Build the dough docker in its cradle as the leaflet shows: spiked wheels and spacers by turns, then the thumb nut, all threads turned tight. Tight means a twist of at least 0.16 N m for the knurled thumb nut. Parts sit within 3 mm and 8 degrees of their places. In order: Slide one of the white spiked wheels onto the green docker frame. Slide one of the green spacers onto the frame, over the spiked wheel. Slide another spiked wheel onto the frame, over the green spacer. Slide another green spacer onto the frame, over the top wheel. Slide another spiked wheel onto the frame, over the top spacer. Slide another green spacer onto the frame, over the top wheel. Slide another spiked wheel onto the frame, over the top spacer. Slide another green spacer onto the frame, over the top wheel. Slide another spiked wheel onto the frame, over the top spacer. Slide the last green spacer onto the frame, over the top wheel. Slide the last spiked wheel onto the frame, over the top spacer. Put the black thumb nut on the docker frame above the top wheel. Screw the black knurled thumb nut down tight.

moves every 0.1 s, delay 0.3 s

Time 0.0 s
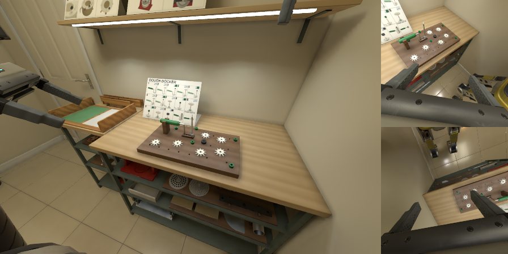C533 R543496287500600500409500542110e573470228 L431536316569566528535503407110e381525234 E525532

hold
B500500503
B500500510
B500500519
B500500529
L499500500 B500500538
R499500500 L499500499 B500500547
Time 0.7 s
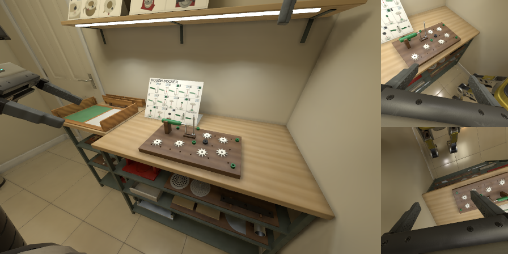C533 R543496287500600500409500542110e573470228 L431535316569566528535503407110e381525235 E525532

B500500554
B500500561
B500500567
L499500500 B500500572
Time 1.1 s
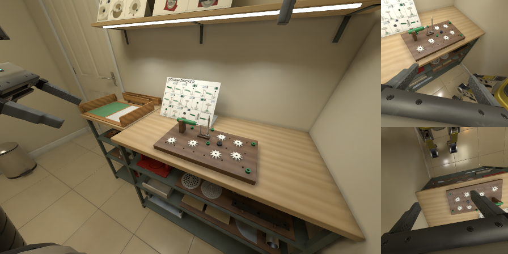C533 R543496287500600500409500542110e573470227 L431535316569566528535503407110e382525237 E525532

B500500575
B500500578
R500500501 B500500579
B500500579
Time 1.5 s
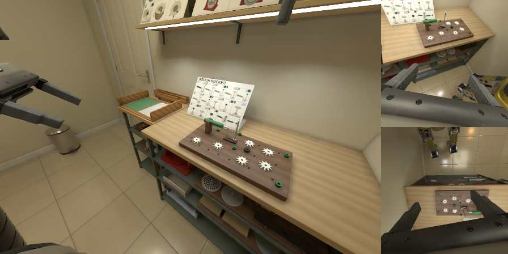C533 R543496287500600500409500542110e573470226 L431536316569566528535503407110e382525238 E525532

R500500500 B500500578
B500500576
B500500572
B500500568
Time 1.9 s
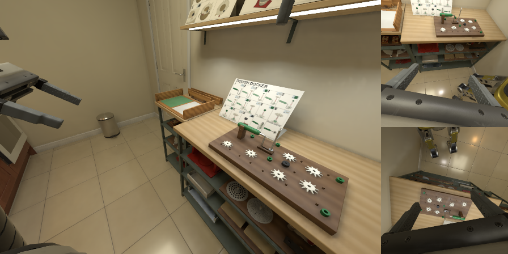C533 R543496288500600500409500542110e573470226 L431536316569566528535503407110e382526238 E525532

B500500562
B500500555
L501500500 B500500547
B500500540
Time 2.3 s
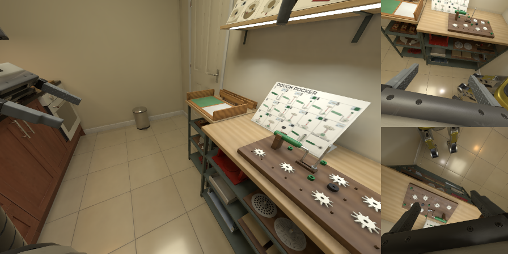C533 R543496288500600500409500542110e573470227 L431535316569566528535503407110e382526237 E525532

B500500531
B500500521
R501500499 L501500501 B500500511
B503500501
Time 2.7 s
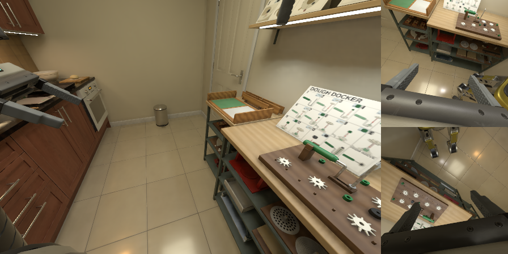C533 R543496288500600500409500542110e573470228 L431535316569566528535503407110e382526236 E525532

B514500487
B529499473
L503501503 B543498461
B551498454
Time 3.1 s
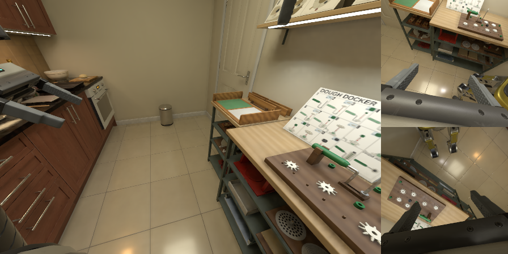C532 R543496287500600500409500542110e573470228 L431535316569566529535503407110e381526234 E525532

R502501501 B553498452
L500500500 B549498455
B540499463
B527499475
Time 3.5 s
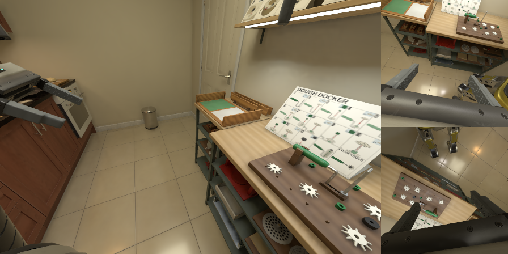C533 R543496287500600500409500542110e573470228 L432536316569566528535503407110e381525234 E525532

L498499498
L497499497
hold
R499499500
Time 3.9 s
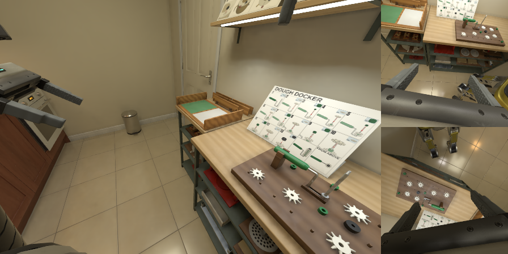C533 R543497287500600500409500542110e573470227 L431536316569567528535503406110e381525233 E525532

hold
hold
hold
hold
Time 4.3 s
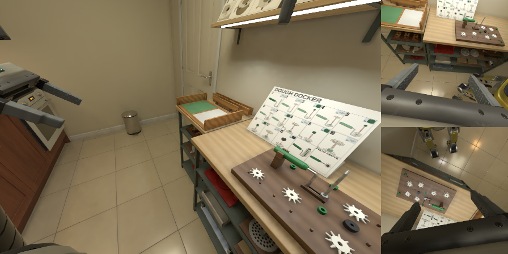C533 R543496287500600500409500542110e573470228 L431536316569566528535503407110e381525234 E525532

hold
E498500
E484502
E457505
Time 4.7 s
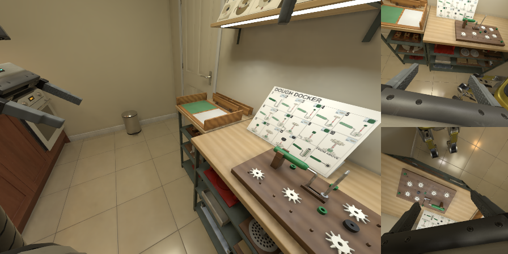C533 R543496287500600500409500542110e573470228 L431536316569566528535503407110e381525234 E525532

E424508
E393511
E371514
E359515
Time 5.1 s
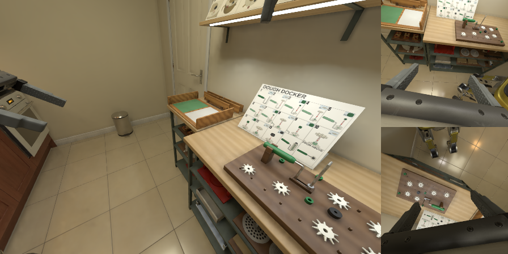C533 R539496290500600500407500536110e573470233 L425535311567566533541503409110e381525227 E521533

E360515
E374514
E399511
E434507
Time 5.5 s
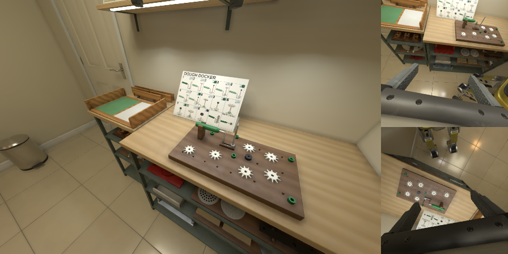C537 R496495299500600500402500478110e556468271 L390534254537566565585503448110e400524158 E487536

hold
hold
hold
hold
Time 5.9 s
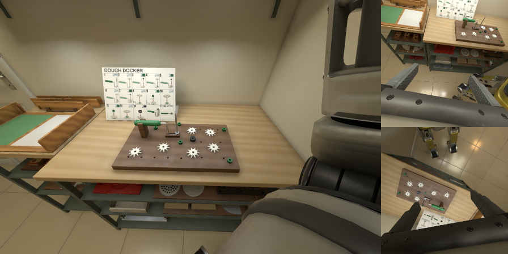C539 R466493290500600500420500440110e532467289 L387533205508566574599503487110e436522123 E463539

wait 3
R499500501
R497501503501498502500
R493503508502496504500
R489504513503494506500
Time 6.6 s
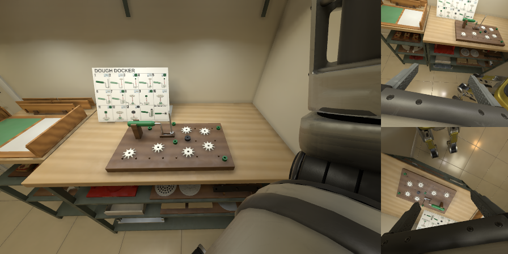C539 R464493289500600500422500438110e530467290 L388532202506566575599503490110e439522121 E462539

R485506519504491508500e502503507
R481507525506488510500e504503508
R477506530509486512500e504505511
R474506535511483513500e505506514
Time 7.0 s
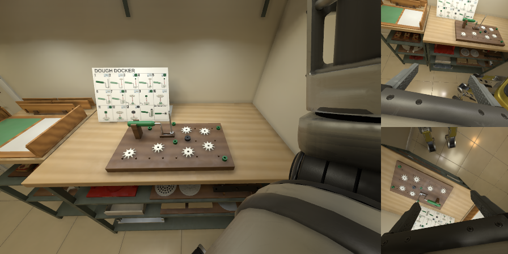C539 R460495294493600503427497432110e530468292 L388532202506566575599503490110e439522121 E462539

R472505540514480514500e506507516
R471504543518478515500e507509517
R471501546523476514500e508510517
R471498547527474513500e508511518
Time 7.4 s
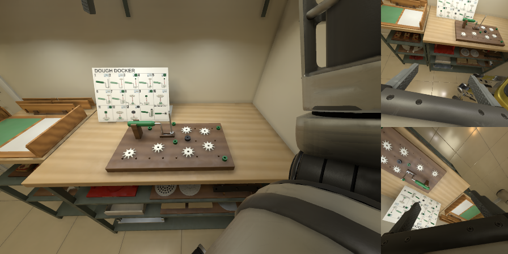C539 R451497305476596512442495419110e532470296 L388532202506566575599503490110e439522121 E462539

R472496547530472513500e509512519
R473493545534472511500e510514519
R476491541538472510500e510514519
R478489535541472509500e511515518
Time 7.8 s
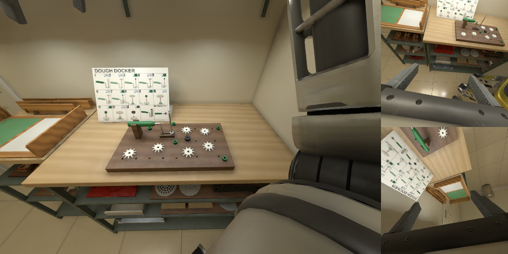C539 R437498328446579529479521404110e535474304 L388533202506566575599503490110e439522121 E462539

R482488528544473507500e511516518
R485488521545474506500e512517517
R488489513546476506500e512517516
R493492505546478505500e512517514
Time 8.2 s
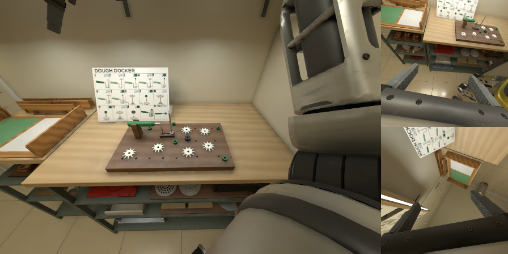C539 R427494343425554538508565424110e539480312 L388532202506566575599503490110e439522121 E462539

R497495499545480504500e512516513
R501499495544482504500e512516512
R503502491542484504500e512516511
R505505488539486504500e511516510
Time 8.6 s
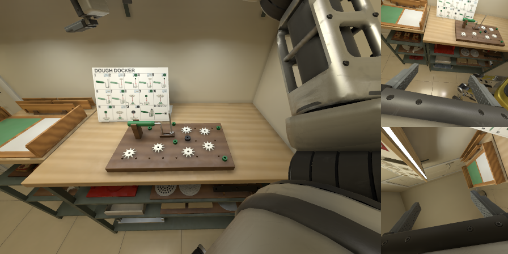C539 R422490349406517530518598498110e543488319 L388532202506566575599503490110e439522121 E462539

R507506486535487504500e511514508
R508507485532489505500e510512506
R509509485528490505500e509511505
R508508486523492504500e507509504
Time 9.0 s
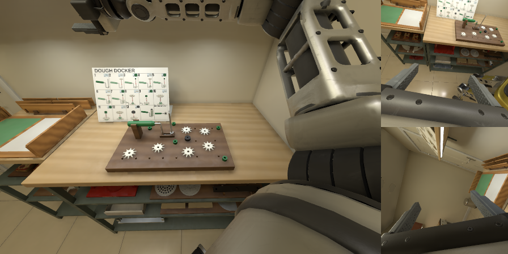C539 R424491345401498512505581559110e549495324 L388532202506566575599503490110e439522121 E462539

R507507488519493503500e506507503
R506505490515495503500e504505502
R504505493510496502500
R502503496505498501500
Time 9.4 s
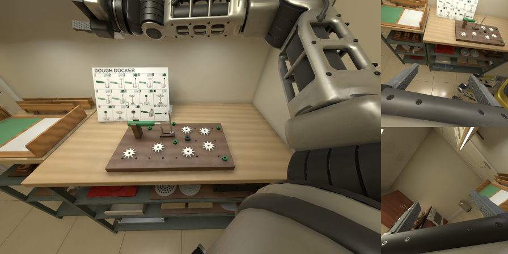C539 R427494339401490497492554584110e552500327 L388532202506566575599503490110e439522121 E462539

hold
hold
R501502501500500500497
R509514506501501496500
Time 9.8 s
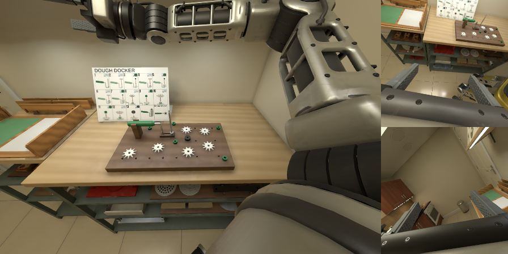C539 R429496336401488489485539591110e554501327 L388532202506566575599503490110e439522121 E462539

R518527512502502492500
R525536516502502489495
R527543518503503486489e520496494
R527545517504503484500e518497494
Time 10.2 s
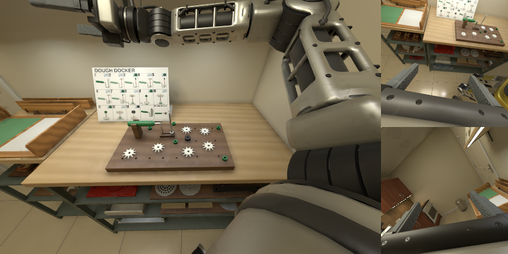C539 R432500338401492490488539591107e556501327 L388532202506566575599503490110e439522121 E462539

R526544517504504483495e514494492
R522540514504504482500e507488490
R519536512504504482495e503488492
R519539510504504482500e504496496
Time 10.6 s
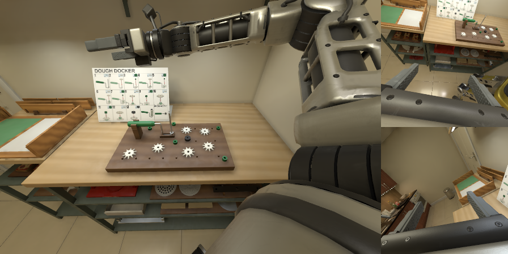C539 R444519345401513495500535594091e564500324 L388533202506566575599503490110e439522121 E462539

R521543510504504482496e506505501
R520543508504504482500e505506502
R518540504504504482496e502504502
R516539499504504482500e499501501
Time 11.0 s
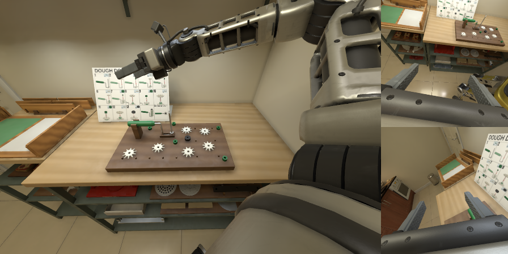C539 R453536351408539502514527595082e567497322 L388532202506566575599503490110e439522121 E462539

R515539495505504482494e495499501
R513540488505504481500e491496501
R510540482504504482497e485494502
R506538482504504485500e480494503
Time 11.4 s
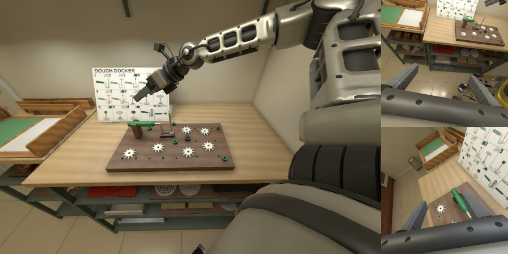C539 R460554351422562510525516595072e568499322 L388533202506566575599503490110e439522121 E462539

R504539484503503488500e478500506
R502545488502502492500e483516513
R500550491e492535519
R500551495e499548520
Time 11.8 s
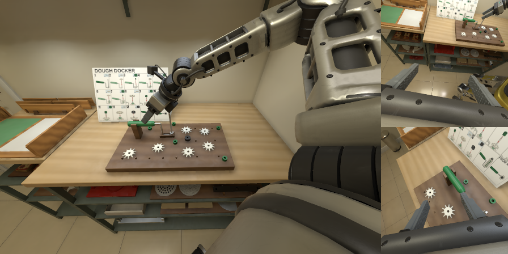C539 R464571344440578519533503594069e562497323 L388533202506566575599503490110e439522121 E462539

R500548498e503552517
R500538500e504542511
R501527500e501528505
R501514500e501514502
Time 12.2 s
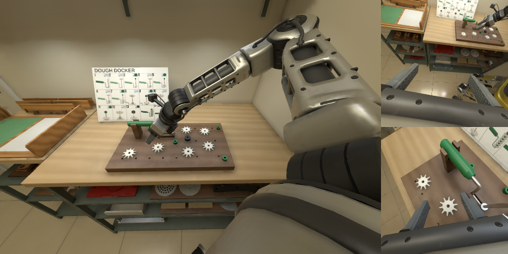C539 R464593341444581520534500594069e558510330 L388532202506566575599503490110e439522121 E462539

R500504500
hold
hold
R501507500e502509501
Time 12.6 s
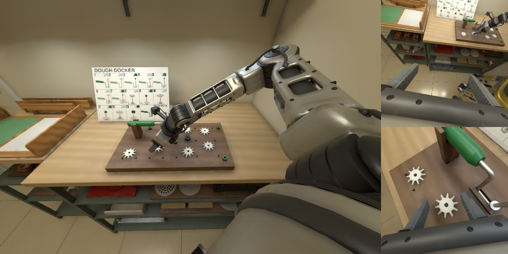C539 R465603341444580520534500594069e558524334 L388532202506566575599503490110e439522121 E462539

R501513500e503517501
R501510500e503514501
R500503500e503508500
R500500500
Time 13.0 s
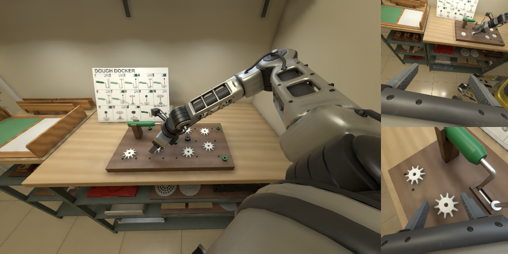C539 R465605341444581520534500594069e559526334 L388533202506566575599503490110e439522121 E462539

hold
R500499500
R501500500500500500482
hold
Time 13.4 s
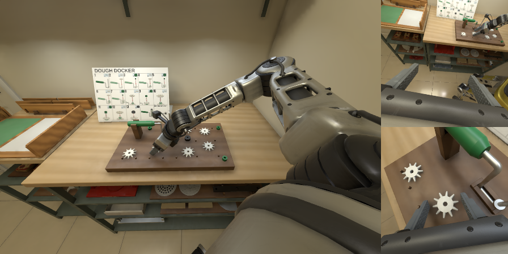C539 R465607341444581520534500594069e559530334 L388532202506566575599503490110e439522121 E462539

hold
hold
R500497500
R500484500500503500500
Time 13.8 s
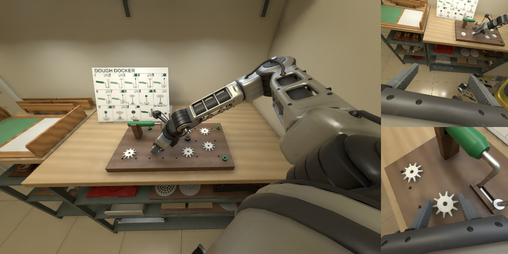C539 R465607341444580520534500594056e560530334 L388532202506566575599503490110e439522121 E462539

R500468501500506500500
R501456502500509500500
R502450503499511500500e506477495
R503448506499513500500e505474494
R505450510500514500500
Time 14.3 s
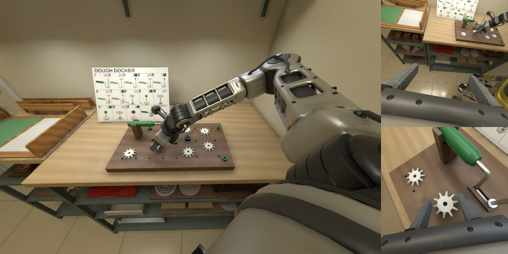C539 R465602341445580522537500593056e561527333 L388532202506566575599503490110e439522121 E462539

R509457515500516500500
R514466522500517500500
R519480530500516500500
R522492535500514500500
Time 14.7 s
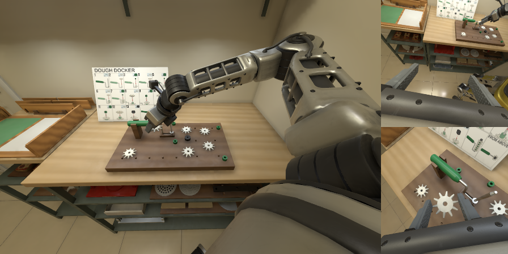C539 R467577344450580532555501583056e564517331 L388532202506566575599503490110e439522121 E462539

R520502532500512500500e508501498
R515506523501510499500
R507504512501506499500
R502502504500502500500
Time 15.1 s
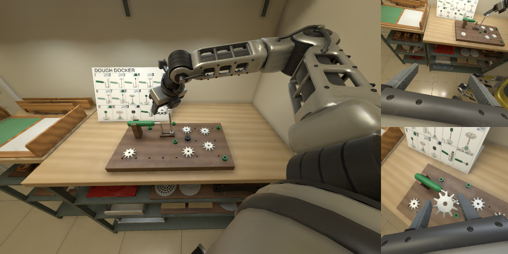C539 R474567356459581543573501568056e569515329 L388532202506566575599503490110e439522121 E462539

hold
hold
R500504499
R500508499
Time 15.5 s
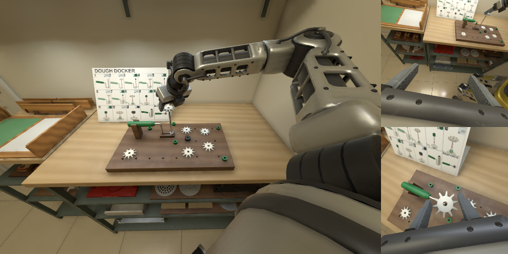C539 R478569362464581547580500560056e569516329 L388533202506566575599503490110e439522121 E462539

R500514499
R500519499
R500527499
R500534500
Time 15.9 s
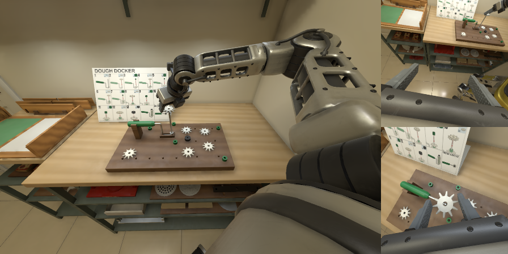C539 R479571362464581547580500560056e569517329 L388533202506566575599503490110e439522121 E462539

R499537500
R500537500e493510504
R500537500
R500535500
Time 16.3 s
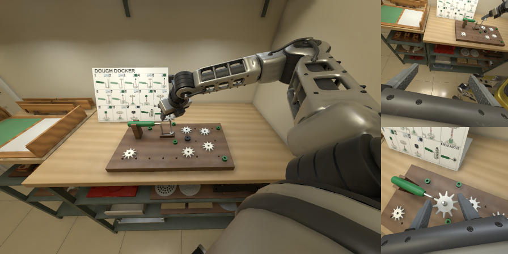C539 R478583362464581547580500561056e568521331 L388533202506566575599503490110e439522121 E462539

R500523500
R500510500500500500510
hold
hold
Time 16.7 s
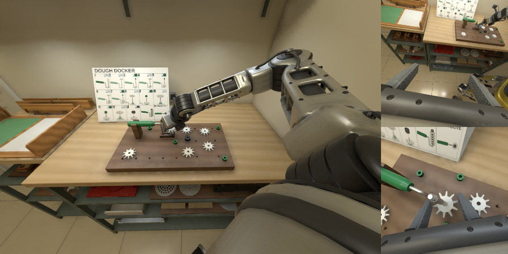C539 R478599362464581547580500560056e565526332 L388532202506566575599503490110e439522121 E462539

hold
hold
hold
R509491490500498500497
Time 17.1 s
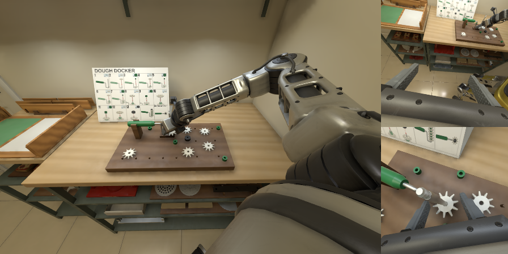C539 R478601362464581547580500561066e564528333 L388532202506566575599503490110e439522121 E462539

R519482481500495500489
R530481478500492500500
R536485484499489499493
R526490508499487499500
R509494534499487499493
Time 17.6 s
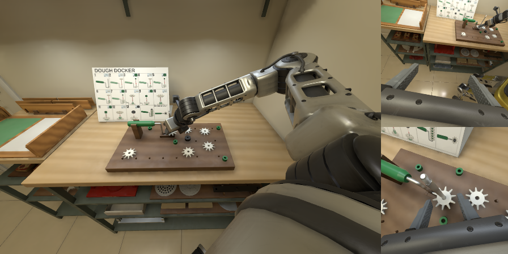C539 R482597358462581546577500563055e571527331 L388533202506566575599503490110e439522121 E462539

R494500546499488499500
R483506546500489499494
R476516541
R472522534500498500500
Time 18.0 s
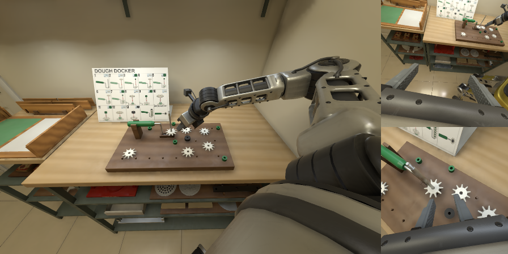C539 R493592361456581537565500576041e584528324 L388532202506566575599503490110e439522121 E462539

R475523524
R482518515
R490510507
hold
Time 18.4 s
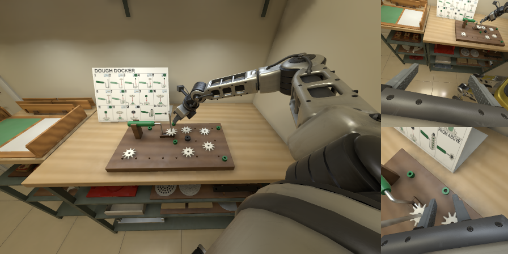C539 R483598379453582532557501582035e570528331 L388532202506566575599503490110e439522121 E462539

hold
hold
R500507500
R500512500
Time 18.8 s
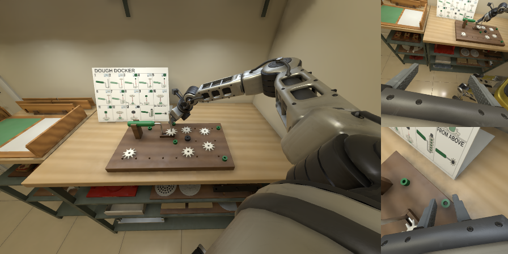C539 R478603383453582532557501582035e563530333 L388532202506566575599503490110e439522121 E462539

R500509500
R500504500
hold
hold
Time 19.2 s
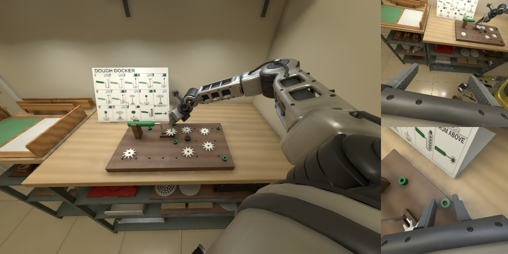C539 R478606383453582532557500582035e562531333 L388532202506566575599503490110e439522121 E462539

R500500500500500500479
hold
hold
hold
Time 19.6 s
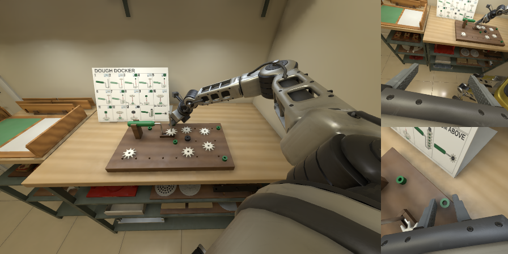C539 R478607383453582532557500582035e562531334 L388532202506566575599503490110e439522121 E462539

R501497499
R504486497500501500495
R508474495501502500500
R512464492500502500500
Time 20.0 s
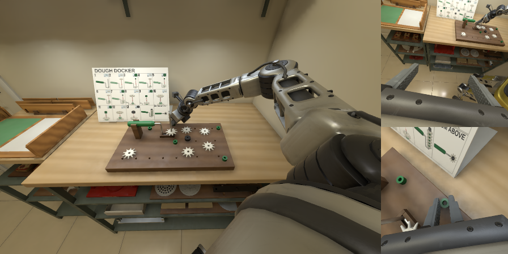C539 R478607383453582532557500582019e562531334 L388532202506566575599503490110e439522121 E462539

R513458491500503500500e522484491
R512456490500503500500e521484490
R511456488499503500500e519487490
R509456485499504500500
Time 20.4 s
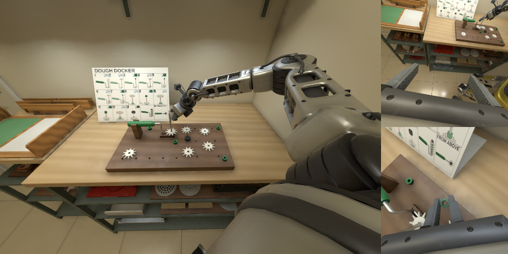C539 R482594380453582534559500581019e568528331 L388532202506566575599503490110e439522121 E462539

R505459482500505499500
R494469476500506499500
R483481471500506500500
R479494473500505500500
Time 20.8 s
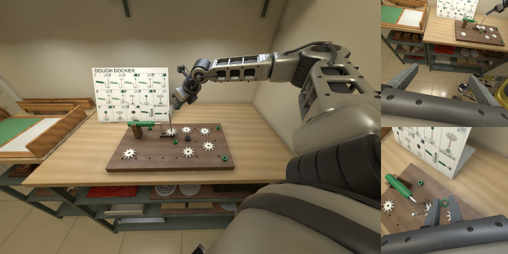C539 R487575374455582537564500577019e577522327 L388532202506566575599503490110e439522121 E462539

R482503480500503500500
R490505489
hold
hold
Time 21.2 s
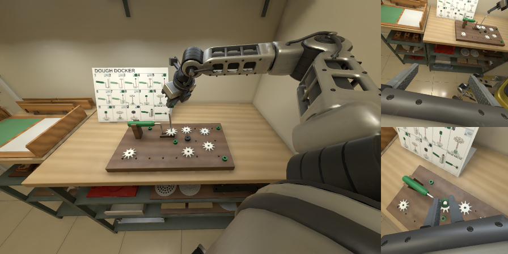C539 R480568363459582540570500571019e575518327 L388533202506566575599503490110e439522121 E462539

hold
R499504501
R499509501e497500501
R499515501e497500501
R500520500
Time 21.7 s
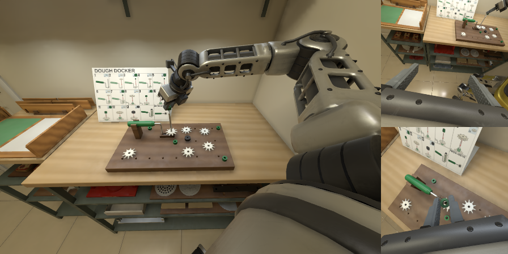C539 R479569361459582540570500571019e572517328 L388533202506566575599503490110e439522121 E462539

R500533500
R500545500
R500552501
R500549500e490515506
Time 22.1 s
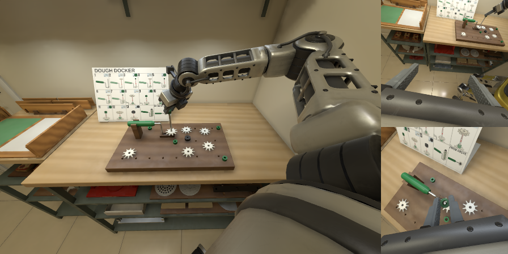C539 R478575361459582540570500571019e571518329 L388532202506566575599503490110e439522121 E462539

R500531499
R500512500500501500512
hold
hold
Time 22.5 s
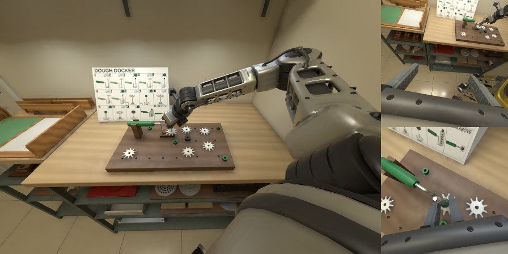C539 R478596361459582540570500571019e568525331 L388532202506566575599503490110e439522121 E462539

hold
hold
hold
R511494489500501500506
R523489476499502500519
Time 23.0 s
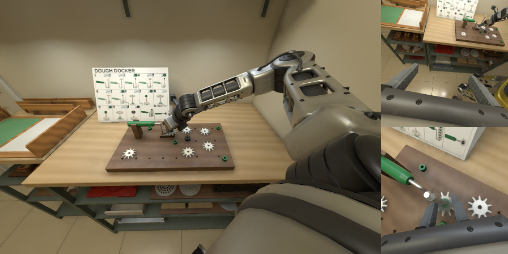C539 R478599362459582541571500571031e567526332 L388533202506566575599503490110e439522121 E462539

R530489467499503500500
R532493462499505499512
R530503459499506499500
R526513460499505499507
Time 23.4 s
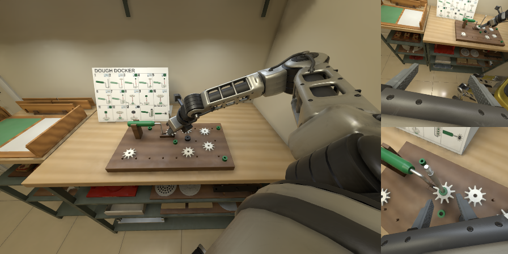C539 R485596355460582541572500569050e573526330 L388533202506566575599503490110e439522121 E462539

R518521471499504499500
R509523485499503499500
R503515495
R501505499
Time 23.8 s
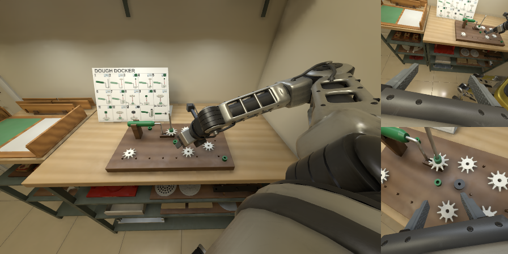C539 R497599338464583543577500563069e585531324 L388533202506566575599503490110e439522121 E462539

hold
hold
R500506501
R500511501
R500509500
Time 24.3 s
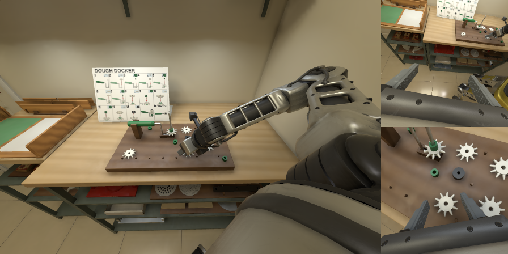C539 R499604335466584543579500562069e584533324 L388533202506566575599503490110e439522121 E462539

hold
hold
R500500501500500500482
hold
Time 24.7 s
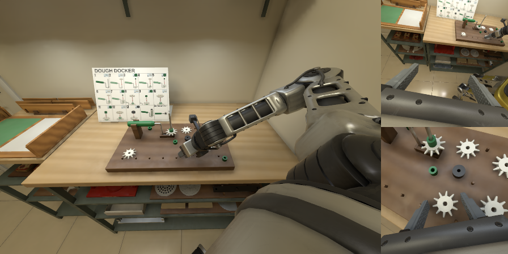C539 R499607335466584543578500562069e583534325 L388533202506566575599503490110e439522121 E462539

hold
hold
R499497500
R498485502
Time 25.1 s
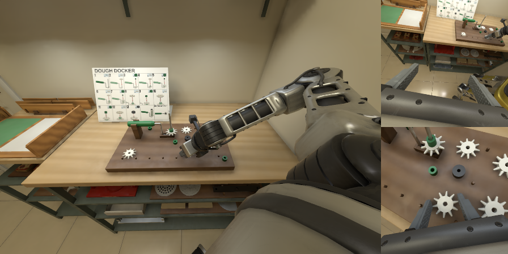C539 R499607336466584543578500562056e583534325 L388533202506566575599503490110e439522121 E462539

R497472504500501500500
R493462509
R489457514
R487455517
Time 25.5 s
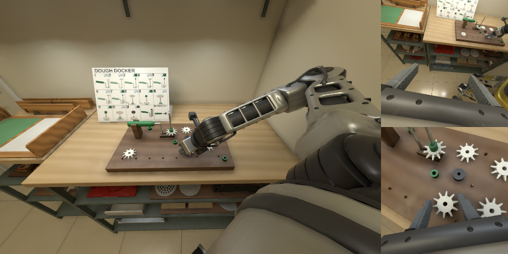C539 R498603336466584543579500562056e584533324 L388533202506566575599503490110e439522121 E462539

R486455518
R484457520
R482461523500501500500
R478471529e479482508
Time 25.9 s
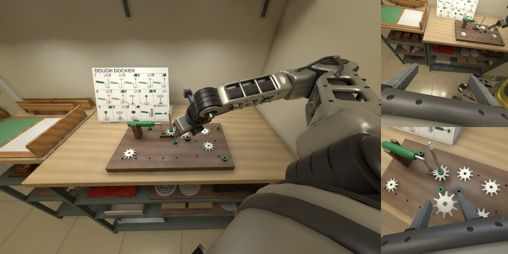C539 R494584342466584543579500561056e584528324 L388533202506566575599503490110e439522121 E462539

R475482533
R477494530
R482504523
R490505513
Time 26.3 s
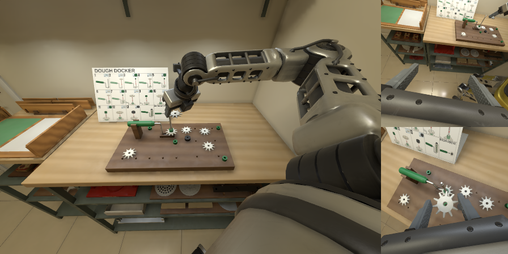C539 R485569354467584543580500561056e577521327 L388532202505566575599503490110e439522121 E462539

R497502504
hold
R501500500
R500501500
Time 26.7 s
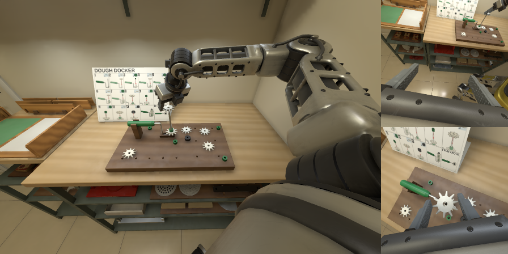C539 R478569362467584543580500561056e568519330 L388532202506566575599503490110e439522121 E462539

R500505500
R500509500
R501514500
R501520500
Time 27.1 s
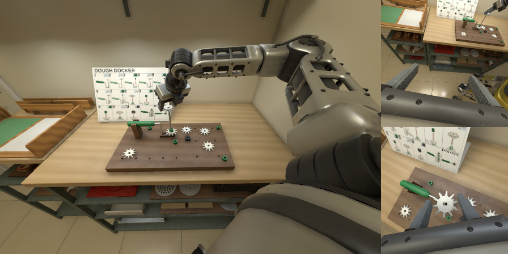C539 R478569362467584543580500561056e568519330 L388532202506566575599503490110e439522121 E462539

R500531500
R500540500e496510503
R500544500
R500542500
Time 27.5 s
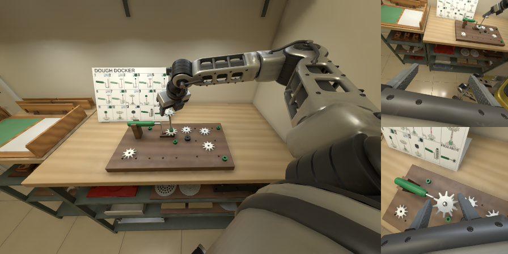C539 R478577362467584543580500561056e568522331 L388532202506566575599503490110e439522121 E462539

R501528500
R500511499500500500510
R500502499
hold
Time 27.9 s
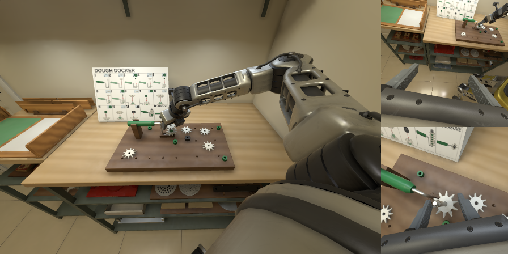C539 R478595362467584543580500561056e566527332 L388532202506566575599503490110e439522121 E462539

hold
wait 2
R507495491501499500497
R514490480501498500482
R517486472501495501500
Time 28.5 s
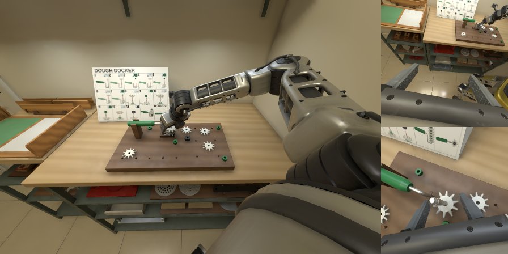C539 R478596362467584543580500560066e565529332 L388532202506566575599503490110e439522121 E462539

R515489471501492502487
R505507480502491502500e515503494
R496525492502492501500e499507501
R494529498501494500500e493508504 Le501497500
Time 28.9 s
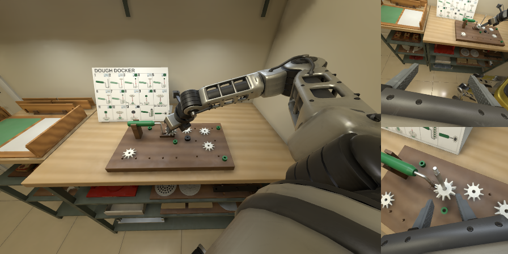C539 R484592353463583543576500565036e573528330 L388532202506566575599503490110e439522121 E462539

R498523500e496507503
R500513500e497503502
hold
hold
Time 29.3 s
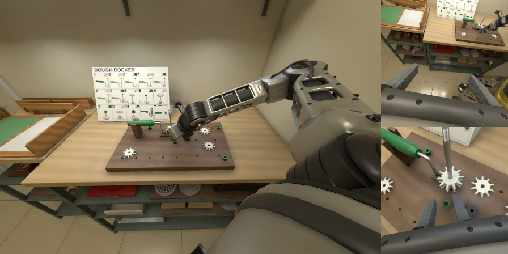C539 R484601349458581540569499573035e575531329 L388532202506566575599503490110e439523121 E462539

hold
R501505500
R501511500
R500509500
R500503501
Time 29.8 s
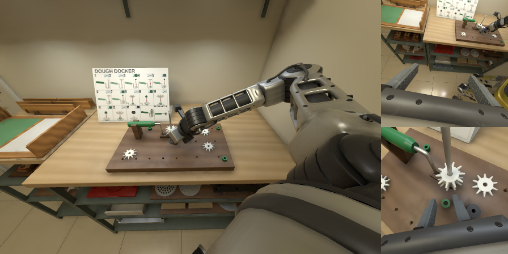C539 R484604349458581540569500572035e574533330 L388533202506566575599503490110e439522121 E462539

R500501500
hold
hold
R500500500499500500479
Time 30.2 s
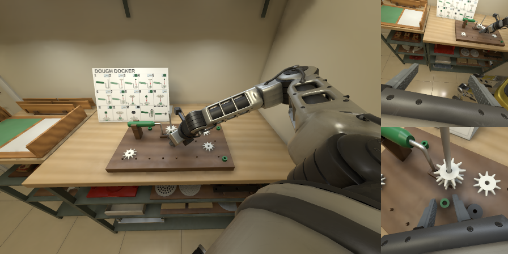C539 R484607349458581541569499572035e573534330 L388533202506566575599503490110e439522121 E462539

hold
hold
hold
R500497500
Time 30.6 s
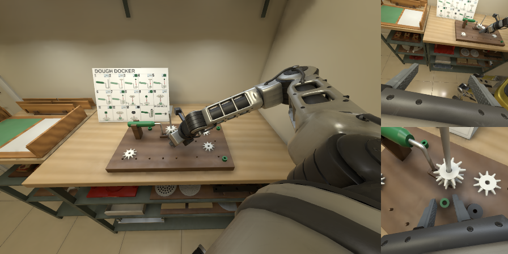C539 R484607349458581540569500572031e573534330 L388533202506566575599503490110e439522121 E462539

R503483497501500501495
R505467495
R506455495500500500500
R506450497499501499500
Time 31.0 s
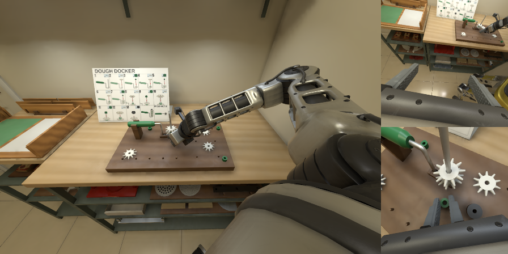C539 R484607349458582540569500572019e573534330 L388533202506566575599503490110e439522121 E462539

R502448503e509482494
R497450511
R489457523500501500500
R482468531
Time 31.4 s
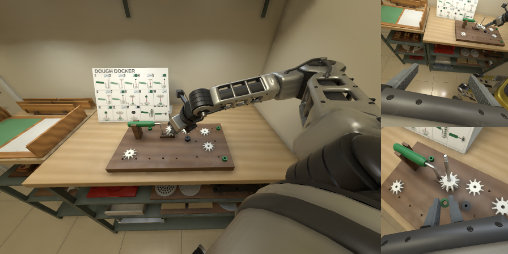C539 R486586347458581540570500572019e580529326 L388533202506566575599503490110e439522121 E462539

R483484529
R487498522501501500500
R493502512
hold
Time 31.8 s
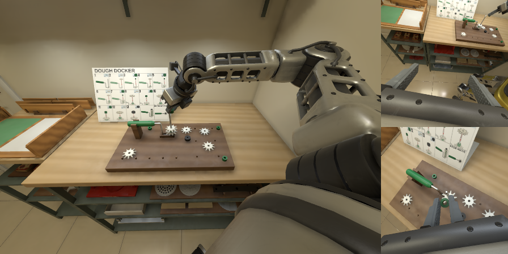C539 R481568358458581540570501571019e577522327 L388532202506566575599503490110e439522121 E462539

hold
hold
R501505499
R501510499
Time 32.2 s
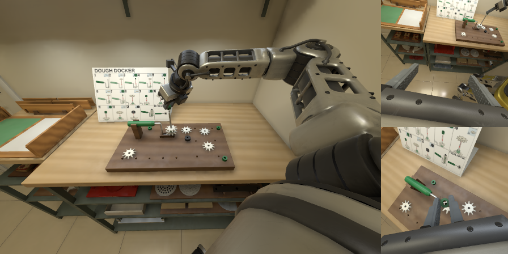C539 R478569362459581541571500571019e573521329 L388532202506566575599503490110e439522121 E462539

R500514499
R500519500e498502501
R500528500
R500536499
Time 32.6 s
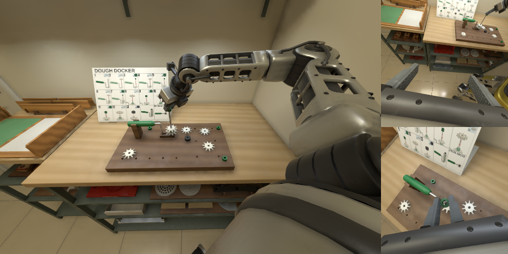C539 R479572362459581541571500571019e573522329 L388532202506566575599503490110e439522121 E462539

R500541499
R500539499
R500525499
R501510500500500500512
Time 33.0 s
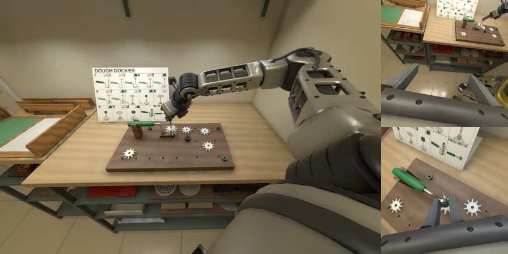C539 R479585361459581541571500571019e572525330 L388532202506566575599503490110e439522121 E462539

hold
hold
R500500500
hold
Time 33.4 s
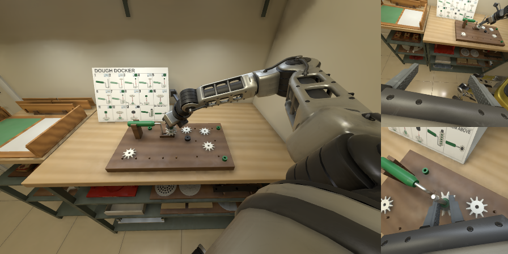C539 R479594361459581541571500571031e570529331 L388532202506566575599503490110e439522121 E462539

hold
R511491494500500500508
R524484490500500500520
R536489500501500501500
R541501514501500501515
R533518523e523506486
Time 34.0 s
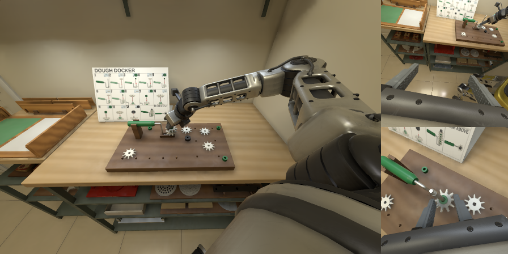C539 R482592360459581541571500571051e573529330 L388533202506566575599503490110e439522121 E462539

R518531526501501501503e503504498
R504531521
R496525513
R495513506
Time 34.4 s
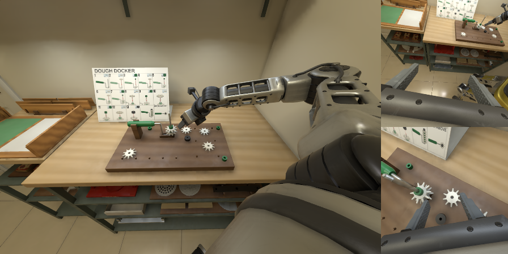C539 R497595366458580542571500571069e586531323 L388532202506566575599503490110e439522121 E462539

hold
hold
hold
R500500500
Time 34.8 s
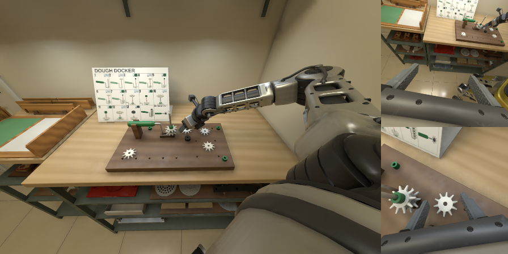C539 R496604371458580543571500570069e583533325 L388532202506566575599503490110e439522121 E462539

hold
R500503500
R499509500
R499510500
R499506500
hold
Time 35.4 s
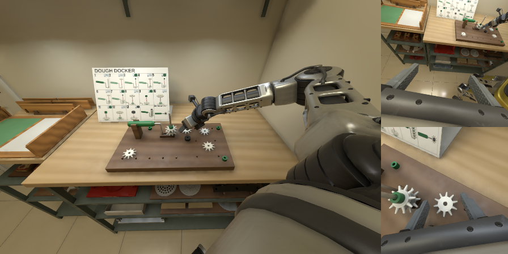C539 R496605371458580543571500570069e582533325 L388533202506566575599503490110e439522121 E462539

hold
R501500501500500500482
hold
R500500500
hold
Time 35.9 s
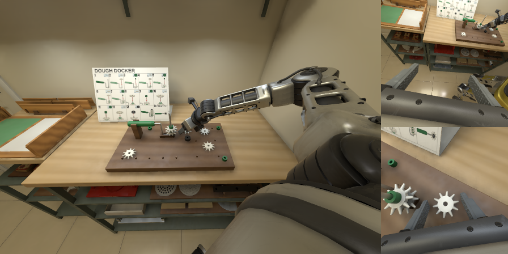C539 R496607371458580543571500570069e581534326 L388533202506566575599503490110e439522121 E462539

R500497499
R502486498
R504472497500501500500
R505460495500502500500
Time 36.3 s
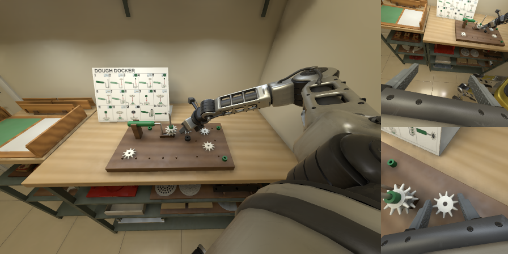C539 R496607371458580543571500570056e581534326 L388533202506566575599503490110e439522121 E462539

R505454494500502500500
R503453493500503500500
R500453492499503500500
R492454491499503500500e497486501
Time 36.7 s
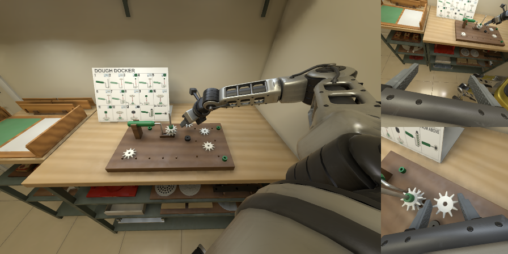C539 R498593370458579544573500569056e586532323 L388533202506566575599503490110e439522121 E462539

R484459491500504500500
R471473491500504499500
R461489491500504500500
R462500492500503500500
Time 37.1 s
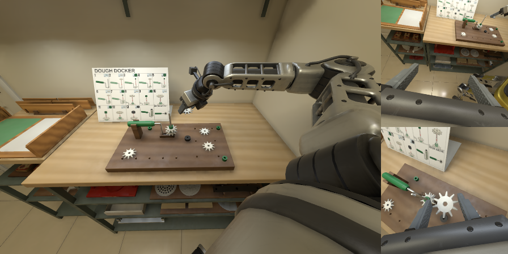C539 R496573366460580546576501565056e588528321 L388532202506566575599503490110e439522121 E462539

R471505494500503500500
R485504497
hold
R500500500
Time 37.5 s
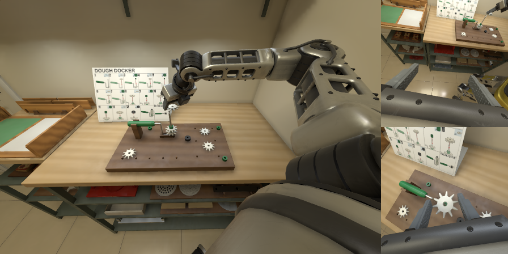C539 R481568362463580548579500561056e575521328 L388533202506566575599503490110e439522121 E462539

hold
R500501500
R500505500
R500509501
R500514501e498502501
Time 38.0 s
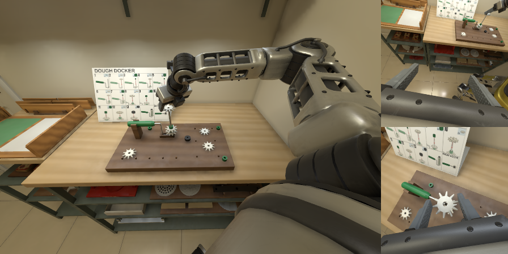C539 R478569362464580548580500560056e570521330 L388533202506566575599503490110e439522121 E462539

R500518500e498502501
R499525500
R500532500
R500534501
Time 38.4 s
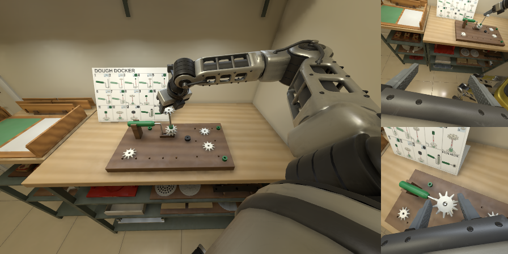C539 R478573362464580548580500560056e570522330 L388533202506566575599503490110e439522121 E462539

R500531501
R500521500
R501509499500500500510
R500502500
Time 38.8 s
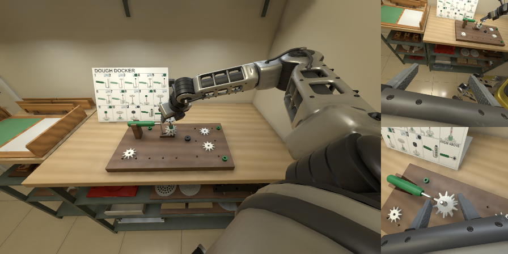C539 R478584362464580548580500560056e568526331 L388533202506566575599503490110e439522121 E462539

hold
R500500500
hold
hold
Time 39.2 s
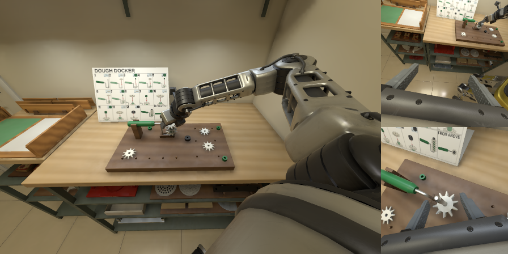C539 R478592362464580548580500560066e568528332 L388533202506566575599503490110e439522121 E462539

hold
R506496493500503500497
R513493487500508500495e508495497
R518492486501513500500
R520494488500516500497
R522496491500517500500
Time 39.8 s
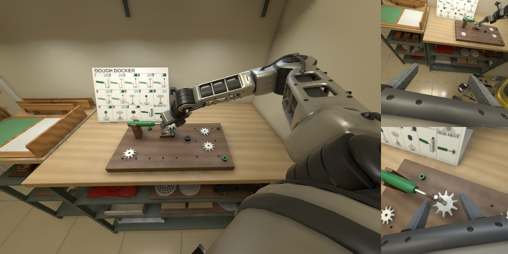C539 R479591361465580549581500559063e569528331 L388533202506566575599503490110e439522121 E462539

R525499494500517500496
R527501497499518500500
R528503500499518500497
R531505503500517500500
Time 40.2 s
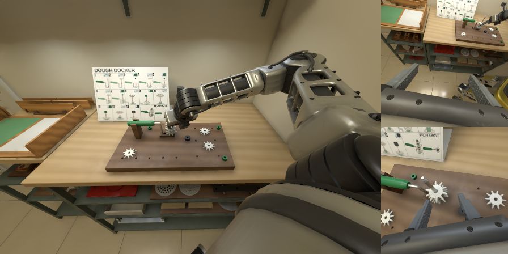C539 R488588356476579556592500539058e571527330 L388532202506566575599503490110e439522121 E462539

R533507506500517499497
R535509509500518499500e514502494
R536510511500518500496e515502493
R535510512499517500500
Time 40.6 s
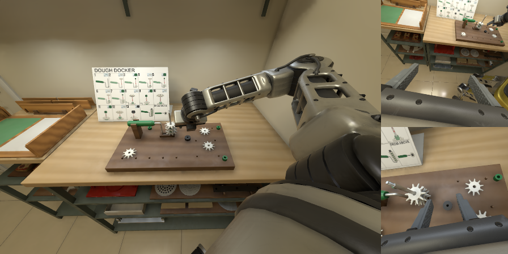C539 R501589355491580560599501513051e576528329 L388532202506566575599503490110e439522121 E462539

R534511512499517500497
R532511513500517500500
R529510514500518499497
R526510514500518499500
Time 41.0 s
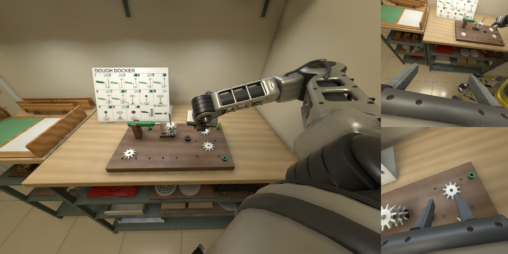C539 R516593360507580559599501487044e582531326 L388533202506566575599503490110e439522121 E462539

R524510515500517500497
R522510515500517500500
R519509515500516500500
R515508514500511500500
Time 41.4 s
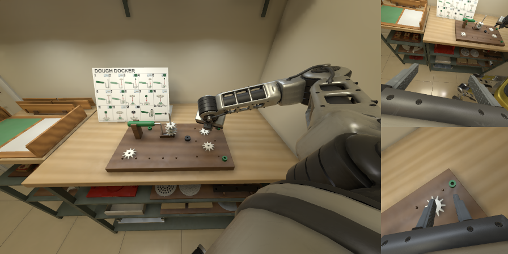C539 R528598365522580555593500463038e584532324 L388533202506566575599503490110e439522121 E462539

R512507513500506500500
R507504508
hold
R500500500500500500500
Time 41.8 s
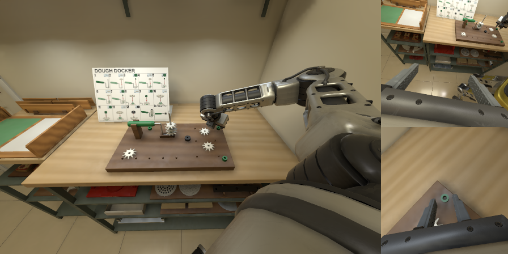C539 R538602373535580548581500441035e583534325 L388533202506566575599503490110e439522121 E462539

hold
R500501500
R499506500e496498502
R499511500 Le499502500
R499508500
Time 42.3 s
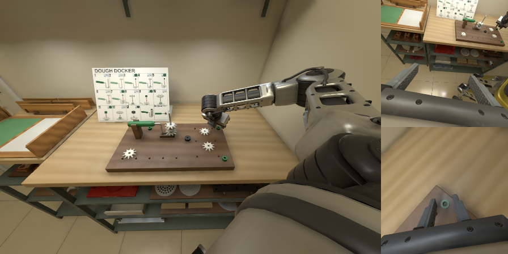C539 R540603375536580547579500439035e583534325 L388533202506566575599503490110e439522121 E462539

R499503500
R499500500500500500479
hold
hold
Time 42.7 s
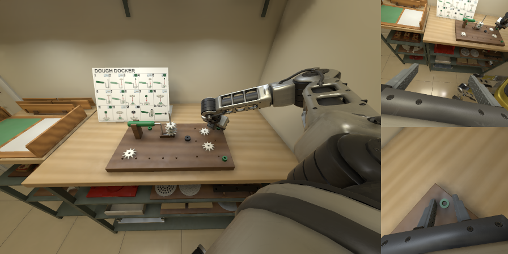C539 R540607375536580547579500439035e582534325 L388533202506566575599503490110e439523121 E462539

hold
R499499499
R496491496500497500494
R491482493500493500500
R485477491500488500500e505492496
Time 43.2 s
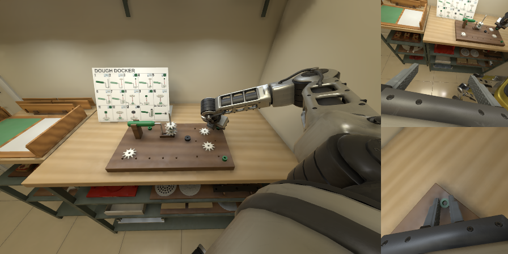C539 R539607375536580547579500439019e582534326 L388533202506566575599503490110e439522121 E462539

R479475491500485500500
R472474492500483500500
R466473492500483500500
R461472492500484500500
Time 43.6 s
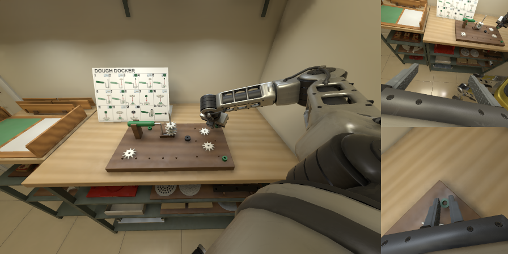C539 R535600372531580551585500448019e584533324 L388533202506566575599503490110e439523121 E462539

R458473492500485500500
R457474493500486500500e478486510
R456475494500487500500e474484510
R456476494500488500500e472484509
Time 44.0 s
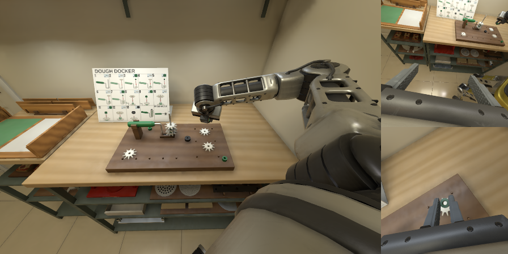C539 R521589368517580557596500471019e581530326 L388533202506566575599503490110e439523121 E462539

R456477494500489500500
R456478495500487501500
R457479495500485501500
R464484495500484500500
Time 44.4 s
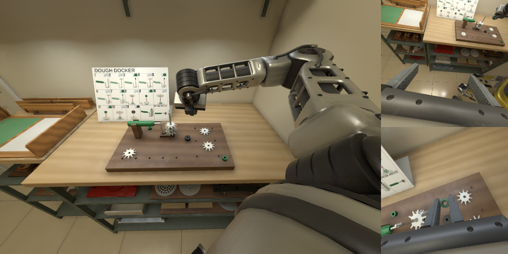C539 R502576365506580559600500491019e570523330 L388532202506566575599503490110e439522121 E462539

R473491496500484500500
R484499498500487501500
R493505499500492500500
R498505500500496500500
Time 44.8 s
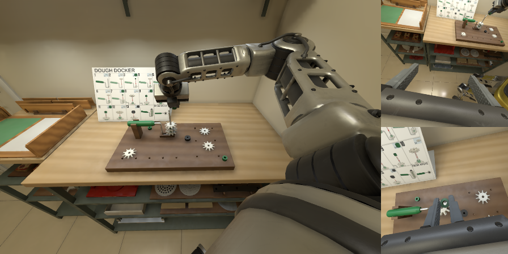C539 R484568363493580559599500512019e560518332 L388532202506566575599503490110e439522121 E462539

R500502500
hold
hold
R500504500
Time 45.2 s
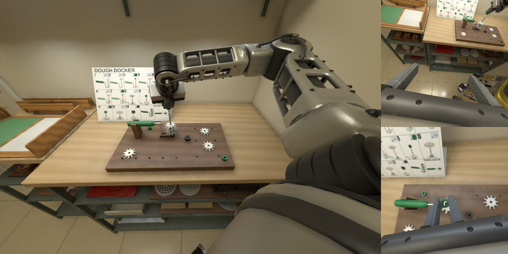C539 R479568362485580558597500526019e559519332 L388532202506566575599503490110e439522121 E462539

R500509500
R500514500
R500518499
R500524499
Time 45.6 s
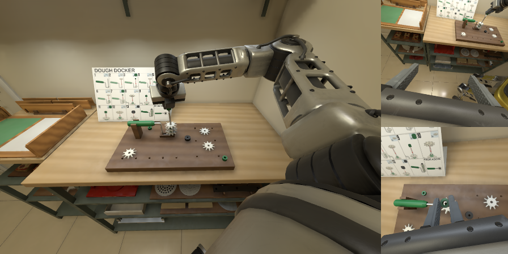C539 R479570362484580557597500526019e560519333 L388532202506566575599503490110e439522121 E462539

R500527500e497507502
R500529500
R500528500
R501519500
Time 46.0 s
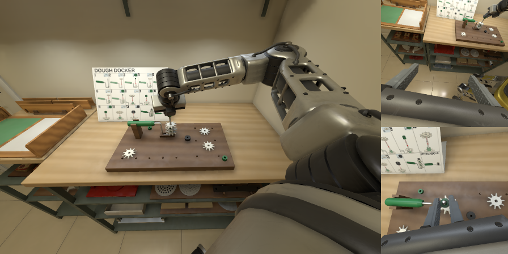C539 R479577362485580558597500526019e559523333 L388532202506566575599503490110e439522121 E462539

R500508500500500500512
hold
hold
hold
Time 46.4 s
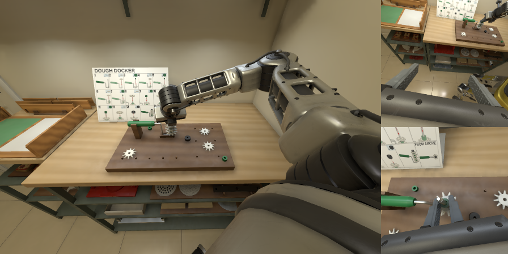C539 R479589362484580558597500526019e558527334 L388533202506566575599503490110e439522121 E462539

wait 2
R502496491500496500500
R503493483500492500505
R501493480500487501500
R498495481500484501504
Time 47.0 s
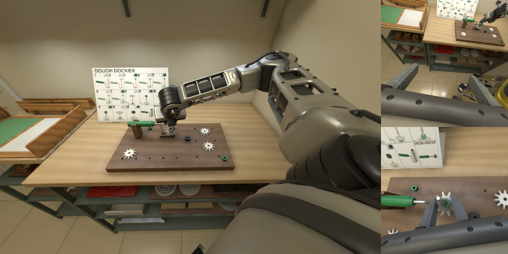C539 R479589362485580557597500526031e557527334 L388533202506566575599503490110e439523121 E462539

R495497482500483500500
R492498483500482500503e509497497
R490500484500482500500
R488503485500482501504
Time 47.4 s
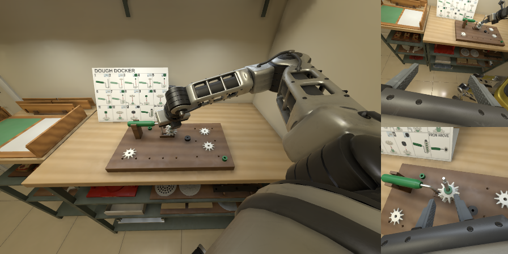C539 R479586353472580553589501546040e564527333 L388533202506566575599503490110e439523121 E462539

R485506487500482501500
R482507488500482500503
R479508488500483500500
R477510489500483501504
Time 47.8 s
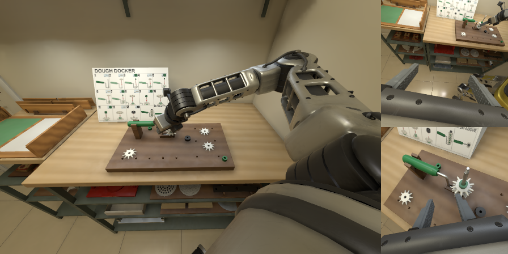C539 R475586347460580545575501566047e567526332 L388533202506566575599503490110e439523121 E462539

R476511490500482501500e486501504
R476512491501482500503e483499504
R475511491501482501500e482500504
R475511492500483501504e481501503
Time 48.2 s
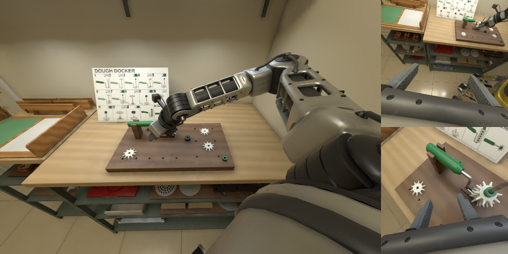C539 R465591341448579531552501585054e564528333 L388533202506566575599503490110e439523121 E462539

R476511492500483500500
R477511492500482500503
R478509492500482500500
R479511493500482500504
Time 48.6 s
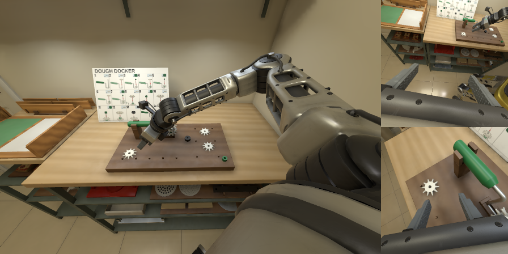C539 R454596337441579516527501596061e555527335 L388532202506566575599503490110e439522121 E462539

R479510494500482501500
R479508494501483501500
R481508494501488501500
R483507495500493500500e483507499
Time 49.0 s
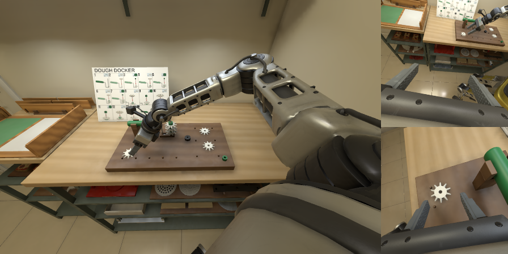C539 R444600334439579500500501600068e546528335 L388532202506566575599503490110e439522121 E462539

R490504498500497500500
hold
hold
hold
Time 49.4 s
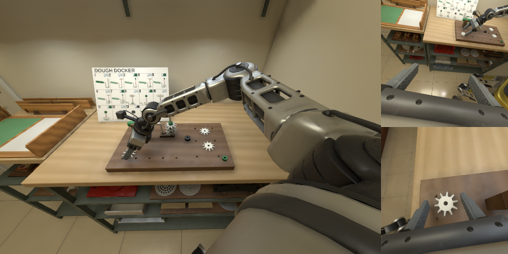C539 R436603332439578490485500599068e538534335 L388532202506566575599503490110e439523121 E462539

R501506500
R501511500
R500509500
R500503500
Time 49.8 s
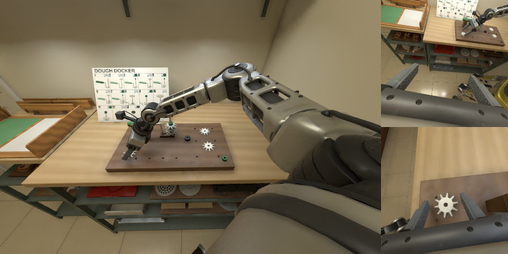C539 R436604332438578490485500599068e537534335 L388533202506566575599503490110e439523121 E462539

hold
R501500500500500500483
R500500500
hold
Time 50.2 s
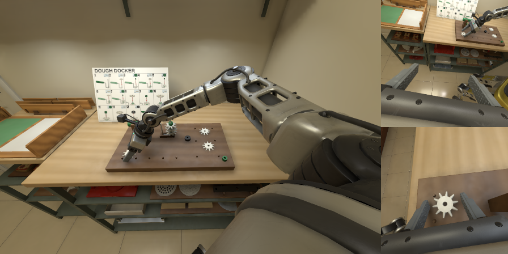C539 R436607332439578490485500599068e536535335 L388533202506566575599503490110e439522121 E462539

hold
R500497500
R502484501500503500494
R504468504500506500500
R510458508500507500500
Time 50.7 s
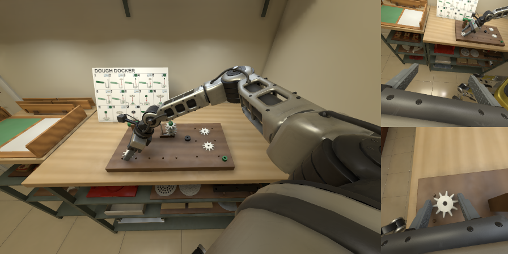C539 R436607332438578490485500599056e536535335 L388533202506566575599503490110e439522121 E462539

R516454512500509500500
R521454516500509500500e527475497
R525457518500508499500e530477495
R529460520500508499500
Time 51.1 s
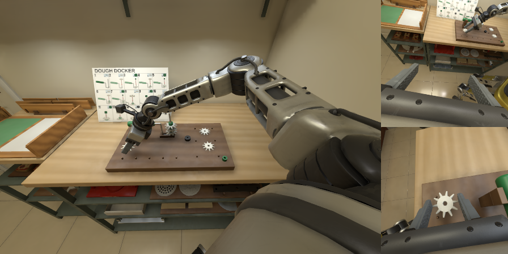C539 R439595333438578495492500600056e541528335 L388533202506566575599503490110e439523121 E462539

R531463521500508500500
R535469524500509500500
R539478527500510500500
R541490530500510500500
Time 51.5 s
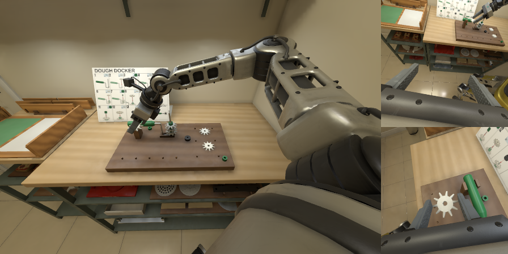C539 R450575341438579504505500600056e554518333 L388532202506566575599503490110e439522121 E462539

R541501529500509500500
R535508525500508500500
R526510518500507500500e517505493
R513507509
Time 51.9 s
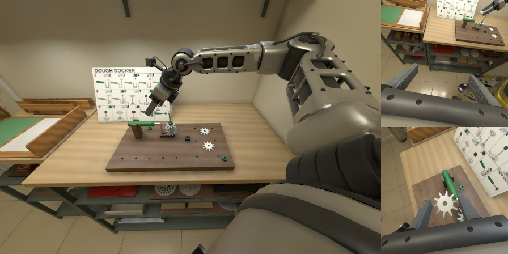C539 R466566353439578512520500598056e570519329 L388532202506566575599503490110e439522121 E462539

R504502503
hold
hold
R499504500
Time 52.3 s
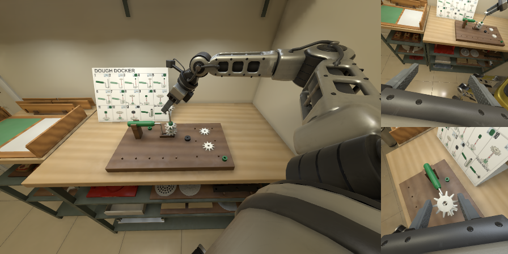C539 R478569361440578518529500596056e578522326 L388532202506566575599503490110e439522121 E462539

R499509500
R500515500
R501520499
R500530499
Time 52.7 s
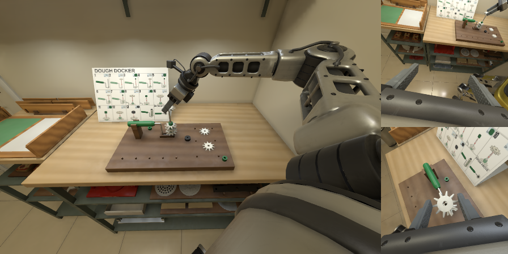C539 R478570361440578518529500596056e578522326 L388533202506566575599503490110e439523121 E462539

R500537500
R500527500
R500512500500501500510
hold
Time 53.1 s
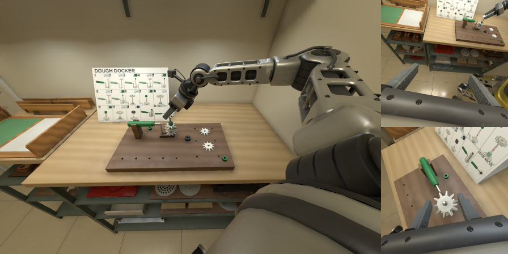C539 R478579361440578518529500596056e578525327 L388533202506566575599503490110e439523121 E462539

hold
hold
R498486501500496500497
R495472504500492500492
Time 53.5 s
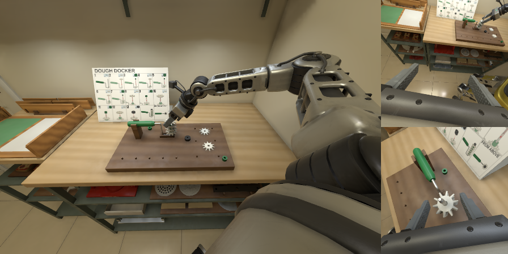C539 R478586361440578518530500595066e577527328 L388533202506566575599503490110e439523121 E462539

R489463512500489500500
R483464520500487500493
R479477524500484501500
R477496525500483501494
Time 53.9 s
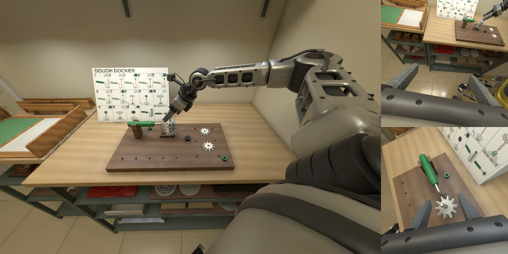C539 R476578363439578514522500598058e576525328 L388533202506566575599503490110e439523121 E462539

R478517522500482501500
R479533517500482502494
R478542509500483502500e458523506
R476544503501485501496
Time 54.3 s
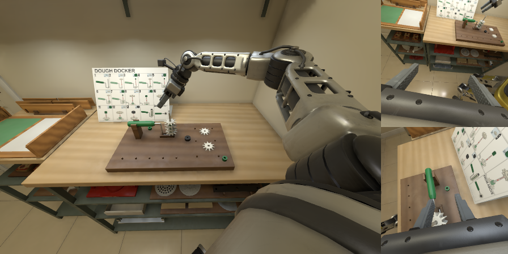C539 R467572373437578498498501600045e564525333 L388533202506566575599503490110e439523121 E462539

R474543497501486501500
R474541493501488501500
R479534493501492500500
R485524494501496500500
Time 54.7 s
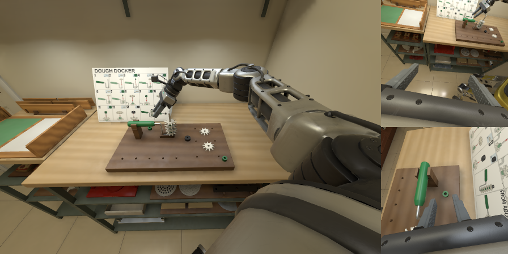C539 R457590375438576482473501596035e544535336 L388533202506566575599503490110e439523121 E462539

R492512497
hold
R500500501500500500500
hold
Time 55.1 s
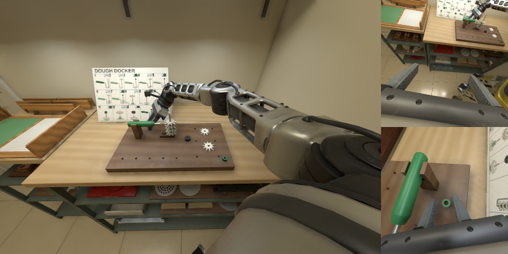C539 R449602372440576475462500593035e528545333 L388533202506566575599503490110e439523121 E462539

hold
R500506500
R500511501
R500509501
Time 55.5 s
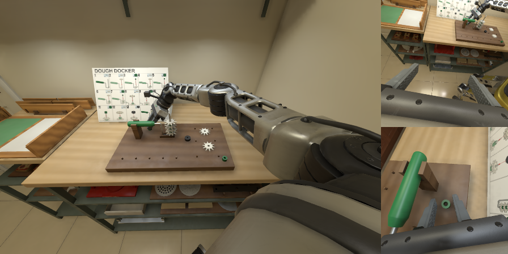C539 R448603372440576475462500593035e527546332 L388533202506566575599503490110e439523121 E462539

hold
hold
R500500500500500500479
hold
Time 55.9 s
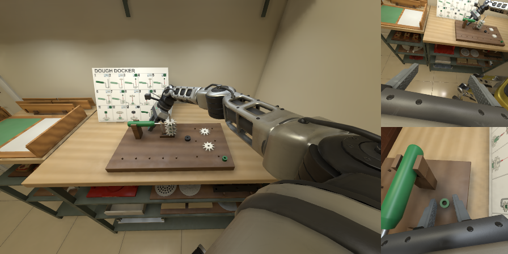C539 R448607372440576475462500593035e525547332 L388533202506566575599503490110e439523121 E462539

hold
hold
R499498500
R500485500500503500495
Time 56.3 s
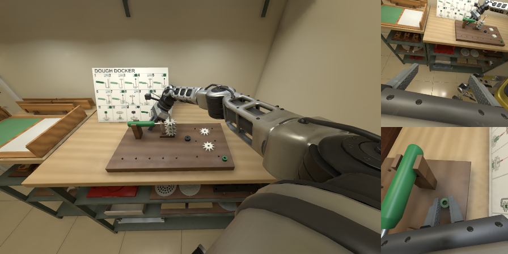C539 R448607372440576475462500593019e525548332 L388533202506566575599503490110e439523121 E462539

R501470500500507500500
R504458500500511500500
R506454499500515500500
R510455498500517500500
R515460495500517500500e538467499
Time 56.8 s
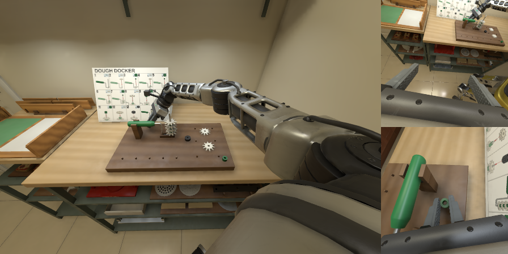C539 R448600372439576478467500594019e531543334 L388533202506566575599503490110e439523121 E462539

R520468492500517500500e537468496
R524474490499517500500e538475493
R529480487499516500500e540481490
R535485484499515500500e542485487
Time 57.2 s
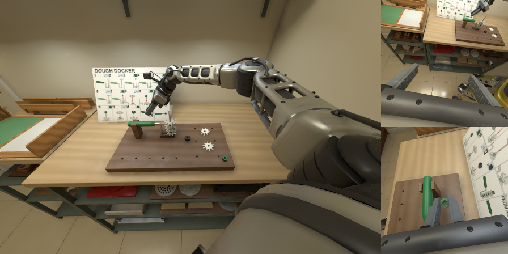C539 R452580372435576495491499600019e548529335 L388532202506566575599503490110e439523121 E462539

R539487482499514500500
R539489482499514500500
R528495488499512499500
R514500494500510499500
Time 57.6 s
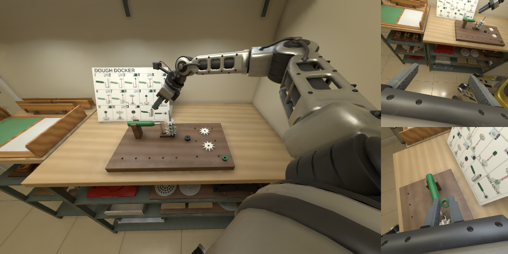C539 R463572367435576509513499599019e566519331 L388532202506566575599503490110e439522121 E462539

R505503498500506499500
hold
hold
hold
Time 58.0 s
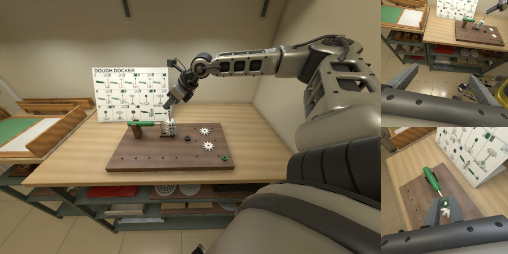C539 R477568361438576521532500595019e579519325 L388532202506566575599503490110e438522121 E462539

R500504500
R501508500
R501514500
R501519500e500510502
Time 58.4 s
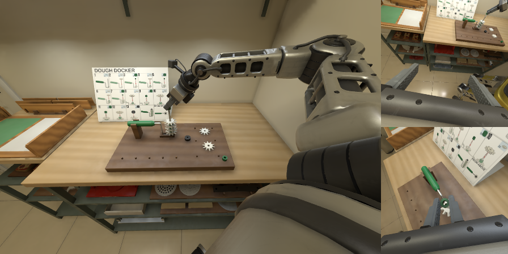C539 R478568361439576523535500594019e579519325 L388532202506566575599503490110e439522121 E462539

R500527500
R500531500
R500522500
R500509500500500500512
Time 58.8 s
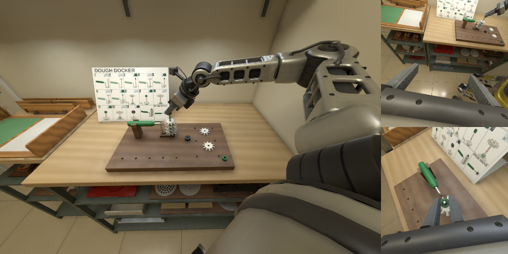C539 R478576361439576523535500594019e579521326 L388532202506566575599503490110e439522121 E462539

R500502500
hold
hold
hold
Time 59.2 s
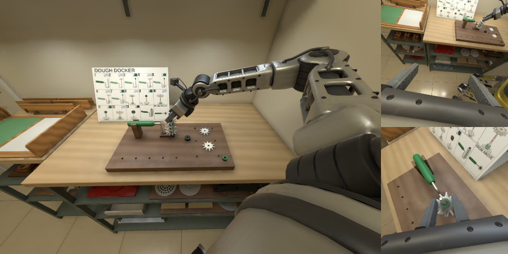C539 R478583361439576523535500594031e578524327 L388532202506566575599503490110e439522121 E462539

hold
R507495498500504500503
R513491497499509500507
R517493498499513500500
R518497501499516499505
R520501503499518499500
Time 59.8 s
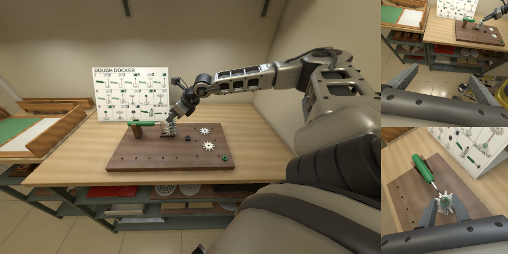C539 R480582360440576526539500592038e580524326 L388532202506566575599503490110e439522121 E462539

R523503504499518499505
R527508505499518499500
R529512507499518499505
R532516508499518499500
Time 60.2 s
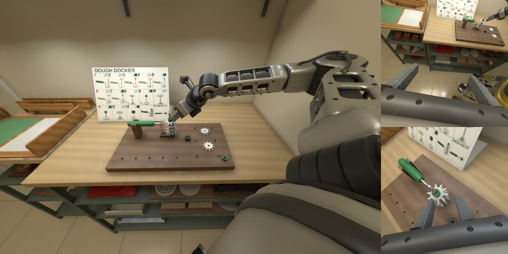C539 R489581361449577538561501579048e585526323 L388532202506566575599503490110e439522121 E462539

R534520509498518499505
R534521510498518499500
R533521509499518499505
R529520507499518499500
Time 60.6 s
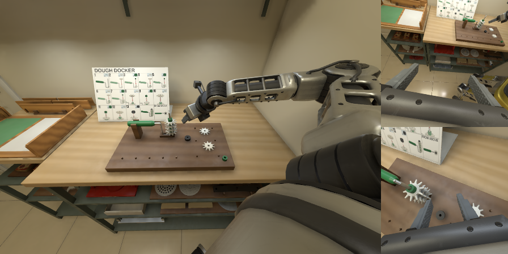C539 R502587364462578549580501560058e591529319 L388532202506566575599503490110e439522121 E462539

R523518506499518499504
R517515505499518499500
R512513503499517499500
R507513501499513499500
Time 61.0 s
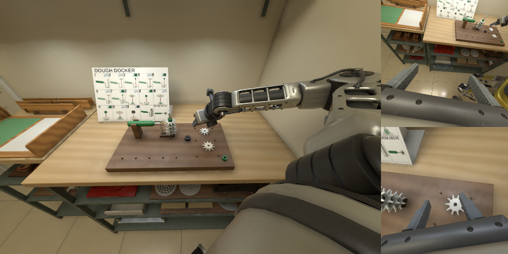C539 R516596368477580556593501536067e594533316 L388532202506566575599503490110e439522121 E462539

R503514501499508499500
R501509500
R500502500500501500503
hold
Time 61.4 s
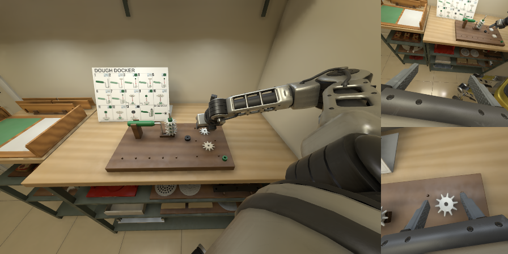C539 R520602369491581558599500514067e591533319 L388532202506566575599503490110e439522121 E462539

hold
R500500500
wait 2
R499506500
R499511500
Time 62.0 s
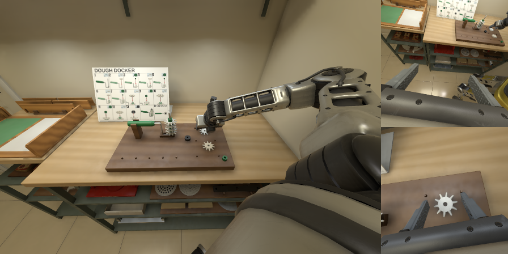C539 R520603369493581558599500512070e590533320 L388532202506566575599503490110e439522121 E462539

R500509500
R500503500
hold
hold
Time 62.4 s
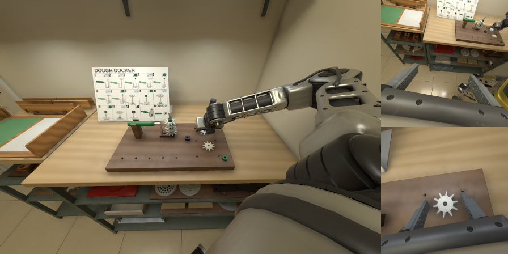C539 R520606369493581558599500512070e589533321 L388532202506566575599503490110e439522121 E462539

R500500500500499500481
hold
hold
hold
hold
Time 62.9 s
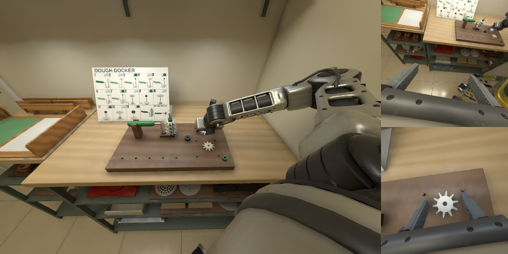C539 R520607369492581558599500513070e589533321 L388532202506566575599503490110e439522121 E462539

hold
hold
hold
R499494500500499500500
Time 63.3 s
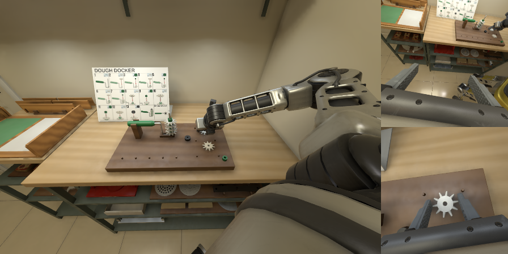C539 R520607369492581558599500513056e589533321 L388532202506566575599503490110e439522121 E462539

R497484500500496500500
R491472499500493500500
R484463497500490500500
R479459496500490500500
R476458496500491500500
R474459496500492500500
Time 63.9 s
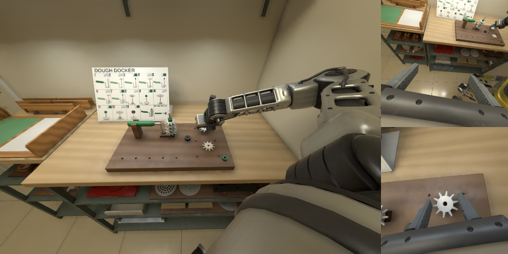C539 R518600369489581558598500519056e591533320 L388532202506566575599503490110e439522121 E462539

R472461496500491500500
R469464495500490500500
R465468494500488500500
R459477493500488500500
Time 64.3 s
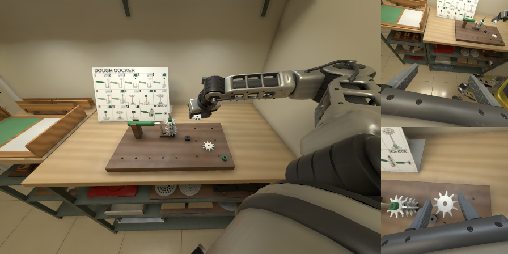C539 R508582367481581555594500533056e589529321 L388532202506566575599503490110e439522121 E462539

R455489493500488500500e469484514
R459499493501489500500e470488512
R469504495501491501500e478495508
R482505497500494501500
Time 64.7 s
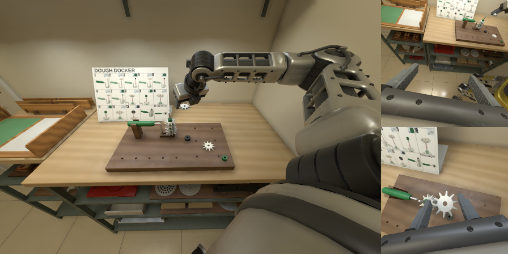C539 R493568364472581551588500548056e580523326 L388532202506566575599503490110e439522121 E462539

R493503499
hold
R501500500500500500500
R501500500
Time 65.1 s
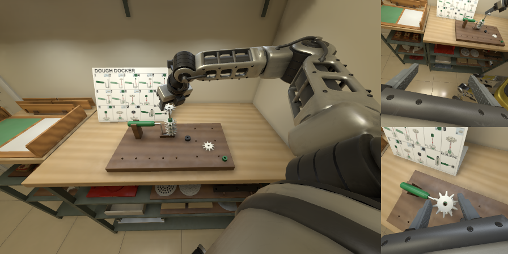C539 R479569362465581547580500560056e570520330 L388533202505566575599503490110e439523121 E462539

R500502500
R500506500
R501511500
R501516500
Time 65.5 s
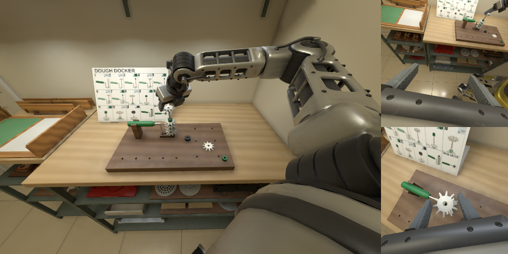C539 R478569362465581547580500560056e570520330 L388533202506566575599503490110e439523121 E462539

R501520500
R500522499
R500518500
R500510500
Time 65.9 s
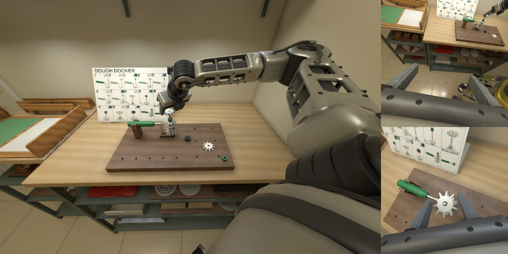C539 R479575362465581547580500560056e570522330 L388533202506566575599503490110e439523121 E462539

R500504500500500500510
hold
hold
hold
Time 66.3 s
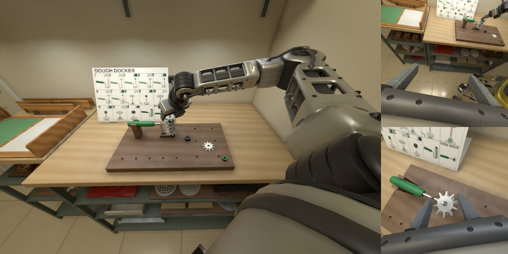C539 R479581362465581547580500560056e569524331 L388533202506566575599503490110e439523121 E462539

R500500500
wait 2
R507495492500496500496
R515490483499492499490
R527493477499489499500
R535501474499487499497
R540509473499488499500
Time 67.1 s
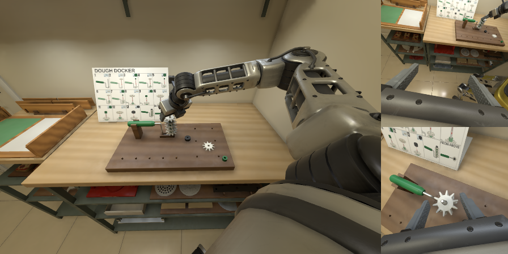C539 R480581360464581546578500562063e571525330 L388533202506566575599503490110e439522121 E462539

R541513474499490499496
R542515475499491499500
R542516476499491499497
R541517476499492499500e535523451
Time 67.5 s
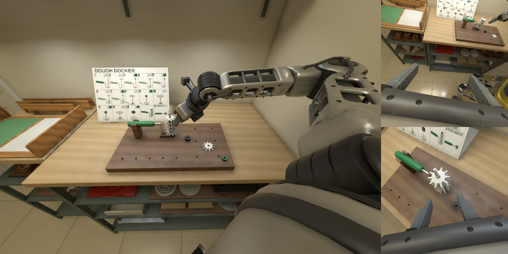C539 R494580350457582538566500575053e589530321 L388532202506566575599503490110e439522121 E462539

R541518477499492498496e532522447
R541519477499491499500e526519442
R501501498500499500500
hold
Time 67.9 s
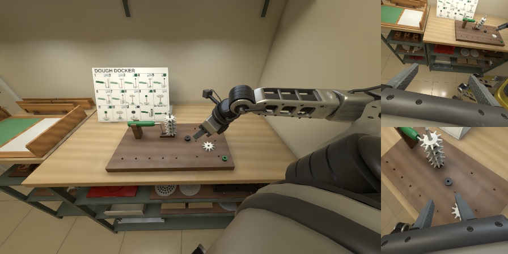C539 R513587339454583532556500583046e607539301 L388532202506566575599503490110e439523121 E462539

hold
R501501497500499500500
R500501498
R499499501500501500492
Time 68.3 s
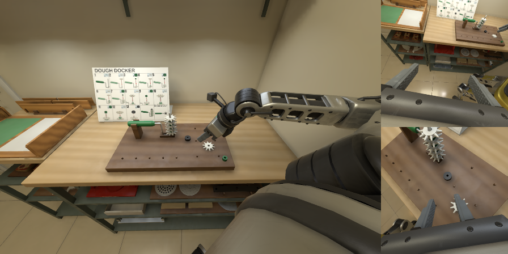C539 R514588338454583531555500584042e609540299 L388532202506566575599503490110e439522121 E462539

R493496507500504500500
R484494514500508500500
R477491519500511500500
R476490520500512501500 L500500499
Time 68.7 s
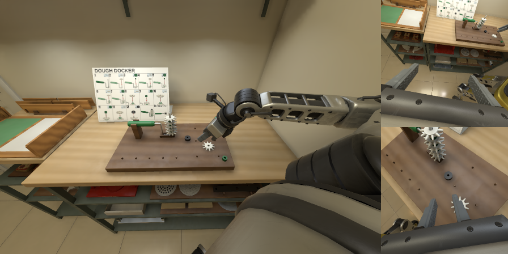C539 R513588338454583531555500583034e608540300 L388532202506566575599503490110e439523121 E462539

R481492516500509501500
R487495511500506500500
R494497505
R499499502501501500500
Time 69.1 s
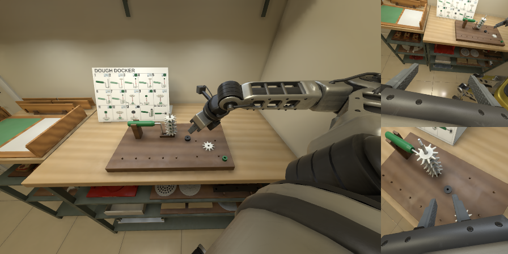C539 R504584345459583537568500574034e599534312 L388532202506566575599503490110e439522121 E462539

hold
hold
hold
hold
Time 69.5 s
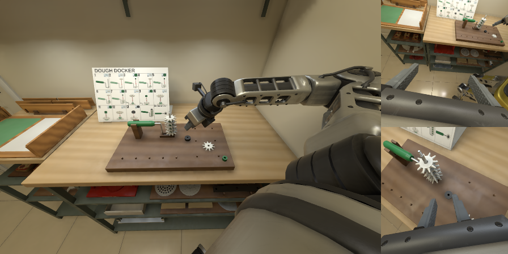C539 R502583348460583540571500571034e595532316 L388532202506566575599503490110e439523121 E462539

hold
Re500505500 Le499500500
hold
Re500506500 Le500500499
hold
Re500506500 Le499500500
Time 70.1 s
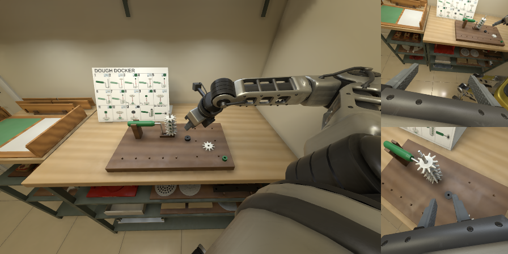C539 R502583348460583540571500571034e595533316 L388532202506566575599503490110e439523121 E462539

hold
hold
Re500506500 Le500500499
hold
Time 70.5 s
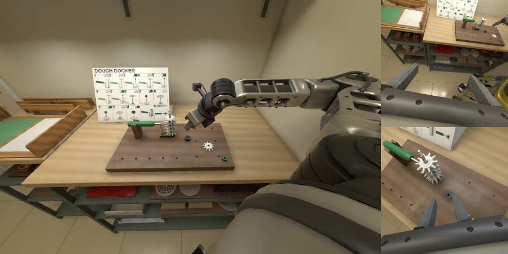C539 R502583348460583540571500571034e595535316 L388532202506566575599503490110e439523121 E462539

Re500507500 Le499500500
hold
Re500507500 Le499500500
hold
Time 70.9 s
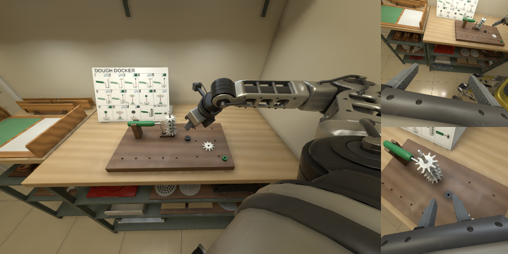C539 R502583348461583540571500571034e595537316 L388532202506566575599503490110e439523121 E462539

Re499509499
Re499511499
Re499512499
Re498512499
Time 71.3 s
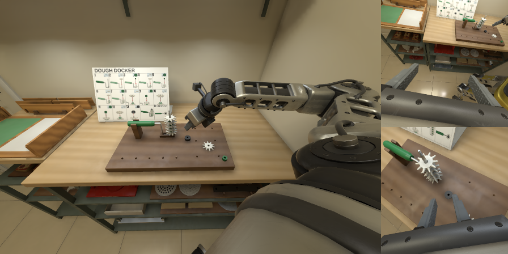C539 R502583348460583539571500571034e595539316 L388532202506566575599503490110e439523121 E462539

Re497515499
Re497519498
Re495521498
Re494526497
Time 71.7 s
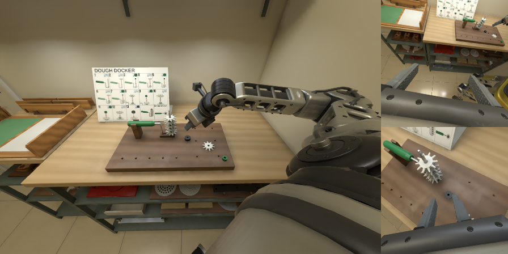C539 R502583348460583540571500571034e595545315 L388532202506566575599503490110e439523121 E462539

R499500500e491531496
Re488535495
Re485537493
R500500500e481538492
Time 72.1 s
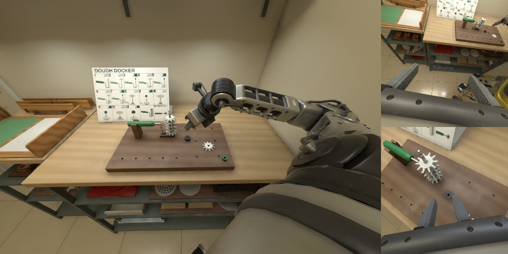C539 R502583348460583540570500571034e593554314 L388532202506566575599503490110e439523121 E462539

Re479536491
Re484524494
hold
hold
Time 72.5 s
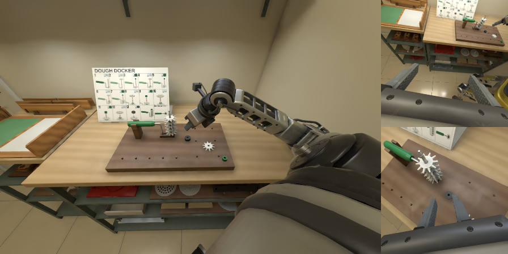C539 R502583348460583540570500571034e586570311 L388532202506566575599503490110e439523121 E462539

hold
R500500500e493509498
Re485518495
Re482521493
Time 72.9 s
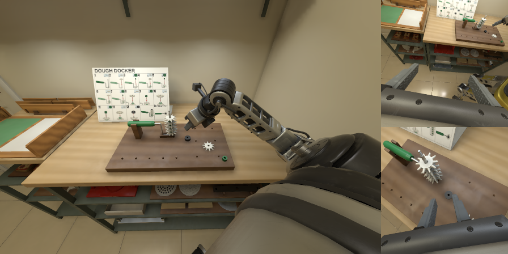C539 R502583348460583540571500571034e582576310 L388532202506566575599503490110e439523121 E462539

Re482518493
hold
hold
R508494493500497500500e511493500
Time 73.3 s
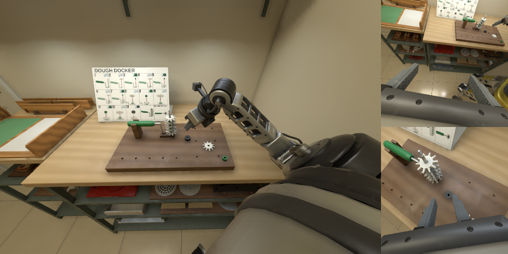C539 R502583348460583540570500571034e577582308 L388532202506566575599503490110e439523121 E462539

R516490486500493500500e526485497
R525496480499490499500e540482485
R531505477499488499500e539493469
R534514476499488499500e528509455
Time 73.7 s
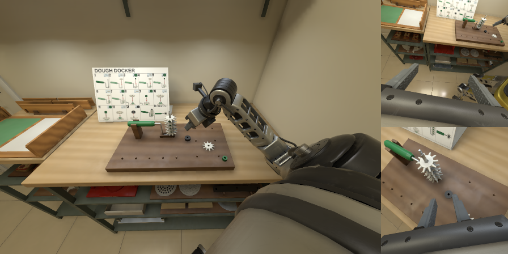C539 R503582346460583539569500572034e577584307 L388532202506566575599503490110e439523121 E462539

R536520478499489499500e518518446
R536523480499490499500
R535526480500491499500
R532528481500489499500
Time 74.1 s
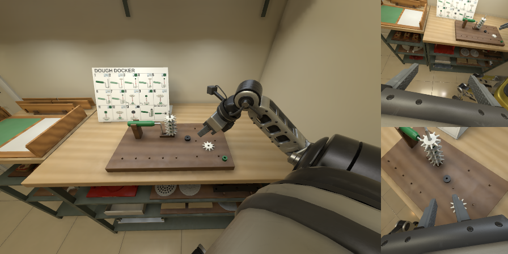C539 R516584337455584531556500583034e592581294 L388532202506566575599503490110e439523121 E462539

R529529483499488499500
R518526490499490499500
R507520495499493499500
R501511499
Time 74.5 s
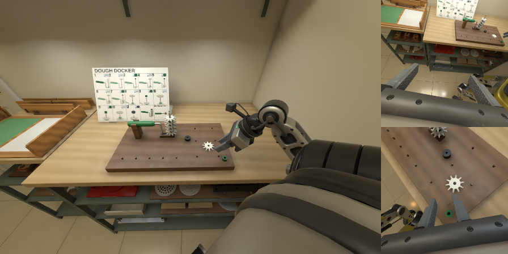C539 R531594328451584523542500591034e596587269 L388532202506566575599503490110e439523121 E462539

R500504500
hold
hold
R500506501
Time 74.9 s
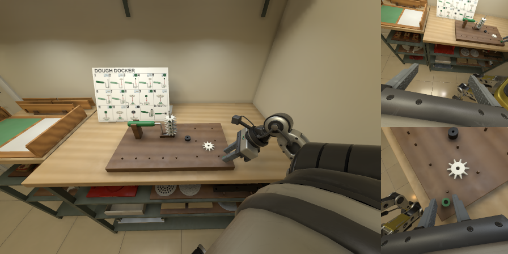C539 R536603325450585517532501595034e597587260 L388532202506566575599503490110e439523121 E462539

R499511501
R499509501501500500500
hold
hold
hold
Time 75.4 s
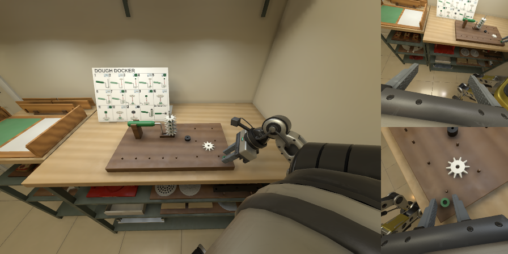C539 R536606326450585517532500595034e596588259 L388532202506566575599503490110e439523121 E462539

R500500500500500500480
hold
hold
hold
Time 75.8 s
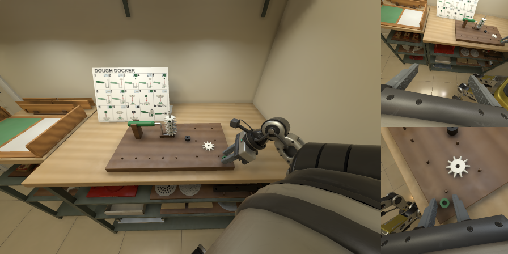C539 R536607326450585518532500595034e596588258 L388532202506566575599503490110e439523121 E462539

R498494501500502500500
R493483505500505500494
R483474511500507500500
R472471518500508500500
R465472522500508500500e491494561
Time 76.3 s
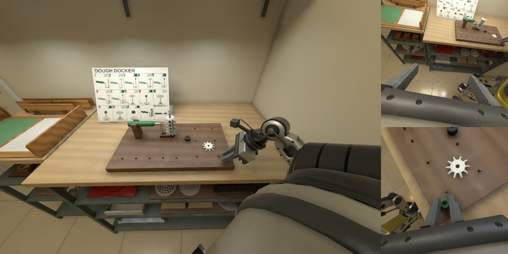C539 R535606326450585518534500594019e596588259 L388532202506566575599503490110e439523121 E462539

R462473524500507500500e487490564
R460474525500507501500e483484563
R460475524500507501500e480479559
R461475524500507501500
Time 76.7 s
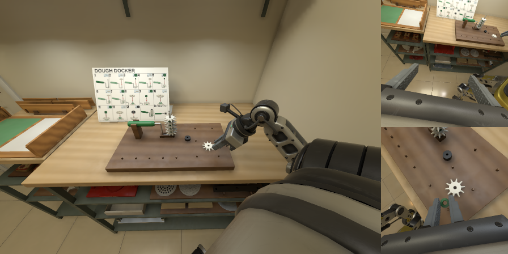C539 R526595332452585523543499590019e594587279 L388532202506566575599503490110e439523121 E462539

R462475524500507501500e476471549
R461476524500506501500
R461477524500506501500
R459477524500506501500
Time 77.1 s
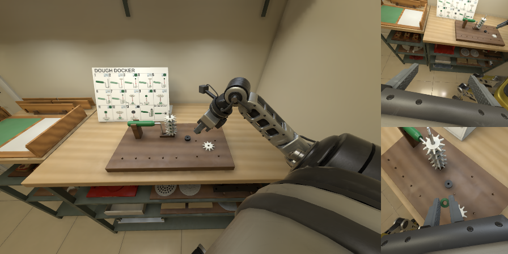C539 R507582344456585528553500585019e586578306 L388532202505566575599503490110e439523121 E462539

R458477525500507500500e451483528
R464483521500508500500e460482521
R477494514501508501500e474493509
R488502508501506501500
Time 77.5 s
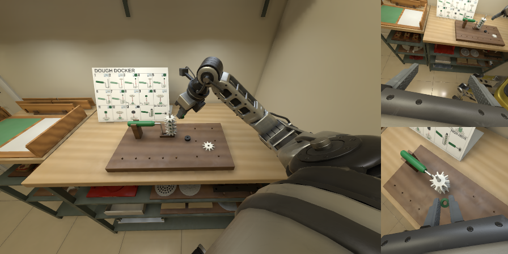C539 R492574353458585532561500579019e568570322 L388532202506566575599503490110e439523121 E462539

hold
hold
hold
R499504500
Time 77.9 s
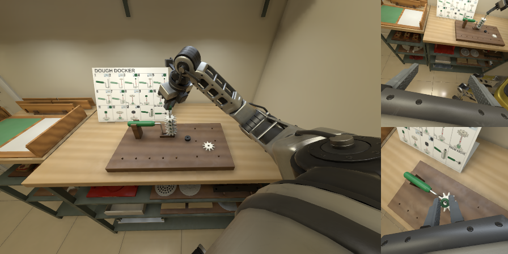C539 R479569361463585537570500571019e555566328 L388532202506566575599503490110e439523121 E462539

R499509500
R499514500
R500517500
R500517500
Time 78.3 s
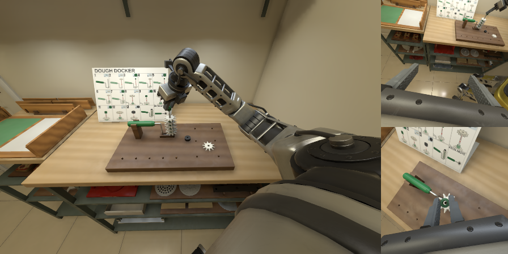C539 R479570361463585537570500571019e555566327 L388532202506566575599503490110e439523121 E462539

R501514500
R500509500
R500505500500500500512
R500502500
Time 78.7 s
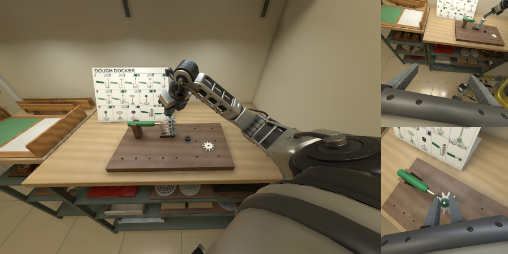C539 R478577361462585537570500571019e558569326 L388532202506566575599503490110e439523121 E462539

hold
hold
hold
hold
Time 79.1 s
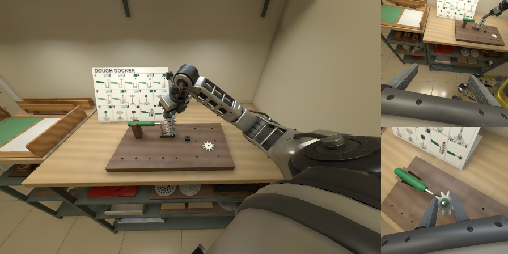C539 R479579361462585537570500571031e559570325 L388532202506566575599503490110e439523121 E462539

R505495496500504500500
R510491492500508500507
R514493490500512500500e508495501 L500500500
R517498491500515500506e513492501
R521502491500517500500e518489501
R525507490500517500505e521489499
R529512489500517500500e527488496
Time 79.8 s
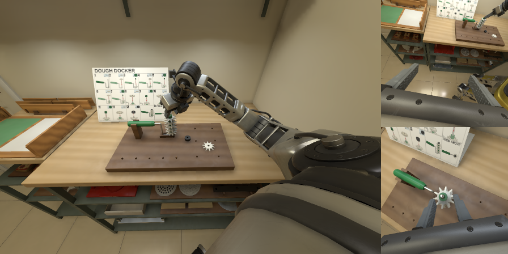C539 R482577358467585541578500563038e560569325 L388532202506566575599503490110e439523121 E462539

R532516488500517500504e529489493
R536521487500517500500
R538525487500517500505
R538525487500517500500
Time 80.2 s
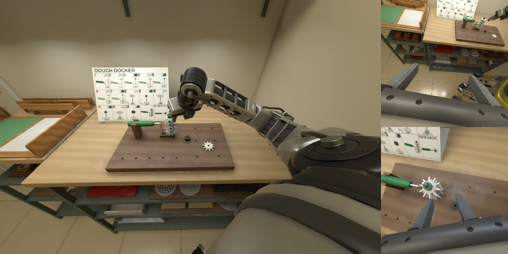C539 R493579354478584549591500541049e570564324 L388532202506566575599503490110e439523121 E462539

R536525488500517500505
R530523490500517500500
R525521491500517500505
R519518493500517499500
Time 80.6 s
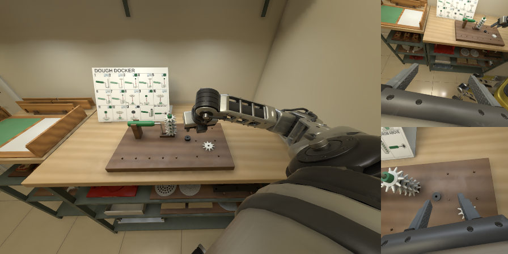C539 R510589348491584553599500516058e584561318 L388532202506566575599503490110e439523121 E462539

R514515496500516499500
R508514498500512500500
R503513499500507500500
R501508500
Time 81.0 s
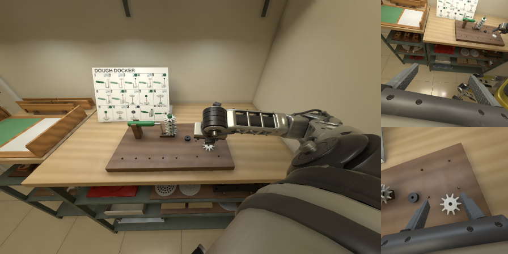C539 R521598345505584554599500490068e590560315 L388532202506566575599503490110e439523121 E462539

hold
hold
hold
R499506500
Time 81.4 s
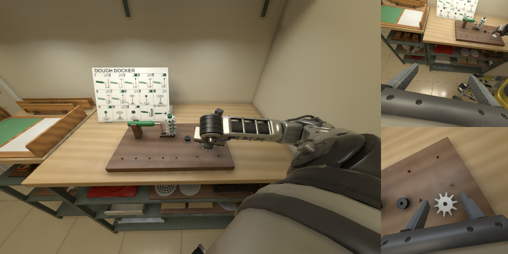C539 R523604344512584553597500478068e588564314 L388532202506566575599503490110e439523121 E462539

R499511500
R499508500
R499503500
hold
hold
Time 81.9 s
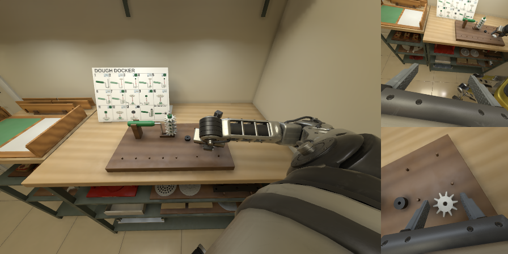C539 R523606344512584553598500478068e588565313 L388532202506566575599503490110e439523121 E462539

R500500501500500500484
hold
hold
hold
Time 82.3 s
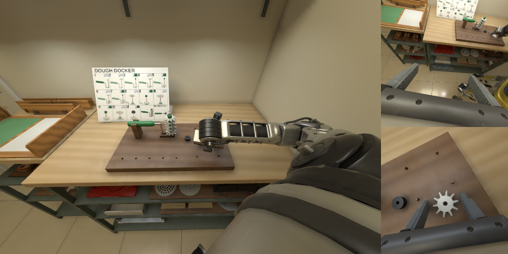C539 R523607344512584553598500478068e588565313 L388532202506566575599503490110e439523121 E462539

R500498500
R499491500500497500494
R497482501500493500500
R490473504500488500500
R483466507500484500500
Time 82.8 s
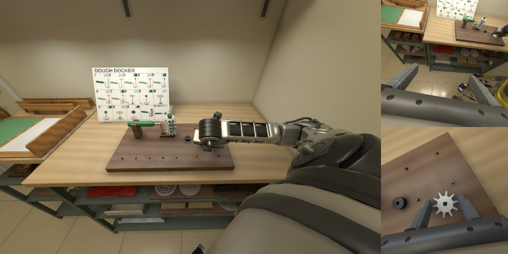C539 R523607344512584553598500478056e588565313 L388532202506566575599503490110e439523121 E462539

R478461509500485500500
R475459510500486500500
R472459511500486500500e479490519
R471460512500485500500e479482520
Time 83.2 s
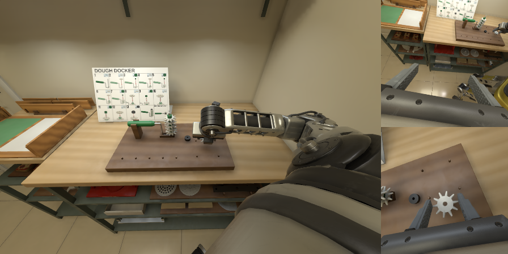C539 R518595346503584554600500495056e588560316 L388532202506566575599503490110e439523121 E462539

R469465513500484501500e479485517
R468471514500483501500
R467478514500483500500
R466486514500483500500
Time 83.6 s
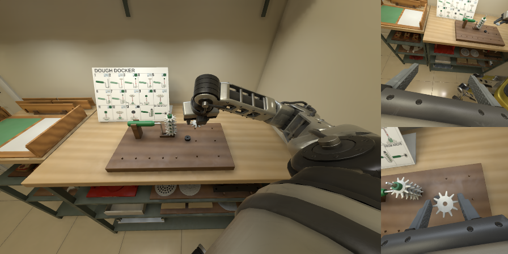C539 R507577351491584554599499517056e579557323 L388532202506566575599503490110e439523121 E462539

R462495515500484501500
R461500516501485501500
R470504512501487500500
R482505507500490500500
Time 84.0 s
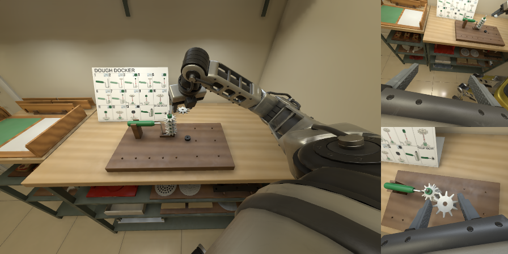C539 R492567357478584549591500542056e568555329 L388532202506566575599503490110e439523121 E462539

R492504503500494501500
hold
hold
hold
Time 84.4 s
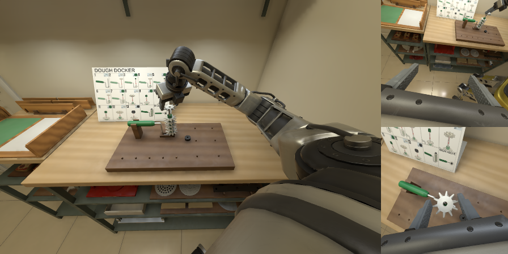C539 R479568362468584544581500559056e560556331 L388532202506566575599503490110e439523121 E462539

R501504500
R501509499
R501515499
R500517500
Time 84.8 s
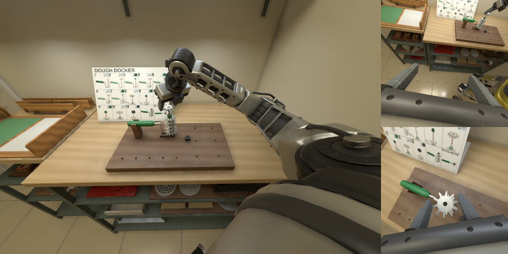C539 R478569362467584543580500560056e560556331 L388532202506566575599503490110e439523121 E462539

R500513501
R500506501500500500510
R501502500
hold
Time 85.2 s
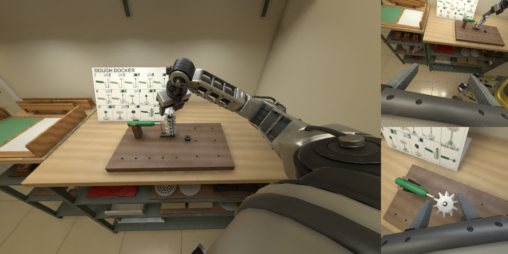C539 R478575362467584543580500560056e562558329 L388532202506566575599503490110e439523121 E462539

R500500500
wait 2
R508496490498500498497
R516493480495500495492
R520496477491500493500
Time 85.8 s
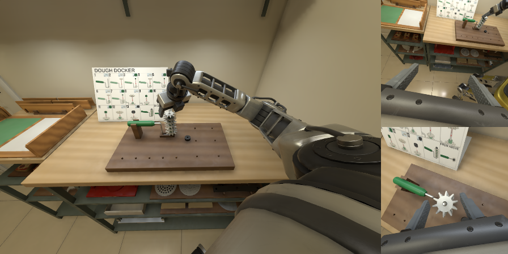C539 R479576362467584543580500560066e562559329 L388532202506566575599503490110e439523121 E462539

R522504479488499491495
R522514486487499490500
R521523493486499490495
R519533500487500490500e507501497
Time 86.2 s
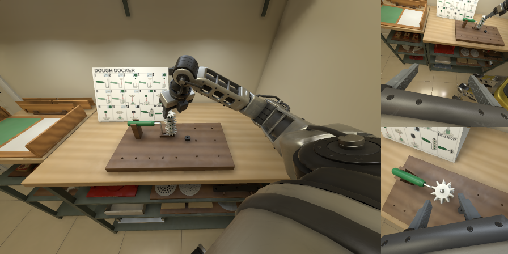C539 R484574355472589537580500560058e564557329 L388532202506566575599503490110e439523121 E462539

R517539504488500491495
R515540505488500491500
R513538504488499491500
R507529502492499493500
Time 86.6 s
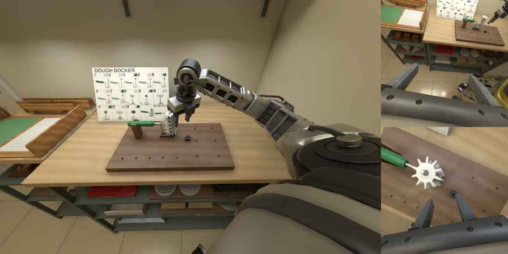C539 R494584352486597518579500561048e567557328 L388532202506566575599503490110e439523121 E462539

R503520500496500496500
R501509499498500498500
R500503500
hold
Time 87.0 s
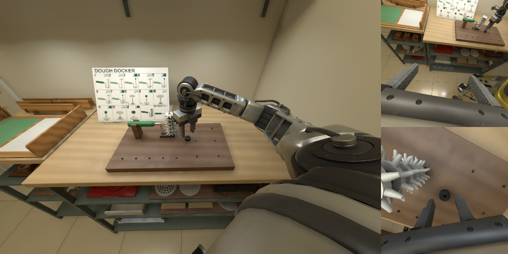C539 R499599353498600502579500562043e566560327 L388533202506566575599503490110e439523121 E462539

hold
R500506501
R499511501
R499509501
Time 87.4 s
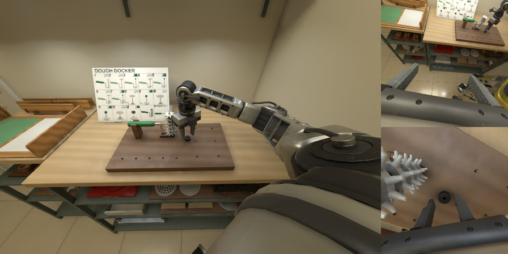C539 R499603353500600500578500562043e565561327 L388533202506566575599503490110e439523121 E462539

R500504500
hold
R500500500
R500500501500500500460
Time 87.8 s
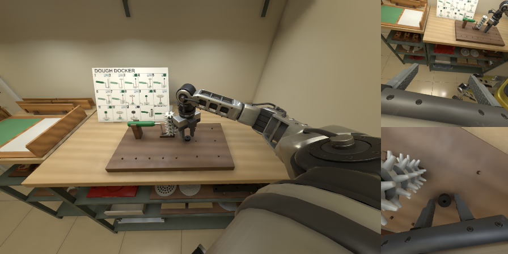C539 R499606353500600500578500562043e565562327 L388533202506566575599503490110e439523121 E462539

R500500500500500500460
R500500500500500500464
hold
R500497500
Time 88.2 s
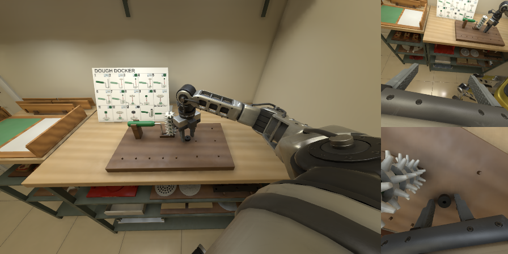C539 R499607353500600500578500562036e565562327 L388533202506566575599503490110e439523121 E462539

R500483500500496500500
R500467500500492500500
R499455500500489500500e498477509
R498449500500488500500e497465512
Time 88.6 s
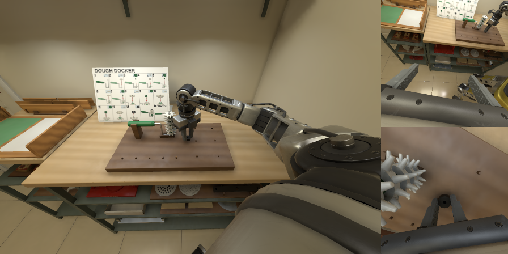C539 R499605353500600500578500563027e565562327 L388533202506566575599503490110e439523121 E462539

R495447502500486500500e496461511
R492449503500484500500e489462510
R487457504500482500500e485467508
R482468506500482500500e482473506
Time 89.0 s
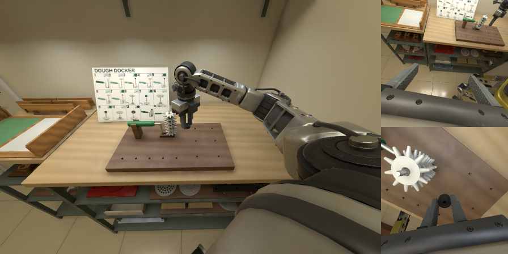C539 R498585354500600500566500575027e564552331 L388532202506566575599503490110e439523121 E462539

R474481510500483500500e474477506
R467493512500484500500e469480504 Le500500500
R469501511500487500500e472485502
R477505509500489501500e479489501
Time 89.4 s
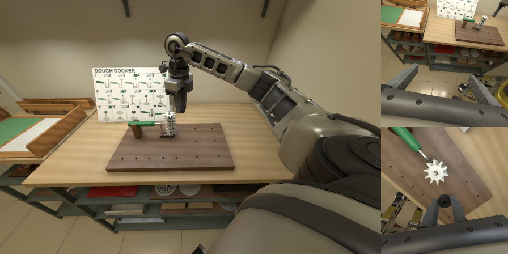C539 R492568356500600500544500590027e558538334 L388533202506566575599503490110e439523121 E462539

R488504505
hold
R500500500501500500500
hold
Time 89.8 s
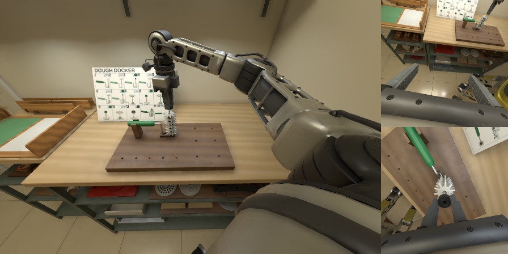C539 R480568360500600500526500597027e546530335 L388532202506566575599503490110e439523121 E462539

hold
R500503500
R500506500
R500508500
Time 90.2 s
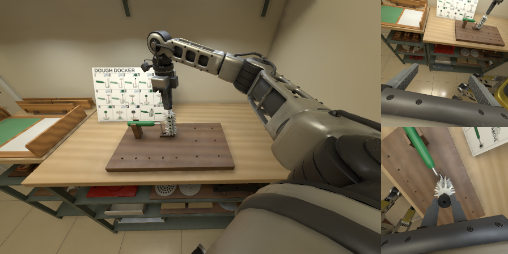C539 R479568360500600500526500597027e545530335 L388532202506566575599503490110e439523121 E462539

R500507500
R500505500
R500504500500503500500
R500503500500523500500
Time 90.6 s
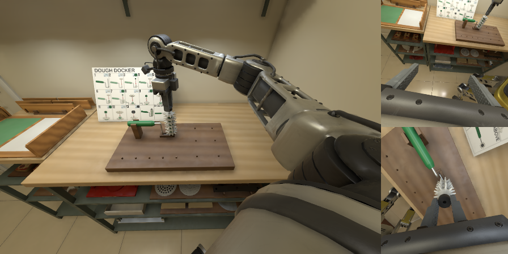C539 R479570360500600500526500597027e545531335 L388532202506566575599503490110e439523121 E462539

R500501500500544500500
R500500500500553500500
R500500500500554500500
R500500500500555500500
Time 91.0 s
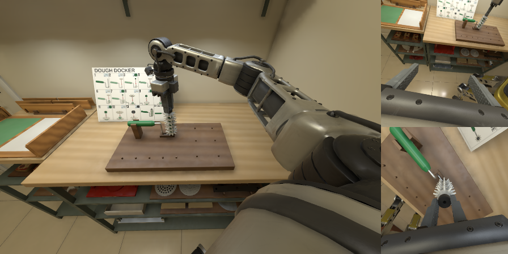C539 R479572360500600500548500588027e546532336 L388532202506566575599503490110e439523121 E462539

R500500500500555500500
R500500500500555500500
R500500500500555500500
R500500500500554500500
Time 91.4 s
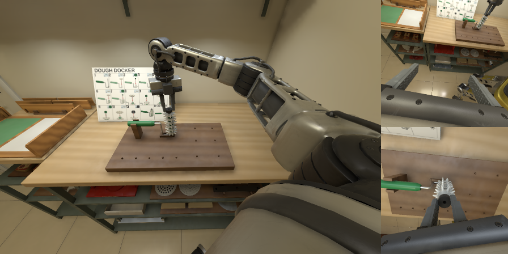C539 R480572360500600500597500524027e545532336 L388532202506566575599503490110e439523121 E462539

R500500500500554500500e500498500
R500500500500555500500
R500500500500555500500
R500500500500555500500
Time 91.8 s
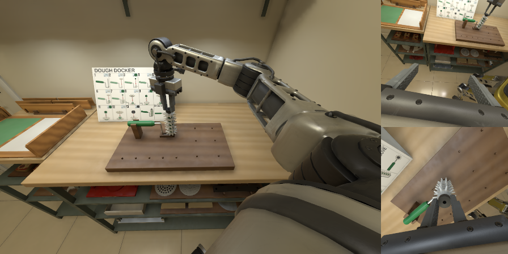C539 R480572360500600500584500445027e545533336 L388532202506566575599503490110e439523121 E462539

R500500500500551500500
R500500500500532500500
hold
R500500500500502500500
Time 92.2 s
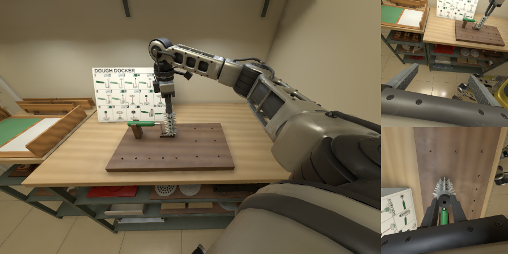C539 R480573360500600500516500401027e546533336 L388532202506566575599503490110e439523121 E462539

hold
hold
R500500500500500500511
hold
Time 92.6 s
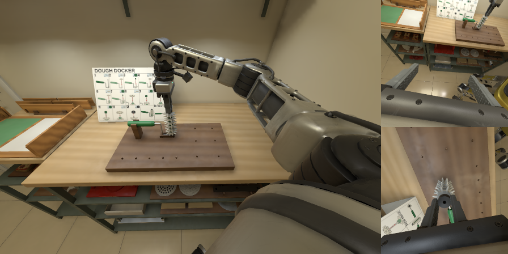C539 R480573360500600500497500400027e546533336 L388532202506566575599503490110e439523121 E462539

R500500500500496500500
R500500500500478500500
R500500500500458500500
R500500500500448500500
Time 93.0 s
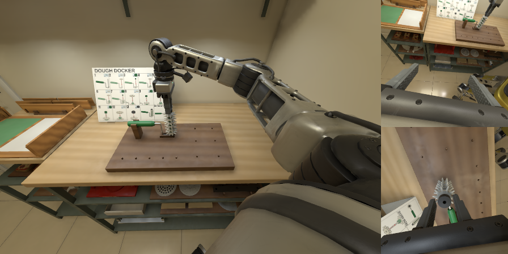C539 R480573360500600500498500400038e546533336 L388532202506566575599503490110e439523121 E462539

R500500500500447500500
R500500500500447500500
R500500500500447500500
R500500500500447500500
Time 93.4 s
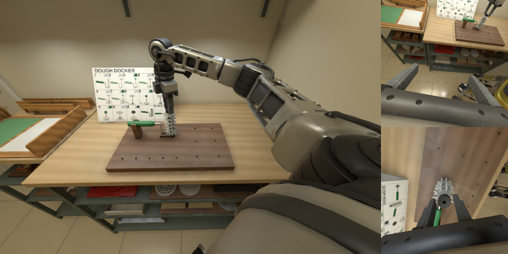C539 R480573360500600500557500418038e546533336 L388532202506566575599503490110e439523121 E462539

R500500500500447500500
R500500500500446500500
R500500500500446500500
R500500500500447500500e503496499
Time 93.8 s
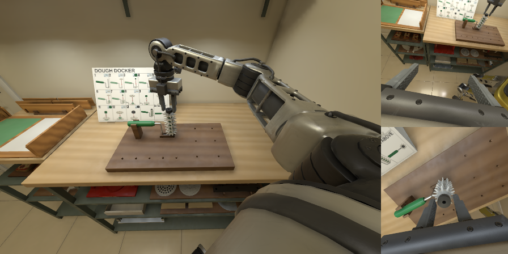C539 R480573360500600500599500484038e546533336 L388532202506566575599503490110e439523121 E462539

R500500500500447500500
R500500500500447500500
R500500500500447500500
R500500500500447500500
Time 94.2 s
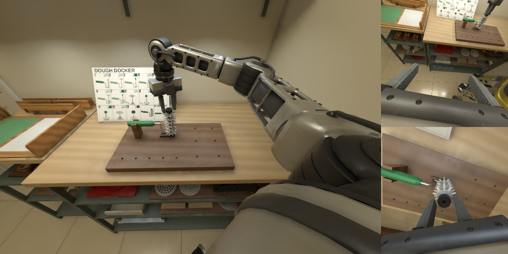C539 R480572360500600500580500561038e546532335 L388532202506566575599503490110e439523121 E462539

R500500500500447500500
R500500500500447500500
R500500500500447500500
R500500500500447500500
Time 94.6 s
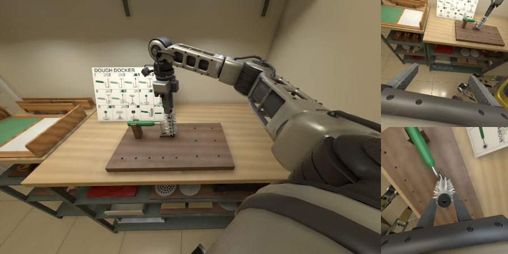C539 R480572360500600500511500599038e546532336 L388532202506566575599503490110e439523121 E462539

R500500500500447500500
R500500500500446500500
R500500500500446500500
R500500500500447499500
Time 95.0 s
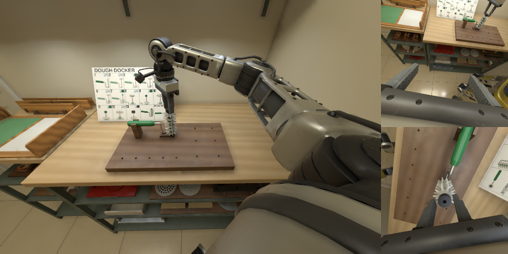C539 R480572360500600501436499577038e546532336 L388532202506566575599503490110e439523121 E462539

R500500500500447499500
R500500500500447500500
R500500500499447500500
R500500500500447500500
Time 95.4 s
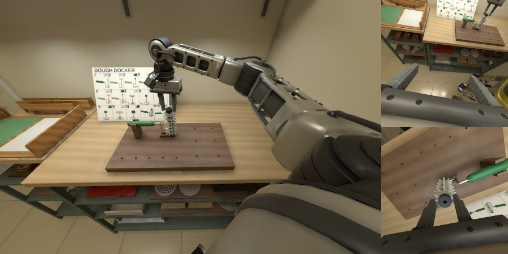C539 R480572360500600501400500507038e546532336 L388532202506566575599503490110e439523121 E462539

R499500500500449500500
R500500500500463500500
R500500499500479500500
R500500500500491500500
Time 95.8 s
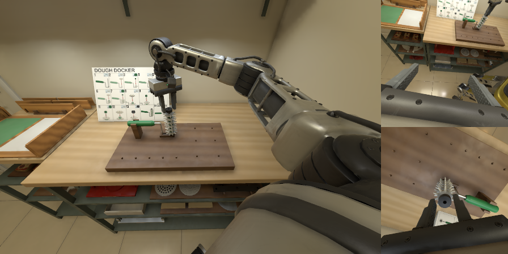C539 R480572360500600500426500433038e546532335 L388532202506566575599503490110e439523121 E462539

R500500500
hold
R500500500500500500463
hold
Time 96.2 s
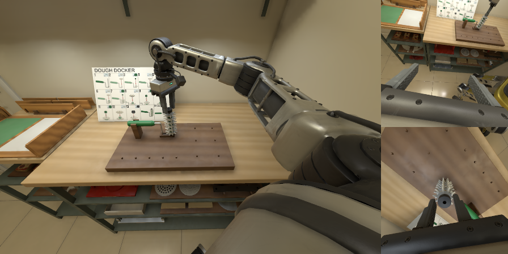C539 R480572360500600500448500415038e546532336 L388532202506566575599503490110e439523121 E462539

hold
hold
R500500500500504500500e500496500
R500500500500523500500
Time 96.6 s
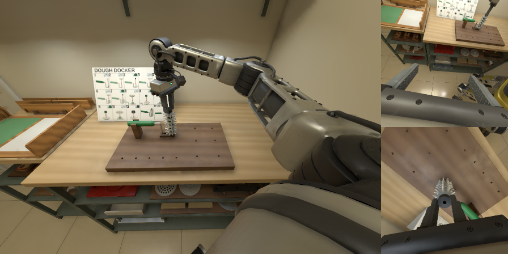C539 R480572360500600500448500415027e546532336 L388532202506566575599503490110e439523121 E462539

R500500500500544500500
R500500500500553500500
R500500500500554500500
R500500500500554500500
R500500500500554500500
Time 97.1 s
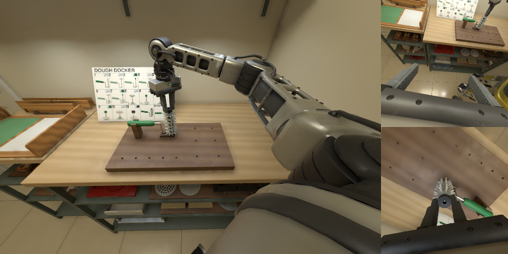C539 R480572360500600500422500437027e546531335 L388532202506566575599503490110e439523121 E462539

R501500500500554500500
R501500500500554500500
R500500500500554500500
R500500500500555500500
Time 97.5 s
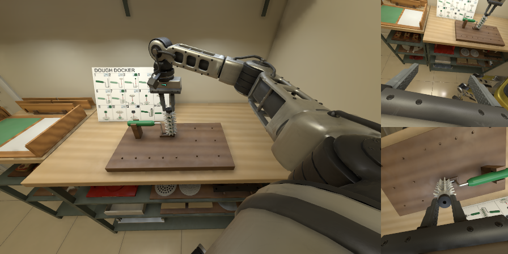C539 R480572360500600500401500514027e546532336 L388532202506566575599503490110e439523121 E462539

R500500500500555500500
R500500500500554500500
R500500500500554500500
R500500500500554500500e500498500
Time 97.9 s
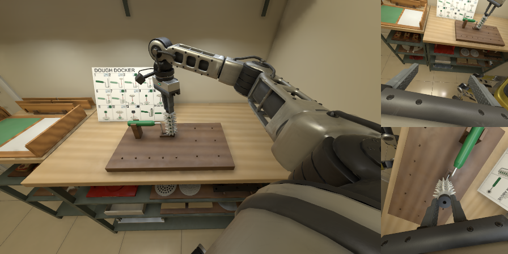C539 R480572360500600500443500582027e546532336 L388532202506566575599503490110e439523121 E462539

R500500500500554500500
R500500500500554500500
R500500500500555500500
R500500500500555500500
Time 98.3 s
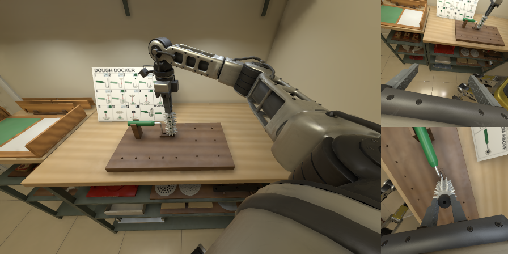C539 R480573360500600500521500598027e546532336 L388532202506566575599503490110e439523121 E462539

R500500499500554500500
R500500499500554500500
R500500500500554501500
R500500500500554501500e501498500
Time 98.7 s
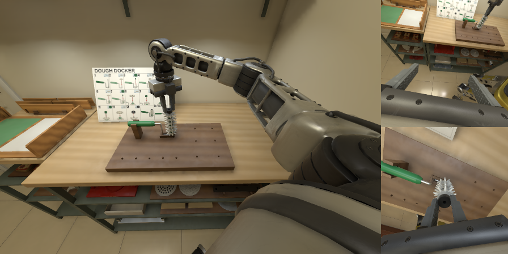C539 R480573360500600500580500559027e546533336 L388533202506566575599503490110e439523121 E462539

R500500500500555500500
R500500500500555500500
R500500500500554500500
R500500500500554500500
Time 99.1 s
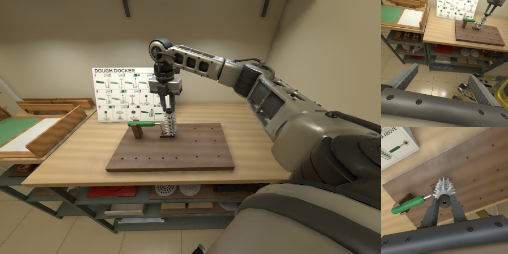C539 R480573360500600500596500472027e546533336 L388532202506566575599503490110e439523121 E462539

R500500500500554500500
R500500500500550500500
R500500500500532500500
hold
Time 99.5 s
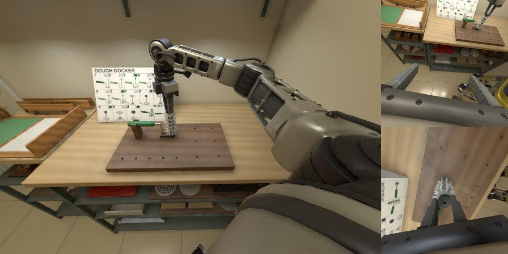C539 R480573360500600500544500410027e546533336 L388532202506566575599503490110e439523121 E462539

hold
hold
R500500500500500500511
hold
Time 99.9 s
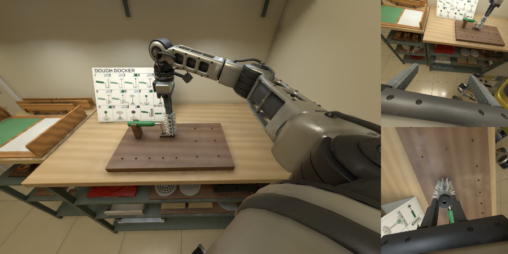C539 R480573360500600500497500400027e546534336 L388532202506566575599503490110e439523121 E462539

hold
hold
R500500500500488500500
R500500500500467500500
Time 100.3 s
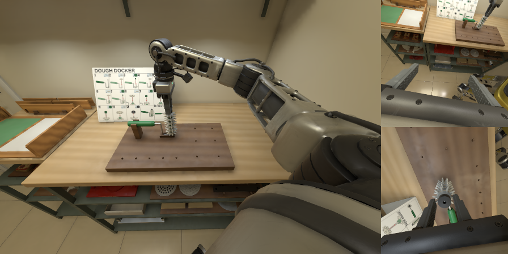C539 R480573360500600500497500400038e546534336 L388532202506566575599503490110e439523121 E462539

R500500500500452500500
R500500500500447500500
R500500500500447500500
R500500500500447500500
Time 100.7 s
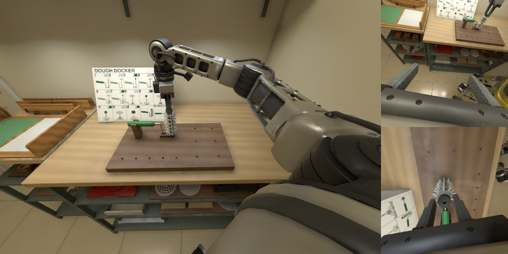C539 R480573360500600500530500405038e546534336 L388532202506566575599503490110e439523121 E462539

R500500500500447500500
R500500501500447500500
R500500500500446500500
R500500500500446500500e499495500
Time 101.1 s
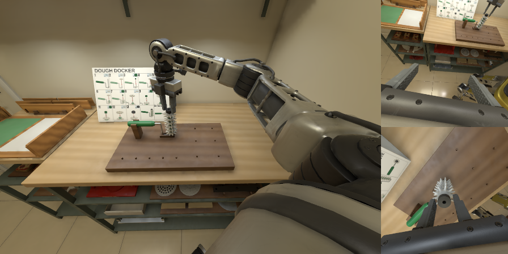C539 R480573360500600500585500447038e546534336 L388532202506566575599503490110e439523121 E462539

R500500500501447500500
R500499500501447500500
R500500500500447500500
R500500500500447500500
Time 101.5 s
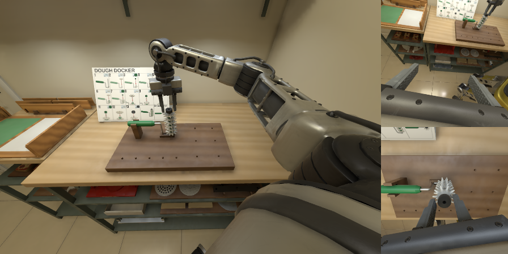C539 R480573360500600500594500534038e546532336 L388532202506566575599503490110e439523121 E462539

R500500500500447500500
R500500500500447500500
R500500500500447500500
R499500500500447500500
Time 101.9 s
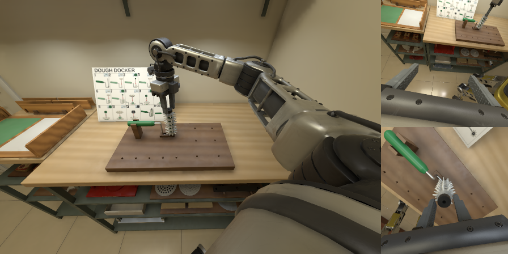C539 R480572360500600500540500591038e546532335 L388532202506566575599503490110e439523121 E462539

R500500500500447500500
R500500500500446500500
R500500500500446500500
R500500500500447499500
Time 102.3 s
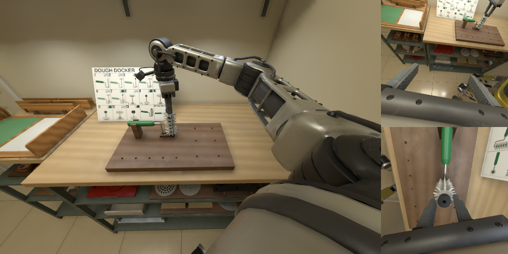C539 R480572360500600500462500593038e546532336 L388532202506566575599503490110e439523121 E462539

R500500500500447499500
R500500500500447500500
R500500500500447500500
R500500500500447500500
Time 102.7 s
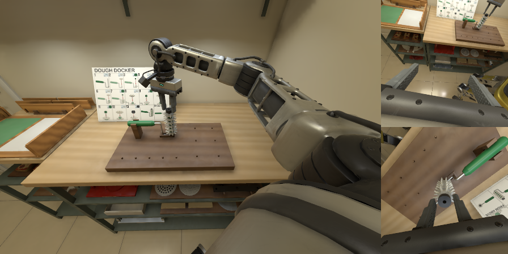C539 R480572360500600500407500536038e546532336 L388532202506566575599503490110e439523121 E462539

R500500500500447500500
R500500500500447500500e501497500
R500500500500455500500
R500500500500471500500
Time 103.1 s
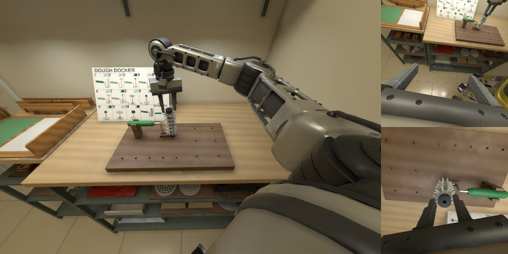C539 R480572360500600500409500458038e546532336 L388532202506566575599503490110e439523121 E462539

R500501500500486500500
R500500500500495500500
hold
hold
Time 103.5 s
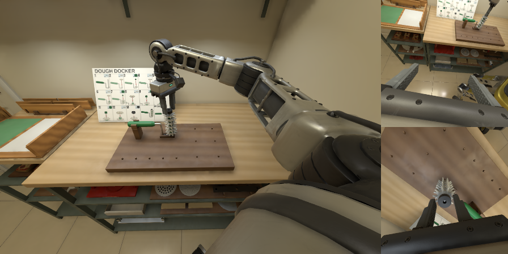C539 R480573360500600500444500417038e546532336 L388533202506566575599503490110e439523121 E462539

R500500500500500500463
hold
hold
hold
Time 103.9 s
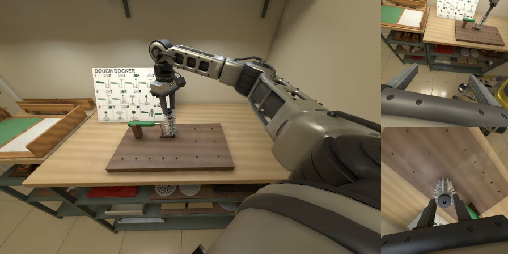C539 R480573360500600500448500415036e546532336 L388533202506566575599503490110e439523121 E462539

R500500500500513500500
R500500500500535500500
R500500500500549500500
R500500500500553500500
R500500500500554500500
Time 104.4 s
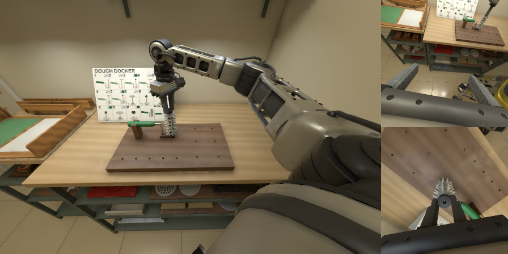C539 R480573360500600500442500419027e546532336 L388533202506566575599503490110e439523121 E462539

R500500500500554500500
R500500500500554500500
R500500500500555500500
R500500500500555500500e500497500 Le500501500
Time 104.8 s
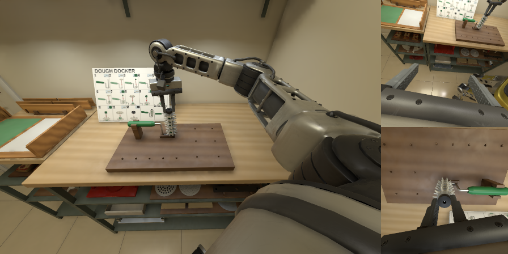C539 R480573360500600500401500483027e546533335 L388533202506566575599503490110e439523121 E462539

R500500500500554500500
R500500500500554500500
R500500500500554500500
R500500500500554500500
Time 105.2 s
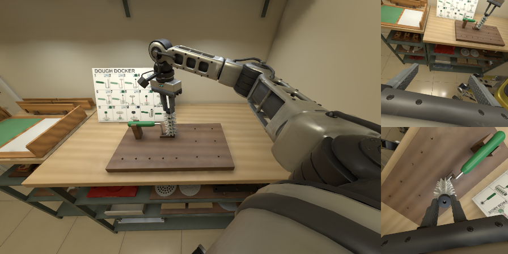C539 R480573360500600500421500561027e546532335 L388533202506566575599503490110e439523121 E462539

R500500500500555500500
R500500500500555500500
R500500500500554500500
R500500500500554500500
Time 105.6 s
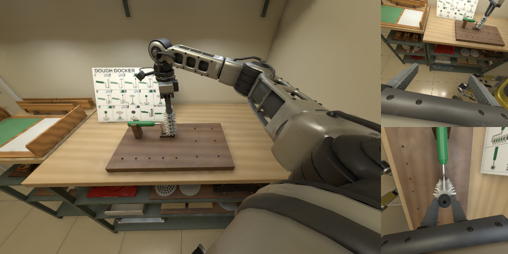C539 R480573360500600500490500600027e546532335 L388532202506566575599503490110e439523121 E462539

R500500500500554500500
R500500500500554500500
R500500500500554500500
R500500500500555500500e500498500
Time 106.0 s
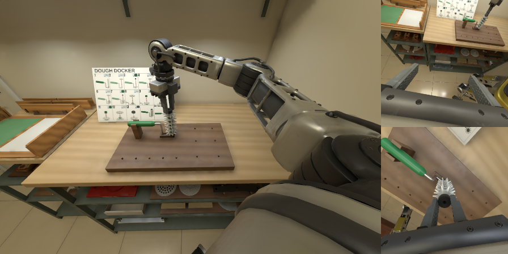C539 R480573360500600500566500575027e546533336 L388532202506566575599503490110e439523121 E462539

R500500500500555500500
R500500500500554500500
R500500500500554500500
R500500500500554500500
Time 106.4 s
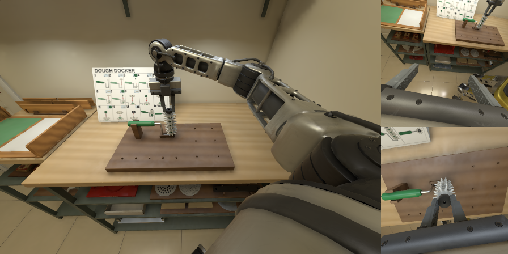C539 R480573360500600500600500502027e546533336 L388533202506566575599503490110e439523121 E462539

R500500500500554500500
R500500500500554500500
R500500500500555500500
R500500500500542500500
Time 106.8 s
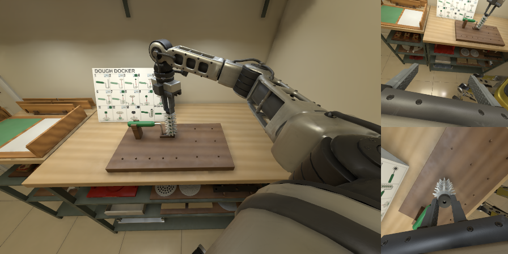C539 R480573360500600500570500428027e546534336 L388533202506566575599503490110e439523121 E462539

R500500500500520500500
hold
hold
R500500500500500500511
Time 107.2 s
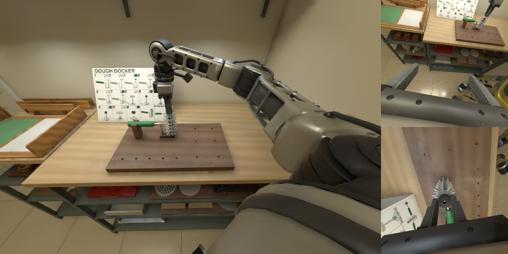C539 R480573360500600500502500400027e546534336 L388533202506566575599503490110e439523121 E462539

hold
hold
hold
R500500500500496500500
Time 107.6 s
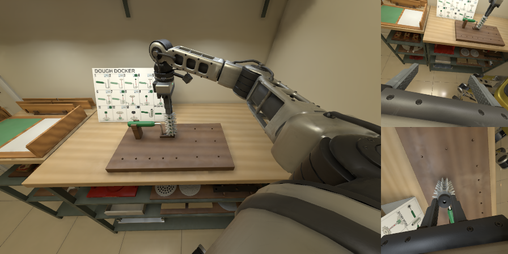C539 R480573360500600500497500400031e546534336 L388533202506566575599503490110e439523121 E462539

R500500500500478500500
R500500500500458500500
R500500500500448500500
R500500500500447500500
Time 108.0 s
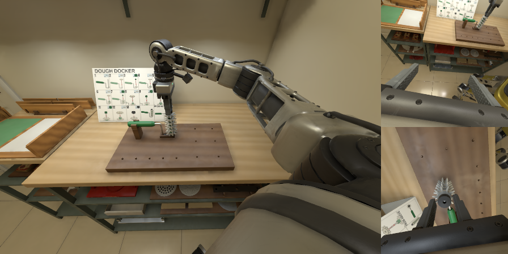C539 R480573360500600500500500400038e546534336 L388533202506566575599503490110e439523121 E462539

R500500500500447500500e501495499
R500500500500447500500
R500499500501447500500
R500500500500447500500
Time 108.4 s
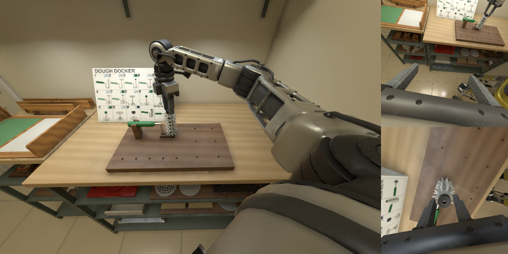C539 R480573360500600500557500418038e546534336 L388533202506566575599503490110e439523121 E462539

R500500500500447500500
R500500500500446500500
R500500500500446500500
R500500500500447500500
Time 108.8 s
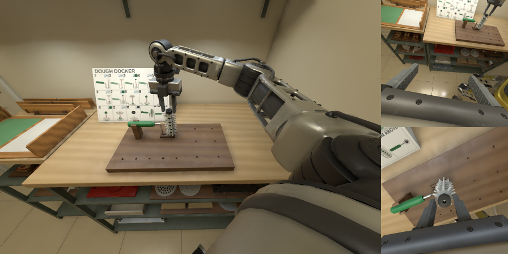C539 R480574360500600500600500494038e546533336 L388533202506566575599503490110e439523121 E462539

R500500500500447500500
R500500500500447500500
R500500500500447500500
R500500500500447500500
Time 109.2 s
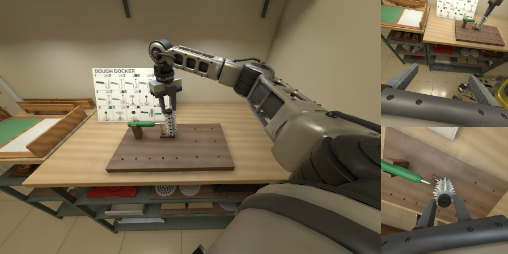C539 R480574360500600500573500568038e546533336 L388533202506566575599503490110e439523121 E462539

R500500500500447500500
R500500500500447500500
R500500500500447500500
R500500500500447500500
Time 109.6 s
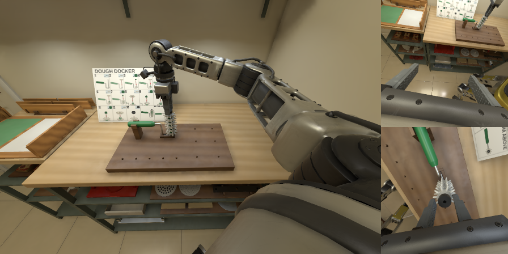C539 R480574360500600500511500599038e546533336 L388533202506566575599503490110e439523121 E462539

R500500500500446500500
R500500500500446500500
R500500500500447500500
R500500500500447500500
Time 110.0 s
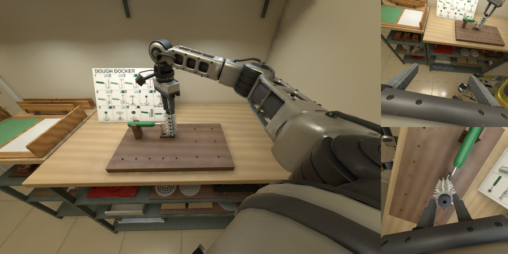C539 R480574360500600500429500570038e546533336 L388533202506566575599503490110e439523121 E462539

R500500500500447500500
R500500500500447499500
R500500500500447499500
R500500500500449500500
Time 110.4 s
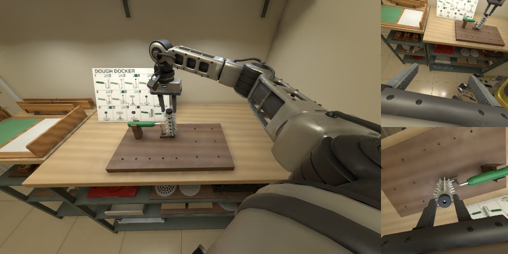C539 R480574360500600500400500496038e546533336 L388533202506566575599503490110e439523121 E462539

R500500500500463500500
R500500500500479500500
R500500500500491500500
hold
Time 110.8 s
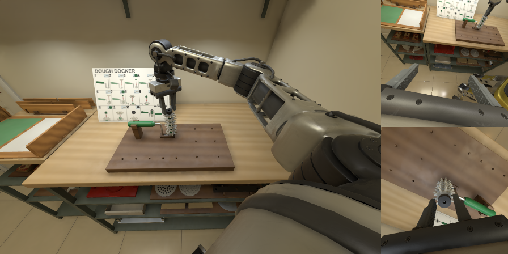C539 R480574360500600500432500426038e546533336 L388533202506566575599503490110e439523121 E462539

hold
R500500500500500500463
hold
hold
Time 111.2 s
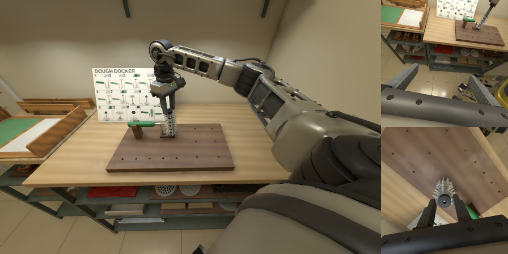C539 R480574360500600500448500415038e546533336 L388533202506566575599503490110e439523121 E462539

hold
R500500500500504500500
R500501500500523500500
R500501500500544500500
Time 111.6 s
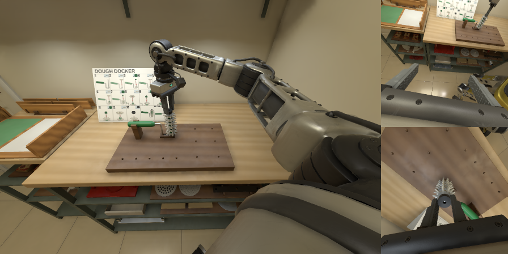C539 R480574360500600500448500415027e546533336 L388533202506566575599503490110e439523121 E462539

R500501500500553500500e500497500 Le501500500
R500501500500554500500
R500501500500554500500
R500501500500554500500
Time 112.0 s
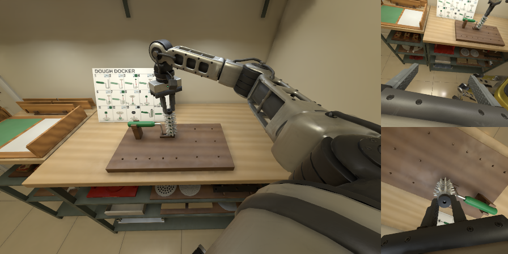C539 R480573360500600500416500445027e546533336 L388533202506566575599503490110e439523121 E462539

R500501500500554500500
R500501500500554500500
R500501500500555500500
R500501500500555500500
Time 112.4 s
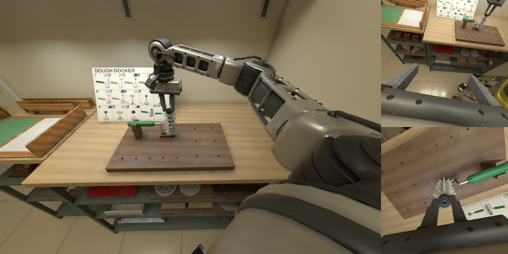C539 R480573360500600500403500524027e546532336 L388532202506566575599503490110e439522121 E462539

R501501500500554500500
R501501500500554500500
R501501500500554500500
R500501500500554500500
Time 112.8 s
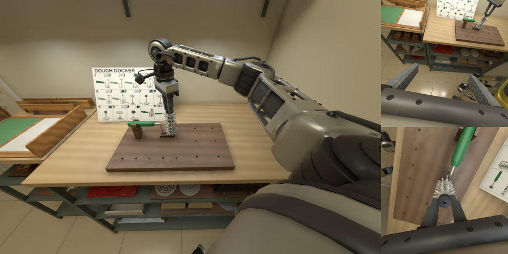C539 R480573360500600500452500588027e546532336 L388532202506566575599503490110e439522121 E462539

R500501500500555500500
R500500500500555500500e499497500
R501501500500554500500
R501501500500554500500
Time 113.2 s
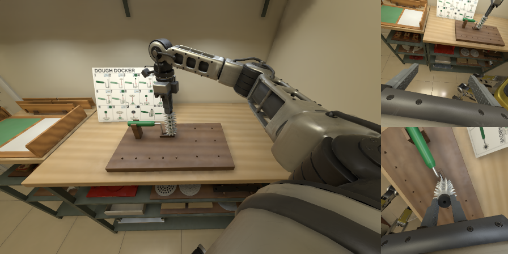C539 R480573360500600500521500598027e546533336 L388532202506566575599503490110e439522121 E462539

R500501500500554500500
R500501501500554500500
R500501501500554500500
R500501500500555500500
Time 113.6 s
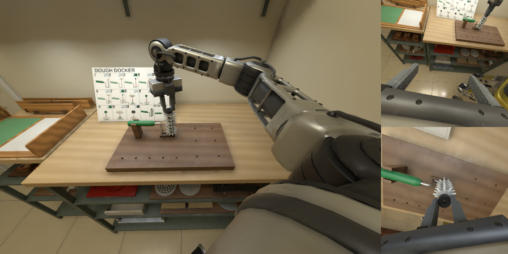C539 R480573360500600500591500542027e546532336 L388532202506566575599503490110e439522121 E462539

R500501500500555500500
R500501500500554500500
R500501500500554500500
R500501500500554500500
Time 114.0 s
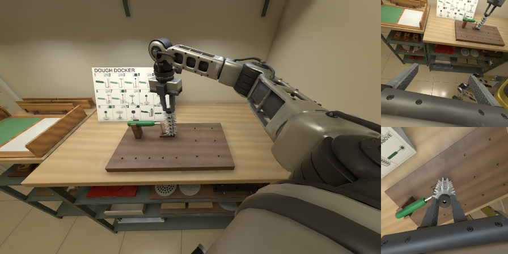C539 R480573360500600500596500471027e546533336 L388532202506566575599503490110e439522121 E462539

R500501500500554500500
R500500500500551500500e500497500
R500500500500532500500
hold
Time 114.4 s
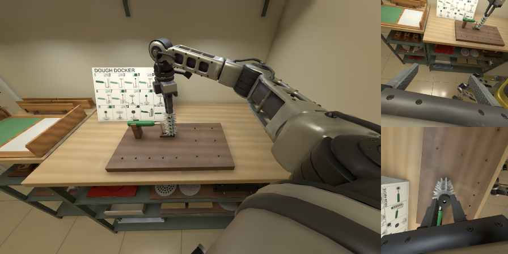C539 R480573360500600500535500406027e546533336 L388532202506566575599503490110e439522121 E462539

hold
hold
R500500500500500500511
hold
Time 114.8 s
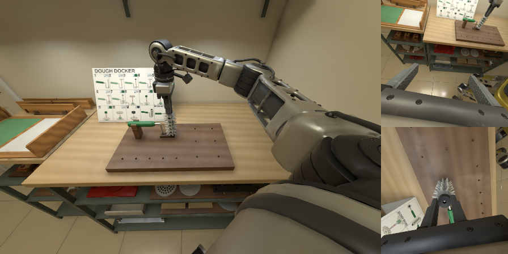C539 R480573360500600501497501400027e546533336 L388533202506566575599503490110e439522121 E462539

hold
hold
R500500500500488500500
R500500500500467500500
R500500500500452500500
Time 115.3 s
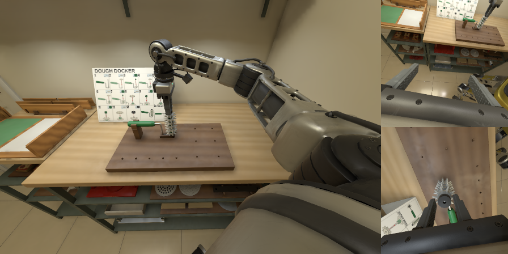C539 R480573360500600501497501400038e546533336 L388533202506566575599503490110e439522121 E462539

R500500500500447500500
R500500500500447500500
R500500500500447500500
R500500500500447500500
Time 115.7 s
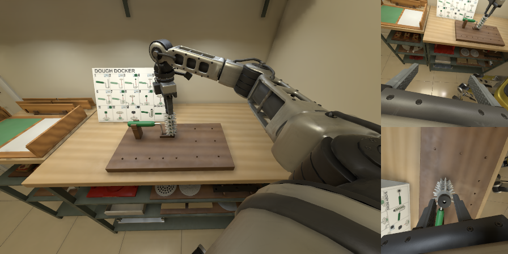C539 R480573360500600500548500412038e546533336 L388533202506566575599503490110e439522121 E462539

R500500500500447499500
R500500500500447499500
R499500500500446500500
R500500500500446500500
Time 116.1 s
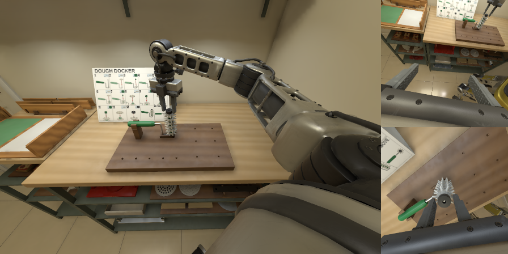C539 R480573360500600500597500474038e546533336 L388533202506566575599503490110e439522121 E462539

R500500500500447500500
R500500501500447500500
R500500501500447500500
R500500500500447500500
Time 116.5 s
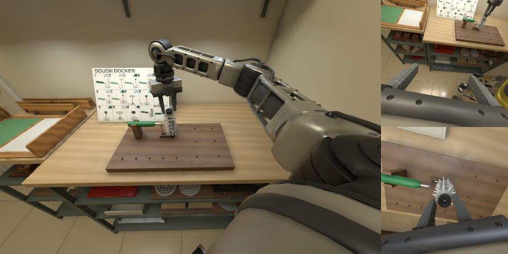C539 R480573360500600500585500553038e546533336 L388533202506566575599503490110e439522121 E462539

R500500500500447500500
R500500500500447500500
R500500500500447500500
R500500500500447500500
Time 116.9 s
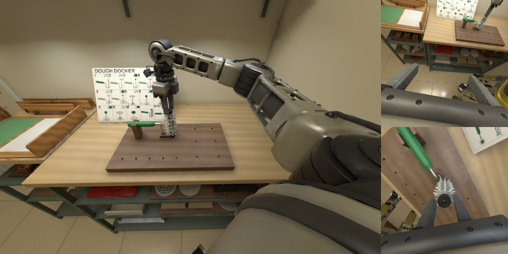C539 R480573360500600500521500598038e546533336 L388533202506566575599503490110e439522121 E462539

R500500500500447500500
R500500500500446500500
R500500500500446500500
R500500500500447500500
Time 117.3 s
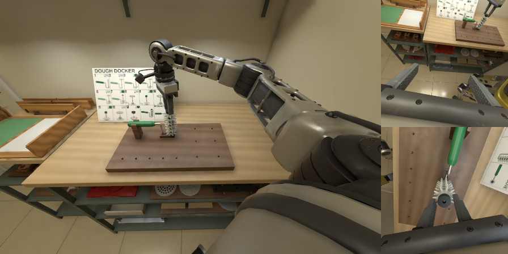C539 R480573360500600500444500583038e546533336 L388533202506566575599503490110e439522121 E462539

R500500500500447499500
R500501500500447499500e500496500 Le500501500
R500500500500447500500
R500499500500447500500
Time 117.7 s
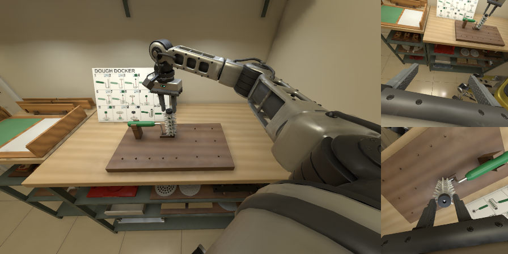C539 R480573360500600500401500517038e546533336 L388533202506566575599503490110e439522121 E462539

R500500500500447500500
R500500500500456500500
R500500500500471500500
R500500500500485500500
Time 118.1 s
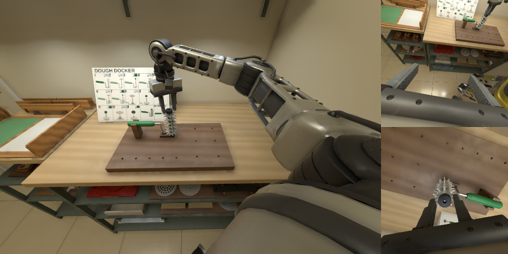C539 R480573360500600500420500440038e546532335 L388532202506566575599503490110e439522121 E462539

hold
hold
R500500500500500500463
hold
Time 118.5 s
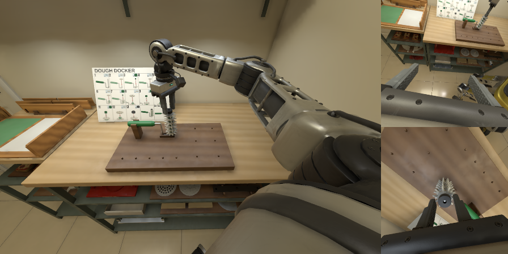C539 R480573360500600500448500415038e546532335 L388532202506566575599503490110e439522121 E462539

hold
hold
R500500500500504500500
R500500500500522500500
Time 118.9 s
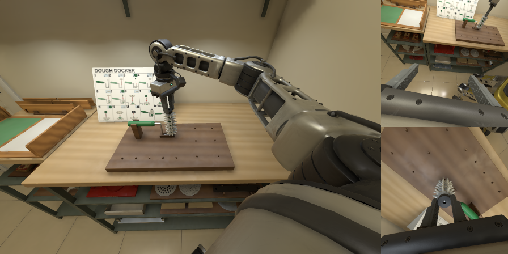C539 R480573360500600500448500415027e546532335 L388532202506566575599503490110e439522121 E462539

R500500500500542500500
R500500500500550500500
R500500500500551500500
R500500500500552500500
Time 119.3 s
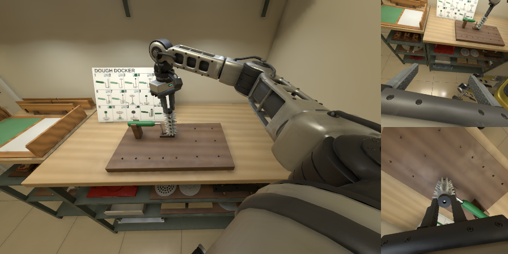C539 R480573360500600500430500429027e546532335 L388532202506566575599503490110e439522121 E462539

R500500500500552500500
R500500500500552500500
R500500500500552500500
R500500500500552500500e500498500
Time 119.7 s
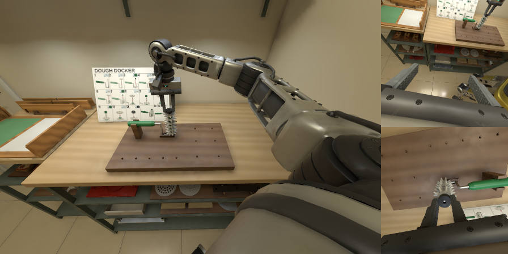C539 R480573360500600500400500499027e546532335 L388532202506566575599503490110e439522121 E462539

R500500500500552500500
R500500500500552501500
R500500500500552500500
R500500500500552500500
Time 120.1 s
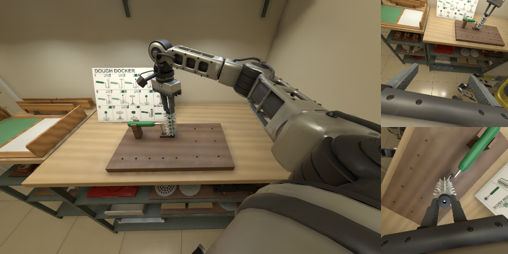C539 R480574360500600500422500563027e546533336 L388533202506566575599503490110e439522121 E462539

R500500500500552500500
R500500500500552500500
R500500500500552500500
R500500500500552500500
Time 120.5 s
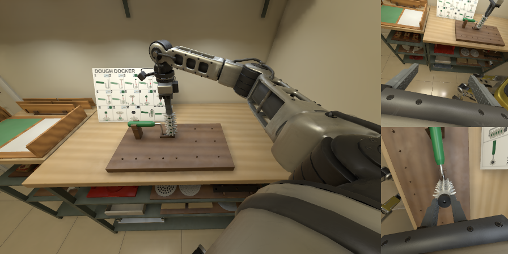C539 R480574360500600500490500599027e546533336 L388533202506566575599503490110e439522121 E462539

R500500500500552500500e502497499
R500500500500552500500
R500500500500552500500
R500500500500552500500
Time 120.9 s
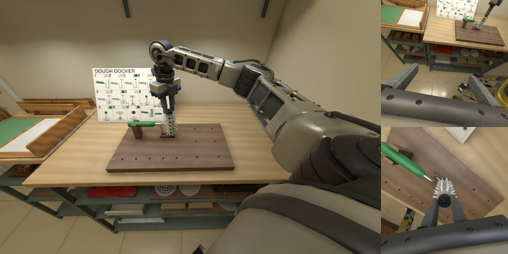C539 R480574360500600500563500577027e546534336 L388533202506566575599503490110e439522121 E462539

R500500500500552500500
R500500500500552500500
R500500500500552500500
R500500500500552500500
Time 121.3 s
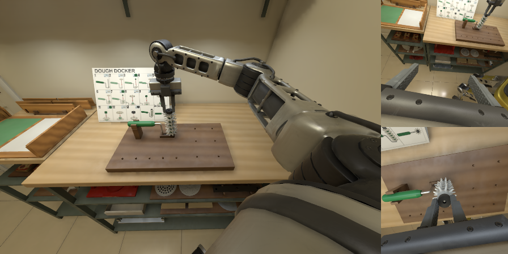C539 R480574360500600500600500500027e546533336 L388533202506566575599503490110e439522121 E462539

R500500500500553500500
R500500500500553500500
R500500500500549500500
R500500500500532500500
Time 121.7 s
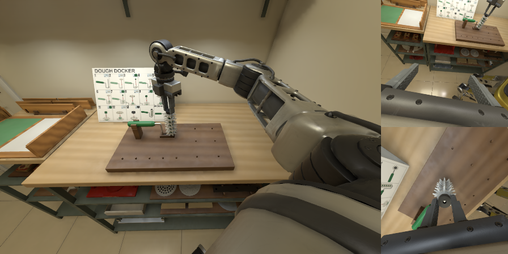C539 R480574360500600500571500429027e546534336 L388533202506566575599503490110e439522121 E462539

hold
hold
hold
R500500500500512500500
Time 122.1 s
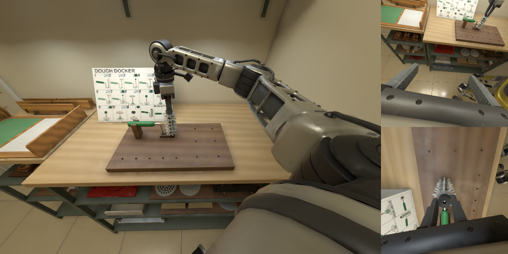C539 R480574360500600500522500402027e546534336 L388533202506566575599503490110e439522121 E462539

R500500500500522500500
R500500500500516500500
hold
R500500501500502500500
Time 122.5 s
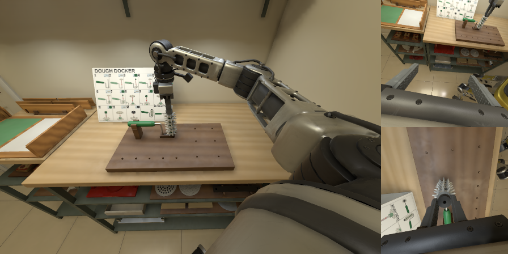C539 R480574360500600500515500401027e546534336 L388533202506566575599503490110e439522121 E462539

hold
R500500500500501500519
hold
R500500500500501500500
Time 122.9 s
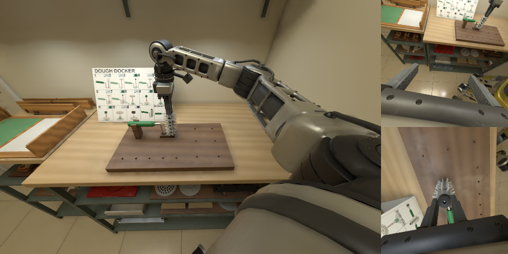C539 R480574360500600500501500400027e546534336 L388533202506566575599503490110e439522121 E462539

hold
R500499500
R499490500502499501500
R500480500505498502505
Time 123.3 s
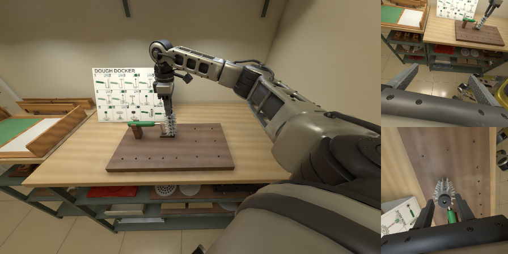C539 R480574360500600500501500400046e546534336 L388533202506566575599503490110e439522121 E462539

R503474497509497504500
R505474492512495506503
R509477486513494507500
R513482481513495507500e532495495
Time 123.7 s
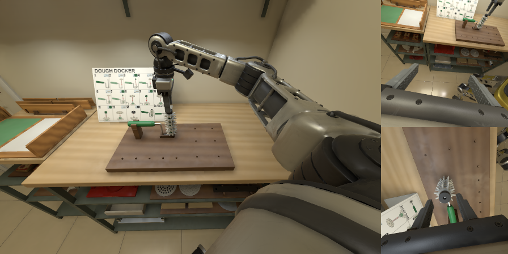C539 R480568360498600505502505400051e547532335 L388533202506566575599503490110e439522121 E462539

R515486478512495506500e533494493
R514490476511495506500e527505494
R512492477510495505505e514526497 Le501497500
R512493481509496504500e503538499
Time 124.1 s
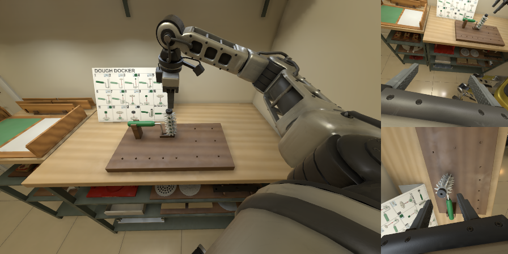C539 R484558353486596525508526404054e558529334 L388532202506566575599503490110e439522121 E462539

R512494483508497504500e500536498
R511494484507497504500e502528497
R510495486506497503500e503520497
R507497490505498502500e502514498
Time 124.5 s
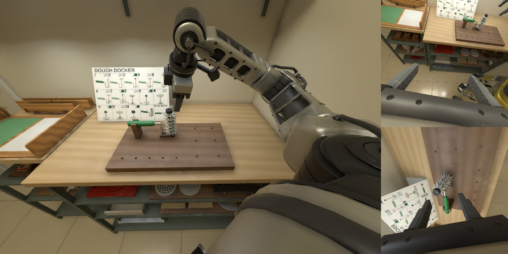C539 R490554344477590538512541410059e566537332 L388532202506566575599503490110e439522121 E462539

R503498495e499506499
hold
hold
hold
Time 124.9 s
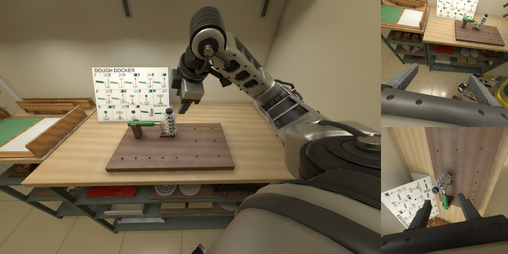C539 R494552339471585545513550414059e566547331 L388532202506566575599503490110e439522121 E462539

hold
hold
hold
hold
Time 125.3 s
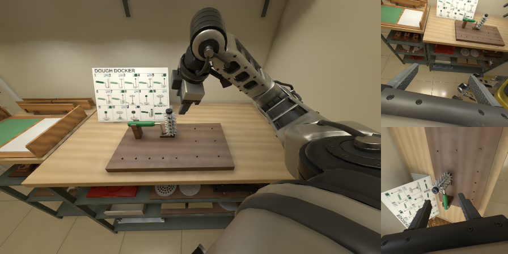C539 R494553338471585545513550414059e566548331 L388533202506566575599503490110e439522121 E462539

hold
hold
hold
hold
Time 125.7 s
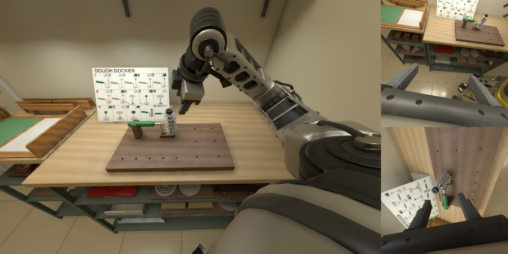C539 R494553338471585544513549414059e566548331 L388533202506566575599503490110e439522121 E462539

done
